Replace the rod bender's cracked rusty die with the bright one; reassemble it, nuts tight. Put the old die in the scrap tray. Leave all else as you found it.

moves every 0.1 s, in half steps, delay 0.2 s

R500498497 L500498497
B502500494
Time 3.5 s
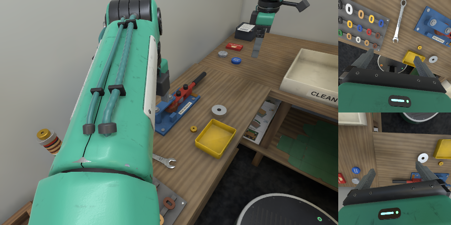C546 R574587405499600500456500410110e663546432 L483581322500600500543500590110e490538230

B507500479
R502498499 B512499461
B517499447
B519499443
L503498497 B518499447
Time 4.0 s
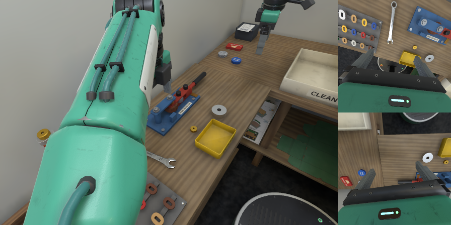C546 R581586411499600500449500414110e670545431 L485581335500600500550500586110e486538240

B513499460
B506499479
hold
hold
hold
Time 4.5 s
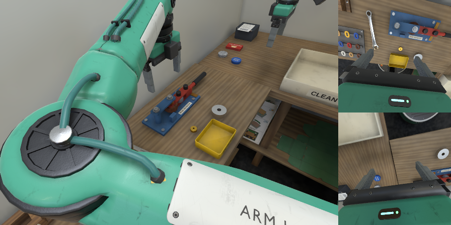C546 R596587420499600500437499422110e688546426 L489581359499600499562501578110e476538267

hold
hold
hold
hold
hold
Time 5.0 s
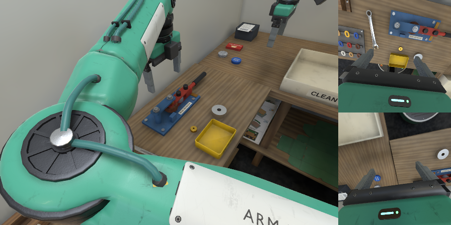C546 R596587420499600500438500422110e688546426 L489581358500600500562501579110e476538267

hold
hold
R473502489500532500460 L494504471500518500460
R441506478500566500460 L486508439500536500460
R411510467502594499460e407442519 L475514409502552499460
R397510462502610499460e390434514 L472516393502564499476
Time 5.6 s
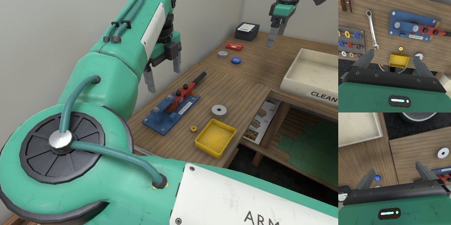C546 R594587420499600500431499427109e687544427 L490582357499600500565501576095e476539265

R392512462502620499460e381436509 L473518385500570500500
R393514463501620502478e378444502 L475518387500572500500
R391514465501622502500e376448493 L476516388500572500500
R390514463501622502500e375454486 L475516387500572500500
R392514462501622502500e374460479 L475518387500570500500
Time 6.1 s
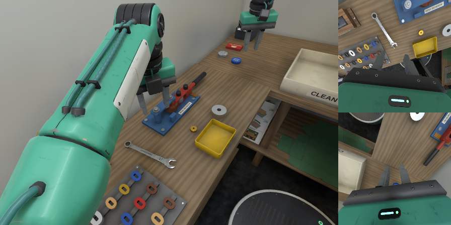C546 R568591411501600500401501515026e659529430 L483586330500600501596500529050e470545239

R392512462501620502500e378464470 L473518388500570500500
R391514465501622502500e377468463 L474518389498570501500
R391516465501622502500e378474455 L478516394497568500500
R391514465501620502500 L483512416497556500500
R391514465503622500500 L486508439500540500500
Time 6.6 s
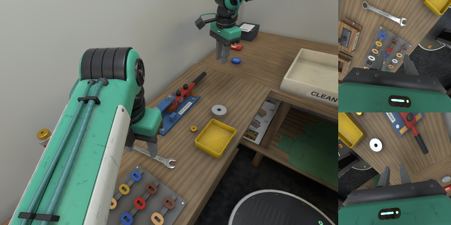C546 R539595401501600500470500595026e627518423 L475592300500600501594501465050e474553209

R394512468503620500500 L493504469500520500500
R394514468503620503500
R394514468503622503500e397520440 L504498502
R397518468501622502500e399536443
R416526473501614502500e418546456
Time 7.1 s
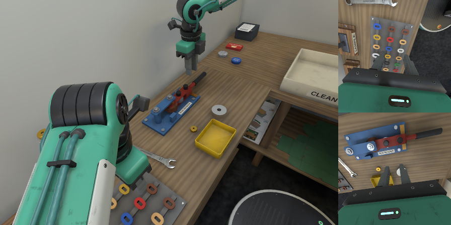C546 R510599392501600500570499571026e597515408 L472594287500600500579500438050e479557196

R437536479501602502500e433544462
R468540490501562502500e458534477
R490534498501524502500
R504518502
hold
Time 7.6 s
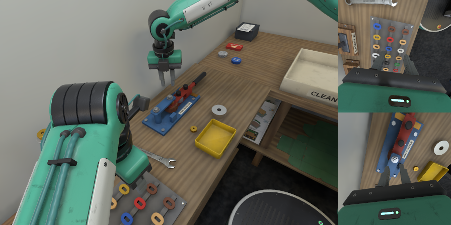C546 R489607385501600500599499488026e578523397 L472594287500600500579500439050e479556196

R504500502500500500500
hold
hold
hold
R506496501 L506496501
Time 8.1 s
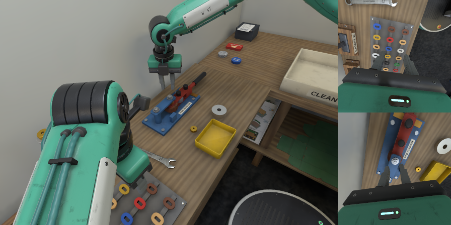C546 R489610386500600500599500486026e578525397 L472594287500600500579500439050e479556196

R507496502
hold
hold
hold
R503530497498500501500e495536517
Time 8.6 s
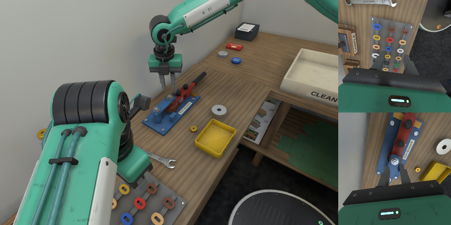C546 R490610386500600500599500486026e578524398 L473594287500600500579500439050e479556196

R505558496500500503500e493552523
R504560499
R503534500
R504516499
R504506499500500500482 L504496499
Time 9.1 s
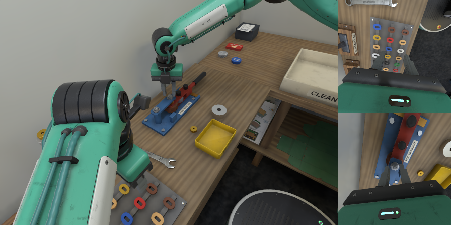C546 R490620386499600500599501486026e577531401 L472594287500600500579500439050e479556196

R503502500
hold
hold
R503500500498494501500
R503500500498458501500
R503500500500418500500
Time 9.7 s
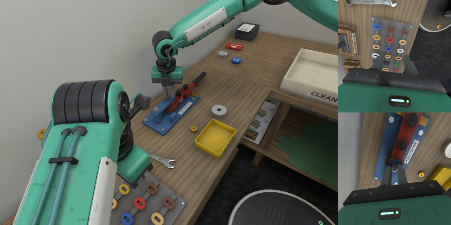C546 R490621385499600500599501486016e577532401 L473594287500600500579500439050e479556196

R503500500501392502500
R503500500501378502500
R503500500500376500500
R503500500498376501500e500526510
R503500500498376501500
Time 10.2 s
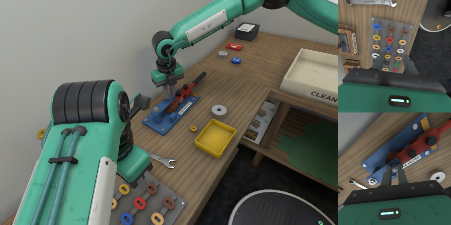C546 R490621385499600500584501555016e578537404 L473594287500600500579500439050e479556196

R503500500500378500500
R503500500500376500500
R503500500498374501500
R503500500498374501500e499520506
R503500500498376501500
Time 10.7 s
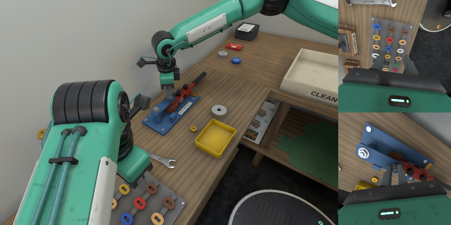C546 R490621385499600500488500599016e579542407 L473594287500600500579500439050e479556196

R503500500501376502500
R503500500501376502500
R503500500500378500500 L503498500
R503500500500376500500e498516501
R503500500500376500500
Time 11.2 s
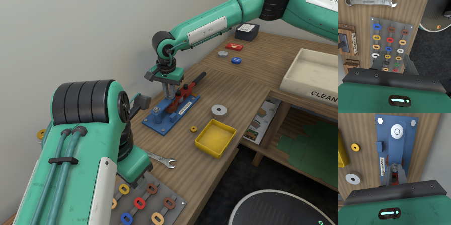C546 R490621385499600500405499531016e580547409 L473594287500600500579500439050e479556196

R503500500500376500500
R503500500500378500500
R503500500500380500500
R503500500500384500500e496510498
R503500500500398500500
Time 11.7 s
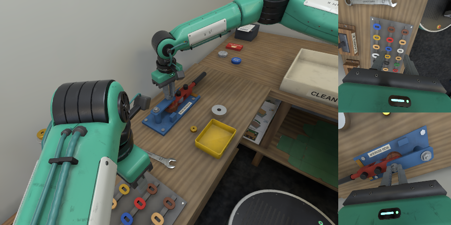C546 R490621385499600500431499428016e580551410 L473594287500600500579500439050e479556196

R503500500500438500500
R503500500500476500500
hold
hold
R503500500500500500510
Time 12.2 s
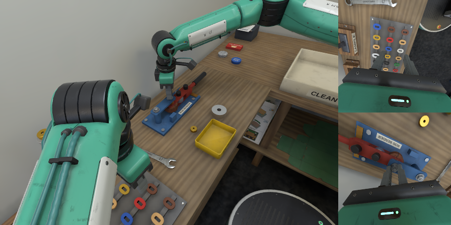C546 R490621385499600500494500400016e580552410 L473594287500600500579500439050e479556196

R503500500500500500507
hold
hold
R503496500500508500500
R503496500500542500500
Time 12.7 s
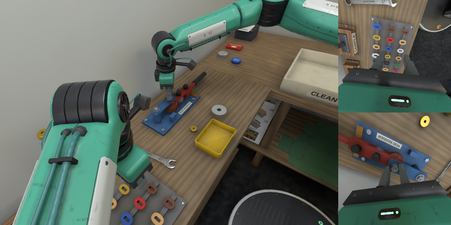C546 R490622385499600500494500400023e580552410 L472594287500600500579500439050e479556196

R503498500498582501500
R503498500498608501500
R504498502500618500500
R503498500500622500500e494488492
R503498500500622500500
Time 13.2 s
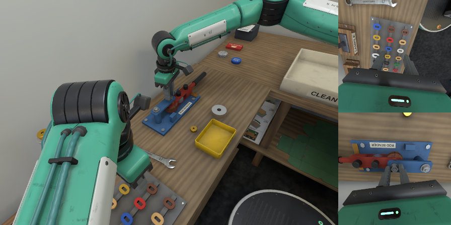C546 R490621385499600500446499416023e580552410 L473594287500600500579500439050e479556196

R503496500500622500500
R503498500500624500500
R503498500500624500500e492486491
R503498500500622500500
R502498499500622500500
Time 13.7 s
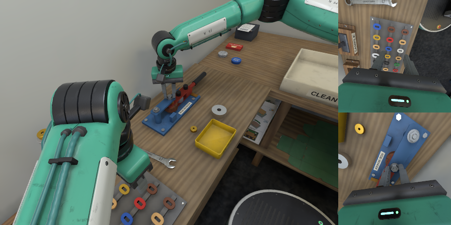C546 R490621385499600500401499511023e580548409 L473594287500600500579500439050e479556196

R503500500500622500500
R503498500500622500500e494486489
R503496500498624501500
R504496499500624500500
R503498500500624500500
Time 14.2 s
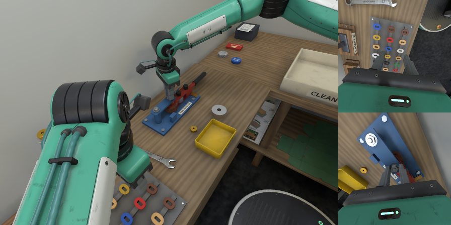C546 R490622386499600500466500594023e579544407 L473594287500600500579500439050e479556196

R503498500500624500500e493478485
R503500500500624500500
R503498500500624500500
R504498499500624500500
R503496500500622500500
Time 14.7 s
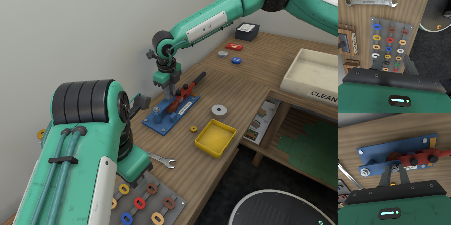C546 R490621385499600500570501572023e578538405 L473594287500600500579500439050e479556196

R503498500499622498500
R503498500499616498500e487480477
R503498500500602500485e492496491
R503498500500564500500
hold
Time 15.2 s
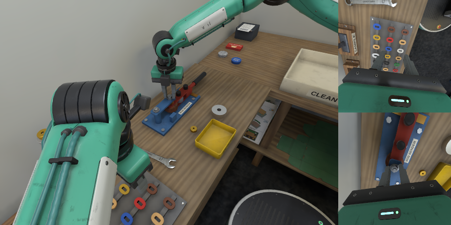C546 R490621386499600499595501470023e577532401 L473594287500600500579500439050e479556196

hold
R503498500500492500500
R503498500500458500500
R503498500501418502500
R504498502501394502500
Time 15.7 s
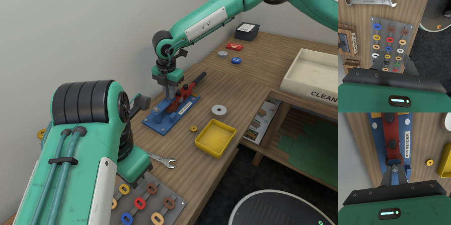C546 R490621385499600500584501446016e577532401 L473594287500600500579500439050e479556196

R504498502501382502500
R504498502500378500500
R503498500500376500500
R501498502500378500500
R501498502498376501500
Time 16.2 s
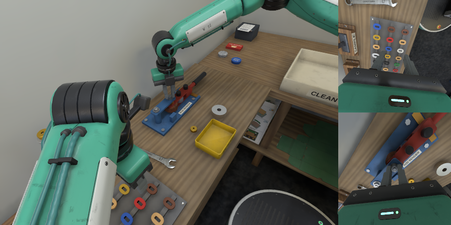C546 R490621385499600500593501536016e578538405 L473594287500600500579500439050e479556196

R501498502500376503500e501520507
R501498502500378503500
R501498502500376503500
R501498502500378500500
R503498500500376500500
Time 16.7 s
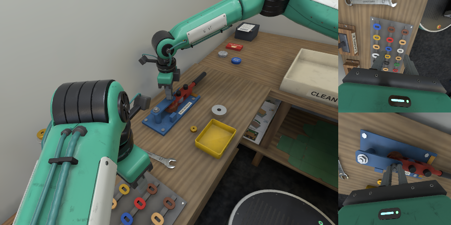C546 R490621385499600500509500600016e579543408 L473594287500600500579500439050e479556196

R503498500500376503500
R503498500500378503500e500512503
R503498500500378500500
R503498500500376500500
R503498500500376500500
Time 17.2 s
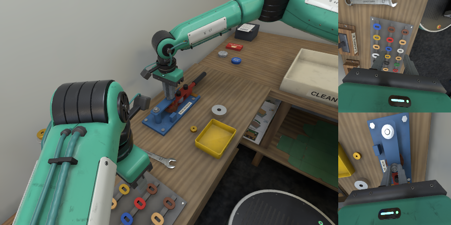C546 R490621385499600500414499552016e580548409 L473594287500600500579500439050e479556196

R503498500500378500500
R503498500500378500500
R503498500498376501500e497512500
R503498500498376501500
R503498500501384502500
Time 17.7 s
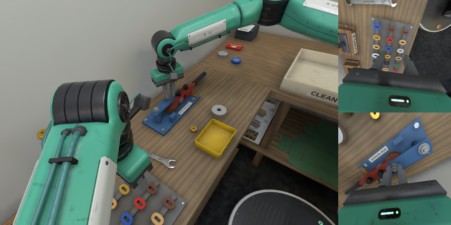C546 R490621385499600500416499446016e580552410 L473594287500600500579500439050e479556196

R504498502501398502500
R504498502500436500500
R504498502500478500500
hold
hold
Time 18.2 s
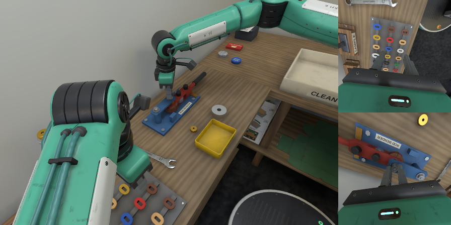C546 R490621385499600500493500400016e580554411 L473594287500600500579500439050e479556196

R503498500500500500510
R503498500500500500507
hold
R503498500
R503498500500524500500
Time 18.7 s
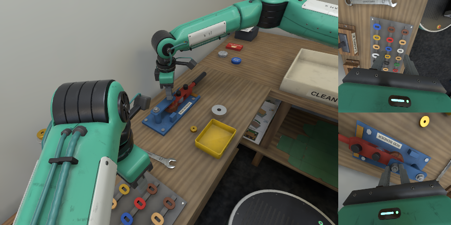C546 R490621385499600500494500400023e580554411 L473594287500600500579500439050e479556196

R503498500500564500500
R503498500500596500500e495488494
R503498500500614500500
R503498500500620500500
R504498499500622500500
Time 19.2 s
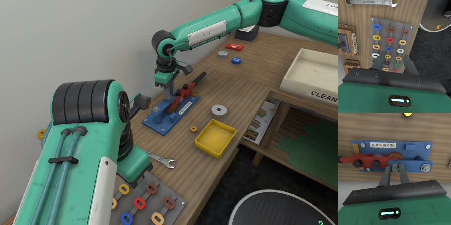C546 R490621386499600500447499415023e580553411 L473594287500600500579500439050e479556196

R503498500500622500500
R503498500500622500500
R503498500500622500500e492486491
R502496499500624500500
R503498500500624500500
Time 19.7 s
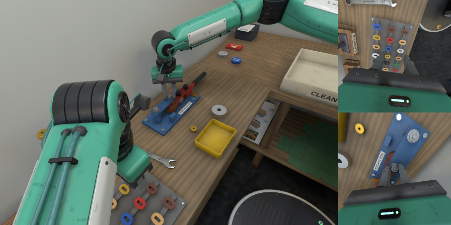C546 R490621386499600500401499511023e580550410 L473594287500600500579500439050e479556196

R503498500500622500500
R504498499500624500500
R503498497500624500500
R503498500500622500500e494482489
R503498500500622500500
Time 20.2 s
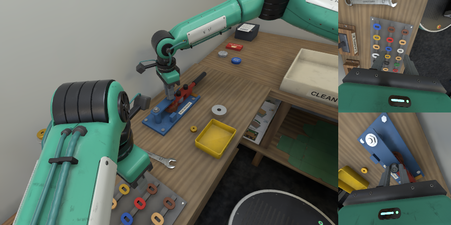C546 R490621385499600500467500594023e579546409 L473594287500600500579500439050e479556196

R503496500500622500500
R503498500500622500500
R503498500500622500500
R503500500500624500500
R503498500500624500500e490478482
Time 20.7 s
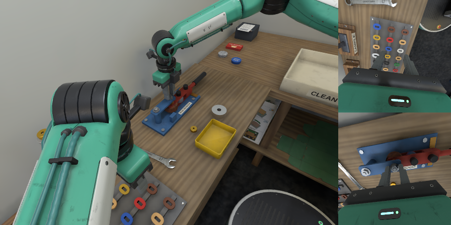C546 R490621385499600500570501571023e579541407 L473594287500600500579500439050e479556196

R503496500500624500500
R503496500500618500500
R503498500499612498500
R503500500499584498485
R503498500500542500500
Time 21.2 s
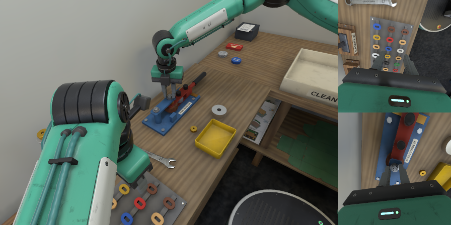C546 R490621385499600500595501470023e578535403 L473594287500600500579500439050e479556196

hold
hold
R503498500500476500500
R503498500500436500500
R503498500501402502500
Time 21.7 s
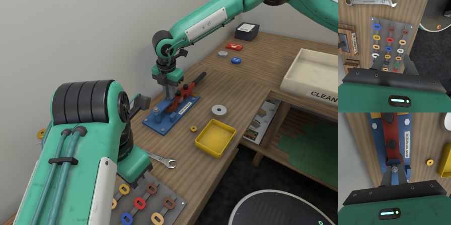C546 R490621385499600500584501446016e577533402 L473594287500600500579500439050e479556196

R503498500501384502500
R503498500500380500500
R503498500500380500500e499524508
R503498500498376501500
R503498500498376501500
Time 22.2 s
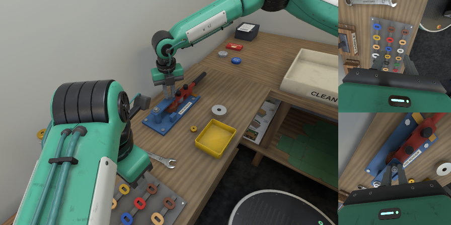C546 R490621385499600500594501535016e578538405 L473594287500600500579500439050e479556196

R503498500498378501500
R503498500500378503500e499518506
R503498500500376503500
R503498500500376500500
R503498500500378500500
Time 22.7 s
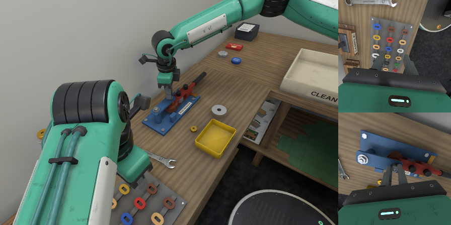C546 R490621385499600500508500600016e579543408 L473594287500600500579500439050e479556196

R503498500498376501500
R503498500500376503500
R503498500500378503500e500514503
R503498500500378500500
R503498500500378500500
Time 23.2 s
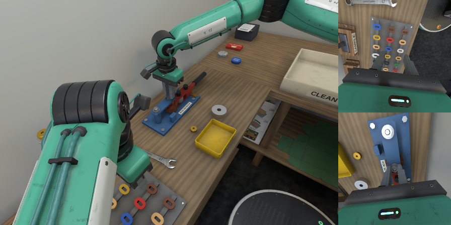C546 R490621385499600500414499551016e580548410 L473594287500600500579500439050e479556196

R503498500500376500500
R503496500501378502500
R503496500501378502500e497512500
R503496500500378500500
R503496500500380500500
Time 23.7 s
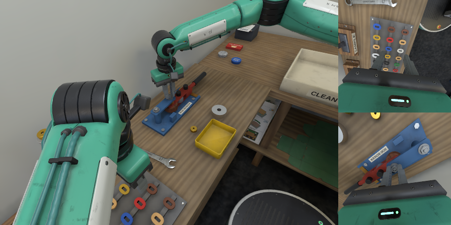C546 R490621385499600500416499445016e580552410 L473594287500600500579500439050e479556196

R503498500500388500500e499508498
R503498500500418500500
R503498500500460500500
hold
hold
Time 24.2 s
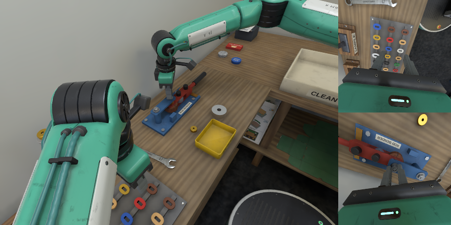C546 R490621385499600500492500400016e580553411 L473594287500600500579500439050e479556196

R503498500500500500510
R503498500500500500507
hold
hold
R503498500498506501500
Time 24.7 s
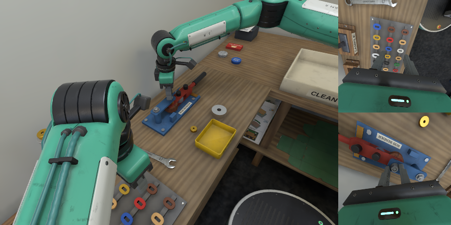C546 R490621385499600500494500400023e580554411 L473594287500600500579500439050e479556196

R503498500500542500500
R504498502500582500500
R503496500500608500500
R503498500500618500500
R503498500500622500500e495490494
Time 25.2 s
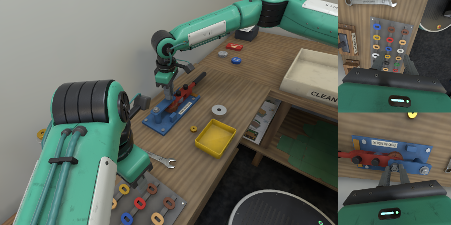C546 R490621385499600500456499410023e580553411 L473594287500600500579500439050e479556196

R503498500500624500500
R503498500500624500500
R503498500500624500500
R503498500500622500500e494488492
R503498500500622500500
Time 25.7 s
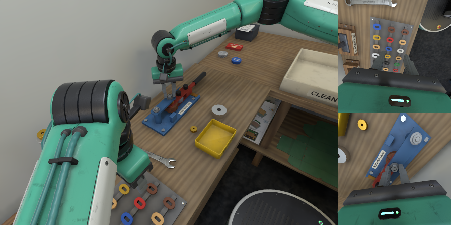C546 R490621386499600500400499500023e580550410 L473594287500600500579500439050e479556196

R504498499500622500500
R503498497500624500500
R503498500500622500500e495484491
R503498500500624500500
R503496500500622500500
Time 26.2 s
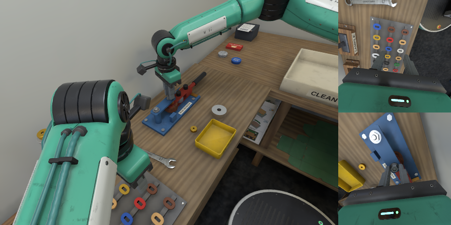C546 R490621385499600500456500590023e580547409 L473594287500600500579500439050e479556196

R502498499500624500500
R503498500500624500500
R503498500500622500500e491482486
R503498500500622500500
R503498500500624500500
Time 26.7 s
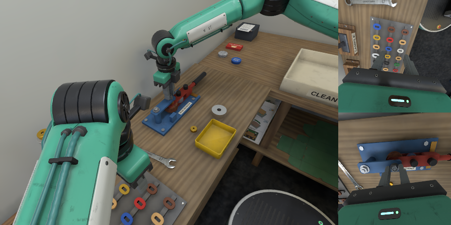C546 R490621385499600500562501579023e579542407 L473594287500600500579500439050e479556196

R503498500500624500500
R503498500499622498500
R503498500499614498500e490480482
R503496500500602500485
R504498499500562500500
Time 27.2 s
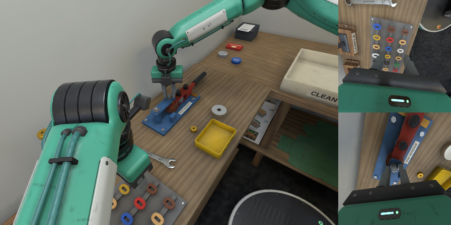C546 R490621385499600499598501479023e578537404 L473594287500600500579500439050e479556196

R503498500500524500500
hold
R503498500500492500500
R503498500500458500500
R503498500500418500500
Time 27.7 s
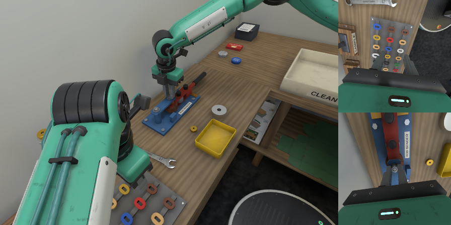C546 R490621385499600500583501445016e577533402 L473594287500600500579500439050e479556196

R503498500500392500500
R503498500500382503500
R503498500500378503500
R503498500500376500500
R503498500500376500500e498522504
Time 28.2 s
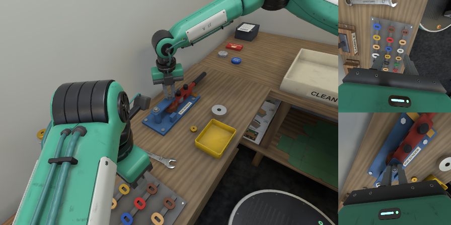C546 R490621385499600500597501525016e578537405 L473594287500600500579500439050e479556196

R503498500498378501500
R503498500501378502500
R503498500501376502500
R503498500498378501500
R504498502498380501500
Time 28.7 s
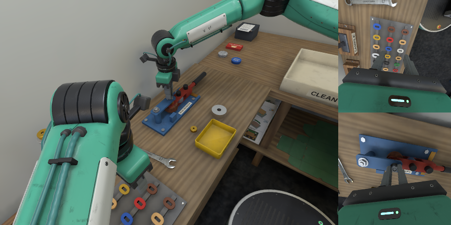C546 R490621385499600500519500598016e579543407 L473594287500600500579500439050e479556196

R504498502500378500500e497518503
R504498502500376500500
R504498502500376500500
R504498502501376502500
R504498502501378502500e497510500
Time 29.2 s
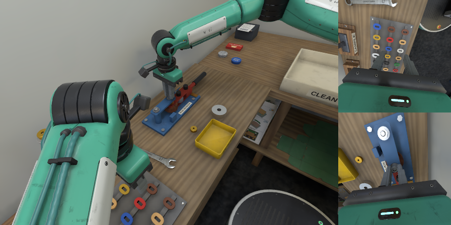C546 R490621385499600500420500560016e580548409 L473594287500600500579500439050e479556196

R504498502500378500500
R503498503500378500500
R503498503500378500500
R503498503501376502500
R503498503501380502500
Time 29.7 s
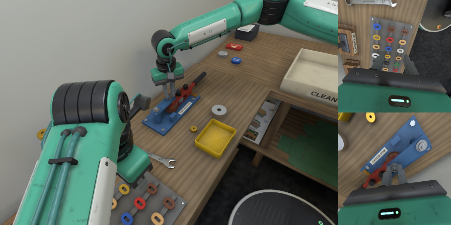C546 R490621385499600500411499455016e580551410 L473594287500600500579500439050e479556196

R503498503500386500500e495506497
R501498502500398500500
R501498502501438502500
R501498502501474502500
R501498502500496500500
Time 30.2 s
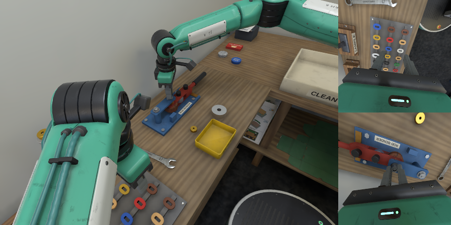C546 R490620385499600500489500401016e580553411 L473594287500600500579500439050e479556196

hold
hold
R501498502501502502510
R501498502501502502507
R503498500
hold
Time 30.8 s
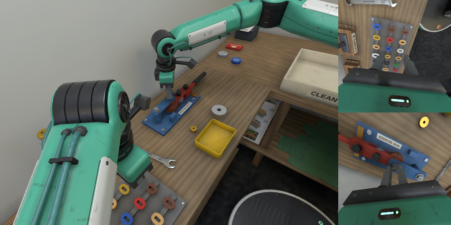C546 R490620385499600500494500400024e580554411 L473594287500600500579500439050e479556196

R504498499498508501500
R503498500498542501500
R503498500500582500500
R503498500500606500500
R503498500500616500500
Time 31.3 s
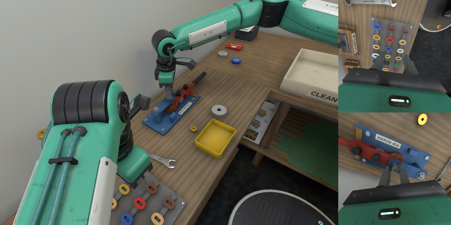C546 R490621385499600500481499402023e581553411 L473594287500600500579500439050e479556196

R503498500499622498500e494490492
R503498500500624500500
R503498500500624500500
R504498499500624500500
R503498500498624501500
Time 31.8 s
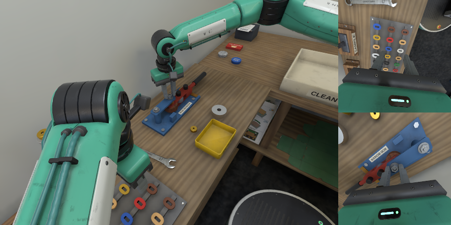C546 R490621386499600500406499466023e580551410 L473594287500600500579500439050e479556196

R502498499500624500500e496488493
R503498500500622500500
R503496500500622500500
R503498500500622500500e495484491
R503498500500624500500
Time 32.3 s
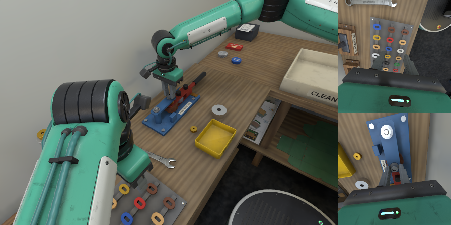C546 R490621385499600500429500571023e580547409 L473594287500600500579500439050e479556196

R503498497500624500500
R503498497500624500500
R503498500500622500500
R504496502500622500500
R504498502500622500500e491482486
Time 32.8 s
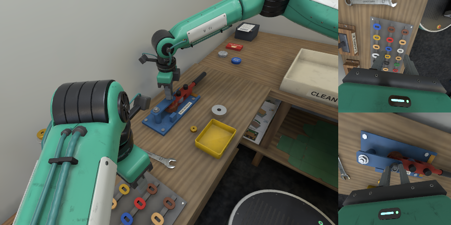C546 R490621385499600500532500595023e579543408 L473594287500600500579500439050e479556196

R503498500500624500500
R502498499500622500500
R503498500500624500500
R503498500499616498500
R503496500500602500485
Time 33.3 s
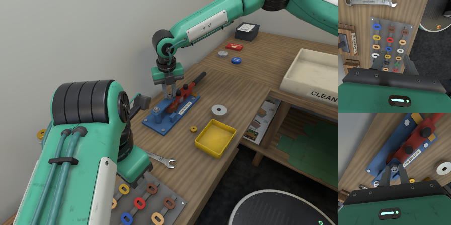C546 R490620385499600500599501512023e578537405 L473594287500600500579500439050e479556196

R503498500500562500500
hold
Re495500494
R503498500500492500500
R503498500500458500500
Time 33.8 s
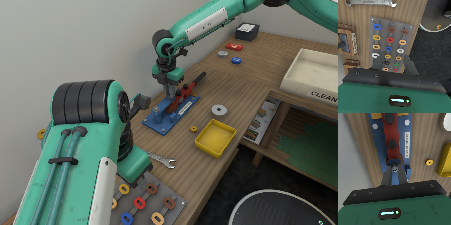C546 R490620385499600500583501445016e578534403 L473594287500600500579500439050e479556196

R503498500500420500500
R503498500500396500500
R503498500498386501500
R503498500498382501500
R503498500501380502500
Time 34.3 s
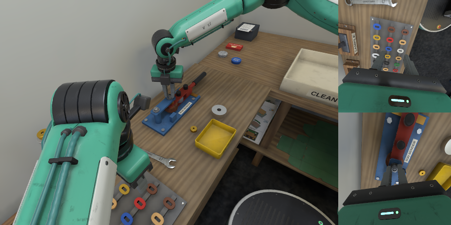C546 R490620385499600500600501490016e578536404 L473594287500600500579500439050e479556196

R503498500501380502500e499518506
R503498500498380501500
R503498500498382501500
R503498500498380501500
R503498500501380502500
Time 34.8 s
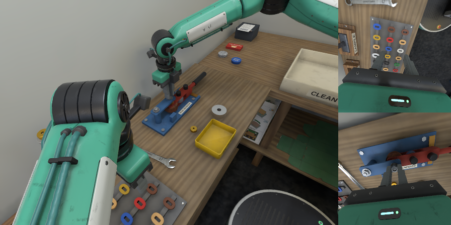C546 R490620385499600500555500583016e579542407 L473594287500600500579500439050e479556196

R504498502501380502500
R504498502498382501500e497516503
R504498502500380500500
R504498502500380500500
R504498502500380500500
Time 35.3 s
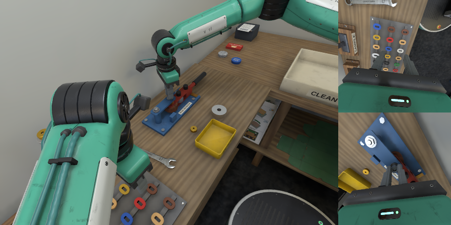C546 R490620385499600500452500588016e580546409 L472594287500600500579500439050e479556196

R504498502500382500500
R504498502500380500500
R503498503501380502500e497512500
R503496503501382502500
R503496503500382500500
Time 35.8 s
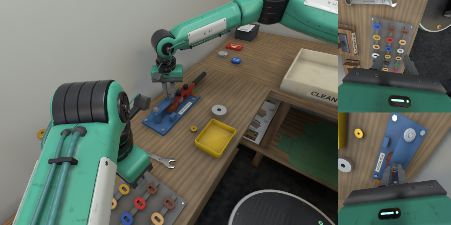C546 R490620385499600500400499498016e580551410 L473594287500600500579500439050e479556196

R503494503500382500500
R503494503500388503500e497506500
R503492503500400503500
R503494500500438500500
R503498500502476499500
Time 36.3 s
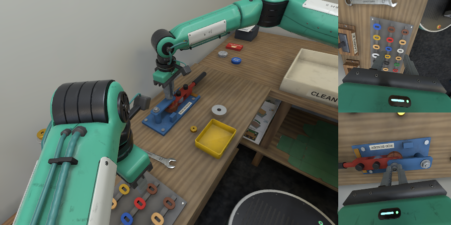C546 R490620385499600500453499412016e580553411 L473594287500600500579500439050e479556196

hold
hold
R503484500
R506468498500504500500
R523450484500528500500
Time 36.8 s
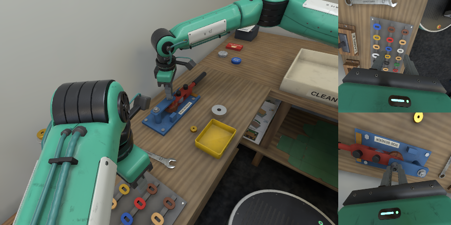C546 R490619385499600500479500402016e580553411 L473594287500600500579500439050e479556196

R543448467500552500500
R566466448500566500500
R579500438500572500500
R569546446498576501500e522500518
R548580464497578500500
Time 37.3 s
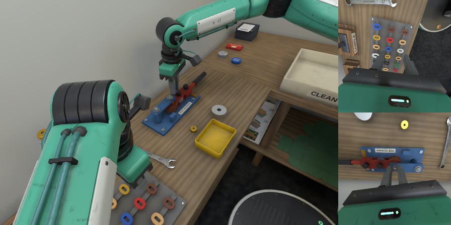C546 R498610379499600500449500414016e585546414 L473594287500600500579500439050e479556196

R526604481497574500500
R509606492500564500500
R504594499500552500500
R503568500500538500500
R503546500500522500500
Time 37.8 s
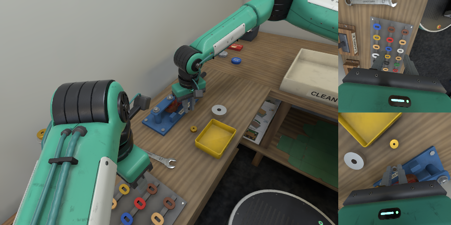C546 R508630371499600500407499463016e587552416 L472594287500600500579500439050e479556196

R503530500
R502514499
hold
hold
R503500500498500501510
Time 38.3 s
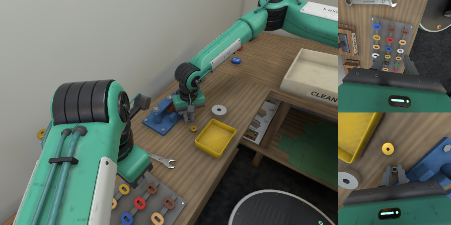C546 R508642371500600500402500481016e585558416 L473594287500600500579500439050e479556196

hold
hold
hold
R503488500
R503474500
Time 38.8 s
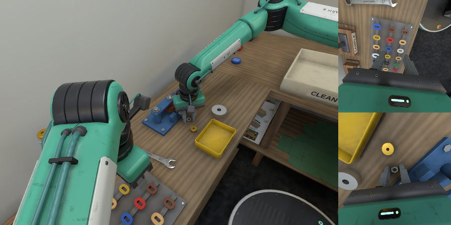C546 R508643371499600499402499481026e586559416 L473594287500600500579500439050e479556196

R503446500501514502508e500466497
R502412499501538502500
R497384503500562500500
R489372512499576498500
R467390532499584498500
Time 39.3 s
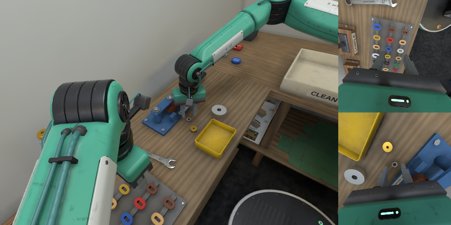C546 R508632371498600500400498493034e587551416 L473594287500600500579500439050e479556196

R433432557500588500500
R421488567500586500500e457502466
R433538557500580500500e456522469
R459562536500560500500
R484560515501528502500
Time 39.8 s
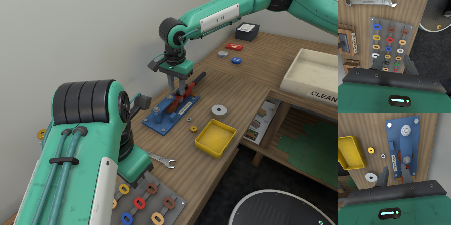C546 R496611381499600500422500563034e584542411 L473594287500600500579500439050e479556196

R499542506
R503522500
R503508500500500500466
R502502499
hold
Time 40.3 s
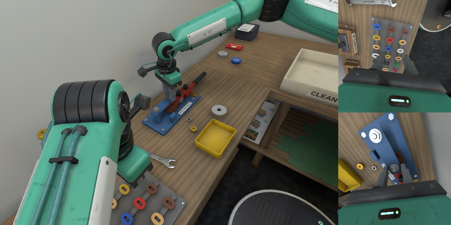C546 R490623386499600500442500581034e580548409 L473593287500600500579500439050e479556196

hold
hold
hold
R503474500
R507450499500504500500
R529432494500528500500
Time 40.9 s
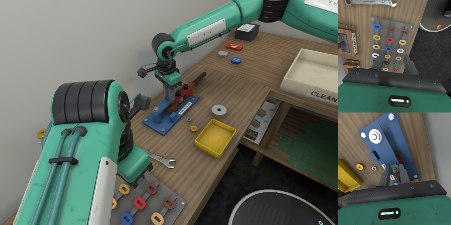C546 R490623385499600500442500582024e579548409 L473594287500600500579500439050e479556196

R555436489500552500500
R585458485500564500500
R607492480500570500500
R599538482500576500500e556484534
R573576485499578498500e526506520
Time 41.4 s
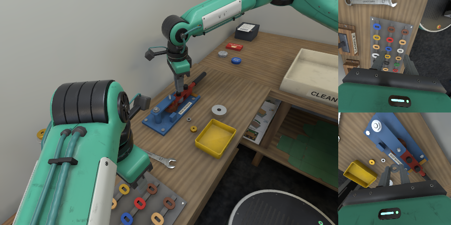C546 R503610383499600500477499597024e588538413 L473594287500600500579500439050e479556196

R541604490499574498500
R516612497500566500500
R504600499500554500500
R503574500498538501500
R503550500498522501500
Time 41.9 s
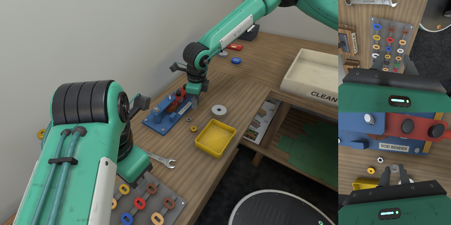C546 R516633380500600500540500592024e594540419 L472594287500600500579500439050e479556196

R503530500
R503514500
hold
hold
hold
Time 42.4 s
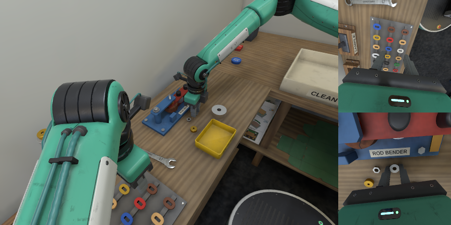C546 R516643380499600499552501585024e592547419 L473594287500600500579500439050e479556196

hold
R503500500500500500510
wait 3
R503490500
R503476500
R503450500500510500492
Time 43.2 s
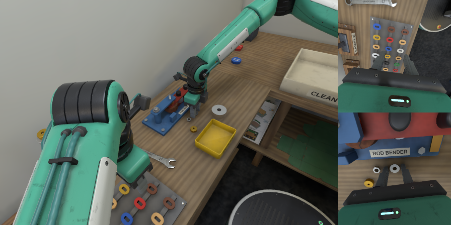C546 R516643380499600500552501585034e592547419 L473594287500600500579500439050e479556196

R503422500500528500500e512452496
R499402498500544500500
R495390497500552500500
R478394492500560500500
R446412485500566500500
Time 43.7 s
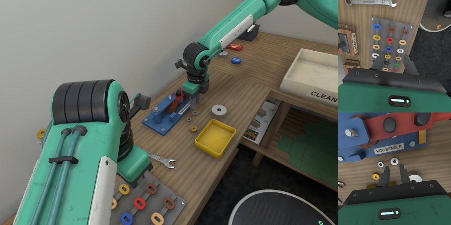C546 R516628380499600500567501575026e594538418 L473594287500600500579500439050e479556196

R417444475500566500500
R397474468500562500500
R391494468500558500500
R392502469500554500500
R409506474500548500500
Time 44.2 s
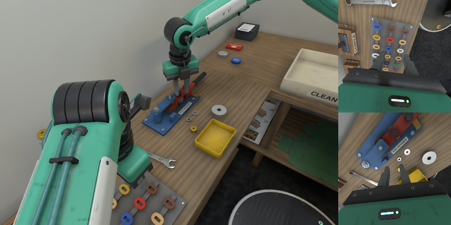C546 R499609375499600500596501526026e584529407 L473594287500600500579500439050e479556196

R432514480501540502500
R461514490501528502500
R486508496
hold
hold
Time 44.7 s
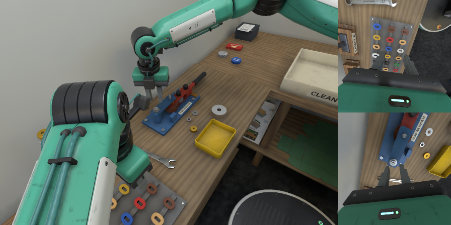C546 R477611369500600500599500487026e567536391 L472594287500600500579500439050e479556196

hold
R501524502
R501546502
R503548500
R503532500
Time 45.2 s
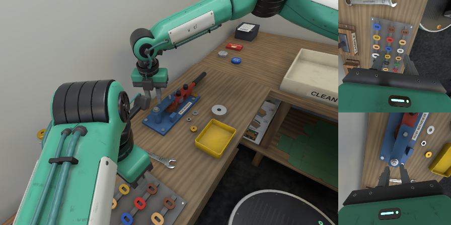C546 R477613369499600500599501486026e567537390 L473593287500600500579500439050e479556196

R503516500
R503508500500500503482
hold
R503500500500500500500
R503500500
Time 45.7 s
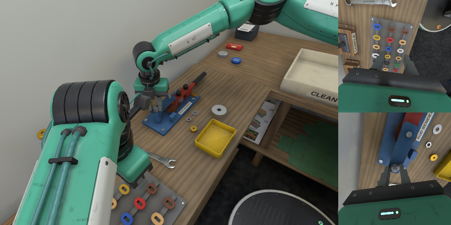C546 R477622369499600500599501486018e566542391 L473594287500600500579500439050e479556196

R503500500500494500500
R503500500500462500500e497506497
R503498500500424500500
R503498500500398500500
R503498500500388500500
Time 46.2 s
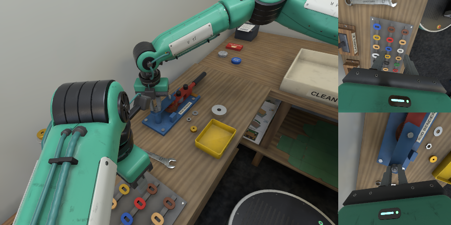C546 R477622369499600500600501497016e566542391 L473594287500600500579500439050e479556196

R503498500501386502500
R503498500500386503500
R503498500498386501500
R503498500500384500500
R504498502500386500500
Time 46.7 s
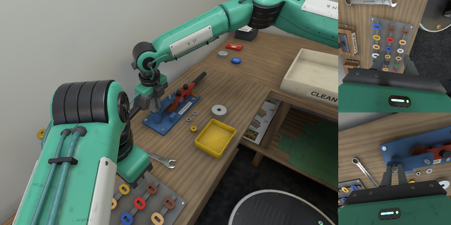C546 R477622369499600500558500581016e566546393 L473594287500600500579500439050e479556196

R504498502500386500500e497514500
R504498502498384501500
R504498502498386501500
R504498502501386502500
R504498502501386502500
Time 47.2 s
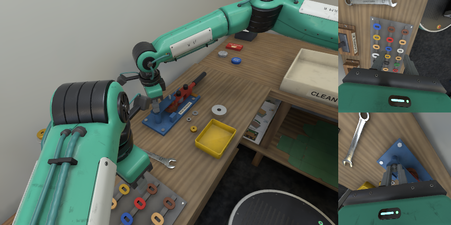C546 R477621369499600500458500591016e566550394 L473594287500600500579500439050e479556196

R503498503501384502500
R503498503500386500500e496510495
R503498503500386500500
R503498503501384502500
R503498503501384502500
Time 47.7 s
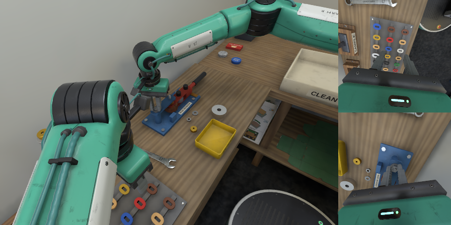C546 R477621368499600499400499510016e567553396 L473594287500600500579500439050e479556196

R503498503501386502500
R503498503501384502500
R503498503501386502500
R503498503501392502500
R501498502501406502500
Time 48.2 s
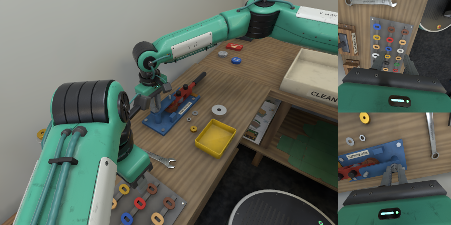C546 R477621368499600500442499419016e567555396 L473594287500600500579500439050e479556197

R501498502501442502500
R501498502500478500500
hold
hold
R501498502501502502510
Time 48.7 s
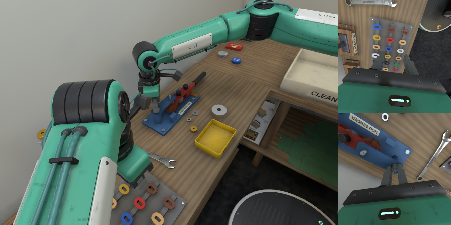C546 R477621369499600499505500400016e567557396 L473594287500600500579500439050e479556197

R501498502501502502507
hold
hold
R504498499500506500500e495496494
R503498500500542500500e498494494
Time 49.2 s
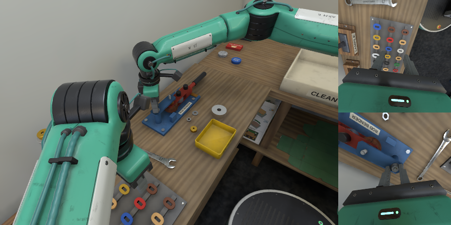C546 R477621369499600500504500400023e567557396 L472594287500600500579500439050e479556196

R503498500500582500500
R503498500500608500500
R503498500500618500500
R503498500498622501500
R504498499498624501500
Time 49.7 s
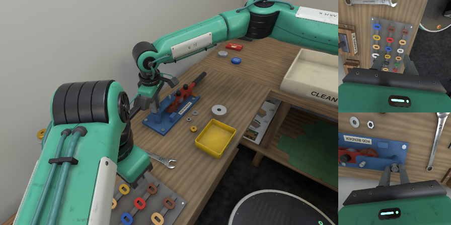C546 R477621369499600500456500410023e567555396 L473594287500600500579500439050e479556196

R504498499500624500500e496490493
R503498500500624500500
R503496500500624500500
R503498500500622500500
R503498500500622500500
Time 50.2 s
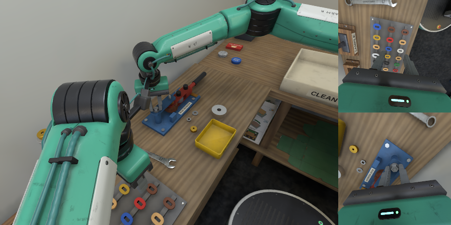C546 R477621369499600500400499501023e567553395 L473594287500600500579500439050e479556196

R503498500498622501500
R503496500498622501500e495484491
R503498500500622500500
R504498499500624500500
R504498499500626500500
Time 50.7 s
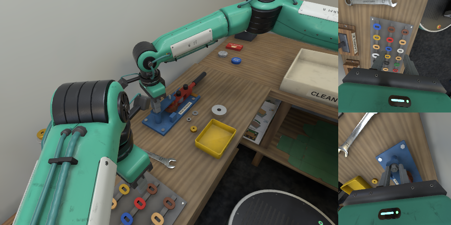C546 R477622369499600500456500590023e567550395 L473594287500600500579500439050e479556196

R504496502500622500500
R503498500500622500500
R503498500500622500500
R502498499500624500500
R503498500500624500500
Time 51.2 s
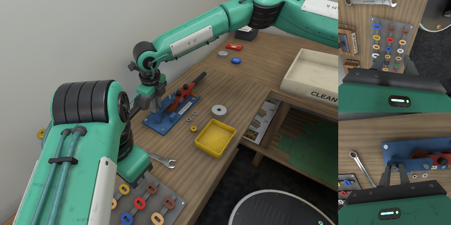C546 R477621369499600500562501578023e566546393 L473594287500600500579500439050e479556196

R503498500500622500500e495484484
R503498500500616500500
R503496500500600500485
R503498500498564501500
hold
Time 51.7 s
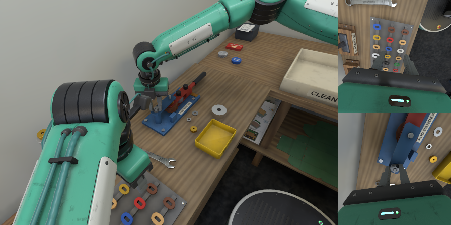C546 R477621369499600500598501480023e565541390 L473594287500600500579500439050e479556196

hold
R503498500500492500500
R503498500500458500500
R503498500500418500500
R503498500500392500500
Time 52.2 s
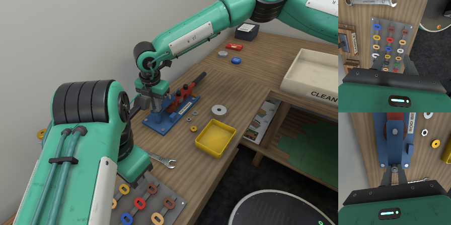C546 R477621369499600500589501455016e565540390 L473594287500600500579500439050e479556196

R503498500500380500500
R503498500500378500500
R503498500500378503500
R503498500500378503500e498516504
R503498500500378500500
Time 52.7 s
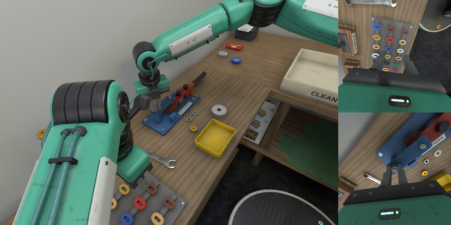C546 R477621369499600500589501545016e566544392 L473594287500600500579500439050e479556196

R503498500500376500500
R503498500500376500500
R504498502498378501500
R504498502498376501500
R504498502501378502500
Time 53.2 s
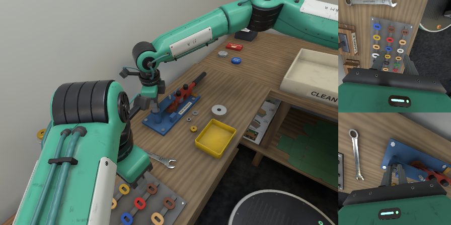C546 R477621369499600500499500600016e566548394 L473594287500600500579500439050e479556196

R504498502501376502500
R504498502501376502500e496510498
R503498503500376500500
R503498503500378500500
R503498503501376502500
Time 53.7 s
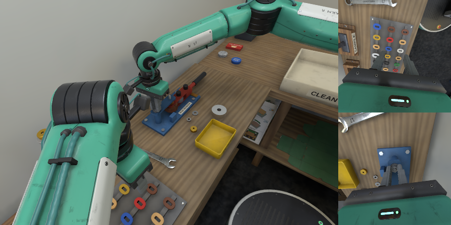C546 R477621368499600500409499542016e567552395 L473594287500600500579500439050e479556196

R503498503501378502500
R503496503501378502500
R503496503501378502500
R503496503501378502500
R503498503501384502500e497504497
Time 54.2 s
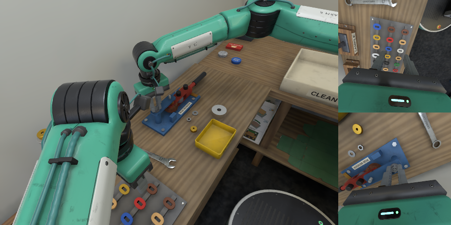C546 R477621368499600500423499437016e567555396 L473594287500600500579500439050e479556196

R501498502501398502500
R501498502500438500500
R501498502500474500500
hold
hold
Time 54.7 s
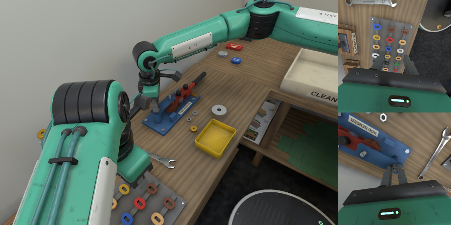C546 R477621369499600500502500400016e567556396 L473594287500600500579500439050e479556196

R501498502501502502510
R501498502501502502507
hold
hold
R504496499500508500500
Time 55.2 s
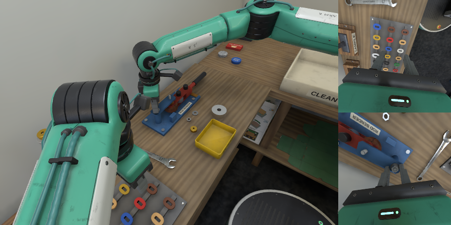C546 R477621369499600500505500400023e567556396 L473594287500600500579500439050e479556196

R504496499500542500500
R503498500498582501500
R503498500498608501500
R503498500500620500500
R503498500500622500500
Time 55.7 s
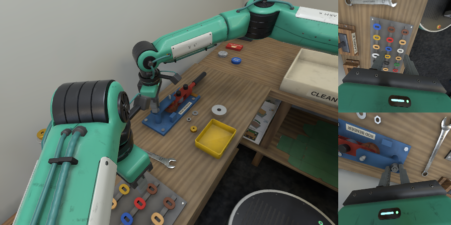C546 R477621369499600500475500403023e567556396 L473594287500600500579500439050e479556196

R503498500500622500500
R503498500499622498500e498488491
R504498499498620501500
R503498500500624500500
R503498500500622500500
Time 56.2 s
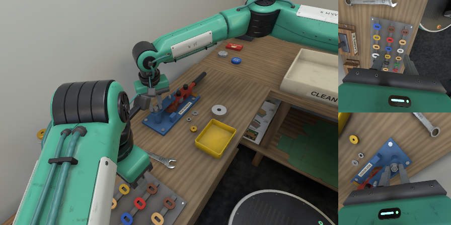C546 R477621369499600500402499478023e567553396 L473594287500600500579500439050e479556196

R503498500500622500500
R504498499500624500500
R503498500500624500500
R503496500500622500500
R503496500498624501500e495486491
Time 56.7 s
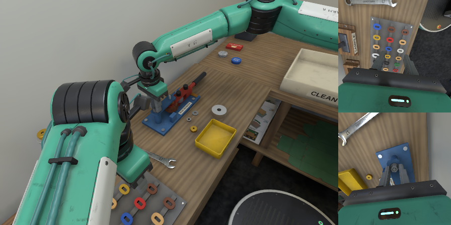C546 R477621369499600500438499578023e566550395 L473594287500600500579500439050e479556196

R503498500500624500500
R503498500500624500500
R503498500500624500500
R503498500500624500500
R504498499500622500500
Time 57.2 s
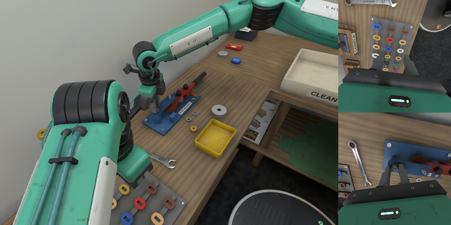C546 R477621369499600500543501590023e566546393 L473594287500600500579500439050e479556196

R503496500500622500500
R504498499500622500500
R503498500500616500500e495484484
R503498500500602500485
R503498500500562500500
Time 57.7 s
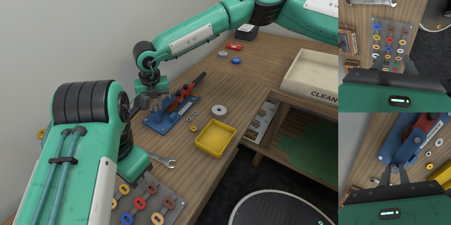C546 R477621369499600500600501501023e566543391 L473594287500600500579500439050e479556196

R503498500500524500500
hold
R503498500498492501500
R503498500498456501500
R503498500500418500500
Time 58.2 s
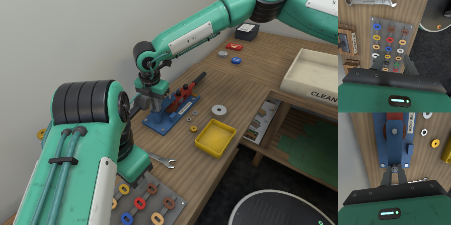C546 R477621369499600500588501453016e565540389 L473594287500600500579500439050e479556196

R503498500500392500500
R503498500501382502500
R503498500501378502500
R503498500500378500500
R503498500500378500500
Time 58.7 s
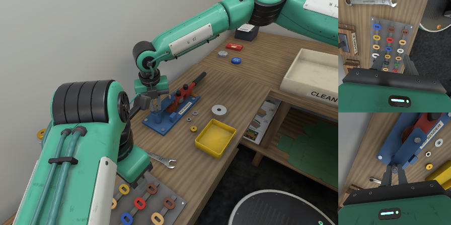C546 R477621369499600500597501524016e566543392 L473594287500600500579500439050e479556196

R503498500498378501500e500516503
R503498500498376501500
R503498500501378502500
R504498502501376502500
R504498502500378500500
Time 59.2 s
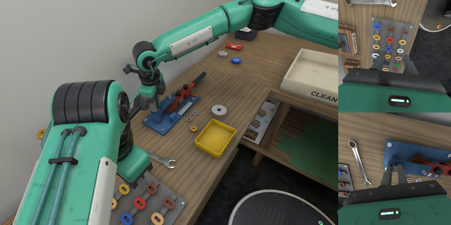C546 R477621369499600500521500598016e566547394 L473594287500600500579500439050e479556196

R504498502500378500500
R504498502498378501500
R504498502500376500500
R503498503500376500500e497512497
R503498503501378502500
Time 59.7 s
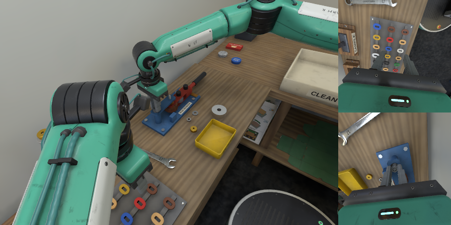C546 R477621369499600500421499562016e567552395 L473594287500600500579500439050e479556196

R503498503501376502500
R503498503501378502500
R503498503501376502500
R503498503501378502500
R503498503500378500500
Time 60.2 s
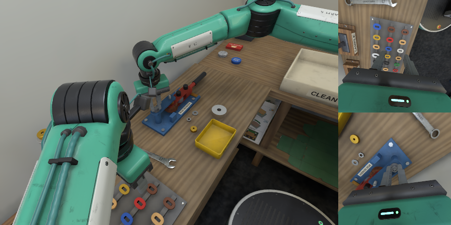C546 R477621368499600500410499456016e567554396 L473594287500600500579500439050e479556196

R503498503500382500500e495504494
R501498502501398502500
R501498502501438502500
R501498502501476502500
hold
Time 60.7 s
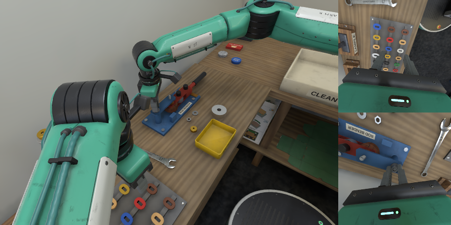C546 R477621369499600500494500400016e567556396 L473593287500600500579500439050e479556196

hold
R503498503500502500510
R503498503500502500507
hold
hold
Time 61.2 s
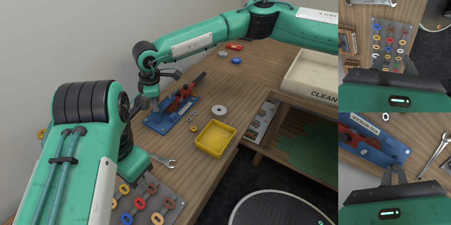C546 R477621369499600500505500400017e567556396 L473594287500600500579500439050e479556196

R503496497501508502500
R503496497501542502500
R503498500500582500500
R503498500498608501500
R503498500498620501500
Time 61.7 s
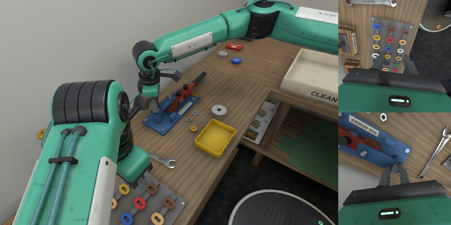C546 R477621369499600500492500400023e567556396 L473594287500600500579500439050e479556196

R503498500500620500500
R503498500499624498500
R504498499499622498500
R503498500500622500500e499488493
R503498500500622500500
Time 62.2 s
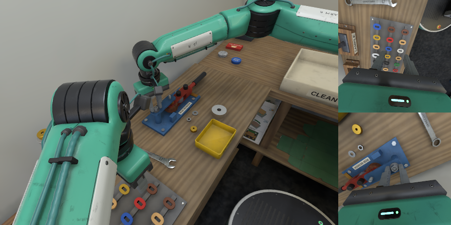C546 R477621369499600500409499458023e567554396 L473594287500600500579500439050e479556196

R503496500500622500500
R504498499500624500500
R503498500500624500500
R503498500500622500500
R503498500500624500500
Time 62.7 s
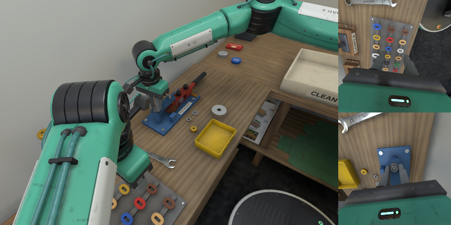C546 R477621369499600500422500563023e567551395 L473594287500600500579500439050e479556196

R504498499500624500500e494486489
R503498500500622500500
R503498500500622500500
R503498500500622500500
R503498500500624500500
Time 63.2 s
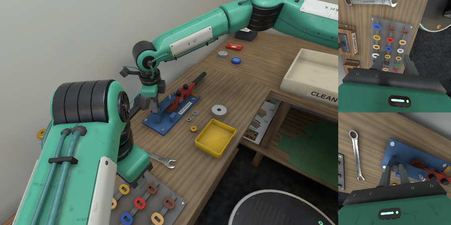C546 R477621369499600500523500597023e566547394 L473594287500600500579500439050e479556196

R503498500500624500500
R503496500500622500500
R504496499500620500500e495480484
R504498499500616500500
R503498500500600500485
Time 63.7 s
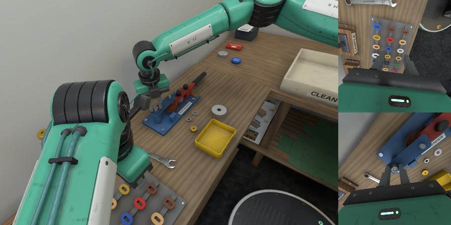C546 R477621369499600500597501523023e566544392 L473594287500600500579500439050e479556196

R503498500500564500500
hold
R503498500500504500500
R503498500500492500500
R503498500500458500500
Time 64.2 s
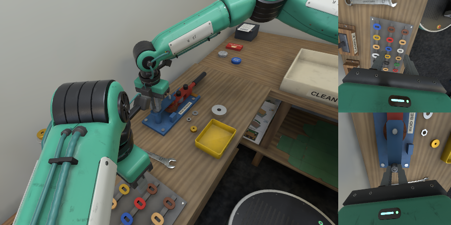C546 R477621369499600500589501454016e566540390 L473594287500600500579500439050e479556196

R503498500500418500500
R503498500500392500500
R503498500498380501500
R503498500498376501500
R503498500500378500500
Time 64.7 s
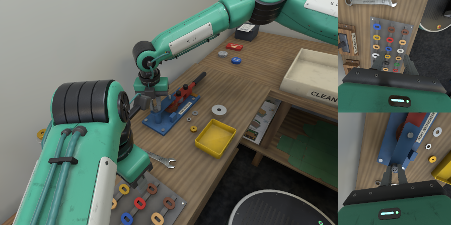C546 R477621369499600500600501502016e566542391 L473594287500600500579500439050e479556196

R503498500501380502500
R503498500500378503500
R503498500498376501500e498514501
R504498502500376500500
R504498502501378502500
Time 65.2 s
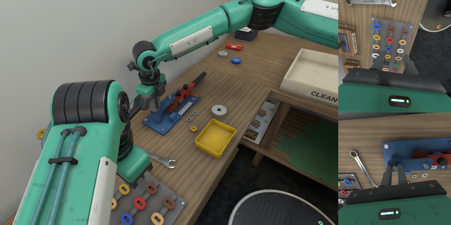C546 R477621369499600500542500591016e566547394 L473594287500600500579500439050e479556196

R504498502501378502500
R504498502500376500500
R504498502500376500500
R504498502500378500500
R503498503500378500500
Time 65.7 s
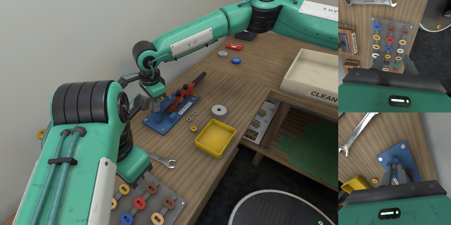C546 R477621369499600500436500577016e567550395 L473594287500600500579500439050e479556196

R503498503501378502500
R503498503501378502500
R503498503500376500500e500506497
R503498503500378500500
R503498503501378502500
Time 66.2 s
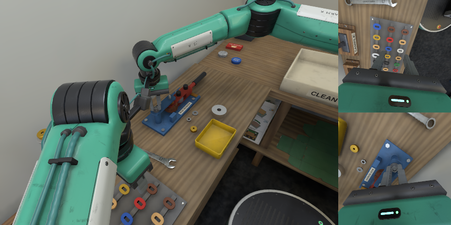C546 R477621368499600500403499477016e567554396 L473594287500600500579500439050e479556196

R503498503501378502500
R503498503501384502500
R503498503501398502500
R501498502500438500500
R501498502500476500500
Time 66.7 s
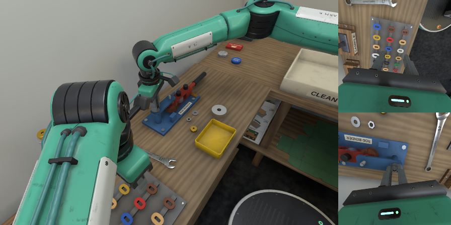C546 R477621369499600500477499403016e567556396 L473594287500600500579500439050e479556196

hold
hold
R503498503501502502510
R503498503501502502507
R503498500500508500500
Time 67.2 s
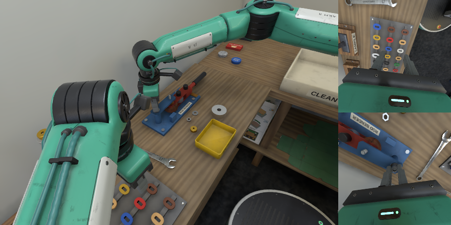C546 R477621369499600500505500400016e567557396 L473594287500600500579500439050e479556196

R503496497500542500500
R503496497500582500500
R503498500500608500500
R503498500498618501500e496494495
R503498500498622501500
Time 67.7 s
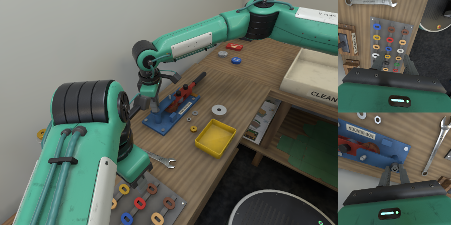C546 R477620369499600500475500403023e567556396 L473594287500600500579500439050e479556196

R503498500500624500500
R504498499500622500500
R504498499500622500500e498492494
R503498500500624500500
R503498500500622500500
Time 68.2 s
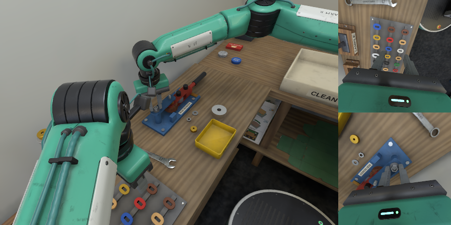C546 R477621369499600500403499478023e567554396 L473594287500600500579500439050e479556196

R503498500498624501500
R503498500498624501500e496486493
R503498500500622500500
R502496499500622500500
R504498499500622500500
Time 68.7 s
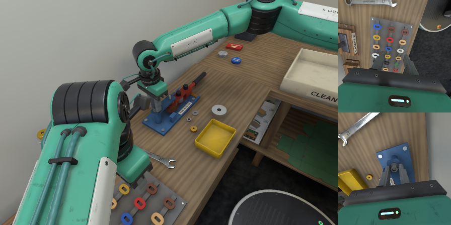C546 R477621369499600500438500579023e567550395 L473594287500600500579500439050e479556196

R504498502500622500500
R503498500500620500500
R503496500500622500500
R503498500500624500500
R503498500500622500500
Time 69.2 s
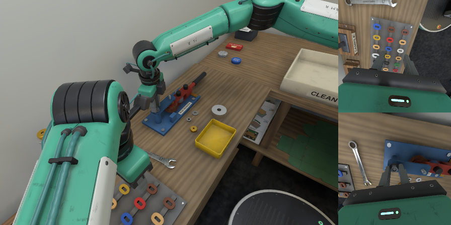C546 R477621369499600500543500590023e566547394 L473594287500600500579500439050e479556196

R503498500500622500500e496484485
R503496500500620500500
R504498499500616500500
R503498500498602501485
R503498500498564501500
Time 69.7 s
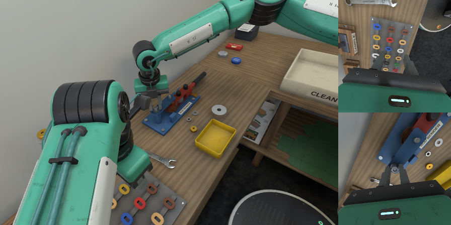C546 R477621369499600500600501501023e566542391 L473594287500600500579500439050e479556196

hold
R503498500500504500500
R503498500500494500500
R503498500500460500500
R503496500500422500500
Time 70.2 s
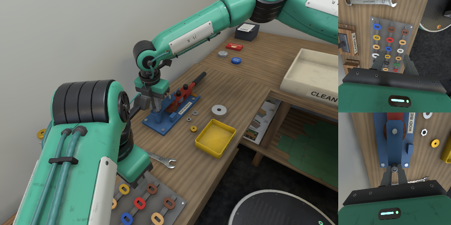C546 R477621369499600500589501454016e566540390 L473594287500600500579500439050e479556196

R503496500500396500500
R503496500500388500500
R503496500501384502500
R503496500501382502500
R503496500500382500500e498518501
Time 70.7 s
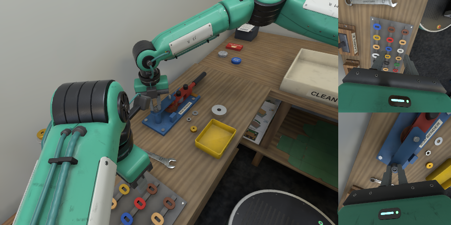C546 R477621369499600500598501520016e566544392 L473594287500600500579500439050e479556196

R503496500500384500500
R503496500501382502500
R504496502498382501500
R504496502498384501500
R504496502501384502500e497510500
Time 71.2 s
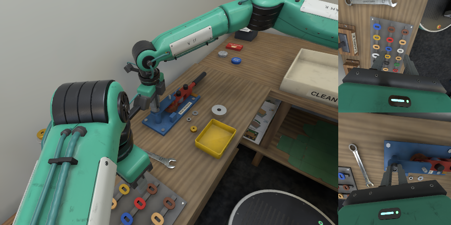C546 R477621369499600500529500596016e566548394 L473594287500600500579500439050e479556196

R504496502501384502500
R504496502500384500500
R504496502500384500500
R504496502500384500500
R503496503500384500500
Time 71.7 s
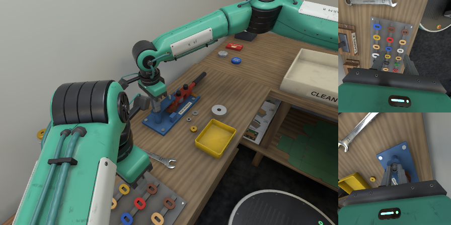C546 R477620369499600500430500572016e567551395 L472594287500600500579500439050e479556196

R503496503501382502500
R503496503501384502500
R503496503500384500500e496506495
R503494503500382500500
R503494503501384502500
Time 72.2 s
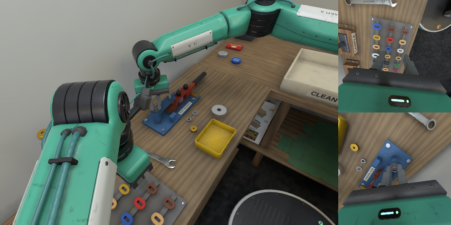C546 R477620368499600500403499475016e567554396 L473594287500600500579500439050e479556196

R503492503501390502500
R503492503501404502500
R503496500500440500500
hold
hold
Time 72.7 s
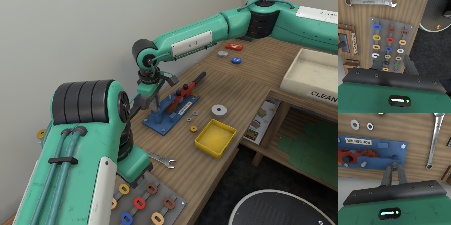C546 R477619369499600500469500405016e567555396 L473594287500600500579500439050e479556196

hold
R503484500
R506468498
R523450484500512500500
R544448469500524500500
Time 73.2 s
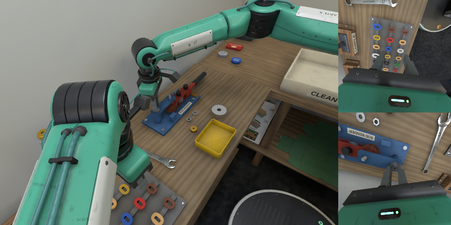C546 R477618369499600500479500402016e567555396 L473594287500600500579500439050e479556196

R568466450500530500500
R580500440500530500500e528480528
R569544446500532500500
R549580462499534498500
R526604481497532500500
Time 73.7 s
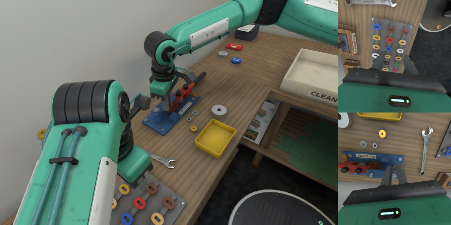C546 R491612358498600501458500409016e573548402 L473594287500600500579500439050e479556196

R509608495498528501500
R503592500500522500500
R504570499500516500500
R503546500500510500500
R503530500
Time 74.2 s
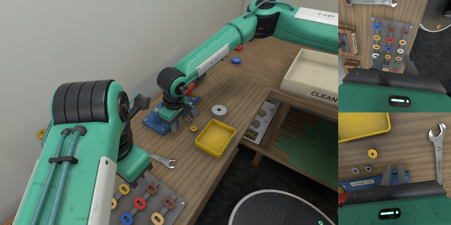C546 R495637354499600500436500423016e573559404 L472594287500600500579500439050e479556196

R503514500
hold
hold
R502500499498500501510
hold
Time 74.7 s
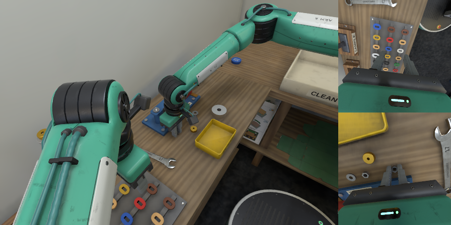C546 R495642354499600500434499425016e572563403 L473594287500600500579500439050e479556196

hold
hold
R503490500
R503474500
R503444500501506502508
R503410500501516502500e502448499
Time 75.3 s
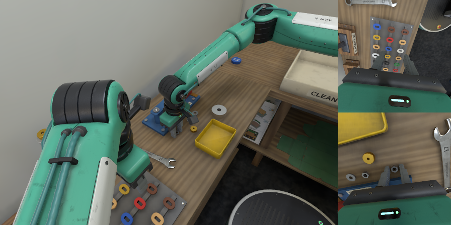C546 R495642354499600499434499425026e572563403 L473594287500600500579500439050e479556196

R498384504500526500500e506432498
R489374512499534498500
R464390532500538500500
R432430556500538500500
R419486566500536500500
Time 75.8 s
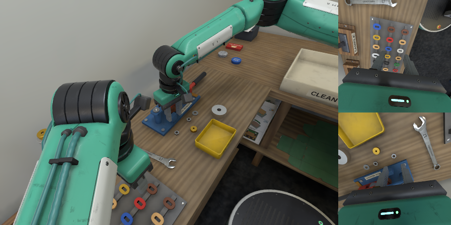C546 R493616356499600500420499440034e574549404 L473594287500600500579500439050e479556196

R432536556500534500500
R458562537500526500500
R484560515
R499544506501504502500
R504522499
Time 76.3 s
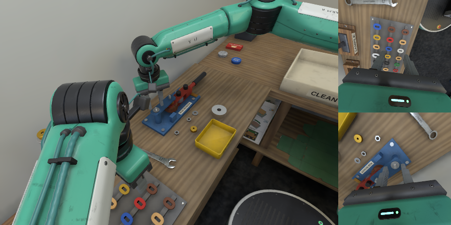C546 R477619369500600499406499465034e567552396 L472594287500600500579500439050e479556196

R503508500501500502466
hold
R503500500
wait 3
R503474500
R505450496500502500500
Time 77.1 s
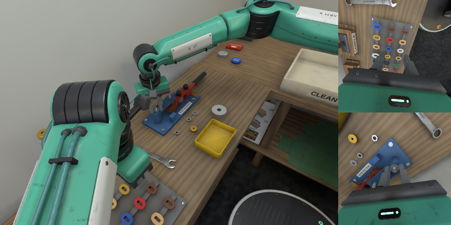C546 R477623369499600500406499466025e567555396 L473594287500600500579500439050e479556196

R514432476500512500500
R526434450500522500500
R539458422500528500500
R548492407500530500500
R543538413500532500500e491502489
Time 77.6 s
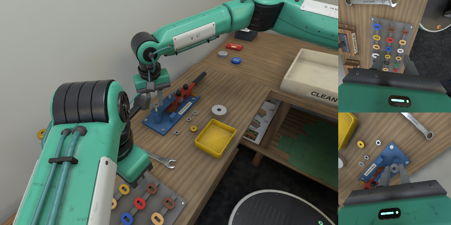C546 R479611364499600500404499474025e568548396 L473594287500600500579500439050e479556196

R532576435499534498500e487522487
R518604465497532500500
R509614485498530501500
R504598499498524501500
R503574500500516500500
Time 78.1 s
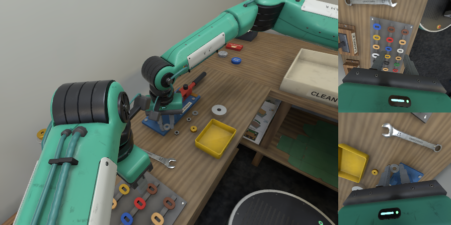C546 R488624345499600500400499503025e566550394 L473594287500600500579500439050e479556197

R503550500500508500500
R503530500
R503514500
R503502500501500502500
hold
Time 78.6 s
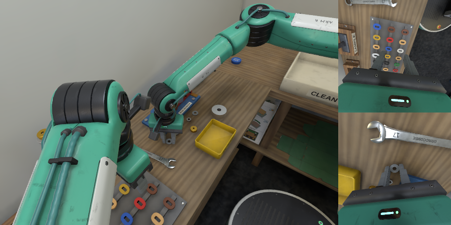C546 R488642345499600499401499516025e564560393 L473594287500600500579500439050e479556196

hold
R503500500500500500510
R503500500500500500509
hold
hold
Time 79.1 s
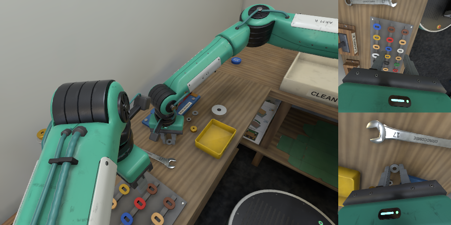C546 R488643345499600500401499516026e564560393 L473594287500600500579500439050e479556196

R503498500
R501484502
R501464502500500500513
R503430500500508500500
R503402500500518500500
R501382507498524501500
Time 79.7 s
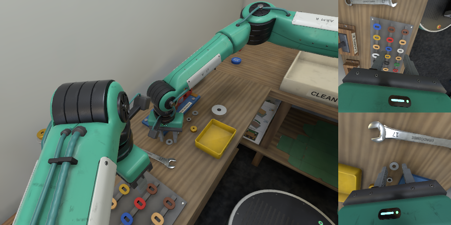C546 R488638345499600500401499516046e564558393 L472594287500600500579500439050e479556196

R502382522500528500500
R496406558500530500500
R489436594500532500500
R488474618500532500500e524494529
R488504621500530500500e519508526
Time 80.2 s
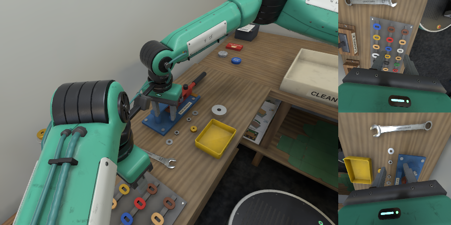C546 R487611353499600500408499539047e569544396 L473594287500600500579500439050e479556197

R491540593500526500500
R494562559500524500500
R497564528500514500500
R502552509
R503532500
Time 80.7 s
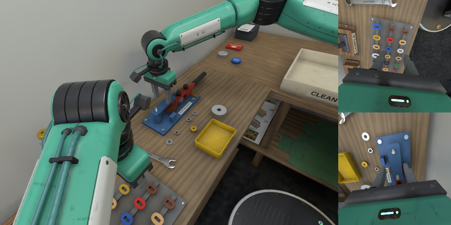C546 R483619377499600500421500561047e573547403 L473594287500600500579500439050e479556196

R504512499501500502460
R503502500501500502460
R503498500500500500460
hold
hold
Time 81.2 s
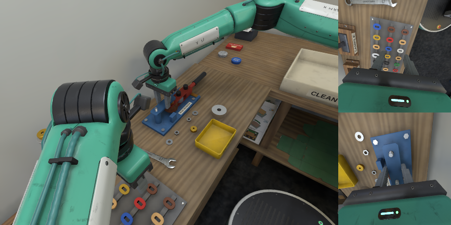C546 R484625377499600500421499561035e573552403 L473594287500600500579500439050e479556196

hold
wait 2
R503466500
R507436502
R523420515
R547430532
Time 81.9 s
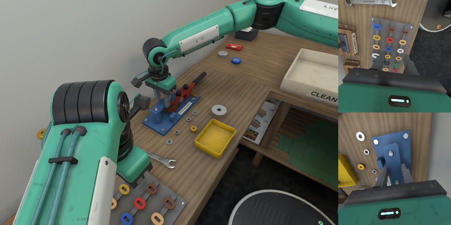C546 R483621377499600500421500562036e573551403 L472594287500600500579500439050e479556196

R571452553
R587478566e579480562
R595494572e587488563
R598496573e589492559
R598498570e594498555
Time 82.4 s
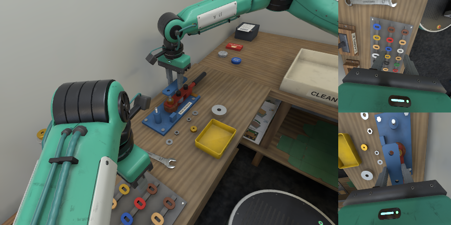C546 R499609389499600500421499562036e587542414 L473594287500600500579500439050e479556196

R598498573e594500549
R598498573e595506544
R597498571e597504537
R595504569
R591512568
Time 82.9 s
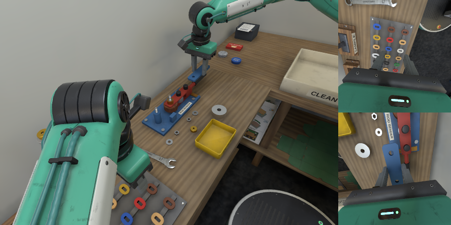C546 R524609408499600500421499561036e613541428 L473594287500600500579500439050e479556196

R577544556
R557576541
R530602522500500500500e516544510
R511608507e491540505
R503592500
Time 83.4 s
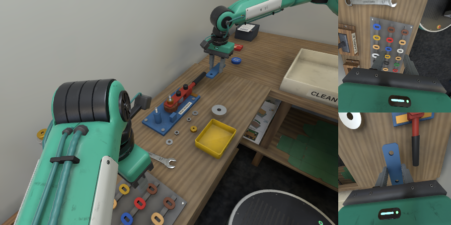C546 R543621423499600500421499561036e634547435 L473593287500600500579500439050e479556196

R502570499
R502546499
R502530499
R502512499
hold
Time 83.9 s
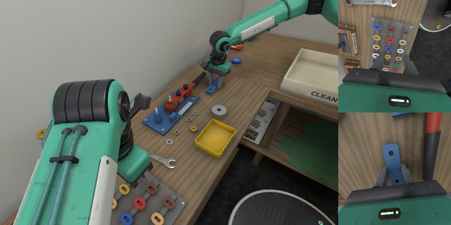C546 R544642423499600500421499562036e632555436 L473593287500600500579500439050e479556196

hold
R502502499500500500511
hold
hold
hold
R502490499 L507500515
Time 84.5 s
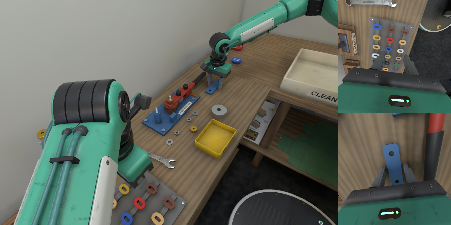C546 R544643423499600500421499561046e632556436 L473594287500600500579500439050e479557196

R502476499 L513504541e483488542
R503450500 L519506574
R507420499 L526508598
R526404500e533458499 L530512612
R554404497e560458500 L532512616
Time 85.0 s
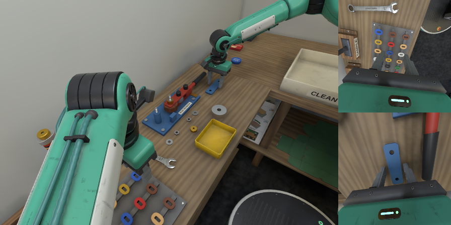C546 R544638423499600500421499561047e633555436 L474595295500600500579500439050e476555204

R570424494 L532512616
R569456496 L533512613
R547480498 L529512615
R522492498 L527512615
L529514615e510500620
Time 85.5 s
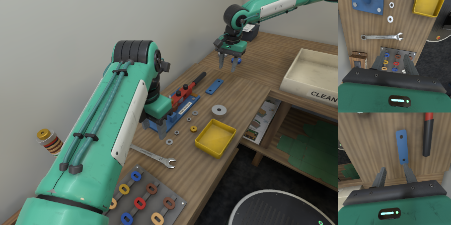C546 R556618422498600500421499562047e648547436 L482598326500600500579499439050e469553235

L530512612e518500617
L530510612e525500616
L528512611e531504611
L528512614e541502616
L528512614
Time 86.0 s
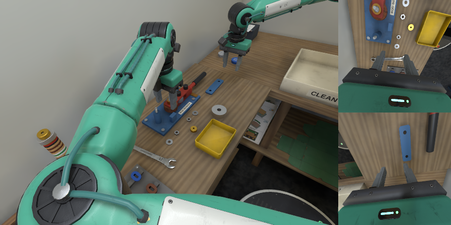C546 R559617422499600500421499562047e651547436 L489602356500600499579499439050e473553266

L528514614
L527520612
L523534595
L516554567
R500498497 L508558535e529528538
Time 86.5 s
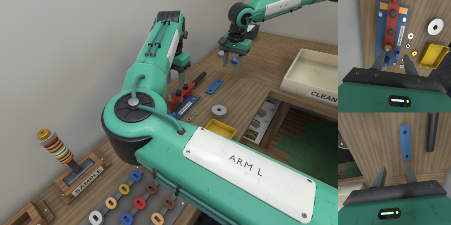C546 R559617423499600500421499562047e651547436 L497606387500600499579499439050e486556295

L500544513
L497520500
hold
hold
hold
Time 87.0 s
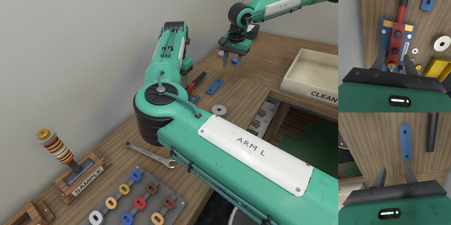C546 R559617423499600500421499562047e651547435 L499618397500600500579500438050e493561304

hold
L500498497500502500500
R499498496
R498498494e490494500
hold
hold
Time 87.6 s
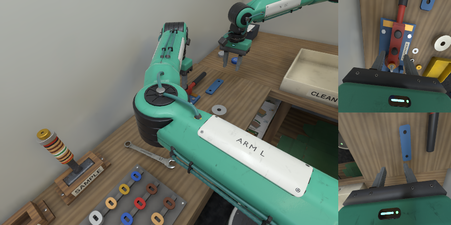C546 R559617423499600500421499562047e651547435 L499618397500600500578500438050e493561304

hold
L500498497
L499510496
L498540494500498500500
L498562494
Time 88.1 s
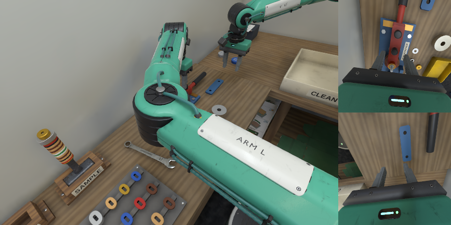C546 R559617422499600500421499562047e651546435 L499618397500600500578500438050e493561304

L499554496
L502532496
L502512496501500502500
hold
hold
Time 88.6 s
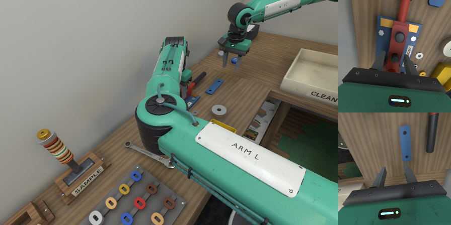C546 R558617422499600500421499562047e651546435 L499630397500600500579500438050e492568304

L500498497500500500460
L500498497500500500460
L500496497500500500462
hold
hold
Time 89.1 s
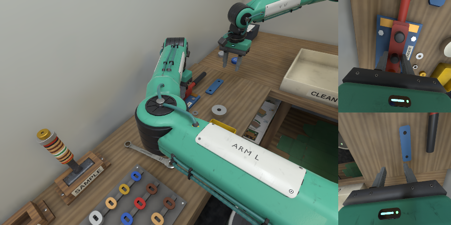C546 R559617422499600500421499562047e651546435 L499630397500600500579500439036e492568304

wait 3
L499496496
L498496494
hold
hold
L501488494
L501478494
L499458496
L499442496
L499428496
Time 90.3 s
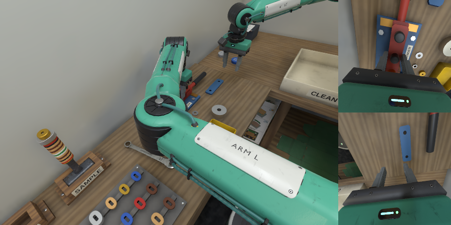C546 R559617422499600500421499562047e651546435 L499629396500600500579500439036e492567303

L498420491e503456503
L492424468
R500498497 L484432439
L474460411500500500500
L468484397e446494412
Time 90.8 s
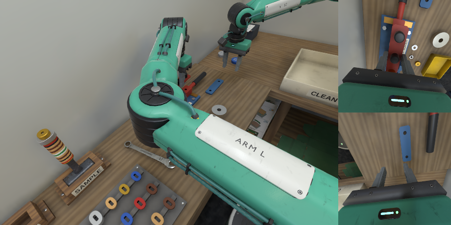C546 R559617422499600500421499562047e650546435 L498612394499600500579500439036e490558301

L467496390e448498401
L468496392e454502403
L468496392e462502402
L467496390e466504398
L466498388e472504396
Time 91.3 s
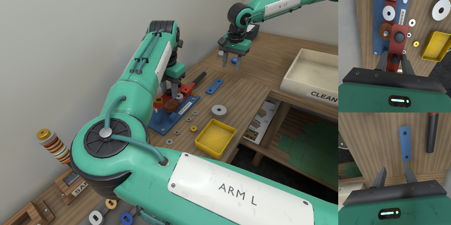C546 R558617422499600500421499562047e650546435 L490607369499600500579501438036e476555277

R496494495500500500529 L467498390e478504394
R479484484 L467498390e485506399
R453472471 L468496392e491506397
R423478457 L466498391e497506394
R402488446 L467498396e503504402
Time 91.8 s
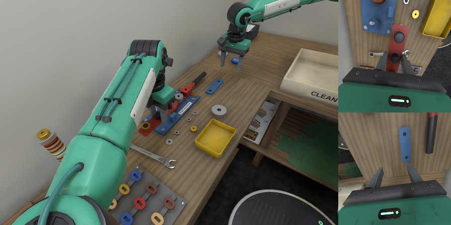C546 R557616421499600499421500562074e649546435 L482607341500600500579500438036e470556249

R391494439 L473496413
R391498439 L482498437
R392498441e378496465 L493496467
R394500442e379498456
R394498442 L503496500
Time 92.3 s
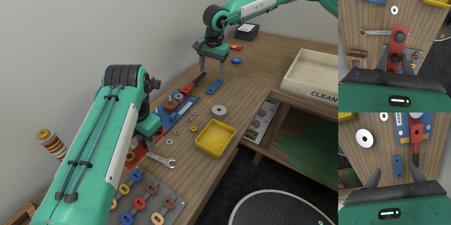C546 R531613407500600500421500562076e621543431 L474607317500600500579500438036e470557225

R392500441
R392500441
R399504443501500502500
R422514455
R449522472
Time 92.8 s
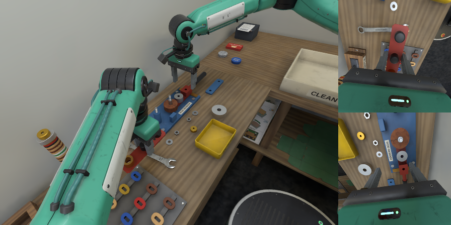C546 R502613392500600499421500562076e592544418 L473607316500600500579500438036e470557223

R477516491
hold
hold
hold
hold
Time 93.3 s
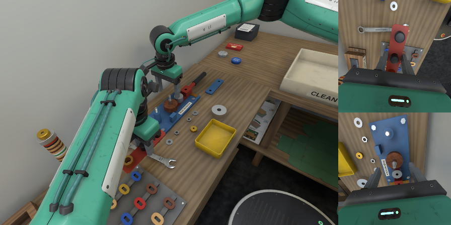C546 R489617385499600500421500562076e580548409 L473607316500600500579500438036e470557223

hold
R504498502 L504496502
R505498503 L505496503
hold
L503496500
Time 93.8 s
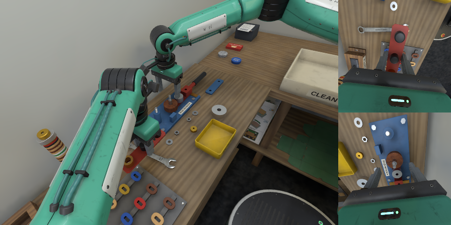C546 R490617385499600500421499562076e580547409 L473607316500600500579500439036e470557223

hold
hold
L503496500
R506508501
R504530499
R503548500
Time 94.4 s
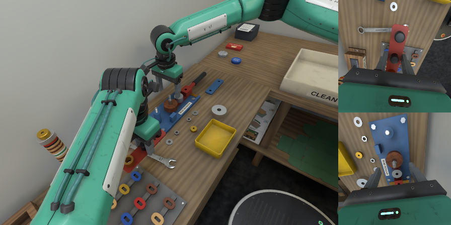C546 R490617385499600500421499562076e580547410 L474607316500600500579500439036e470557224

R503558500
R504558499e488530494
R504552499e491526495
R503536500
R503518500
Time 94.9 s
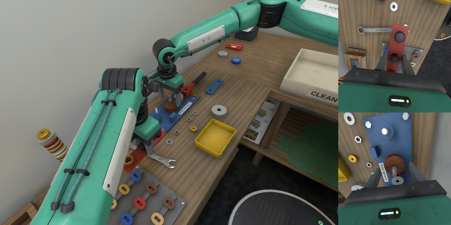C546 R490629385499600500421500562076e579553410 L474608316500600500579500438036e470557224

R503506500500500500460
R504500499500500500460
R503498500500500500460
R503498500500500500490
R503490500500500500490
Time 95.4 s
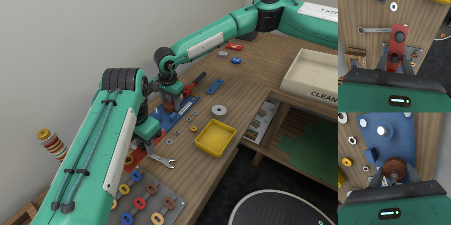C546 R490635385499600500421500562059e578556409 L474607316500600500579500438036e470557224

R503478500500500500490
R502456499
R503434497
R504418499
R503410500
R517416483500518500500
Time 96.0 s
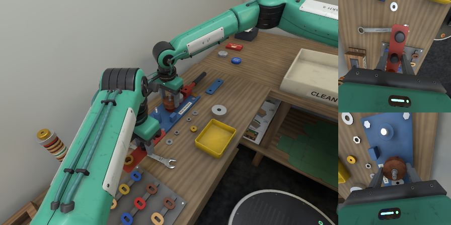C546 R490628385500600500421500562060e579552409 L473608316500600500579500438036e470557224

R547440454500548500500
R574468429501568502500e529454513
R586486419501574502500e530456512
R588494415500574500500e523462507
R589496412499574498500e518464500
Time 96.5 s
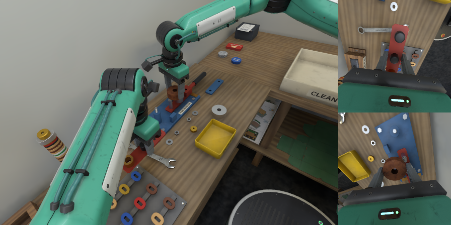C546 R498612377499600500442499582060e585541412 L473608316500600500579500438036e470557224

R589498412499574498500e513462494
R590502414500576500500
R582518420500580500500
R569548433500588500500
R550568454500580500500
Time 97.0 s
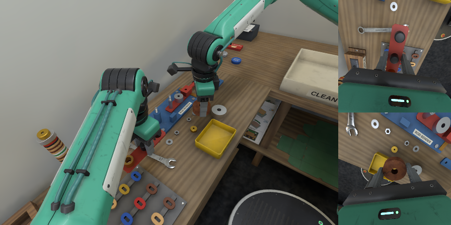C546 R520612354499600500506500600060e590529411 L474608316500600500579500438036e470557224

R525564477500560500500
R509544492500536500500
R504518499
R503500500498504501500
R503494500
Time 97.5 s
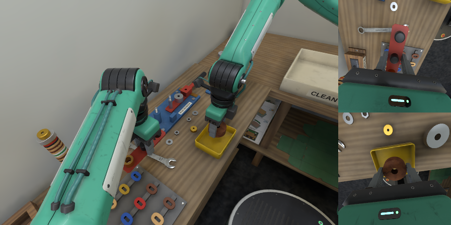C546 R531626344500600501561500579060e585530408 L473608316500600500579500438036e470557224

R503494500500500500500
hold
R503506500
R504526499e487516497
R503540497e483522495
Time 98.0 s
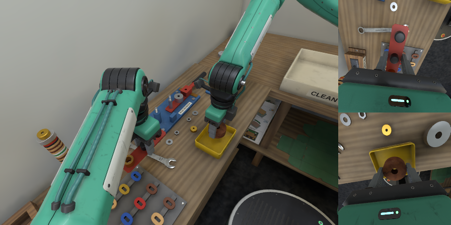C546 R531627344500600500562500578060e585530408 L474607316500600500579500438036e470557224

R502542499e483526495
R504538499e486528499
R503530500e489520499
R504518499
R504506499
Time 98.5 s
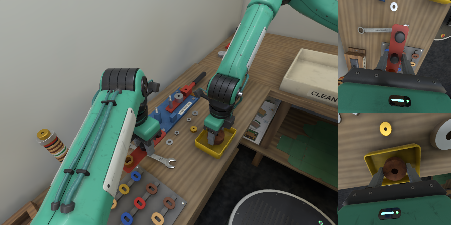C546 R531637344500600500562500578060e581535407 L473608316500600500579500439036e470557224

hold
hold
R503500500500498500512
hold
hold
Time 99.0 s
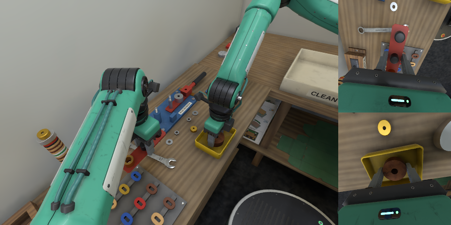C546 R531640344499600500562501578060e581537407 L474608316500600500579500438036e470557224

hold
R503482500
R503450500
R508434516500488500504
R515446544500464500500
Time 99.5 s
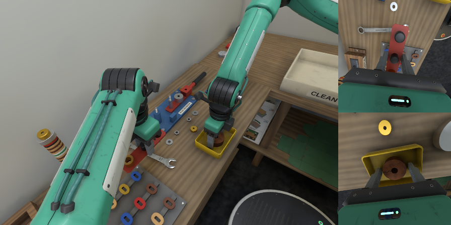C546 R531638344499600500562501579072e581537407 L473608316500600500579500438036e470557224

R521468573500446500500
R527486594500440500500
R530498600500440500500e573514552
R530502600500438500500e575514547
R524504583500444500500
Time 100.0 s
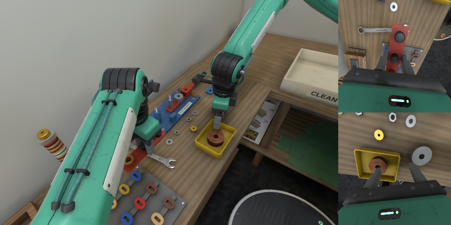C546 R535628360499600500527500596076e595533417 L474608316500600500579500438036e470557224

R518510563502456499500
R512512537502472499500
R506506513500488500500
hold
hold
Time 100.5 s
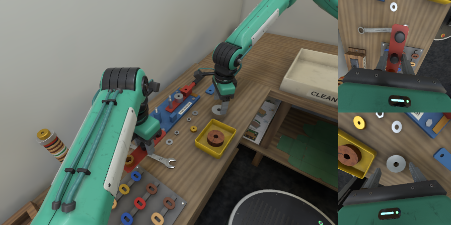C546 R539630377500600500488500599076e609537426 L474607316500600500579500439036e470557224

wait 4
R502498499
hold
hold
hold
R504518502
R505536506
R505546506
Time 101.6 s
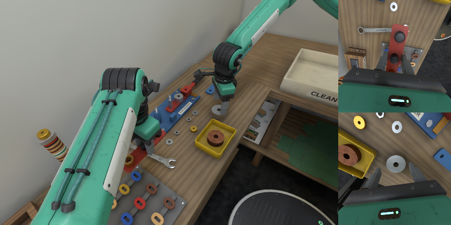C546 R539631377499600500488500599076e610537426 L474607316500600500579500438036e470557224

R503542503
R503528500
R502512499501500502460
R503502500501500502460
R503498500500500500460
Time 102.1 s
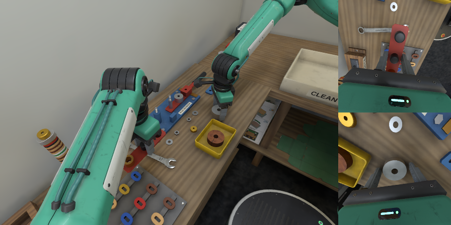C546 R540641378499600500488500599076e608543426 L474608316500600500579500438036e470557224

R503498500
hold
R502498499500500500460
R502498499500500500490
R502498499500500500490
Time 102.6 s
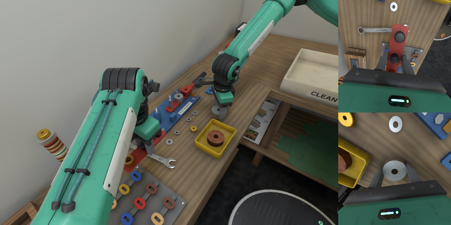C546 R540641378499600500488500599059e608543426 L474607316500600500579500438036e470557224

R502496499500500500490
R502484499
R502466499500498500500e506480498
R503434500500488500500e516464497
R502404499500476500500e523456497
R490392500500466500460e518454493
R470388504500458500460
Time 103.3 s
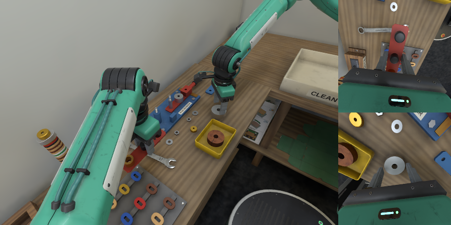C546 R540631378499600500483500598061e609538426 L474607316500600500579500438036e470557224

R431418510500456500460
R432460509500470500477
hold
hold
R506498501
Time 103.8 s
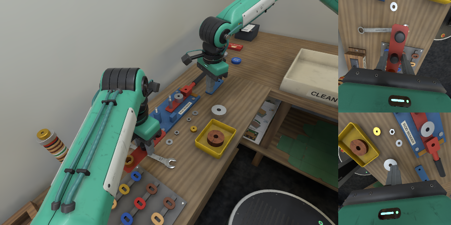C546 R527612379500600500453500588000e608531423 L473608316500600500579500439036e470557224

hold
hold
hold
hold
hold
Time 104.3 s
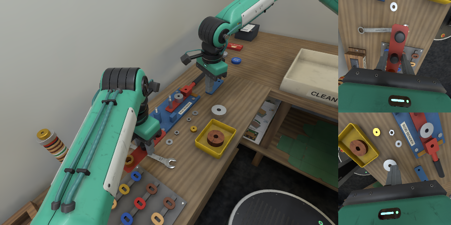C546 R528612380499600500454500589000e607531423 L474607316500600500579500438036e470557224

R519518498500500500540
R533540496500500500540
R547562495500500500540
R553572493500500500540
R543564493500500500528
R530548496
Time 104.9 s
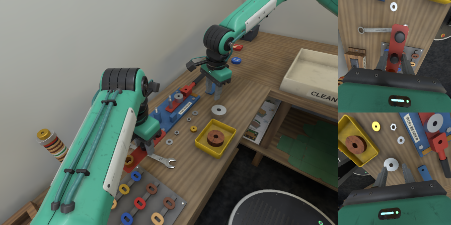C546 R533619379500600500454500589048e609534425 L474607316500600500579500438036e470557224

R514522499
R507506499
hold
hold
R502518499e490506498
R502538499
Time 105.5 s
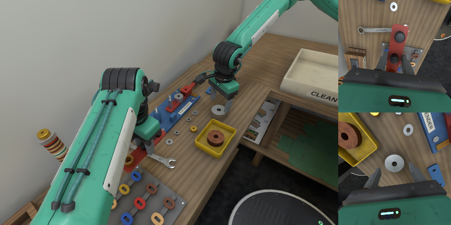C546 R540630378500600500454500589076e611539427 L474607316500600500579500439036e470557224

R502546499
R503542500
R503528500
R503512500500500503460
R502502499501500502460
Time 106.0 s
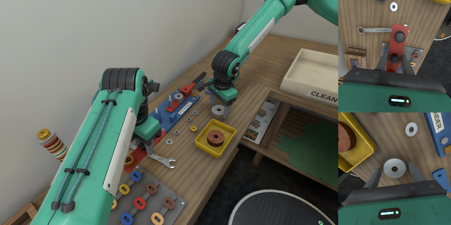C546 R540639378500600500453500589076e608543427 L474607316500600500579500438036e470557224

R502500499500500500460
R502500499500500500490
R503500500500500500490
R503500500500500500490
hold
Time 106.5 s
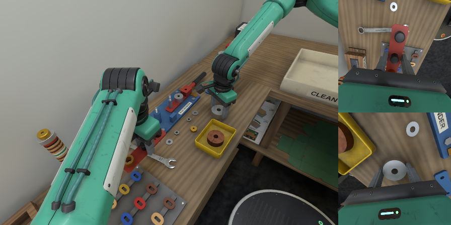C546 R540641378499600500454500589060e608544427 L474607316500600500579500438036e470557224

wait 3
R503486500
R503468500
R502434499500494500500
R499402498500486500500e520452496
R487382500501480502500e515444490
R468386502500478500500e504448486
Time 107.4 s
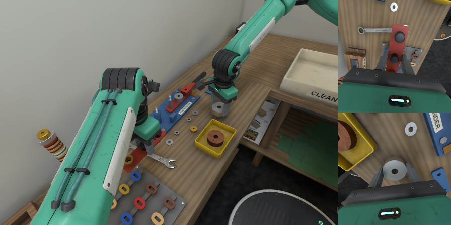C546 R540635378500600500452500588060e610542427 L474608316500600500579500438036e470557224

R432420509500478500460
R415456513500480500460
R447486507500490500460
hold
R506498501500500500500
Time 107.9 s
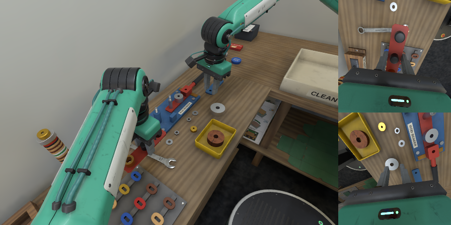C546 R527611380499600500437499577018e607532423 L474607316500600500579500439036e470557224

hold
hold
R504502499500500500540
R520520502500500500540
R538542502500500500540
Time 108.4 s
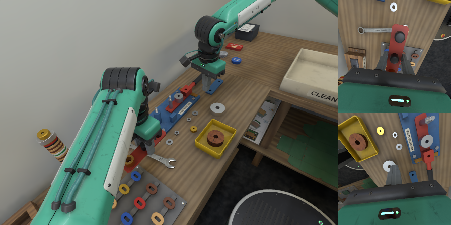C546 R525611380500600500436500577000e605532422 L474607316500600500579500438036e470557224

R555566504500500500540
R562578504500500500528
R551572502
R533554502e508522509
R516528500
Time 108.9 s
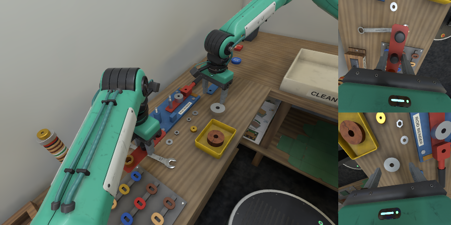C546 R535624381500600500436500577076e610538426 L474607316500600500579500438036e470557224

hold
hold
hold
R503518500
R503538500501500502500
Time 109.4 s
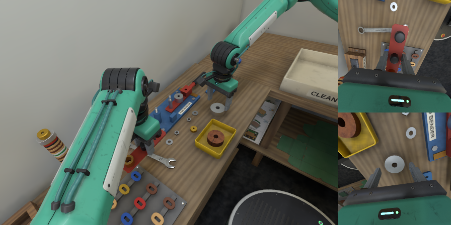C546 R539631381500600500436500577076e612540428 L474607316500600500579500438036e470557224

R503548500
R503542500
R502528499
R502512499
hold
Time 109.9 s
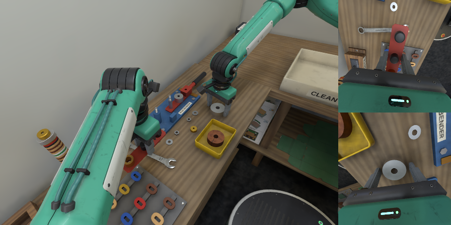C546 R539641381500600500436500577076e610545428 L474607316500600500579500438036e470557224

hold
R503498500498500501460
R503498500498500501460
R503498500500500500460
R502498499500500500490
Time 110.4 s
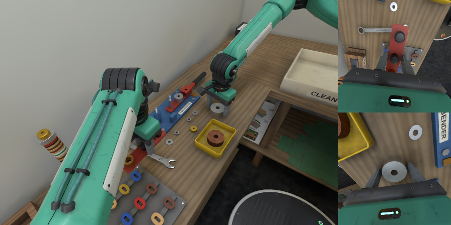C546 R539642381499600500436500577061e609546428 L474607316500600500579500438036e470557224

R502498499500500500490
R502494499500500500490
R502490499
R502484499
R503480500
R503478500
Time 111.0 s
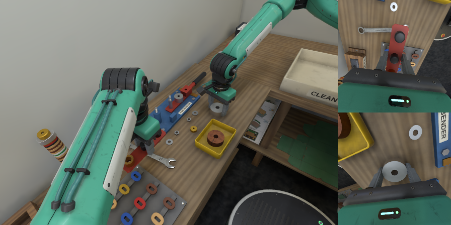C546 R539641381499600500436500577058e610546428 L474608316500600500579500438036e470557224

R502476499
R502482499
hold
hold
R504488499
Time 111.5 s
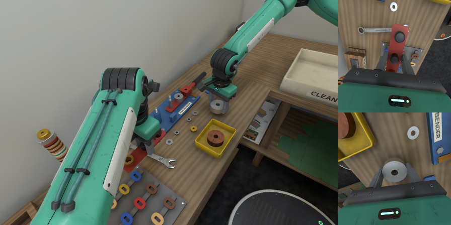C546 R539637381499600500436500577058e611544428 L474607316500600500579500438036e470557224

R504478499
R502458499500498500500e505478496
R502440499500496500500e509468495
R499426498501494502500e512466496
R497422500500494500500e512468496
R484426500500494500500e500470490
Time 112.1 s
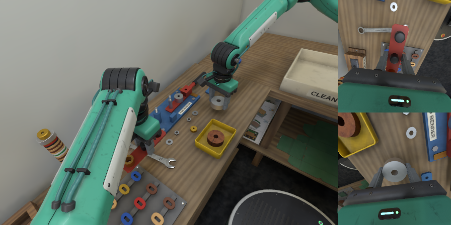C546 R539630381499600500435500576058e612540428 L474608316500600500579500438036e470557224

R468432502500492500500e487476487
R448450503500492500500e468486482
R435466506500492500500e452496479
R430484506500494500500e445506477
R427492505501494502500e441512476
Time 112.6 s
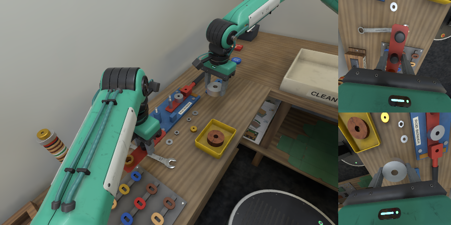C546 R532613382499600500430500571058e611533425 L474607316500600500579500439036e470557224

R427494505501494502500e440518474
R427494505501494502500e440516471
R427496505500494503500e441516468
R427496505500494503500e441516466
R428498507500494500500
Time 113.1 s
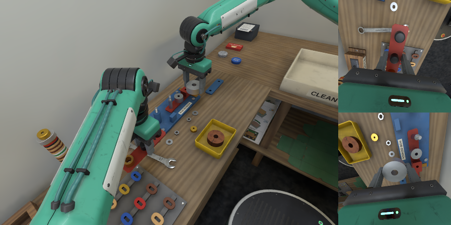C546 R512612383500600500426500567058e597535419 L474608316500600500579500438036e470557224

R431502507500494500500
R443512506501494502500
R457520504501494502500
R480512504
hold
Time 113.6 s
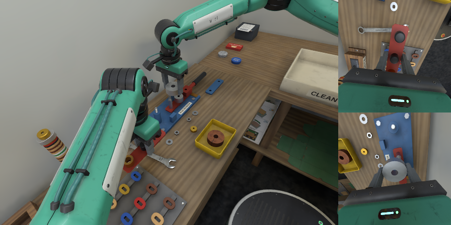C546 R493613385500600500422500563058e582541410 L473608316500600500579500438036e470557224

R504494502
hold
hold
hold
R503502497
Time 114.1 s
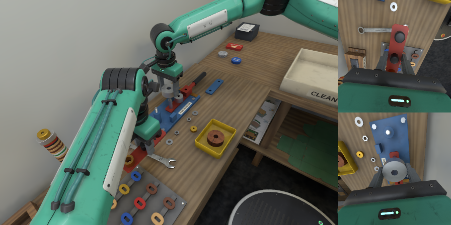C546 R490616385500600500421499562058e580543408 L474607316500600500579500438036e470557224

R503512497
R504528499
R503538500
R503536500
R503524500
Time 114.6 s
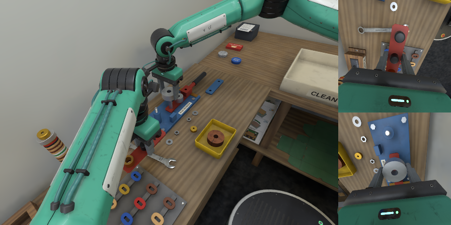C546 R490621385500600500421500562058e579544408 L474607316500600500579500438036e470557224

R504510499
hold
hold
hold
hold
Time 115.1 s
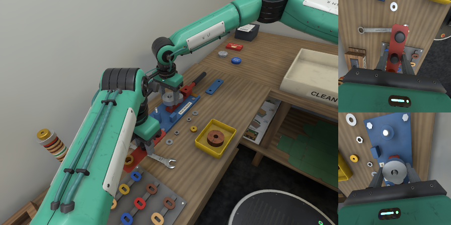C546 R490626385500600500421500562058e578548408 L474608316500600500579500438036e470557224

hold
hold
R504492502
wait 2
R504496499
hold
R504504499
R503518500
R503530500
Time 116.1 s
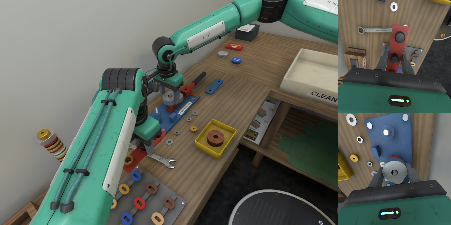C546 R490626385500600500421500562058e579548408 L474608316500600500579500439036e470557224

R503532500
R504530499
R504524499
R504514499
hold
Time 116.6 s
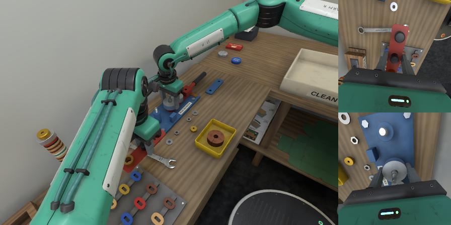C546 R490634385500600500421500562058e578552408 L474608316500600500579500438036e470557224

R503496500
hold
hold
R503500500500500500518
hold
hold
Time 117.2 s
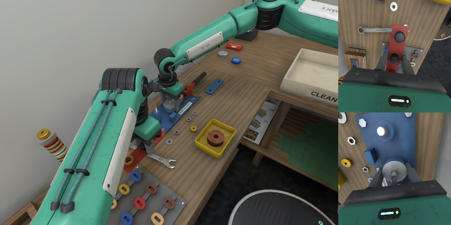C546 R490636385499600500421500562058e577554408 L474607316500600500579500438036e470557224

hold
R503484500
R504462499
R508434504500500500471e508464501
R518412509e518450506
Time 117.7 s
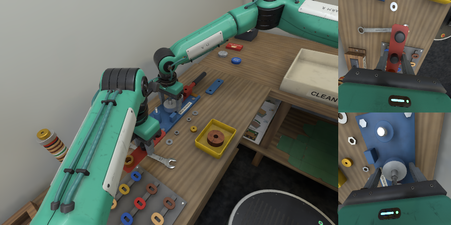C546 R490634385500600500421500562076e577553408 L474608316500600500579500438036e470557224

R540410527
R573434549
R597462568 L508496516
R607484575 L518496545
R612496577 L525496572
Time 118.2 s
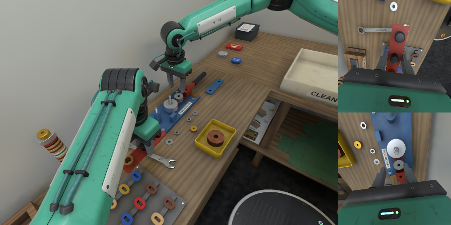C546 R500616392499600500421499562047e587541414 L474608316500600500579500439036e470557224

R612500577e609496551 L532496593
R612502577500500500500e607496542 L534496602
R610502575 L535496603
R600522566 L535496603e513496614
R580558554 L535496603e519494609
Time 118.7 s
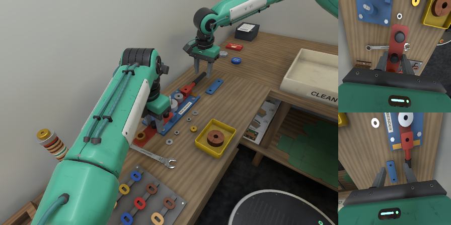C546 R529615413499600500421499562047e616539429 L480608338500600499579500438036e469557243

R553580537 L533498604e526494611
R527578517 L532498603
R507552502 L532498603
R500524497 L534498602
L534496602
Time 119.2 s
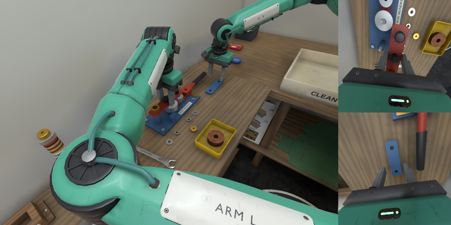C546 R544631424499600500421499562047e633546435 L489608366500600499579500438036e475556272

L535496603e560500606
L530508591e560502593
L524524571
L513536544
L504536517
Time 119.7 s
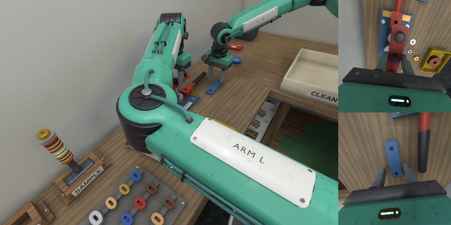C546 R544633424499600500421499562047e633548435 L497610392499600499579500438036e488556298

L499526498
R502496496 L499510496
hold
L502496496
hold
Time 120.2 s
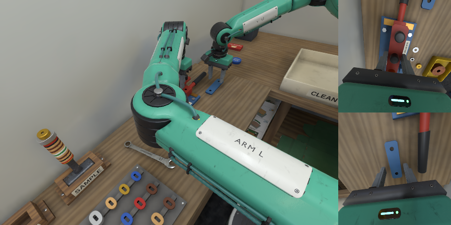C546 R544633423499600500421499562047e633548435 L498617397499600500579500438036e492561304

hold
hold
hold
R498498494 L501494494
hold
hold
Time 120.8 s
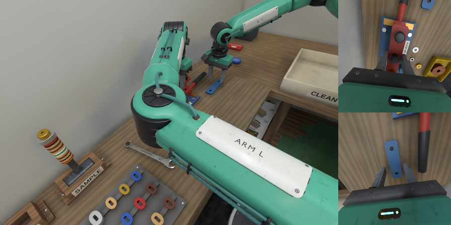C546 R544633424499600500421499562047e633548435 L498617396499600500579500438036e492561304

R500498497
L500496497
L500498497
L502506496
L503516497
L503522497
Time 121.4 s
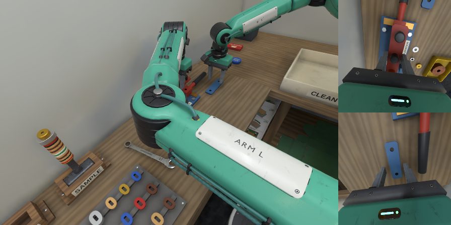C546 R544633423499600500421499562047e632548435 L498617396499600500579500438036e492561303

L502522499
L500518497
L500512497
L500508497
L502506496
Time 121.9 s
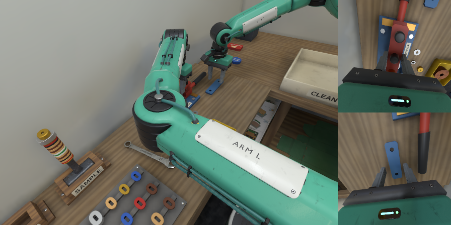C546 R544633423499600500421499562047e632548435 L499624396499600500579500438036e492565304

L502502496
hold
L500496497
hold
L500498497
L500508497
L500520497e505508506
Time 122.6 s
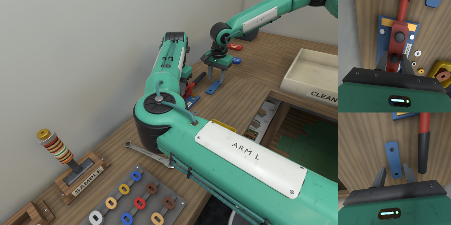C546 R544633423499600500421499562047e632548435 L499626396499600500579500438036e492566304

Re494498499 L502520496
L500510497
L499502496
hold
hold
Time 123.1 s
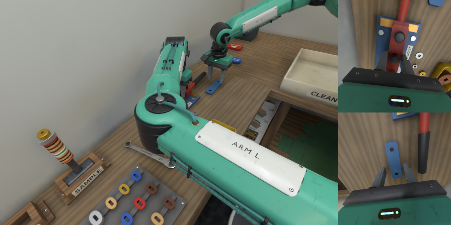C546 R544633423499600500421499562047e632547435 L499630397499600500579500438036e492567304

R500520497 L500496497500500500514
R497542497 L500494497
R499546496 L502476496
R500532497 L500456497
R502516499 L500440497
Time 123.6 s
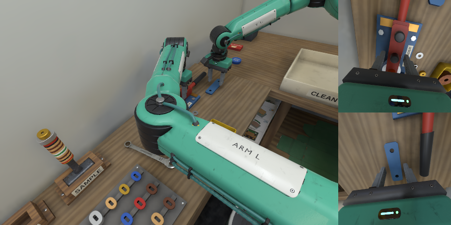C546 R544637423499600500421499562047e631550435 L498630396499600500579500438050e492567304

R500506497500500500460 L502432496500496500484
R500500497500500500460 L501416494500482500500
R500496497500500500463 L499402486500466500500
R500484497 L492400458500450500500e480448470
R500466497 L482414424500440500500e459452438
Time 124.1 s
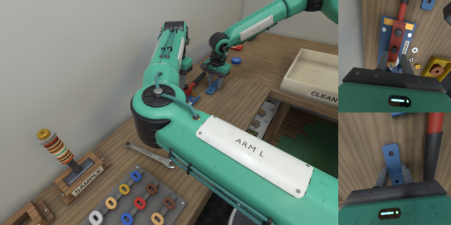C546 R543642423499600500421499562035e630552435 L498615396499600500582500443034e492560303

R499436496 L474444392500442500500e444468409
R498408494 L470474375500446500500e439488390
R492388491 L469490368499448498500e443500386
R480384482 L471492369499450498500e452500384
R452410460 L471496369499450498500e461500382
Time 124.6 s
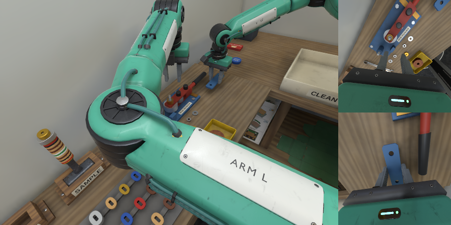C546 R543631423499600500421499562035e632547435 L494597376499600500599501487034e481549284

R424444438 L471496369499452498500e470500380
R405474425 L468496369499452498500
R400490422e389492462 L469496370500450500500
R400496422e385498454 L471494369500450500500
R403496422e391502449 L472494371499450498500
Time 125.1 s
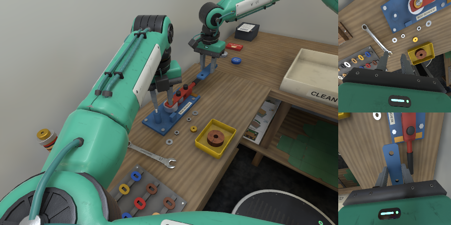C546 R529612412500600500421500562036e619538430 L486595343499600500595501532034e471549252

R402498420e391508442 L472494371499450498500
R402498425 L473494372497452500500
R401498423 L472494371498450501500
R405500425 L474492377500452500500
R423512437 L479494398500462500500
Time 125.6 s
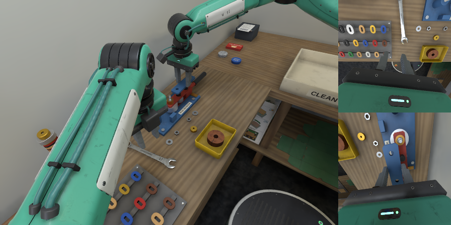C546 R502612391500600500421500562035e591538416 L478594309499600500571500570034e472551218

R442524454 L486494426497472500500
R471524480 L495496465497486500500
R492516496 L501496492
L504498502500500500500
R504498502
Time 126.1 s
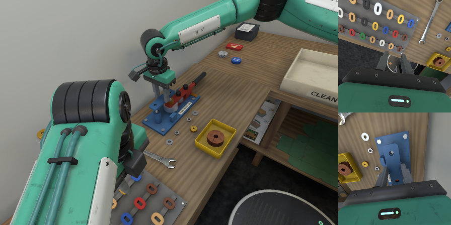C546 R483616376500600500421500562035e573545401 L473593286500600500546500589034e479554196

hold
hold
hold
hold
R505496503 L504498502
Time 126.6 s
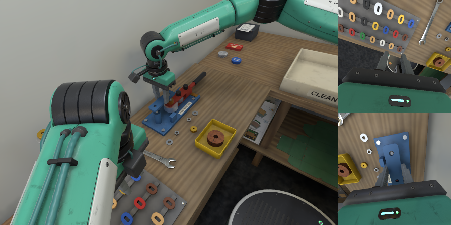C546 R483617376499600500421499562035e572545401 L473593286500600500546500589034e480554195

R508496504 L505498503e498492507
L507496505
R504496502 L505496503
hold
hold
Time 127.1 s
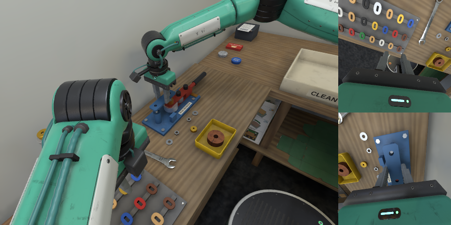C546 R484617377499600500421499562035e573545402 L473593287500600500546500589034e479553196

R506498501
R507500502
R505506503
R503512500
R503526500
R503542500
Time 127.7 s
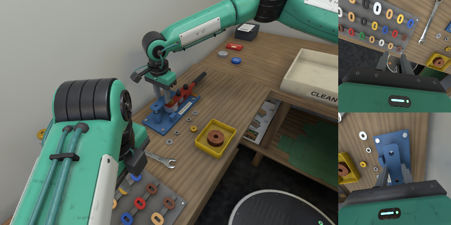C546 R484618377499600500421499562036e573545402 L473593287500600500546500589034e479553196

R503542500
R503534500
hold
hold
R503510500
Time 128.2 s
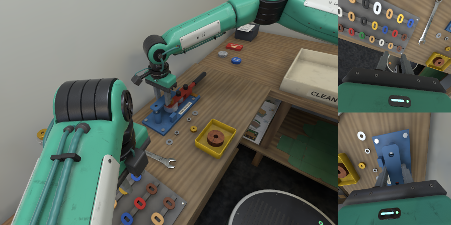C546 R484621377499600500421499562036e573547402 L473593287500600500546500589034e479553196

R503496500
R503484500
R504472499
R506474498
hold
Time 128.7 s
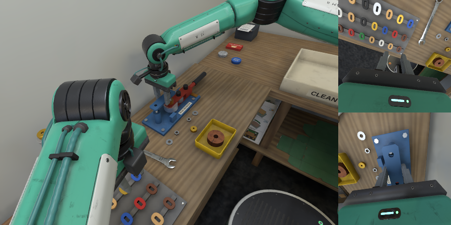C546 R484620378500600500421500562036e573547402 L473593287500600500546500589034e479553196

hold
hold
hold
hold
hold
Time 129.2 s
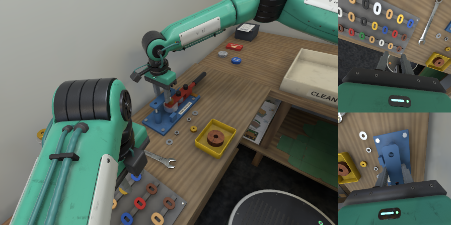C546 R484618377499600500421500562035e573545402 L473593287500600500546500589034e479553196

R502496499
R502496499
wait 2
R502504499
R500512497
R500514497
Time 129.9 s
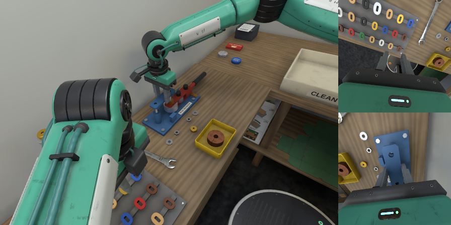C546 R484618377499600500421499562035e573545402 L473593287500600500546500589034e479553196

R502510499e494502492
R503508500e495502494
R504508499
R506512501
R504516502
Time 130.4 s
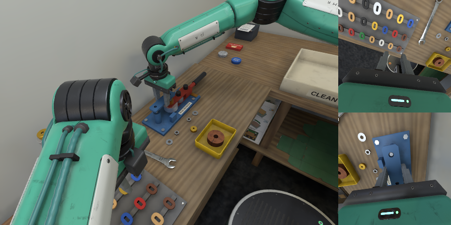C546 R483621377499600500421499562036e572546401 L473593287500600500546500589034e479553196

R503518500
R502516499
R503508500
R503500500
hold
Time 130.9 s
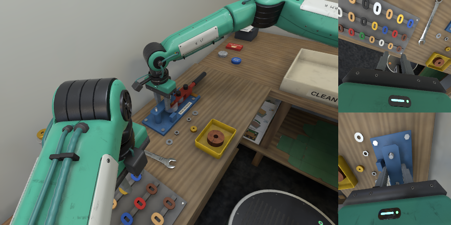C546 R483626377499600500421500562035e572549401 L473593287500600500546500589034e479553196

L503498500
R503498500500500500511
hold
hold
hold
R503496500
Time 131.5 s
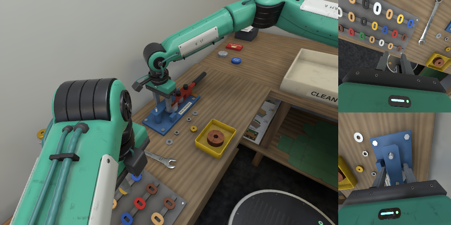C546 R483627377499600500421499562046e572549401 L473593287500600500546500589034e479553196

R503480500
R503456497500498500487
R506430482500490500500
R510416461500482500500
R515432426500476500500
R519464397500474500500
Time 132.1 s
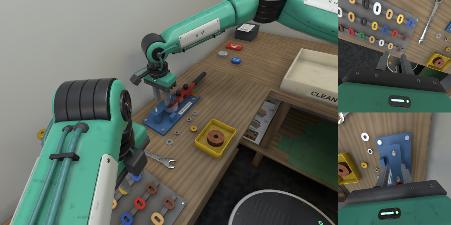C546 R484616374500600500419500558033e572545401 L473593287500600500546500589034e479553196

R519500381500472500500
R519532387500472500500
R515574421500472500500e468534470
R511600460500476500500e475548482
R506596485500480500500
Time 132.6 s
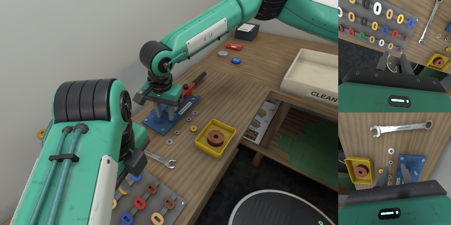C546 R488614348499600500407499536033e568540394 L473593287500600500546500589034e479553196

R503572497498486501500
R503538500
R504510502500498500500
R503496500
hold
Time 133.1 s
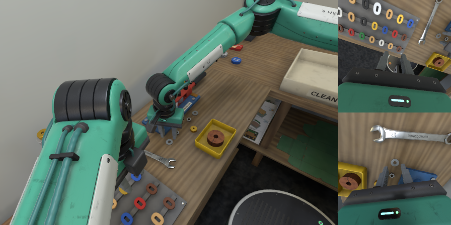C546 R488633344499600500403499524033e565550392 L473593287500600500546500589034e479553196

R503502500
R502522499
R502542499
R500542500
R501532502
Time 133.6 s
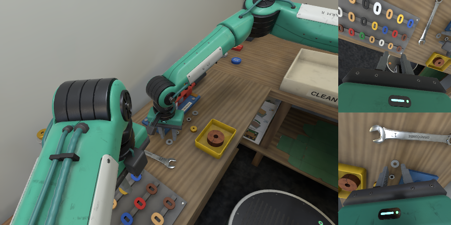C546 R488636344500600500403500524033e564552392 L473593287500600500546500589034e479553196

R503516500
R504508499500500500466
hold
hold
hold
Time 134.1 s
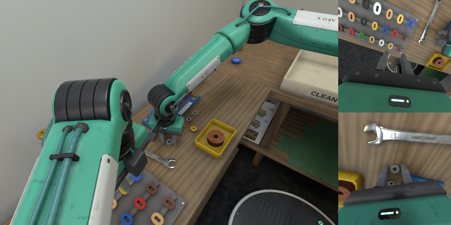C546 R488643344500600500403500524025e563556391 L473593287500600500546500589034e479553196

R503498500
R503486500
R503470500
R503444500498492501500
R503422500498484501500
R501400504500478500500
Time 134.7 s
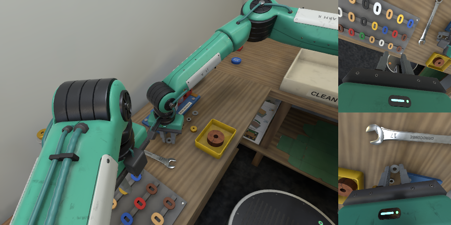C546 R488639344500600500403500523024e563555391 L473593287500600500546500589034e479553196

R498394510500474500500
R487402534500470500500
R475424561500470500500
R465454583500472500500
R461482591500474500500
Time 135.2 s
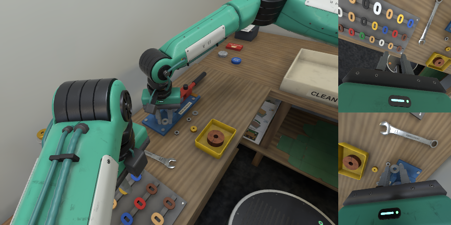C546 R486614349499600500400499500024e567544393 L473593287500600500546500589034e479553196

R466496579500480500500
R479498556500486500500
R492498528501492502500
R499498508
hold
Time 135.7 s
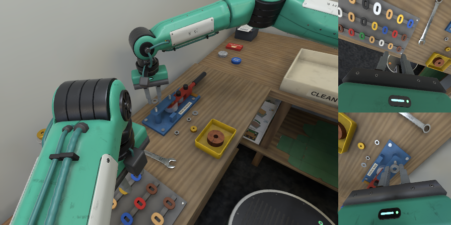C546 R477611368500600500402500482024e567546395 L473593287500600500546500589034e479553196

hold
R502528499e492514494
R503552497e491526495
R503552497e492530496
R503530500e495518497
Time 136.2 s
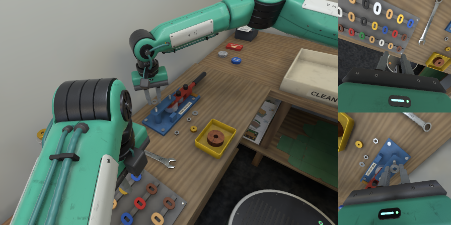C546 R477615368500600500402500481024e567547394 L473593287500600500546500589034e479553196

R504522502
R504522499
R503514500
hold
hold
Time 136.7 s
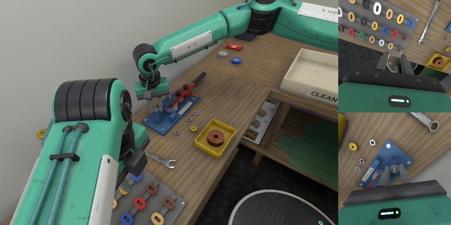C546 R477623368499600500402499481025e566551395 L473593287500600500546500589034e479553196

hold
hold
R503498500500500500510
hold
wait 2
R503496500
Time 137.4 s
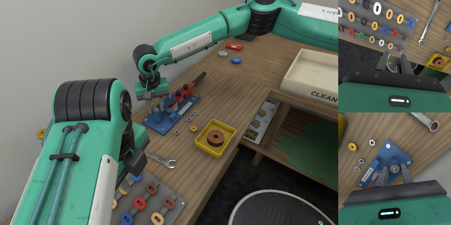C546 R477623368499600500402499481035e566552395 L473593287500600500546500589034e479553196

R503482500
R507462502
R523440507500492500500
R544432513500484500500
R575448522500480500500
R601470529500478500500
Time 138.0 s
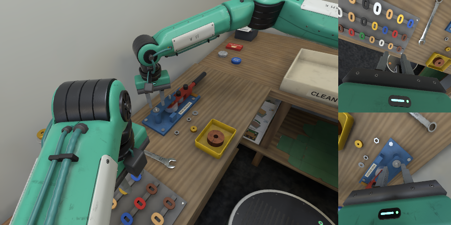C546 R479615369499600500403500478035e568548396 L473593287500600500546500589034e479553196

R613488534500480500500
R613502534499480498500
R606526529499478498500e578502561
R593552525499476498500
R561580518499478498500
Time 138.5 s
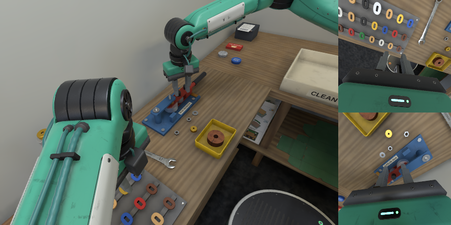C546 R505610377499600500408499460035e588541414 L473593287500600500546500589034e479553196

R532596510499480498500
R513588503500484500500
R504560499500490500500
R504532499
R503510500500498500500
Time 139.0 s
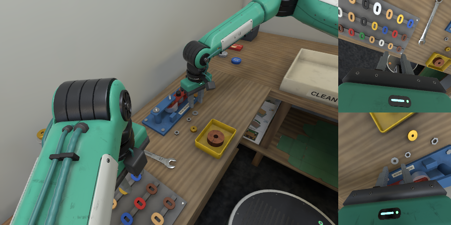C546 R516631380499600500417499444035e597550422 L473593287500600500546500589034e479553196

hold
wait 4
R500498500
hold
hold
hold
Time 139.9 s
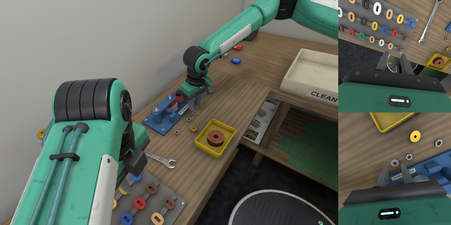C546 R516633380499600500418499443035e596552422 L473593287500600500546500589034e479553196

R504522502
R503544500
R503548500e488520494
R501532502e492514496
R503516500
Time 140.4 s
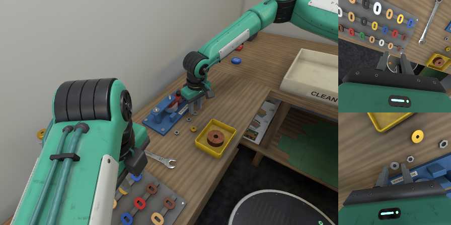C546 R516639380500600500418500443035e595555422 L473593287500600500546500589034e479553196

R502506499501500502465
R502502499
R503500500500500500500
hold
R503498500
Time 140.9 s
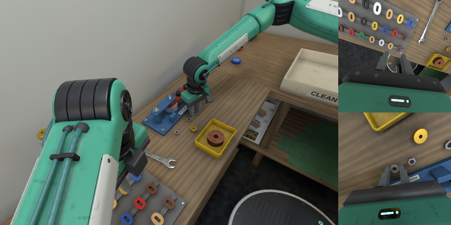C546 R515643380499600500418500443024e594556422 L473593287500600500546500589034e479553196

R503486500
R503470500
R503444500500494500500
R503424500500488500500
R500404500500482500500
R491394502500480500500
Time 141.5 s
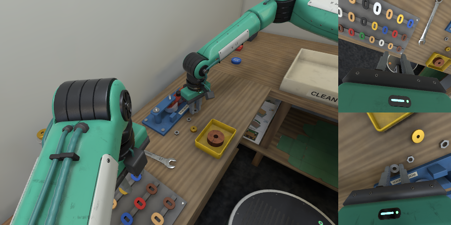C546 R515637380499600500419500442024e595554422 L473593287500600500546500589034e479553196

R467406507500476500500e486460483
R438424512500474500500e461470468
R415454515500476500500
R404480519500480500500
R419496517500484500500
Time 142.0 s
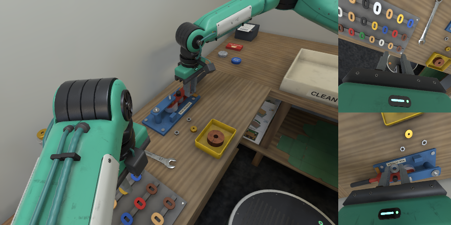C546 R508613382499600500432500427024e593543419 L473593287500600500546500589034e479553196

R445500511501490502500
R475498507500494503500
R494498502
hold
R503500500
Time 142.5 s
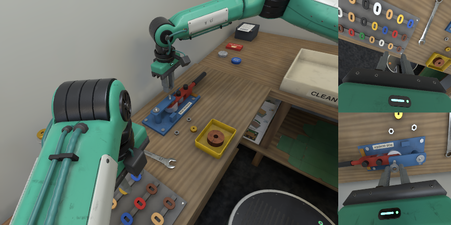C546 R490611385500600500442500419024e581546410 L473593287500600500546500589034e479553196

hold
hold
R504526502
R503552503
R503550503
R501532502
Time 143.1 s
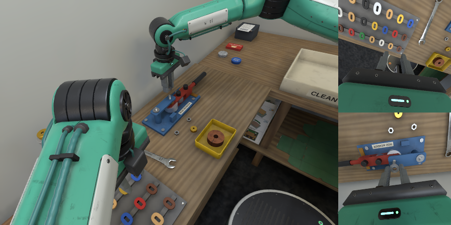C546 R490613385499600500442499419024e580547410 L473593287500600500546500589034e479553196

R502522499501500502500
R503520500
R503512500
hold
hold
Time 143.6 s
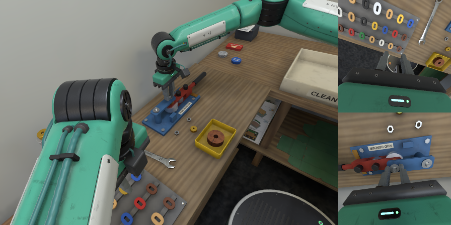C546 R490623385499600500442500419024e580552410 L473593287500600500546500589034e479553196

hold
R503500500500500500510
hold
hold
hold
R503498497
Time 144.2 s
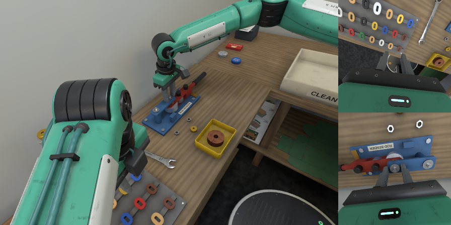C546 R490623386499600500442500419034e580553410 L473593287500600500546500589034e479553196

R503482497
R505462496500500500492
R508440481500502500500
R510428456500506500500
R515446421500506500500e488460479
R521476395500506500500
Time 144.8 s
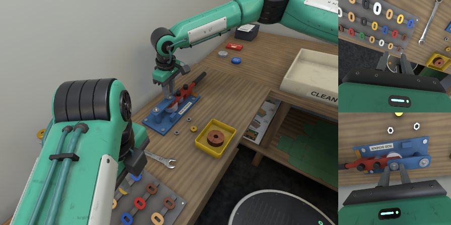C546 R490617384499600500442500419026e580549410 L473593287500600500546500589034e479553196

R521510390500506500500
R520540401500506500500
R516576431500506500500
R511598466500506500500
R506590488498506501500
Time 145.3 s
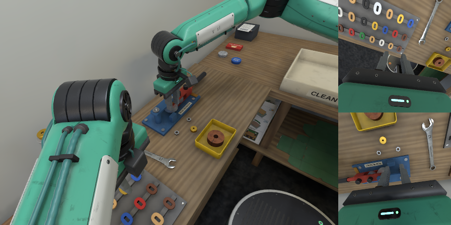C546 R494613359499600500437500422026e576544404 L473593287500600500546500589034e479553196

R503566497
R503534500500502500500
hold
hold
hold
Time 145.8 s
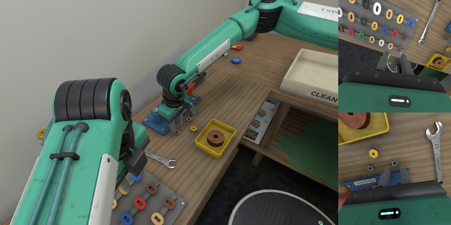C546 R495633354499600500434500425026e572554403 L473593287500600500546500589034e479553196

R501522502
R501546502500502500500
R503548500
R502530499
R503516500
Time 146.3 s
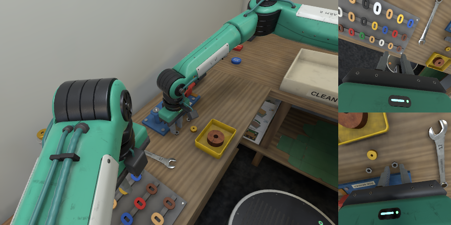C546 R495638354500600500433500425026e572557402 L473593287500600500546500589034e479553196

R504508499498500501482
R503502500
hold
hold
R504498502
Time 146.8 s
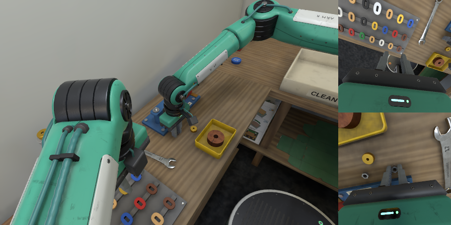C546 R495643354499600500433499426016e571560402 L473593287500600500546500589034e479553196

R504486502
R503468500500498500500
R502436499500486500500e500464497
R500408500500470500500
R494386508500456500500
R481384518500450500500
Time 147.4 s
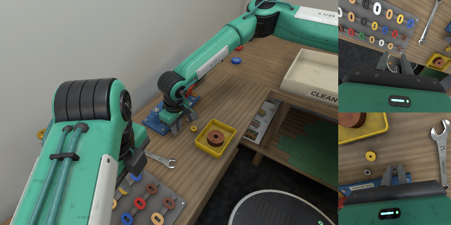C546 R495637354500600500436499423016e572556403 L473593287500600500546500589034e479553196

R449408542500446500500
R424448559500446500500
R423478560500456500500
R441494548501470502500
R470498527501486502500
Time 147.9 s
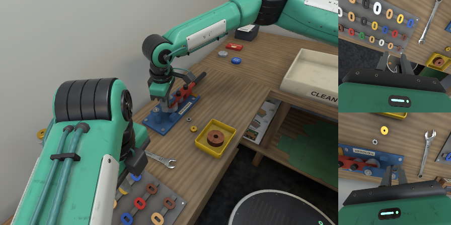C546 R485612362500600500476499403016e571548400 L473593287500600500546500589034e479553196

hold
hold
hold
R503500500
hold
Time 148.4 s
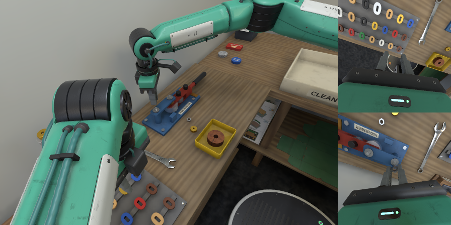C546 R477612369500600500489500401016e567550395 L473593287500600500546500589034e479553196

R503500500
R503500500
hold
hold
hold
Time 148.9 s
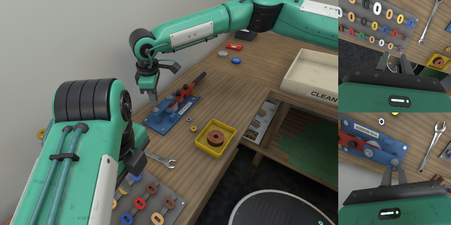C546 R477612369500600500489500401016e567550395 L473593287500600500546500589034e479553196

R504522499
R503544500
R503544500
R503526500
R503512500
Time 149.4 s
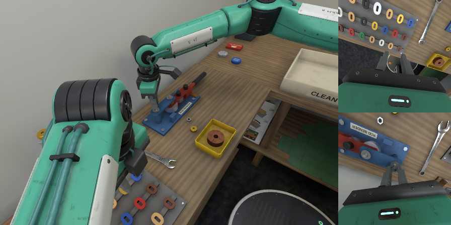C546 R477618369500600500489500401016e567553396 L473593287500600500546500589034e479553196

R503508500501506502500
R503502500501540502500e495496494
R503502500500580500500
R503502500500608500500
R503502500500622500500
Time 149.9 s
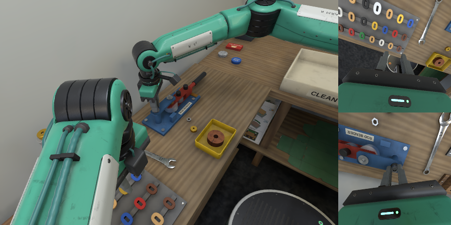C546 R477621369499600500470500404016e566554396 L473593287500600500546500589034e479553196

R503502500500624500500
R503502500500622500500e495490491
R503502500500624500500
R503502500500626500500
R503502500500624500500
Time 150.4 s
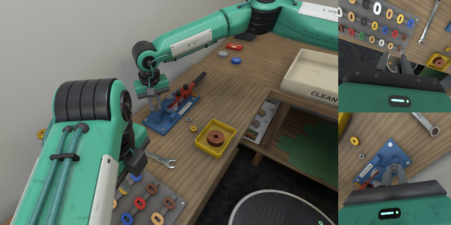C546 R477621369499600500402499481016e566551395 L473593287500600500546500589034e479553196

R503502500500624500500
R503502500500626500500
R503502500500624500500
R503502500500624500500e496484488
R503502500500624500500
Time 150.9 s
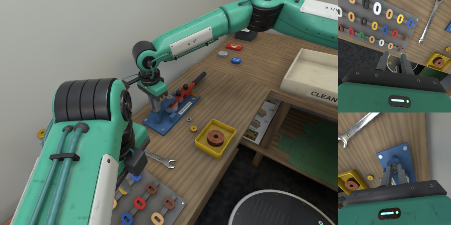C546 R477621369499600500440500580016e566548394 L473593287500600500546500589034e479553196

R503502500502626499500
R503502500502626499500
R503502500500622500500
R503502500500622500500
R503502500500624500500
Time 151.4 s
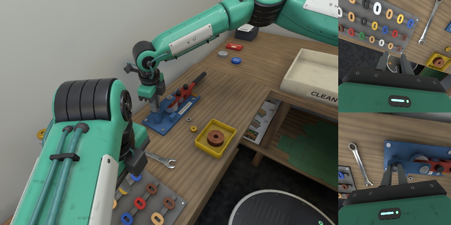C546 R477621369499600500546500589016e566544392 L473593287500600500546500589034e479553196

R503502500500624500500
R503502500500624500500e491482479
R503502500500622500500
R503502500500616500500
R503502500500602500500
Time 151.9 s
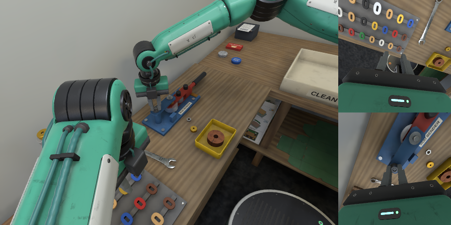C546 R477621369499600500600501497016e565539389 L473593287500600500546500589034e479553196

R503502500500562500500
R503502500500524500500
hold
hold
R502502499500500500510
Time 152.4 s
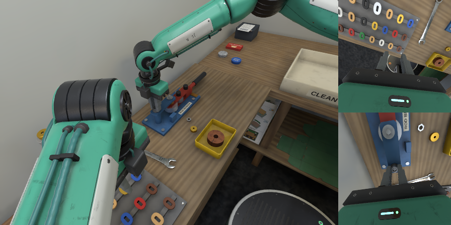C546 R477621369499600500581501441016e565535386 L473593287500600500546500589034e479553196

R502502499500500500507
R503500500500492500500
R504498502500458500500
R506498501500418500500
R503498500500392500500
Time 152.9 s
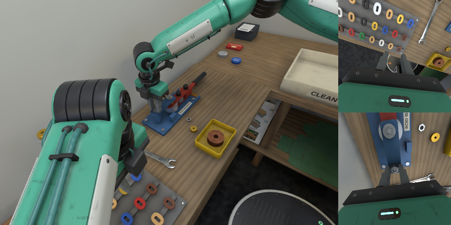C546 R477622369499600500584501445023e565535386 L473593287500600500546500589034e479553196

R503496500500380500500
R503496500500378500500
R503498500500378500500
R503498500498378501500
R503498500498376501500e499518506
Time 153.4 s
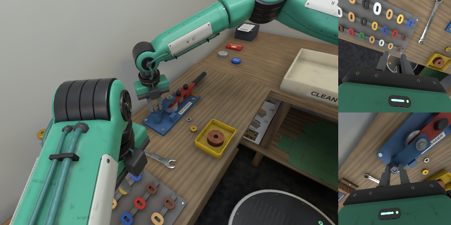C546 R477621369500600500591500542023e565540390 L473593287500600500546500589034e479553196

R503496500500378500500
R504498499500378500500
R504498499500376500500
R503498500498378501500
R503498500498378501500
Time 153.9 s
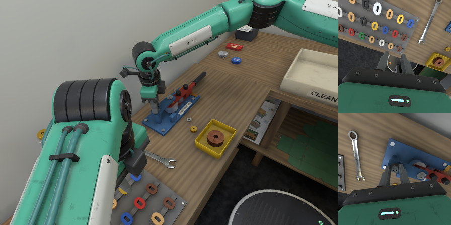C546 R477621368500600500502500600023e566545392 L473593287500600500546500589034e479553196

R503498500500376500500
R503498500500378500500e500514500
R503498500498378501500
R503498500498378501500
R503498500500378500500
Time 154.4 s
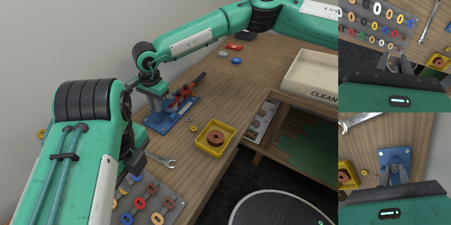C546 R477621368499600500411499545023e566549394 L473593287500600500546500589034e479553196

R503496500500378500500
R503496500500376500500
R503498500500378500500e497510497
R503498500500378500500
R503498500500384500500
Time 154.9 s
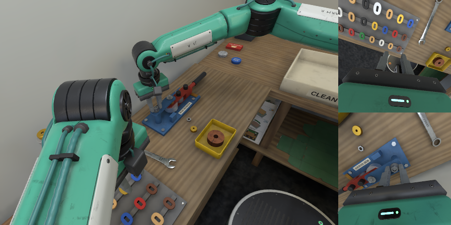C546 R477621369500600500420500440023e566553395 L473593287500600500546500589034e479553196

R503498500500398500485
R503498500500438500500
hold
hold
R503498500500508500500
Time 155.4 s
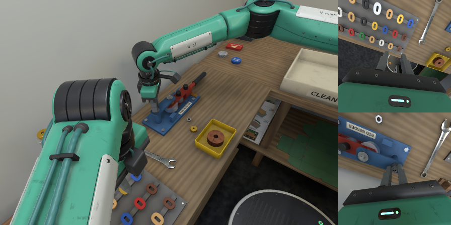C546 R477621369500600500489500401016e566555396 L473593287500600500546500589034e479553196

R503498500500542500500
R503498500500582500500
R504498499500608500500e498492494
R504498499501618502500
R504498499501620502500
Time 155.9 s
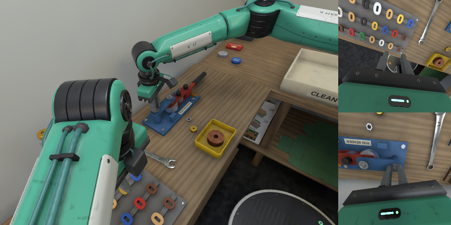C546 R477621369500600500451500413016e566554395 L473593287500600500546500589034e479553196

R504498499500622500500
R504498499500624500500
R502498499500622500500e497488490
R502498499500622500500
R502498499501624502500
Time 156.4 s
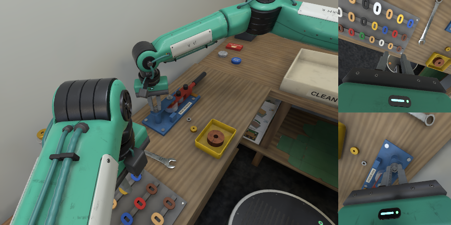C546 R477621369500600500400500504016e566551395 L473593287500600500546500589034e479553196

R502498499501624502500
R502498499500622500500
R502498499500624500500
R502498499501624502500e496486488
R502498499501624502500
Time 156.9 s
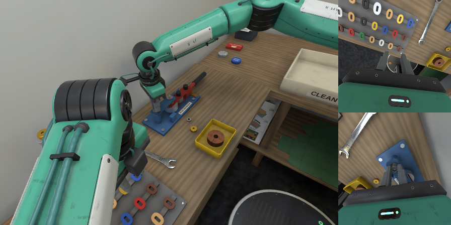C546 R477621369500600500460500592016e566548393 L473593287500600500546500589034e479553196

R502498499500622500500
R502498499500622500500
R500498500500622500500
R501498502500622500500e495482484
R503498500500624500500
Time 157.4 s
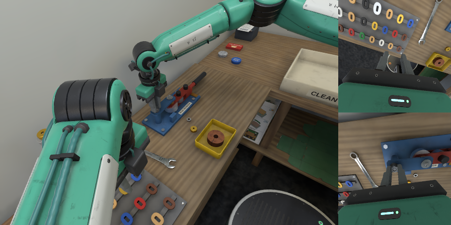C546 R477621368499600500565500576016e566544392 L473593287500600500546500589034e479553196

R503498500502624499500
R503498500502620499500
R503498500500614500500
R503498500500602500500
R503498500500564500500
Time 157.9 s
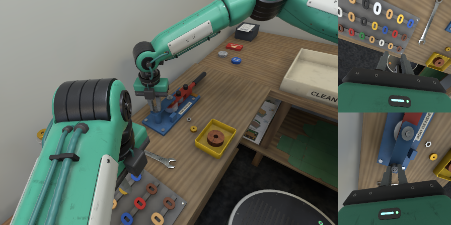C546 R477621368499600500597501476016e565538388 L473593287500600500546500589034e479553196

R503498500500524500500
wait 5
R504496502
hold
hold
R503496500500500500510
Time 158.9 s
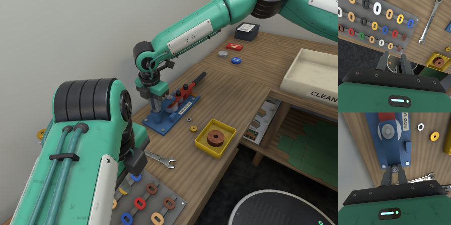C546 R477621368499600500581501441016e565536387 L473593287500600500546500589034e479553196

R503496500500500500507
hold
hold
R504498499500476500500
R504498499500436500500
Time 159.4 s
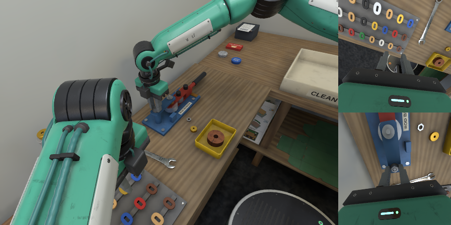C546 R477621369499600500581501441023e565536387 L473593287500600500546500589034e479553196

R504498502500404500500
R503498503501386502500
R503498500501380502500
R504498499500378500500e497522505
R503498500500376500500
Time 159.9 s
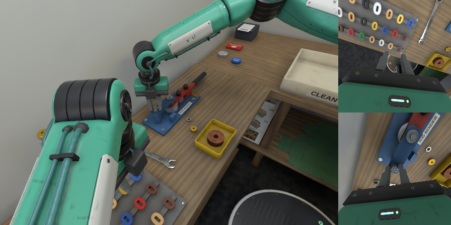C546 R477621369499600500600501509023e565539389 L473593287500600500546500589034e479553196

R503498500500378500500
R503498500500378500500
R503498500498378501500
R503500500498376501500
R503498500500376500500e498516501
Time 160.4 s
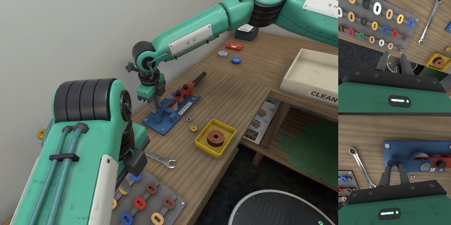C546 R477621369500600500536500593023e566544392 L473593287500600500546500589034e479553196

R503496500500376500500
R503498500500376500500
R503500500498376501500
R503498500498378501500
R504498502500378500500
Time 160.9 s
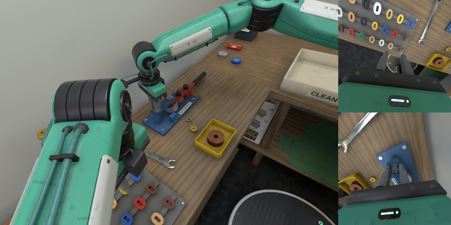C546 R477621368500600500431499572023e566548394 L473593287500600500546500589034e479553196

R503498500500376500500e497510497
R503498500500378500500
R502496499500376500500
R503498500500376500500
R503498500500376500500
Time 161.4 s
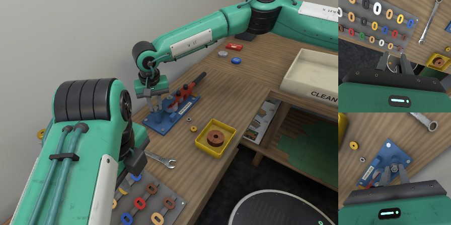C546 R477621369499600500405500470023e566551395 L473593287500600500546500589034e479553196

R504500499500382500500
R504498499500388500500
R503498500500418500485
R503498500500458500500
R503498500500488500500
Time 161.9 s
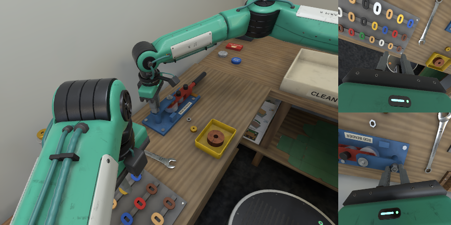C546 R477621369499600500479500402023e567554396 L473593287500600500546500589034e479553196

hold
R503498500500524500500
R503498500500564500500
R503498500500598500500e495488491
R503498500500614500500
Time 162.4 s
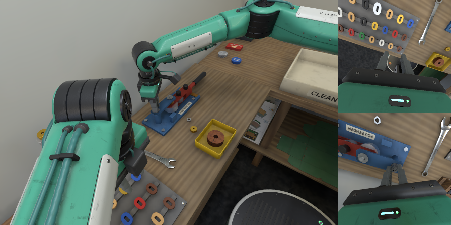C546 R477621369500600500478500402016e566555396 L473593287500600500546500589034e479553196

R503498500500620500500
R503498500500622500500
R503498500500624500500
R503498500501622502500
R503498500500622500500
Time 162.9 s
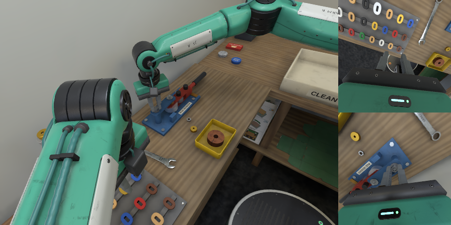C546 R477621369500600500404499471016e566552395 L473593287500600500546500589034e479553196

R503498500500624500500
R503498500500622500500
R503498500500624500500e493486488
R503498500502622499500
R503498500502624499500
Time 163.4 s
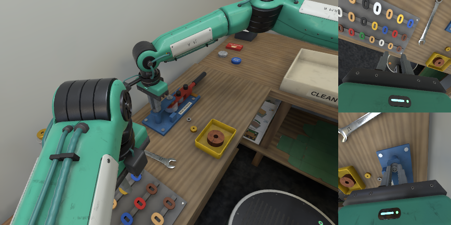C546 R477621369499600500432500573016e566549394 L473593287500600500546500589034e479553196

R503498500500624500500
R503498500501622502500
R503498500500622500500
R503498500500622500500
R503498500502624499500e492482481
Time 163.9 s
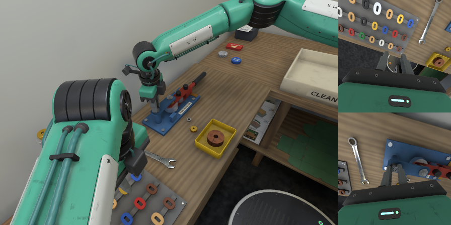C546 R477621369499600500536500593016e566545392 L473593287500600500546500589034e479553196

R503498500502624499500
R503498500502624499500
R503498500500624500500
R503498500500618500500
R503498500502612499500
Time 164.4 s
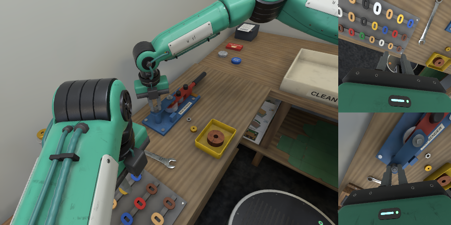C546 R477621369499600500600501508016e565540389 L473593287500600500546500589034e479553196

R503498500500584500500
R503498500500540500500
R503498500500512500500
hold
hold
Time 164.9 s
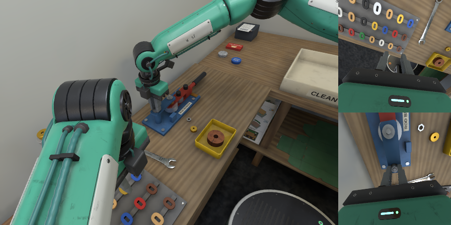C546 R477621369499600500581501441016e565536387 L473593287500600500546500589034e479553196

R503498500500500500510
R503498500500500500507
hold
hold
R504498499500476500500
R504498499500436500500
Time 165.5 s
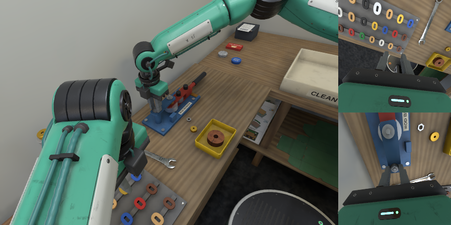C546 R477621369499600500581501441023e565536387 L473593287500600500546500589034e479553196

R504498502500404500500
R501498502498388501500
R503498500498378501500e499522508
R503498500500376500500
R503498500501376502500
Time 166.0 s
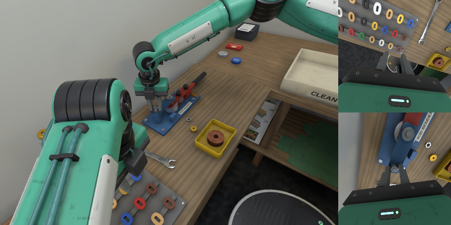C546 R477621369500600500600500498023e565540389 L473593287500600500546500589034e479553196

R504500499498378501500
R503498500498376501500
R503498500500378500500
R503498500500378500500e497514500
R503498500500376500500
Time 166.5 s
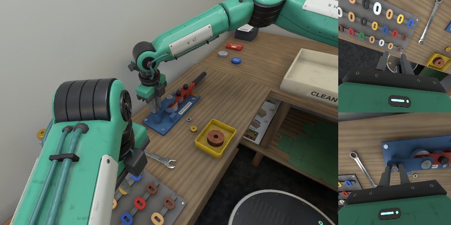C546 R477621369499600500545501589023e566545392 L473593287500600500546500589034e479553196

R503496500500376500500
R504500499498378501500
R503498500498378501500
R504498502500378500500
R503498500500376500500
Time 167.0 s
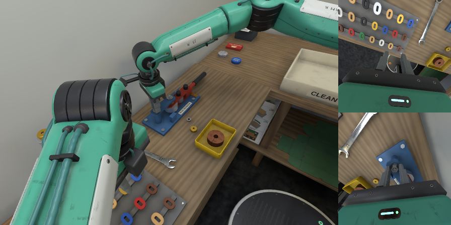C546 R477621368500600500439500579023e566548394 L473593287500600500546500589034e479553196

R503498500498376501500
R503498500500378500500
R503498500500378500500e496508495
R503498497500378500500
R503496500500378500500
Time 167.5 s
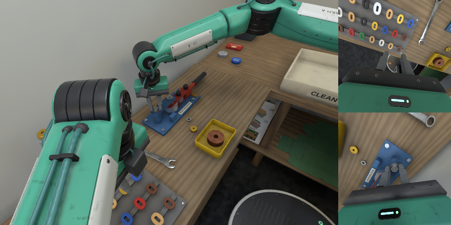C546 R477621369499600500402499480023e566552395 L473593287500600500546500589034e479553196

R503498500500380500500
R503498500498390501500
R503498500500416500485
R503498500500458500500
hold
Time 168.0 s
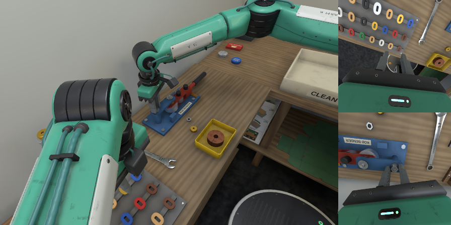C546 R477621369499600500471500404023e567554396 L473593287500600500546500589034e479553196

hold
R503498500500524500500
R503498500500564500500
R503498500500598500500
R503498500500614500500e496490493
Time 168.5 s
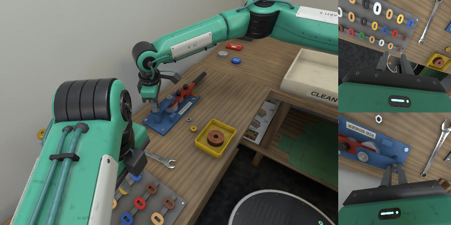C546 R477621369499600500484500401016e566555396 L473593287500600500546500589034e479553196

R503498500500620500500
R503500500500622500500
R503500500500624500500
R503500500502624499500
R503500500502624499500
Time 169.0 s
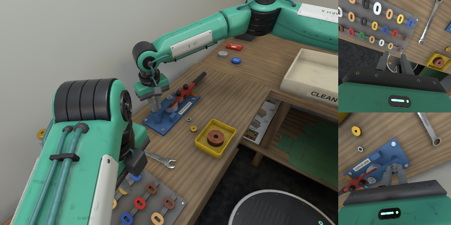C546 R477621369499600500408499460016e566552395 L473593287500600500546500589034e479553196

R503500500500624500500e495488491
R503498500500622500500
R503500500501622502500
R503500500501622502500
R503498500500622500500
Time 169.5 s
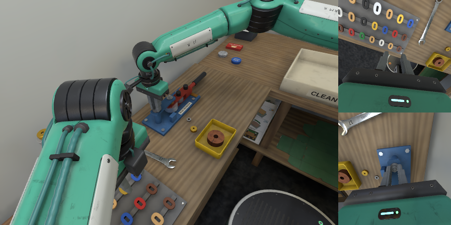C546 R477621369500600500425500566016e566549394 L473593287500600500546500589034e479553196

R503498500500624500500
R503498500500624500500
R503498500500624500500e493484485
R503500500500622500500
R503500500502622499500
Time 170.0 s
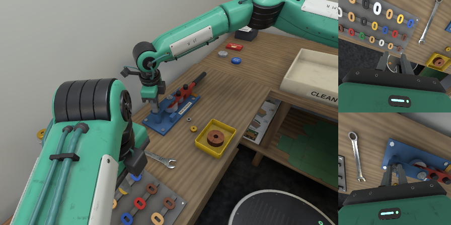C546 R477621369499600500526500597016e566546393 L473593287500600500546500589034e479553196

R503500500502624499500
R503500500500622500500
R503500500500624500500
R503500500500618500500
R503500500500614500500
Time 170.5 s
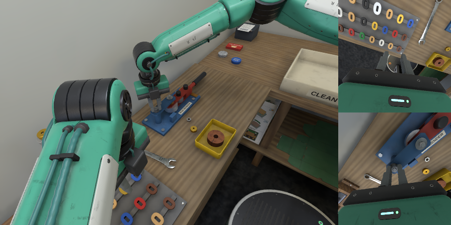C546 R477622369499600500598501519016e565541390 L473593287500600500546500589034e479553196

R503498500502584499500
R503498500500540500500
R503498500500510500500
hold
hold
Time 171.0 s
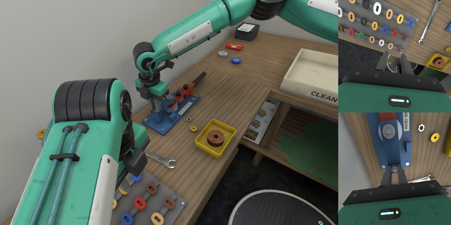C546 R477622369499600500581501442016e565537387 L473593287500600500546500589034e479553196

R503498500500500500510
R503498500500500500507
hold
hold
R503498500500478500500e496504495
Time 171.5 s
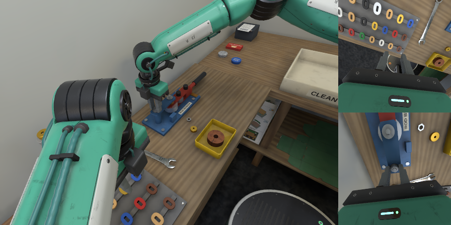C546 R477622369499600500581501441023e565537387 L473593287500600500546500589034e479553196

R503498500500436500500
R503498500500404500500
R504500502498386501500
R504500502498380501500
R504498499500378500500
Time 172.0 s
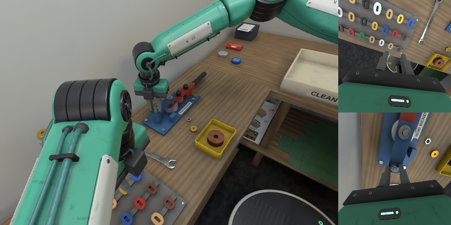C546 R477622368500600500599500488023e565539388 L473593287500600500546500589034e479553196

R503498497500378500500
R503498500500376500500
R503498500498378501500e498518504
R503498500498378501500
R503496500500376503500
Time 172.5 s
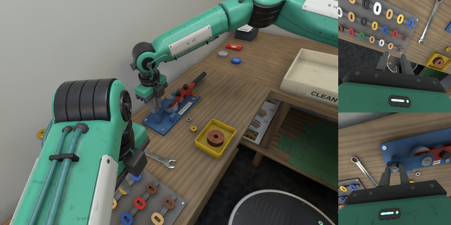C546 R477622369500600500555500584023e566544392 L473593287500600500546500589034e479553196

R503498500501376502500
R503498500500378500500
R503498500500378500500
R504498502500376500500
R504498499500376500500
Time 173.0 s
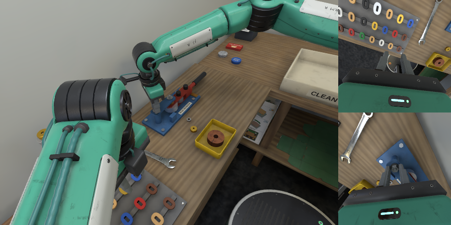C546 R477622369499600500449500586023e566548394 L473593287500600500546500589034e479553196

R503498500500378500500e495512497
R503498500500378500500
R503498500500378500500
R503498500500376500500
R503498500500376500500
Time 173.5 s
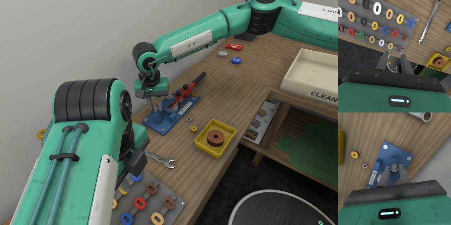C546 R477622369499600501400499492023e566551395 L473593287500600500546500589034e479553196

R503498500499376498500
R503498500499380498500
R503498500500388500500e497510497
R504498499498416501485
R504498499500458500500
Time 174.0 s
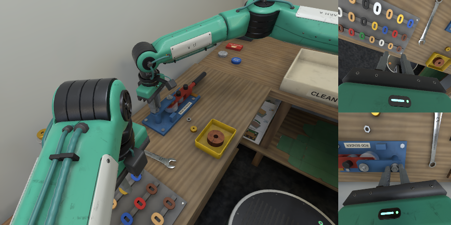C546 R477622369500600500462500407023e566555396 L473593287500600500546500589034e479553196

hold
hold
R503498500500522500500
R503498500500562500500
R503498500500594500500
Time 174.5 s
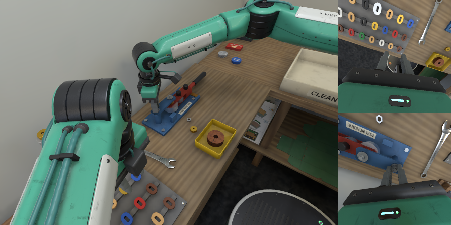C546 R477622369500600500488500401016e566555396 L473593287500600500546500589034e479553196

R503498500500612500500e496490493
R503498500500618500500
R503498500501620502500
R503498500501618502500
R503498500500618500500
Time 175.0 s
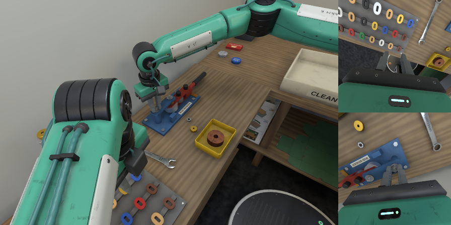C546 R477622369499600500414499449016e566553395 L473593287500600500546500589034e479553196

R503498500500620500500
R503498500500618500500
R503500500500620500500e494488489
R503500500500620500500
R503500500500620500500
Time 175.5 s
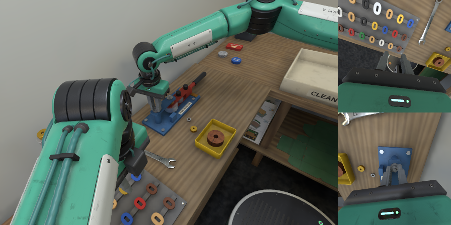C546 R477622369499600500414499552016e566551395 L473593287500600500546500589034e479553196

R503500500500622500500
R503500500500620500500
R503500500500620500500
R503500500500620500500
R503500500500618500500e494486487
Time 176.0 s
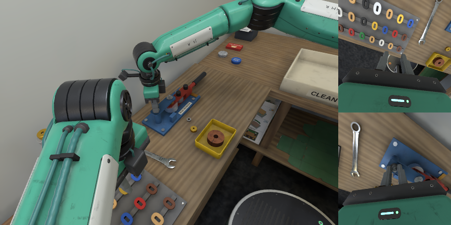C546 R477622369499600500507500600016e566547393 L473593287500600500546500589034e479553196

R503500500500618500500
R503500500500620500500
R503500500500616500500
R503500500500608500500
R503500500499584498500
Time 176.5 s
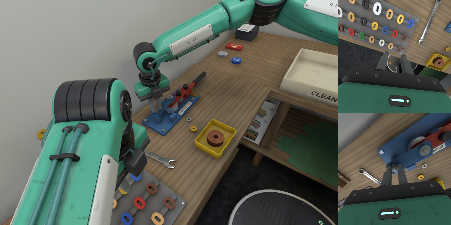C546 R477622369499600500591501541016e566542391 L473593287500600500546500589034e479553196

R503498500500544500500
hold
R503498500500502500500
hold
hold
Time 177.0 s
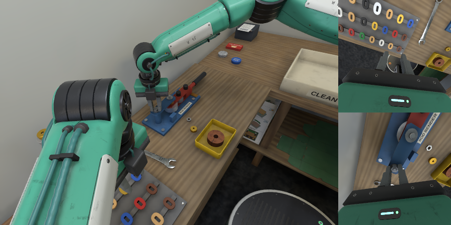C546 R477622369499600500600501495018e565540390 L473593287500600500546500589034e479553196

R503498500500500500510
R503498500500500500508
hold
hold
R503490500
R503474500
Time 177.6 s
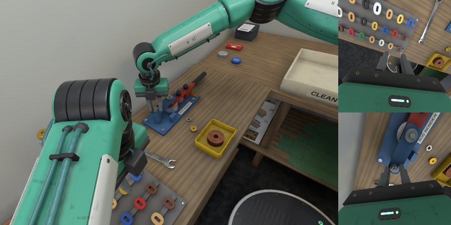C546 R477622369499600500600501495026e565540390 L473593287500600500546500589034e479553196

R510456500500478500500
R524444501500438500500
R548446505500406500500e535470533
R575462506500388500500e551472554
R594480508500382500500e563482568
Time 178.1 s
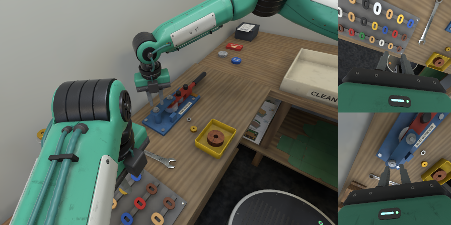C546 R480613369499600500597501524026e568536391 L473593287500600500546500589034e479553196

R604494508500380500500e568492571
R598514506499380498500e561506562
R581536504499378498500
R554562503499380498500
R528586503499382498500
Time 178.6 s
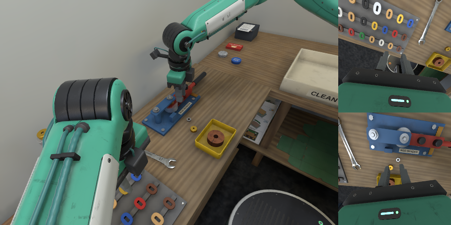C546 R503611370499600501525500597026e584531408 L473593287500600500546500589034e479553196

R513590500499394498500
R506574501500416500500e488550504
R503546500501446502500
R503520500
hold
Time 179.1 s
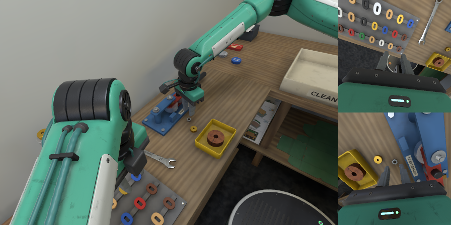C546 R508631371500600500438500579026e586545414 L473593287500600500546500589034e479553196

R503498500500500500500
hold
hold
R503522500
R503546500500502500500
R503550500
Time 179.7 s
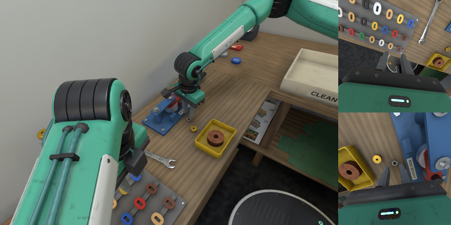C546 R508633371499600501434499575026e586547414 L473593287500600500546500589034e479553196

R501532502
R503516500
R503506500498500501482
hold
R503500500
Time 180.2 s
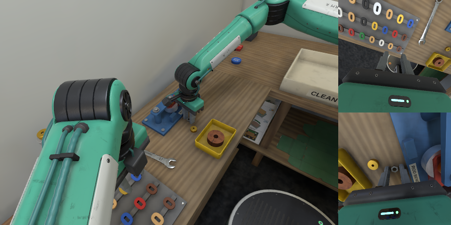C546 R508643371500600500435499576026e584552414 L473593287500600500546500589034e479553196

hold
R503498500
R503486500
R503470500500494500500
R503450500500462500500
R503434500500426500500
R502418499500400500500e508470501
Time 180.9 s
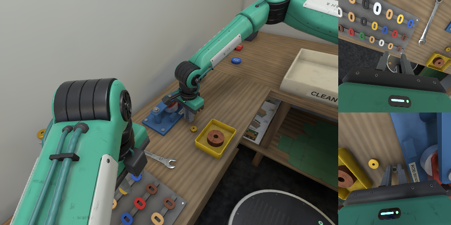C546 R508640371499600500434500575016e585551414 L473593287500600500546500589034e479553196

R501412502500386500500e511466501
R497416505500380500500e508476501
R489426512500380500500e500486497
R472444523500380500500e492498494
R458464534500380500500
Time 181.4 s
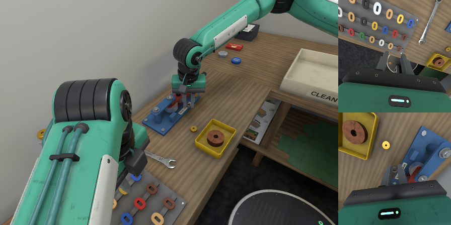C546 R508620371499600500400499496016e588544415 L473593287500600500546500589034e479553196

R446484544500382500500
R440494549500386500500
R449498545500404500500
R463500533501426502500
R480498519501458502500
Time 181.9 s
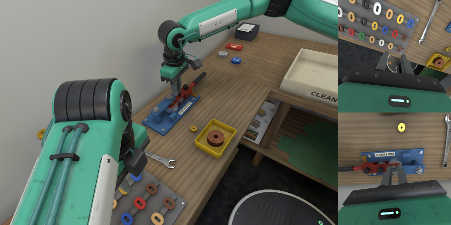C546 R496612381500600500456499410016e584547413 L473593287500600500546500589034e479553196

hold
hold
hold
R503522500
R503544500
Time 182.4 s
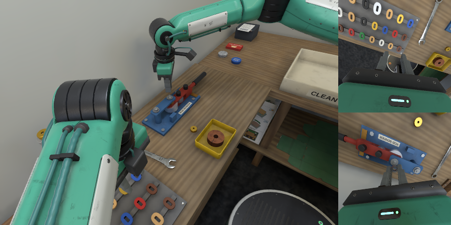C546 R490612385500600500489500401016e580549410 L473593287500600500546500589034e479553196

R503544500e496520498
R503524500
R503512500
R504508499500506500500
R504502502500540500500
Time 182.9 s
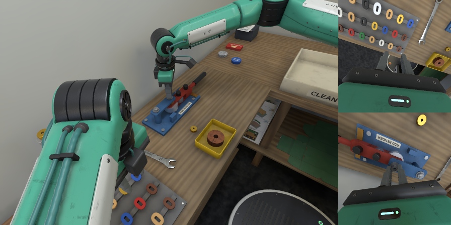C546 R490620385500600500489500401016e580553410 L473593287500600500546500589034e479553196

R503500500500582500500
R503500500500608500500
R503500500500618500500
R503500500500622500500e495490494
R504500502500622500500
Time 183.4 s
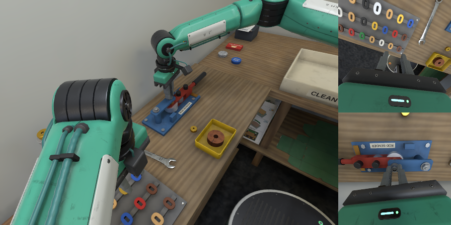C546 R490621385500600500443500418016e580553410 L473593287500600500546500589034e479553196

R504500502500624500500
R504500502500624500500
R503500500500622500500e494488492
R504500499502622499500
R504500499502624499500
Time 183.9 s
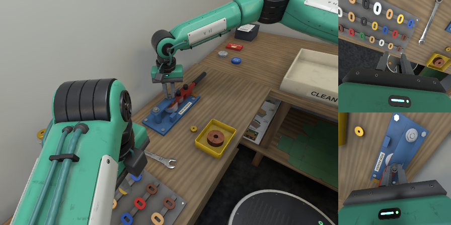C546 R490621385499600500401499516016e580549410 L473593287500600500546500589034e479553196

R504500499500622500500
R504500499500622500500
R504500499500622500500e494482489
R504500499500622500500
R504500499500624500500
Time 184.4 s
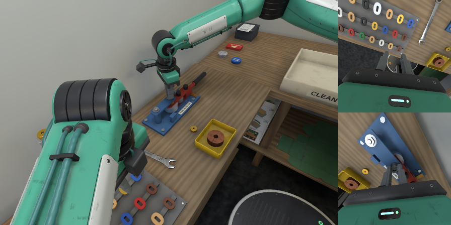C546 R490621385499600500471500596016e580546409 L473593287500600500546500589034e479553196

R504500499499624498500
R504500499499624498500
R504500499499624498500
R504500499502622499500e486480480
R504500499500620497500
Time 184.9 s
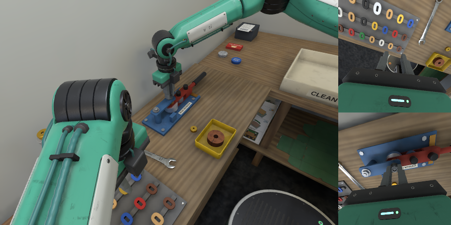C546 R490621385499600500573501568016e579540407 L473593287500600500546500589034e479553196

R504500499499622498500
R504500499500616500500
R503500500500602500500
R503500500499562498500
R504500499500524500500
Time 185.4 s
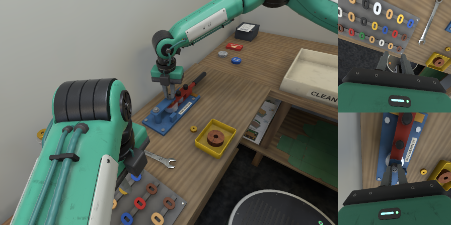C546 R490621385499600500594501466016e578534403 L473593287500600500546500589034e479553196

R504500499500504500500
hold
R504500499500500500510
R504500499500498500507
R503498500500492500500
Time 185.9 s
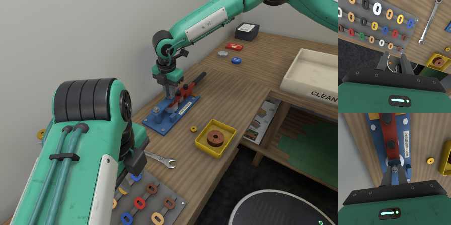C546 R490621385499600500581501441016e577533402 L473593287500600500546500589034e479553196

R501496502500458500500
R501498502500418500500
R503498500500392500500
R503498500500380500500e499524508
R503498500500376500500
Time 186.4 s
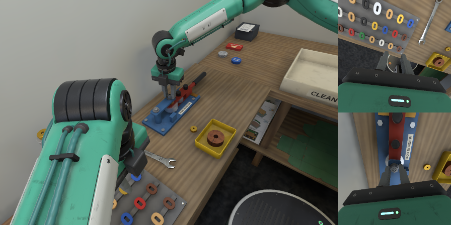C546 R490621385499600500594501467023e578535403 L473593287500600500546500589034e479553196

R503496500498376501500
R504498499498378501500
R503498500500378500500
R503498500500378500500e498520504
R502498499500376500500
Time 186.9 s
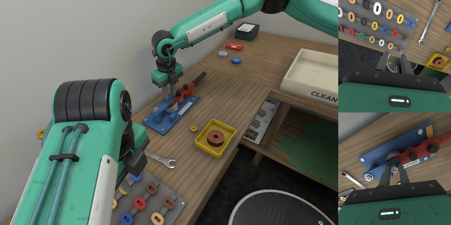C546 R490621385499600500572501569023e579541406 L473593287500600500546500589034e479553196

R503498500500378503500
R503498500498376501500
R504498502500378500500
R503498500500376500500e497514500
R503498497500376500500
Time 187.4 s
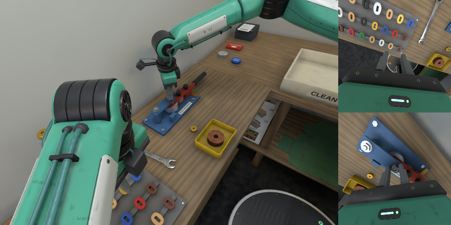C546 R490621385499600500469500595023e579546409 L473593287500600500546500589034e479553196

R503496500500376500500
R503498500498378501500
R503498500498380501500
R503498500500376500500
R503498500500378500500e496510498
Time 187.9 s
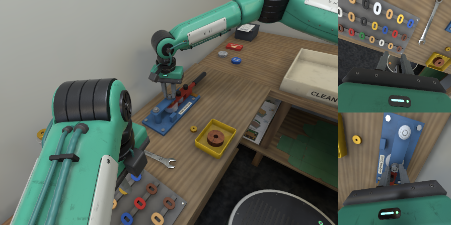C546 R490621385499600500401499514023e580549410 L473593287500600500546500589034e479553196

R503498500500376500500
R503498500500378500500
R503498500500386500500
R504498502500398500485
R503496500500436500500
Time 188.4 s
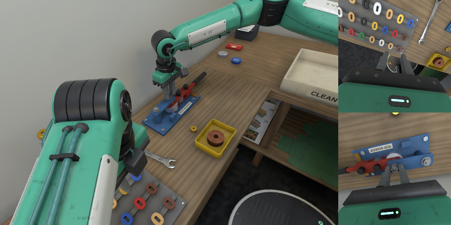C546 R490621385499600500444500417023e580552410 L473593287500600500546500589034e479553196

R503498500500476500500
hold
R503498500500506500500
R503498500500542500500
R503498500500582500500e499490496
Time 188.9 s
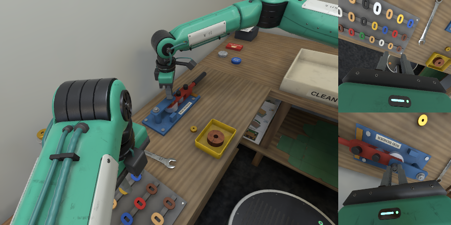C546 R490621385500600500489500401016e580554411 L473593287500600500546500589034e479553196

R503498500500608500500
R503498500500618500500
R503498500501624502500
R503498500501624502500
R503498500500624500500e495490494
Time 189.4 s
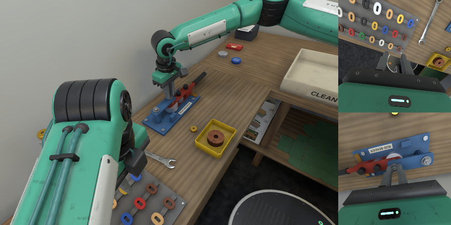C546 R490621385500600500426500432016e580552410 L473593287500600500546500589034e479553196

R503498500500622500500
R503498500500622500500
R503498500500622500500
R503498500500622500500e495484491
R503498500500622500500
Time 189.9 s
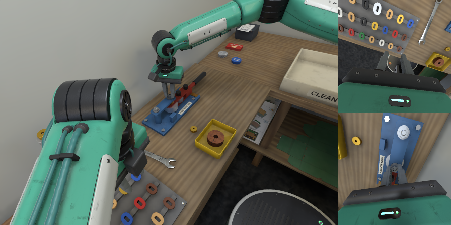C546 R490621385499600500407499538016e580549410 L473593287500600500546500589034e479553196

R503498500502622499500
R504498499502624499500
R504498499500622500500
R504498499500622500500
R504498499500622500500e491480486
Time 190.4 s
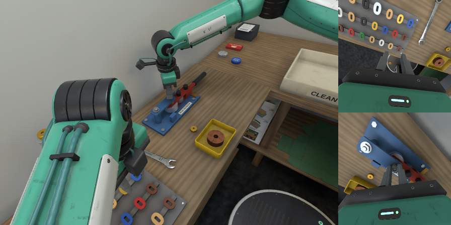C546 R490621385499600500493500600016e579545408 L473593287500600500546500589034e479553196

R504498499500622500500
R504498499500624500500
R504498499500622500500
R504498499499622498500
R504498499499620498500
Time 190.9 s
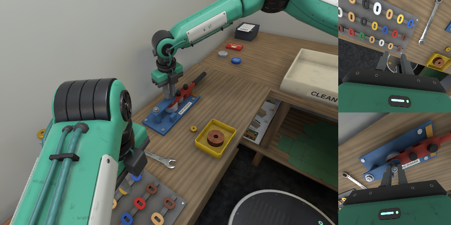C546 R490621385499600500586501550016e579539406 L473593287500600500546500589034e479553196

R504498499500616500500
R504498499500602500500
R504498499499564498500
hold
R504498499500504500500
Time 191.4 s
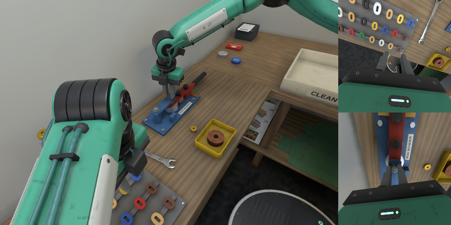C546 R490621385499600500587501450016e578534403 L473593287500600500546500589034e479553196

Re494498492
hold
hold
R504498499500498500510
R504498499500498500507
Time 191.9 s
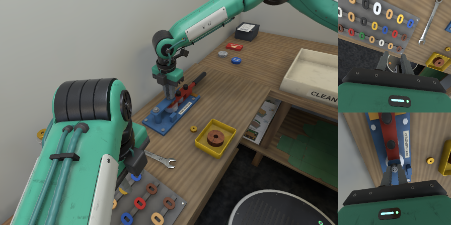C546 R490621385499600500580501441016e577533402 L473593287500600500546500589034e479553196

hold
hold
R501498502500492500500
R501498502500458500500
R503498500500418500500
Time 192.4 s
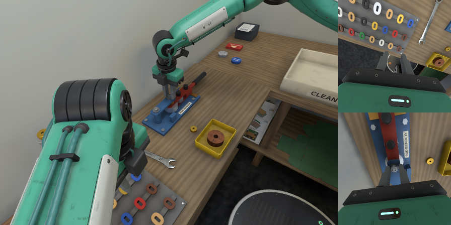C546 R490621385499600500581501441023e577533402 L473593287500600500546500589034e479553196

R503498500500392500500
R503498500500382500500
R503498500500380500500
R503498500500378500500
R503498500498378501500
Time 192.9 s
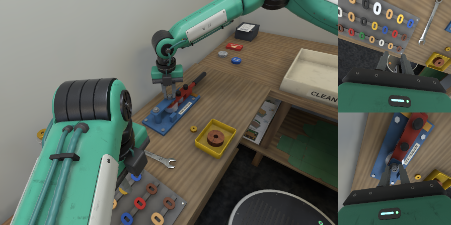C546 R490621385500600500599500510023e578537405 L473593287500600500546500589034e479553196

R503498500498378501500e499518506
R503500500500378500500
R502498499501376502500
R503498500498378501500
R504498502498376501500
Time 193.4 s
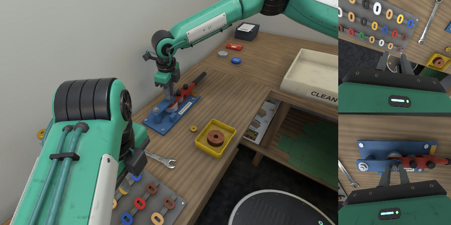C546 R490621385500600500535500594023e579542407 L473593287500600500546500589034e479553196

R504498502500378500500
R504498499500376500500
R503498497500378500500e497514500
R503498500500376500500
R503498500498378501500
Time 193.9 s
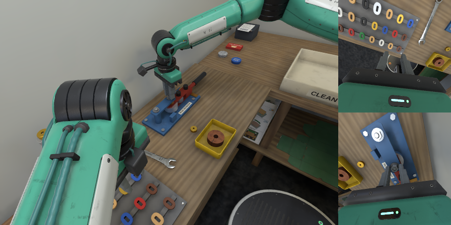C546 R490621385500600500431500573023e580548409 L473593287500600500546500589034e479553196

R503498500498378501500
R503500500500376500500e496510498
R503498500500376500500
R503498500500376500500
R503498500500380500500
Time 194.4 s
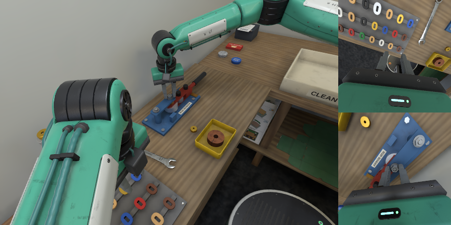C546 R490621385499600500405499470023e580551410 L473593287500600500546500589034e479553196

R503498500500386500500
R503498500500400500485
R503498500500438500500
R503498500498476501500
hold
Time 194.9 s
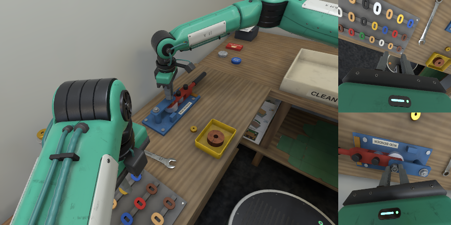C546 R490621385500600500479500402017e580554411 L473593287500600500546500589034e479553196

R503498500500506500500
R503498500500542500500
R503498500500582500500e495490494
R503498500500608500500
R503498500500618500500
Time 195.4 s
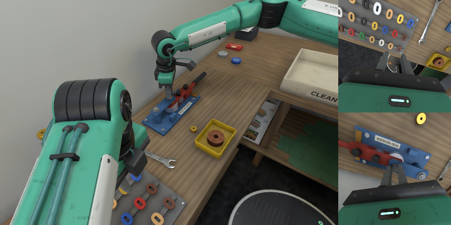C546 R490621385499600500478500402016e580554411 L473593287500600500546500589034e479553196

R503498500500622500500
R503498500500624500500
R503498500500622500500
R503498500500622500500e494486492
R503498500502624499500
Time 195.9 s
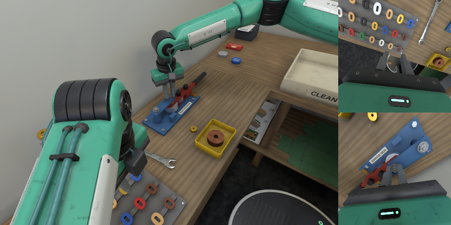C546 R490621385499600500404499471016e580551410 L473593287500600500546500589034e479553196

R504498502502624499500
R504498502500622500500
R504498502500622500500
R504498502502622499500
R504498499502622499500e493482488
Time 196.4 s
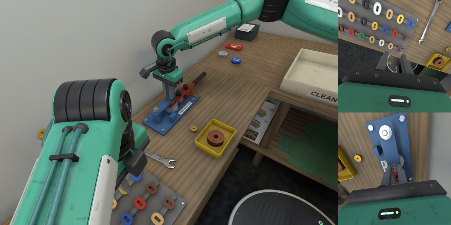C546 R490621385499600500432500574016e580548409 L473593287500600500546500589034e479553196

R504498499500624500500
R504498499500622500500
R504498499502624499500
R504498499502624499500
R504498499500622500500
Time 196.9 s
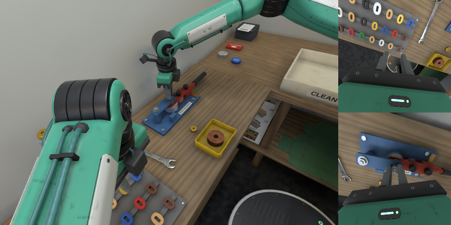C546 R490621385499600500536501593016e579543408 L473593287500600500546500589034e479553196

R504498499500622500500e489480483
R504498499499622498500
R504498499499622498500
R504498499500614500500
R504498499500602500500
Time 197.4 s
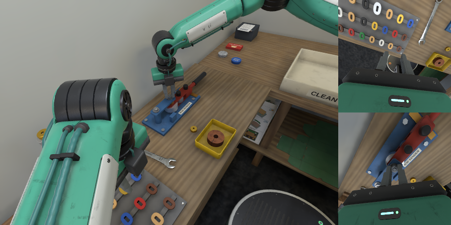C546 R490621385499600500600501508016e578537405 L473593287500600500546500589034e479553196

R504498499500562500500
R504498499500524500500
hold
hold
R504498499500498500510
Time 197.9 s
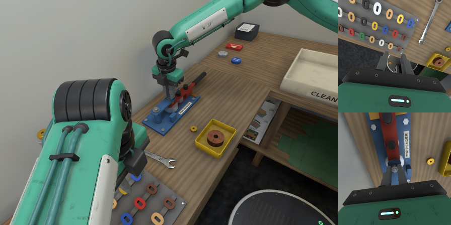C546 R490621385499600500581501441016e578534403 L473593287500600500546500589034e479553196

R504498499500498500507
R503498500
hold
R501498502500492500500
R503498500500458500500
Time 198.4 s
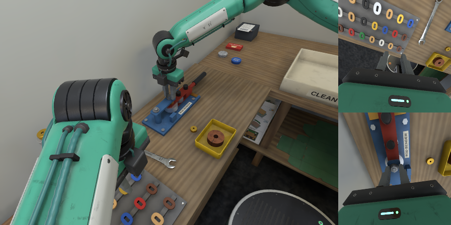C546 R490621385499600500581501441023e578534403 L473593287500600500546500589034e479553196

R503498500500418500500
R503498500500392500500
R503498500500382500500
R503498500500378500500e498522507
R503500500500376500500
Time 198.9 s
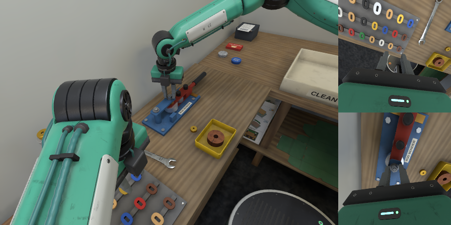C546 R490621385499600500599501488023e578537404 L473593287500600500546500589034e479553196

R503498500498378501500
R503498500498376501500
R503498500500378500500
R503498500501378502500
R504498499498378501500e500514503
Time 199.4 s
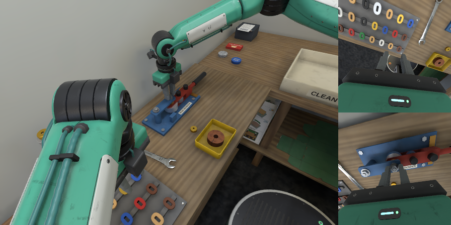C546 R490621385500600500555501584023e579543407 L473593287500600500546500589034e479553196

R503498500498376501500
R503496500500376500500
R503498500500378500500
R503500500500378500500
R503500500500378500500
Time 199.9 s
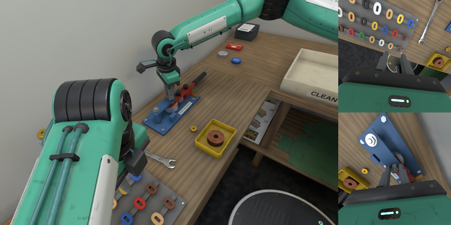C546 R490621385499600500448500586023e580547409 L473593287500600500546500589034e479553196

R503498500498378501500
R503498500498376501500e498514501
R503498500500376500500
R503498500500378500500
R503498500500378500500
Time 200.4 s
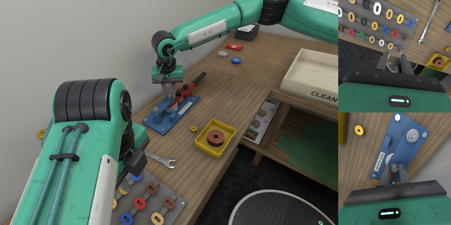C546 R490621385499600500400499491023e580551410 L473593287500600500546500589034e479553196

R503498500500378500500e496512498
R503498500500384500500
R503498500500398500485
R503498500500436500500
hold
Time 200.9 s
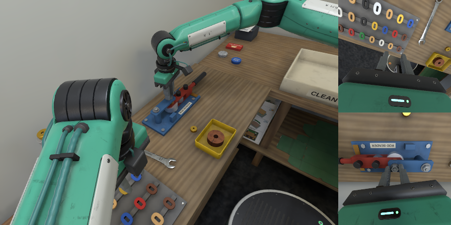C546 R490621385500600500462500407023e580554411 L473593287500600500546500589034e479553196

hold
R503498500500508500500
R503498500500542500500
R503498500500582500500e499490496
R503498500500608500500
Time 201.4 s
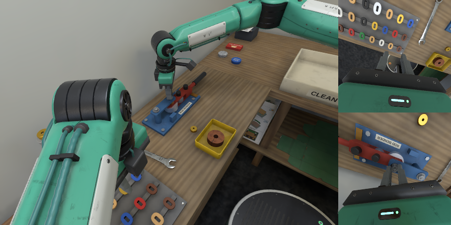C546 R490621385500600500488500401016e580554411 L473593287500600500546500589034e479553196

R503498500500618500500
R503498500501620502500
R503498500501622502500
R503498500500624500500
R503498500500626500500e494488492
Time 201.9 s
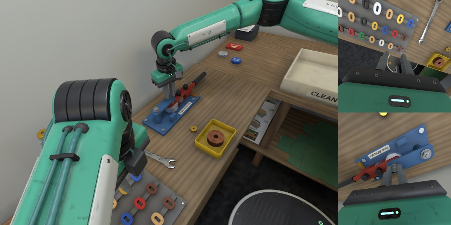C546 R490621385500600500413500450016e580552410 L473593287500600500546500589034e479553196

R503498500500622500500
R503498500500622500500
R503498500500624500500
R503498500500622500500
R503498500500622500500e492486491
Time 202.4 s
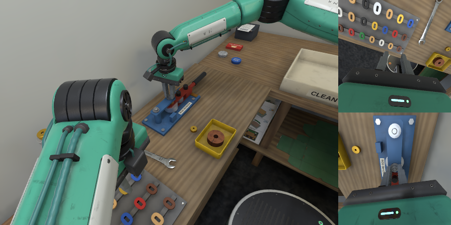C546 R490621385499600500418500557016e580549409 L473593287500600500546500589034e479553196

R503498500502624499500
R503498500502622499500
R503498500500624500500
R503498500500622500500e493482488
R503498500500624500500
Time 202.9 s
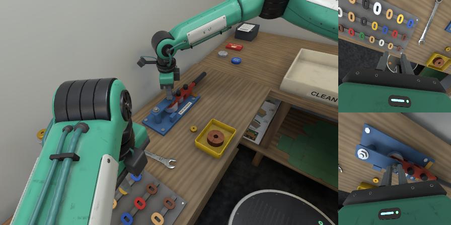C546 R490621385500600500515500599016e579545408 L473593287500600500546500589034e479553196

R503498500500624500500
R503498500500622500500
R503498500500622500500
R503498500502622499500
R503498500502616499500
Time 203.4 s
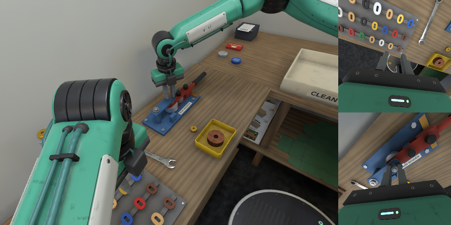C546 R490621385499600500595501530016e578539406 L473593287500600500546500589034e479553196

R503498500500602500500
R503498500500562500500
R504498499500522500500
R504498499500504500500
hold
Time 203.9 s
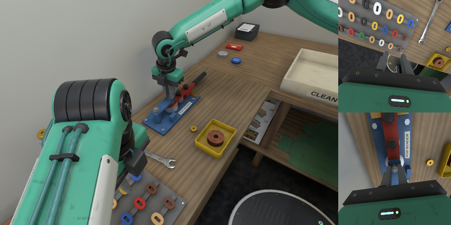C546 R490621385499600500582501443016e578535403 L473593287500600500546500589034e479553196

R503498500500500500510
R503498500500500500507
hold
hold
R503500500500492500500
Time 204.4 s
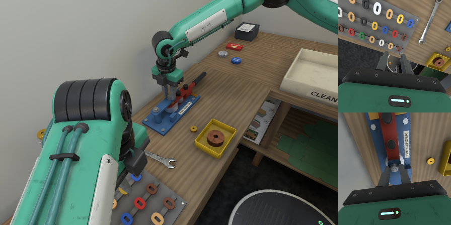C546 R490621385499600500581501441023e577535403 L473593287500600500546500589034e479553196

R504498499500458500500e497508500
R503498500500418500500
R503498500500392500500
R503498500498380501500
R503498500498378501500
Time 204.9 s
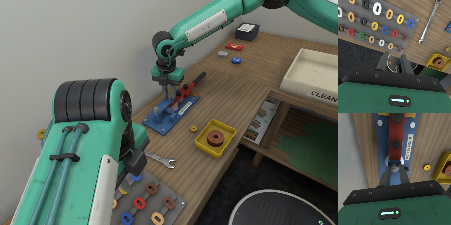C546 R490621385500600500594501467023e578536403 L473593287500600500546500589034e479553196

R504498502500378500500
R503498500501376502500e499518506
R503498500500378500500
R503498500498378501500
R503498500498376501500
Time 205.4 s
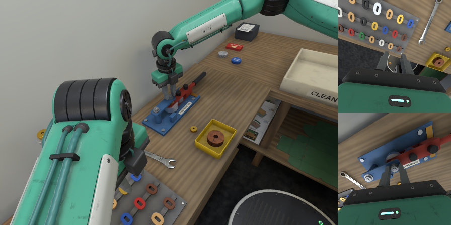C546 R490622385500600500572500570023e579542407 L473593287500600500546500589034e479553196

R503498500500376500500
R503498500500376500500e498516501
R503498500500376500500
R503498500498378501500
R503498500498378501500
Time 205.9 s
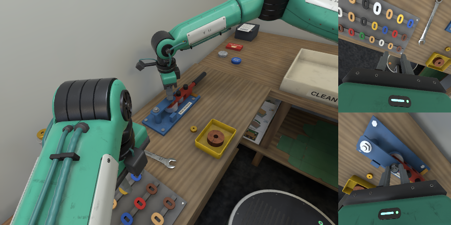C546 R490621385500600500469500595023e579547409 L473593287500600500546500589034e479553196

R503498500500378500500
R504500499500376500500e497514500
R503500500500376500500
R503498500498378501500
R503498500498378501500
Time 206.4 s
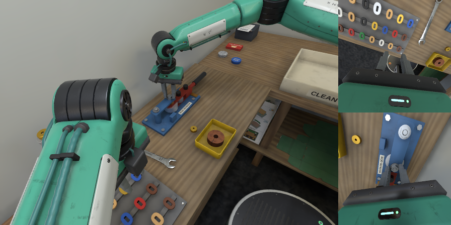C546 R490622385500600500401500514023e580551410 L473593287500600500546500589034e479553196

R503498500500376500500
R503498500500378500500e495508497
R503498500500384500500
R503496500500398500485
R503498500500438500500
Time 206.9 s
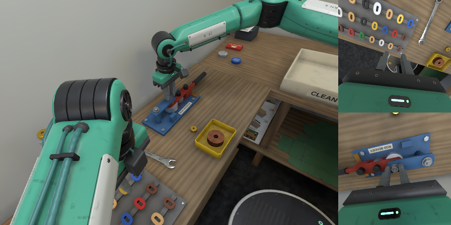C546 R490622385500600500444500417023e580554411 L473593287500600500546500589034e479553196

R503498500500476500500
hold
R503498500500506500500
R503500500500542500500
R503500500500580500500
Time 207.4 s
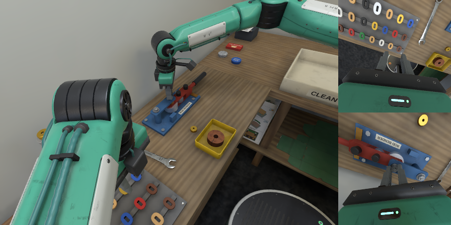C546 R490621385500600500490500401016e580554411 L473593287500600500546500589034e479553196

R503500500500604500500
R503500500500616500500e495488494
R503500500500620500500
R503500500500620500500
R503500500500618500500
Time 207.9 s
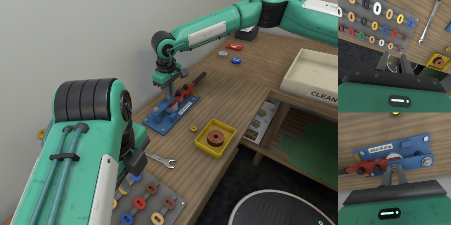C546 R490621385500600500428499431016e580553410 L473593287500600500546500589034e479553196

R503500500502618499500
R503500500502620499500
R503500500500622500500
R503500500500620500500e496486493
R503500500500620500500
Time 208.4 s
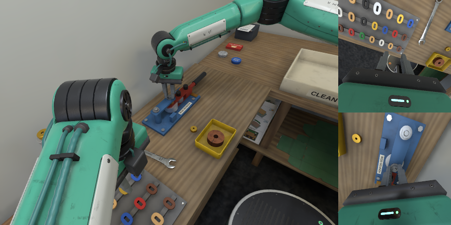C546 R490621385500600500405500532016e580550410 L473593287500600500546500589034e479553196

R503500500502620499500
R503500500502620499500
R503500500500620500500
R503500500500620500500
R504500499500618500500e494482489
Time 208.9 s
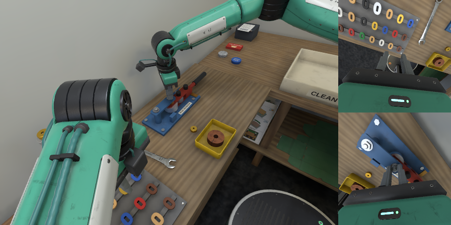C546 R490622385500600500485500599016e579546408 L473593287500600500546500589034e479553196

R504500499500620500500
R504500499502620499500
R504500499502618499500
R504500499500614500500
R504500499500600500500
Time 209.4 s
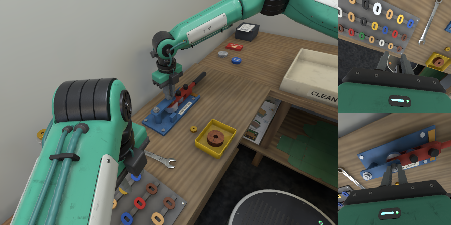C546 R490622385499600500580501560016e579541407 L473593287500600500546500589034e479553196

R503500500499562498500
hold
R504498502500506500500
hold
hold
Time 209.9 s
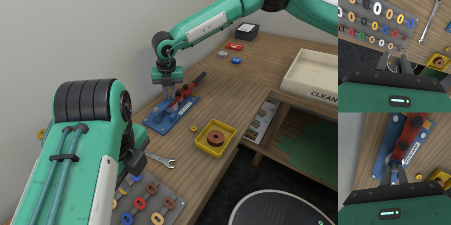C546 R490622385499600500600501496018e578539405 L473593287500600500546500589034e479553196

R504498502500502500510
R504498502500502500508
hold
hold
R502496499
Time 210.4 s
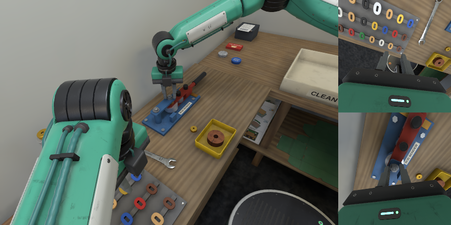C546 R490622385499600500600501494026e578538405 L473593287500600500546500589034e479553196

R503482500
R503464500500498500500 L504500505
R506432501500492500500 L505510525
R513408503500486500500 L505522550
R540400508500478500500 L506534577
R574416515500476500500 L509544596
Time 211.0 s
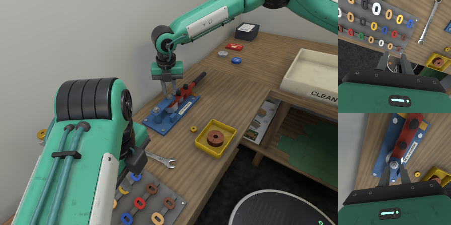C546 R490615385499600500600501497026e580535405 L473594289500600500546500589034e479553198

R603446519500476500500e588454547 L509548603e470502602
R621472522500478500500e600466553 L508550605
R627488523500480500500e605480553 L507556595
R630492523500480500500e611490551 L507572585
R629492522499480498500e611496544 L505584566
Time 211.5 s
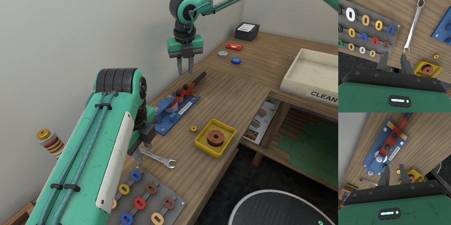C546 R510597389499600500599501517026e599522414 L474605313500600500546501589034e471554221

R629492522499480498500 L503592544
R629492522499480498500 L502580524
R629492522500480497500 L502558509
R629494522500480497500 L503530500
R623494521500480500500e624526515
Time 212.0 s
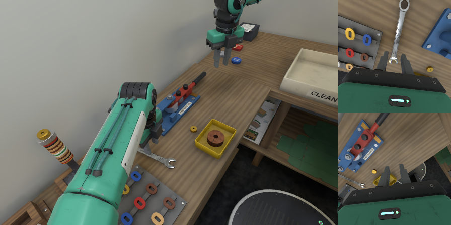C546 R543595395498600500594502534026e631521426 L475627328500600499547501589034e469563237

R601496516500484500500
R574496512499488498500
R539498507500492497500
hold
R502500499
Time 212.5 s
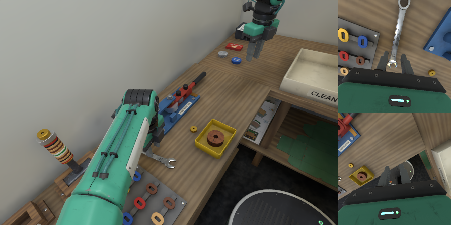C546 R571593400498600500588502548026e660527429 L475631329499600500547500589034e469565237

hold
hold
hold
L500498497
R500498497 L499498496
hold
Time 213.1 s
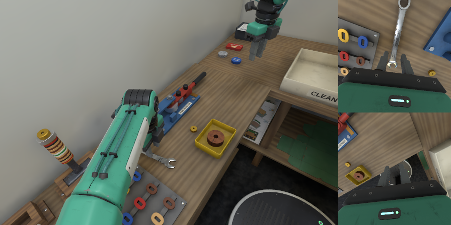C546 R572593401499600500587501550026e661528429 L475631329499600500547500588034e469565237

hold
hold
L495516504
L486532509
L483542511
L485538510e501514520
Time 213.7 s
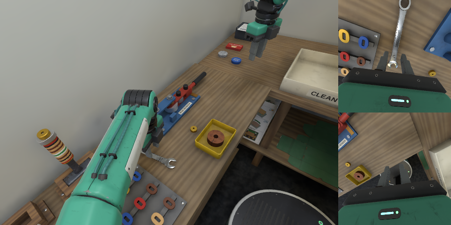C546 R572593401499600500587501550026e661528429 L474632329499600500547500589034e469566237

L491532505
L498526501
L503520497
L502508499500500500466
hold
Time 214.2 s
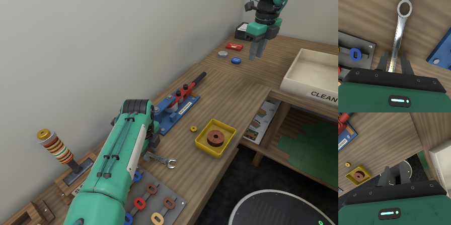C546 R572593401499600500587501550026e661527430 L471642331500600500547500589034e469570240

hold
hold
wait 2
L500480497
L500458497
L502442499
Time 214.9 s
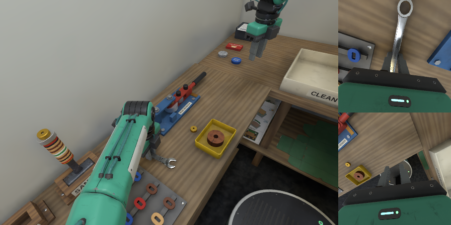C546 R572593401499600500587501550026e661527430 L471643331500600500547501588017e469570240

L503438497
L502438499e497470500
L500438500e500466500
L502440499
L502438499500506500500
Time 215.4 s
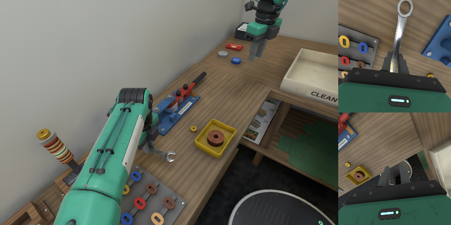C546 R572593401499600500587501550026e661528429 L471630331500600500547500589017e469564239

L502440499500540500500
L504440505500576500500
L511446517500602500500e501480520
L521458529500612500500e502480537
L531474547500616500500e503490554
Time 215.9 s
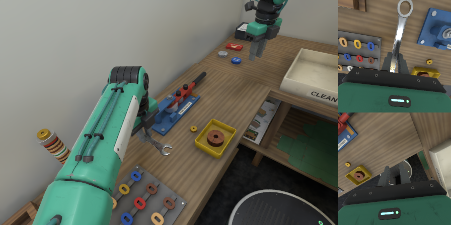C546 R572593401499600500587501550026e661528429 L471614331500600500569500572017e469558239

L537488558500616500500e505500566
L542494564500618500500e507502572
L543498566501616502500e510502572
L543498566503616500500e512506575
L543496566502616499500e515504573
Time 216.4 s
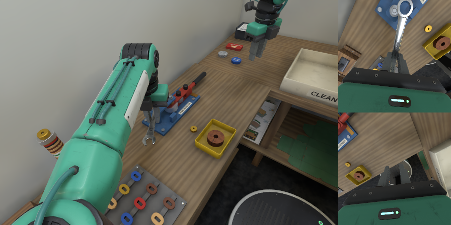C546 R572593401499600500587501550026e661528429 L479608344500600499597500477017e470555252

L542498564500616500500e518506573
L542498564501616502500e521508573
L542498564503616500500e524506574
L540502558502612499500e525504565
L530506543500592500500
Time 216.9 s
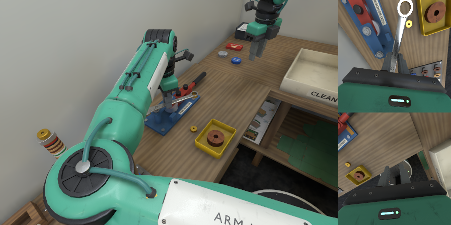C546 R572593401499600500587501550026e661528429 L490608362499600499527499404017e474556271

L519508526500566500500
L508506509502536499500
hold
hold
hold
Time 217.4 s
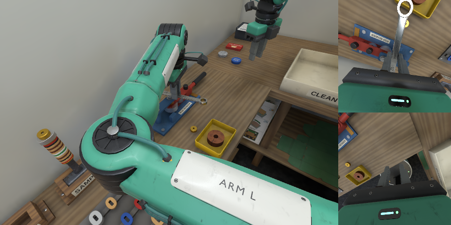C546 R572593401499600500587501550026e661528429 L497610373500600499457499410017e478558282

L526496513501490502500
L554498528500480500500
L581500542498472501500
L589506546500464500500e537498565
L574526537501464502500
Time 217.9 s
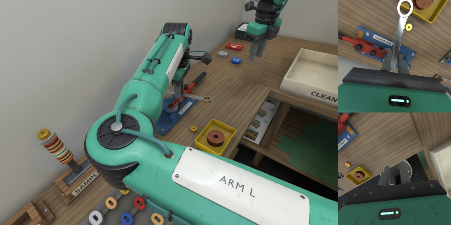C546 R572593401499600500587501550026e661528429 L502610376500600500463500407017e480558286

L543544521500468500500
L518546506502480499500
L503532500
L496516498
R502498496 L492504499
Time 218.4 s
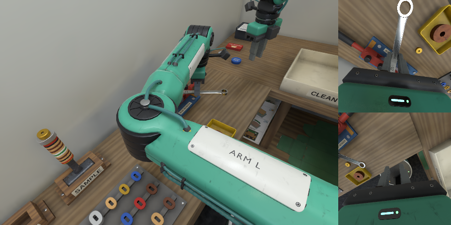C546 R572593401499600500587501550026e661528429 L517619384499600499490499401017e487561297

L492498499
L492496496500502500500
L494496487500510500500
L495498478500518500500
L496498473500524500500
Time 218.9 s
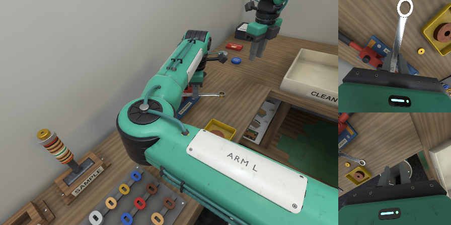C546 R572593401499600500587501550026e661528429 L515621384500600500489500401017e486563296

L494498471500528500500
L491496474500524500500
L489496478498522501500
L485496481498520501500e494492489
L485498484500518500500
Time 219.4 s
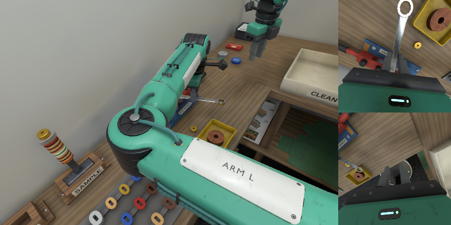C546 R572593401499600500587501550026e661528429 L514621379500600500468500405017e483563291

L481498490500512500500
L482498494498508501500
L486496496498504501500
L492496496500502500500
L494496492500508500500
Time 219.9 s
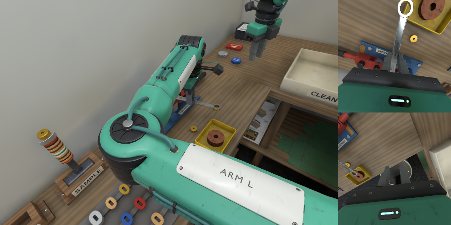C546 R572593401499600500587501550026e661528429 L510621376500600499454499411017e481563288

L493498485500518500500
L489498480501528502500
L487498477500534500500
L483496475500536500500
L481498477500538500500
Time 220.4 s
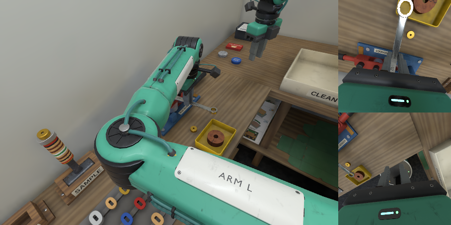C546 R572593401499600500587501550026e661528429 L507621374499600500444499417017e480563286

L478498476500538500500
L477496478500538500500e491496479
L475496479500538500500e491496479
L475496482500538500500e492500481
L476498483498532501500e495500484
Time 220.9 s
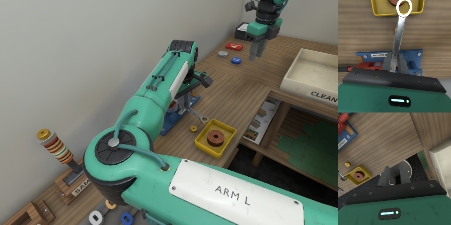C546 R572593401499600500587501550026e661528429 L503621369500600500420500440017e477563280

L479496486498526501500e496498488
L486496489498516501500e498500494
Le500500500
hold
L493496495
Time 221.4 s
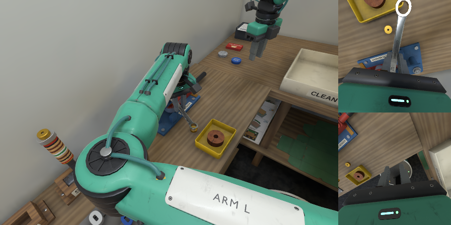C546 R572593401499600500587501550026e661528429 L499621366500600500408500461017e476563276

L496496495
L502496499498492501500
L509496498498482501500
L523496484
L532494469501486502500
Re497500500 L524480475500460500500e496488488
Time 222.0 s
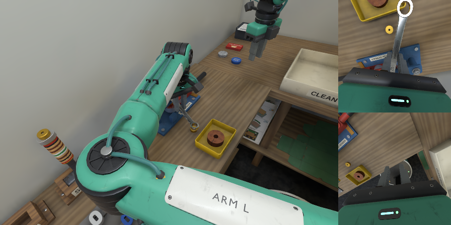C546 R572593401499600500587501550026e661528429 L500621366500600499411499455017e476563277

L509466492500424500500e501478502
L503476516500398500500e508484519
L504500527500394500500
L505518522500408500500
L502524506500432500500
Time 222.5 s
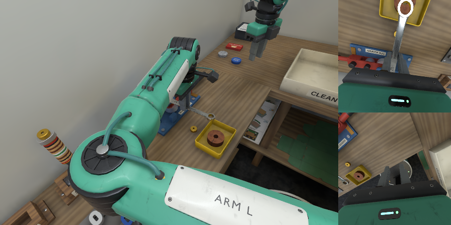C546 R572593401499600500587501550026e661528429 L504617365500600500451499413017e476560276

L500514497500464500500
hold
hold
L502498499
hold
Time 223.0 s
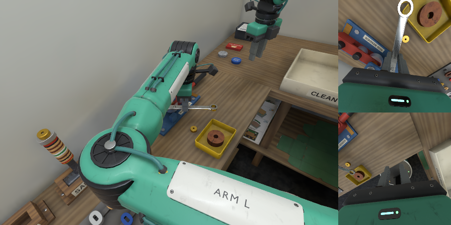C546 R572593401499600500587501550026e661528429 L505621367500600499490499401017e477563279

hold
L499498496
hold
hold
hold
L493498498501498502500
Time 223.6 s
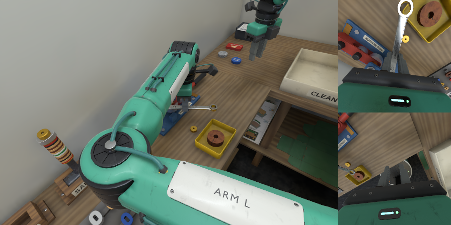C546 R572593401499600500587501550026e661528429 L505621367500600499489499401017e477563279

L484498500
L484498500
L492498496
L496498488500510500500
L497496477500520500500
L494496471500524500500e491494476
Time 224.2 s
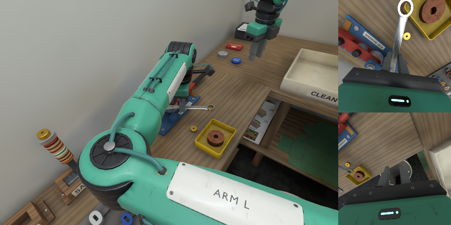C546 R572593401499600500587501550026e661528429 L502621367499600500490500400017e477563279

L493498472500526500500
L491498474499524498500
L488496476499522498500
L485498479500518500500
L483498483498516501500
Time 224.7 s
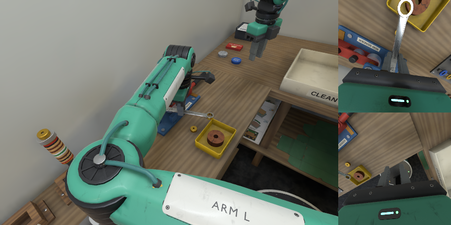C546 R572593401499600500587501550026e661528429 L501621362500600500468500405017e475562273

L483498488498512501500
L484496493498508501500
L486496496
L484498500501500502500
L483498495501506502500
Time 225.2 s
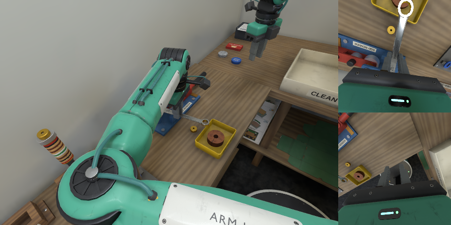C546 R572593401499600500587501550026e661528429 L497621359500600499454499411017e473563270

L478498489503516503500
L482500481501526502500
L485498476500532500500
L483498475498534501500e495496481
L480498475498536501500e495496481
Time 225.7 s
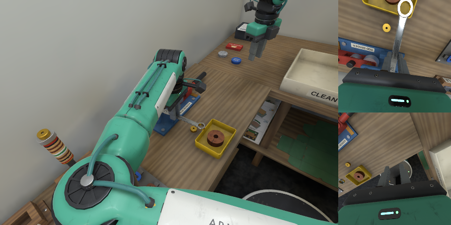C546 R572593401499600500587501550026e661528429 L494621357500600500443500418017e473563267

L478498476501536502500e495496478
L477498478501536502500
L474498477498538501500
L474498480498536501500
L476498483500532503500
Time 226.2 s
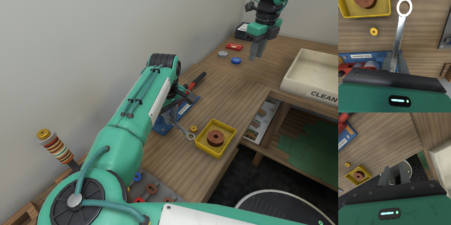C546 R572593401499600500587501550026e661528429 L490621352500600500420500440017e471563261

L479498486500526503500
L484498490
hold
hold
L500498497500492503500
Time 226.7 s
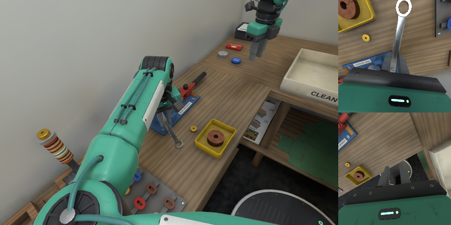C546 R572593401499600500587501550026e661528429 L486621350500600500408500460017e471563258

L507498496500484503500
L522498482500486500500
L530494468500492500500
L523482471e497490484
L509468485498490501500e500478497
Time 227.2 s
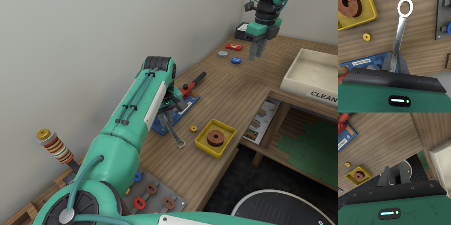C546 R572593401499600500587501550026e661528429 L488621349500600500411500454017e470563257

L500466497499458498500e500482500
L496474495500422500500e500486497
L490478490500398500500
L483486483500390500500
L476490481500384500500
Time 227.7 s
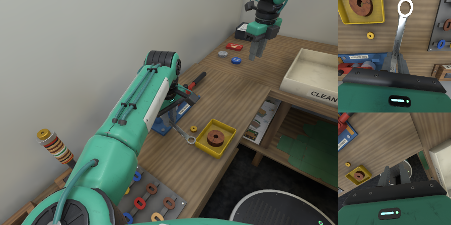C546 R572593401499600500587501550026e661527429 L490615345500600500429499429017e470559255

L474496477500382500500e498496481
L471498477498382501500e498492478
L471498477500384503500e498492476
L473500476500384500500e498500476
L474496477500384500500e498498476
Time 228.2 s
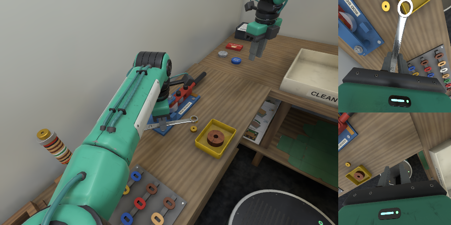C546 R572593401499600500587501550026e661527429 L484613340500600500526500403017e469558249

L473496476500382500500e499498480
L473498476500382500500e499500480
L471498477500380500500e499502480
L475500479500382500500e500498484
L479506481498382501500
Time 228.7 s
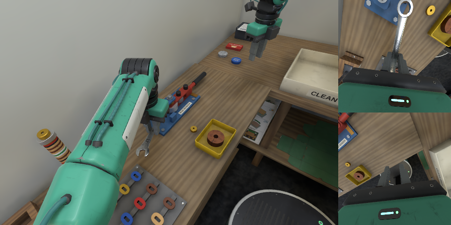C546 R572593401499600500587501550026e661528429 L477614335500600500597500476017e469557242

L486512486498384501500
L491518492501388502500
L496526495501402502500e499510496
L500538497500440500500e499514506
L502550499500478500500e499522508
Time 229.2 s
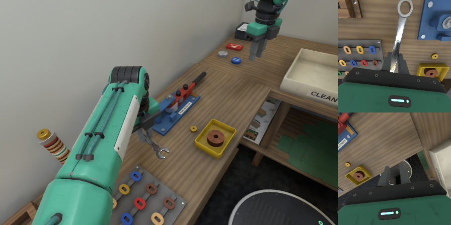C546 R572593401499600500587501550026e661528429 L471617331499600499568501573017e469558238

L502560499e498530504
L502556499e499528506
L502558499e499524506
L502558499
L502550499
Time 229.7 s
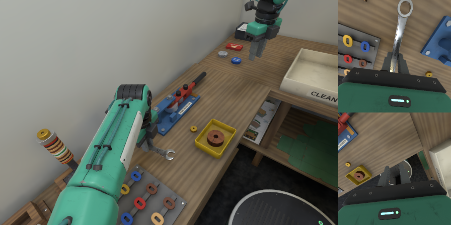C546 R572593401499600500587501550026e661527429 L471630331500600499547501588017e469564239

L502542499
L502524499
L502506499
L503498497500498500500
hold
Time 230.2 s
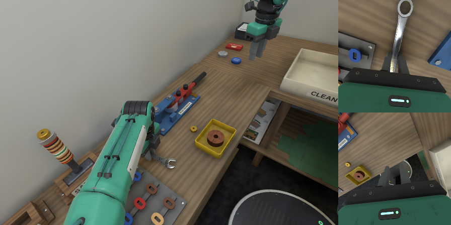C546 R572593401499600500587501550026e661528429 L471643331499600499547501588017e469569240

hold
L502498499500500500517
hold
hold
hold
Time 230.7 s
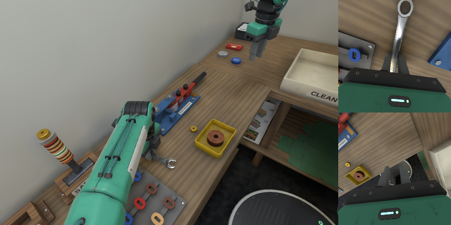C546 R572593401499600500587501550026e661528429 L471643331499600499546501589018e469569240

L500496497
L500480497
L502458499
L502428499
L502406496e500458490
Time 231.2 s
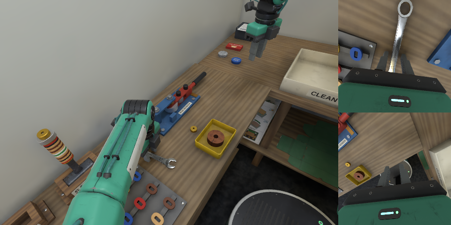C546 R572593401499600500587501550026e661528429 L471640331499600499546501589034e469569240

L507392484e501450479
L516392466e502452465
L527404442e505462447
L535420425e508468431
L533444429
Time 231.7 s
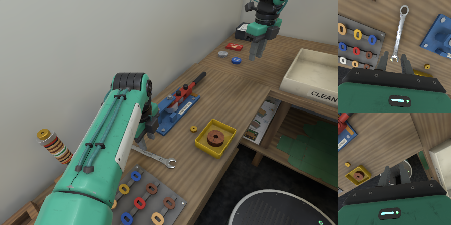C546 R572593401499600500587501550026e661527429 L473615326499600500546501589034e469558235

L525462446
L514482470
hold
hold
hold
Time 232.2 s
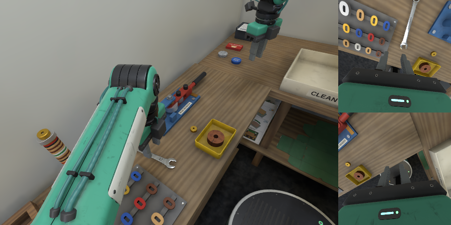C546 R572593400499600500587501550026e661528429 L480604313499600500546501589034e471553221

hold
hold
hold
hold
hold
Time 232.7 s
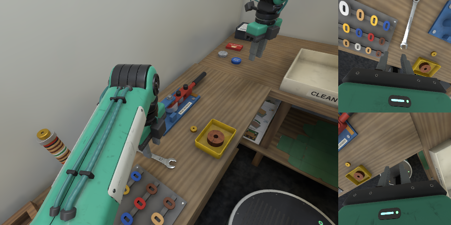C546 R572593400499600500587501550026e661528429 L479604313499600500546501589034e471553221

hold
hold
hold
hold
hold
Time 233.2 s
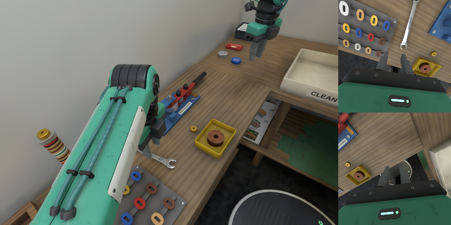C546 R572593401499600500587501550026e661528429 L479604313499600499546501589034e471553221

done
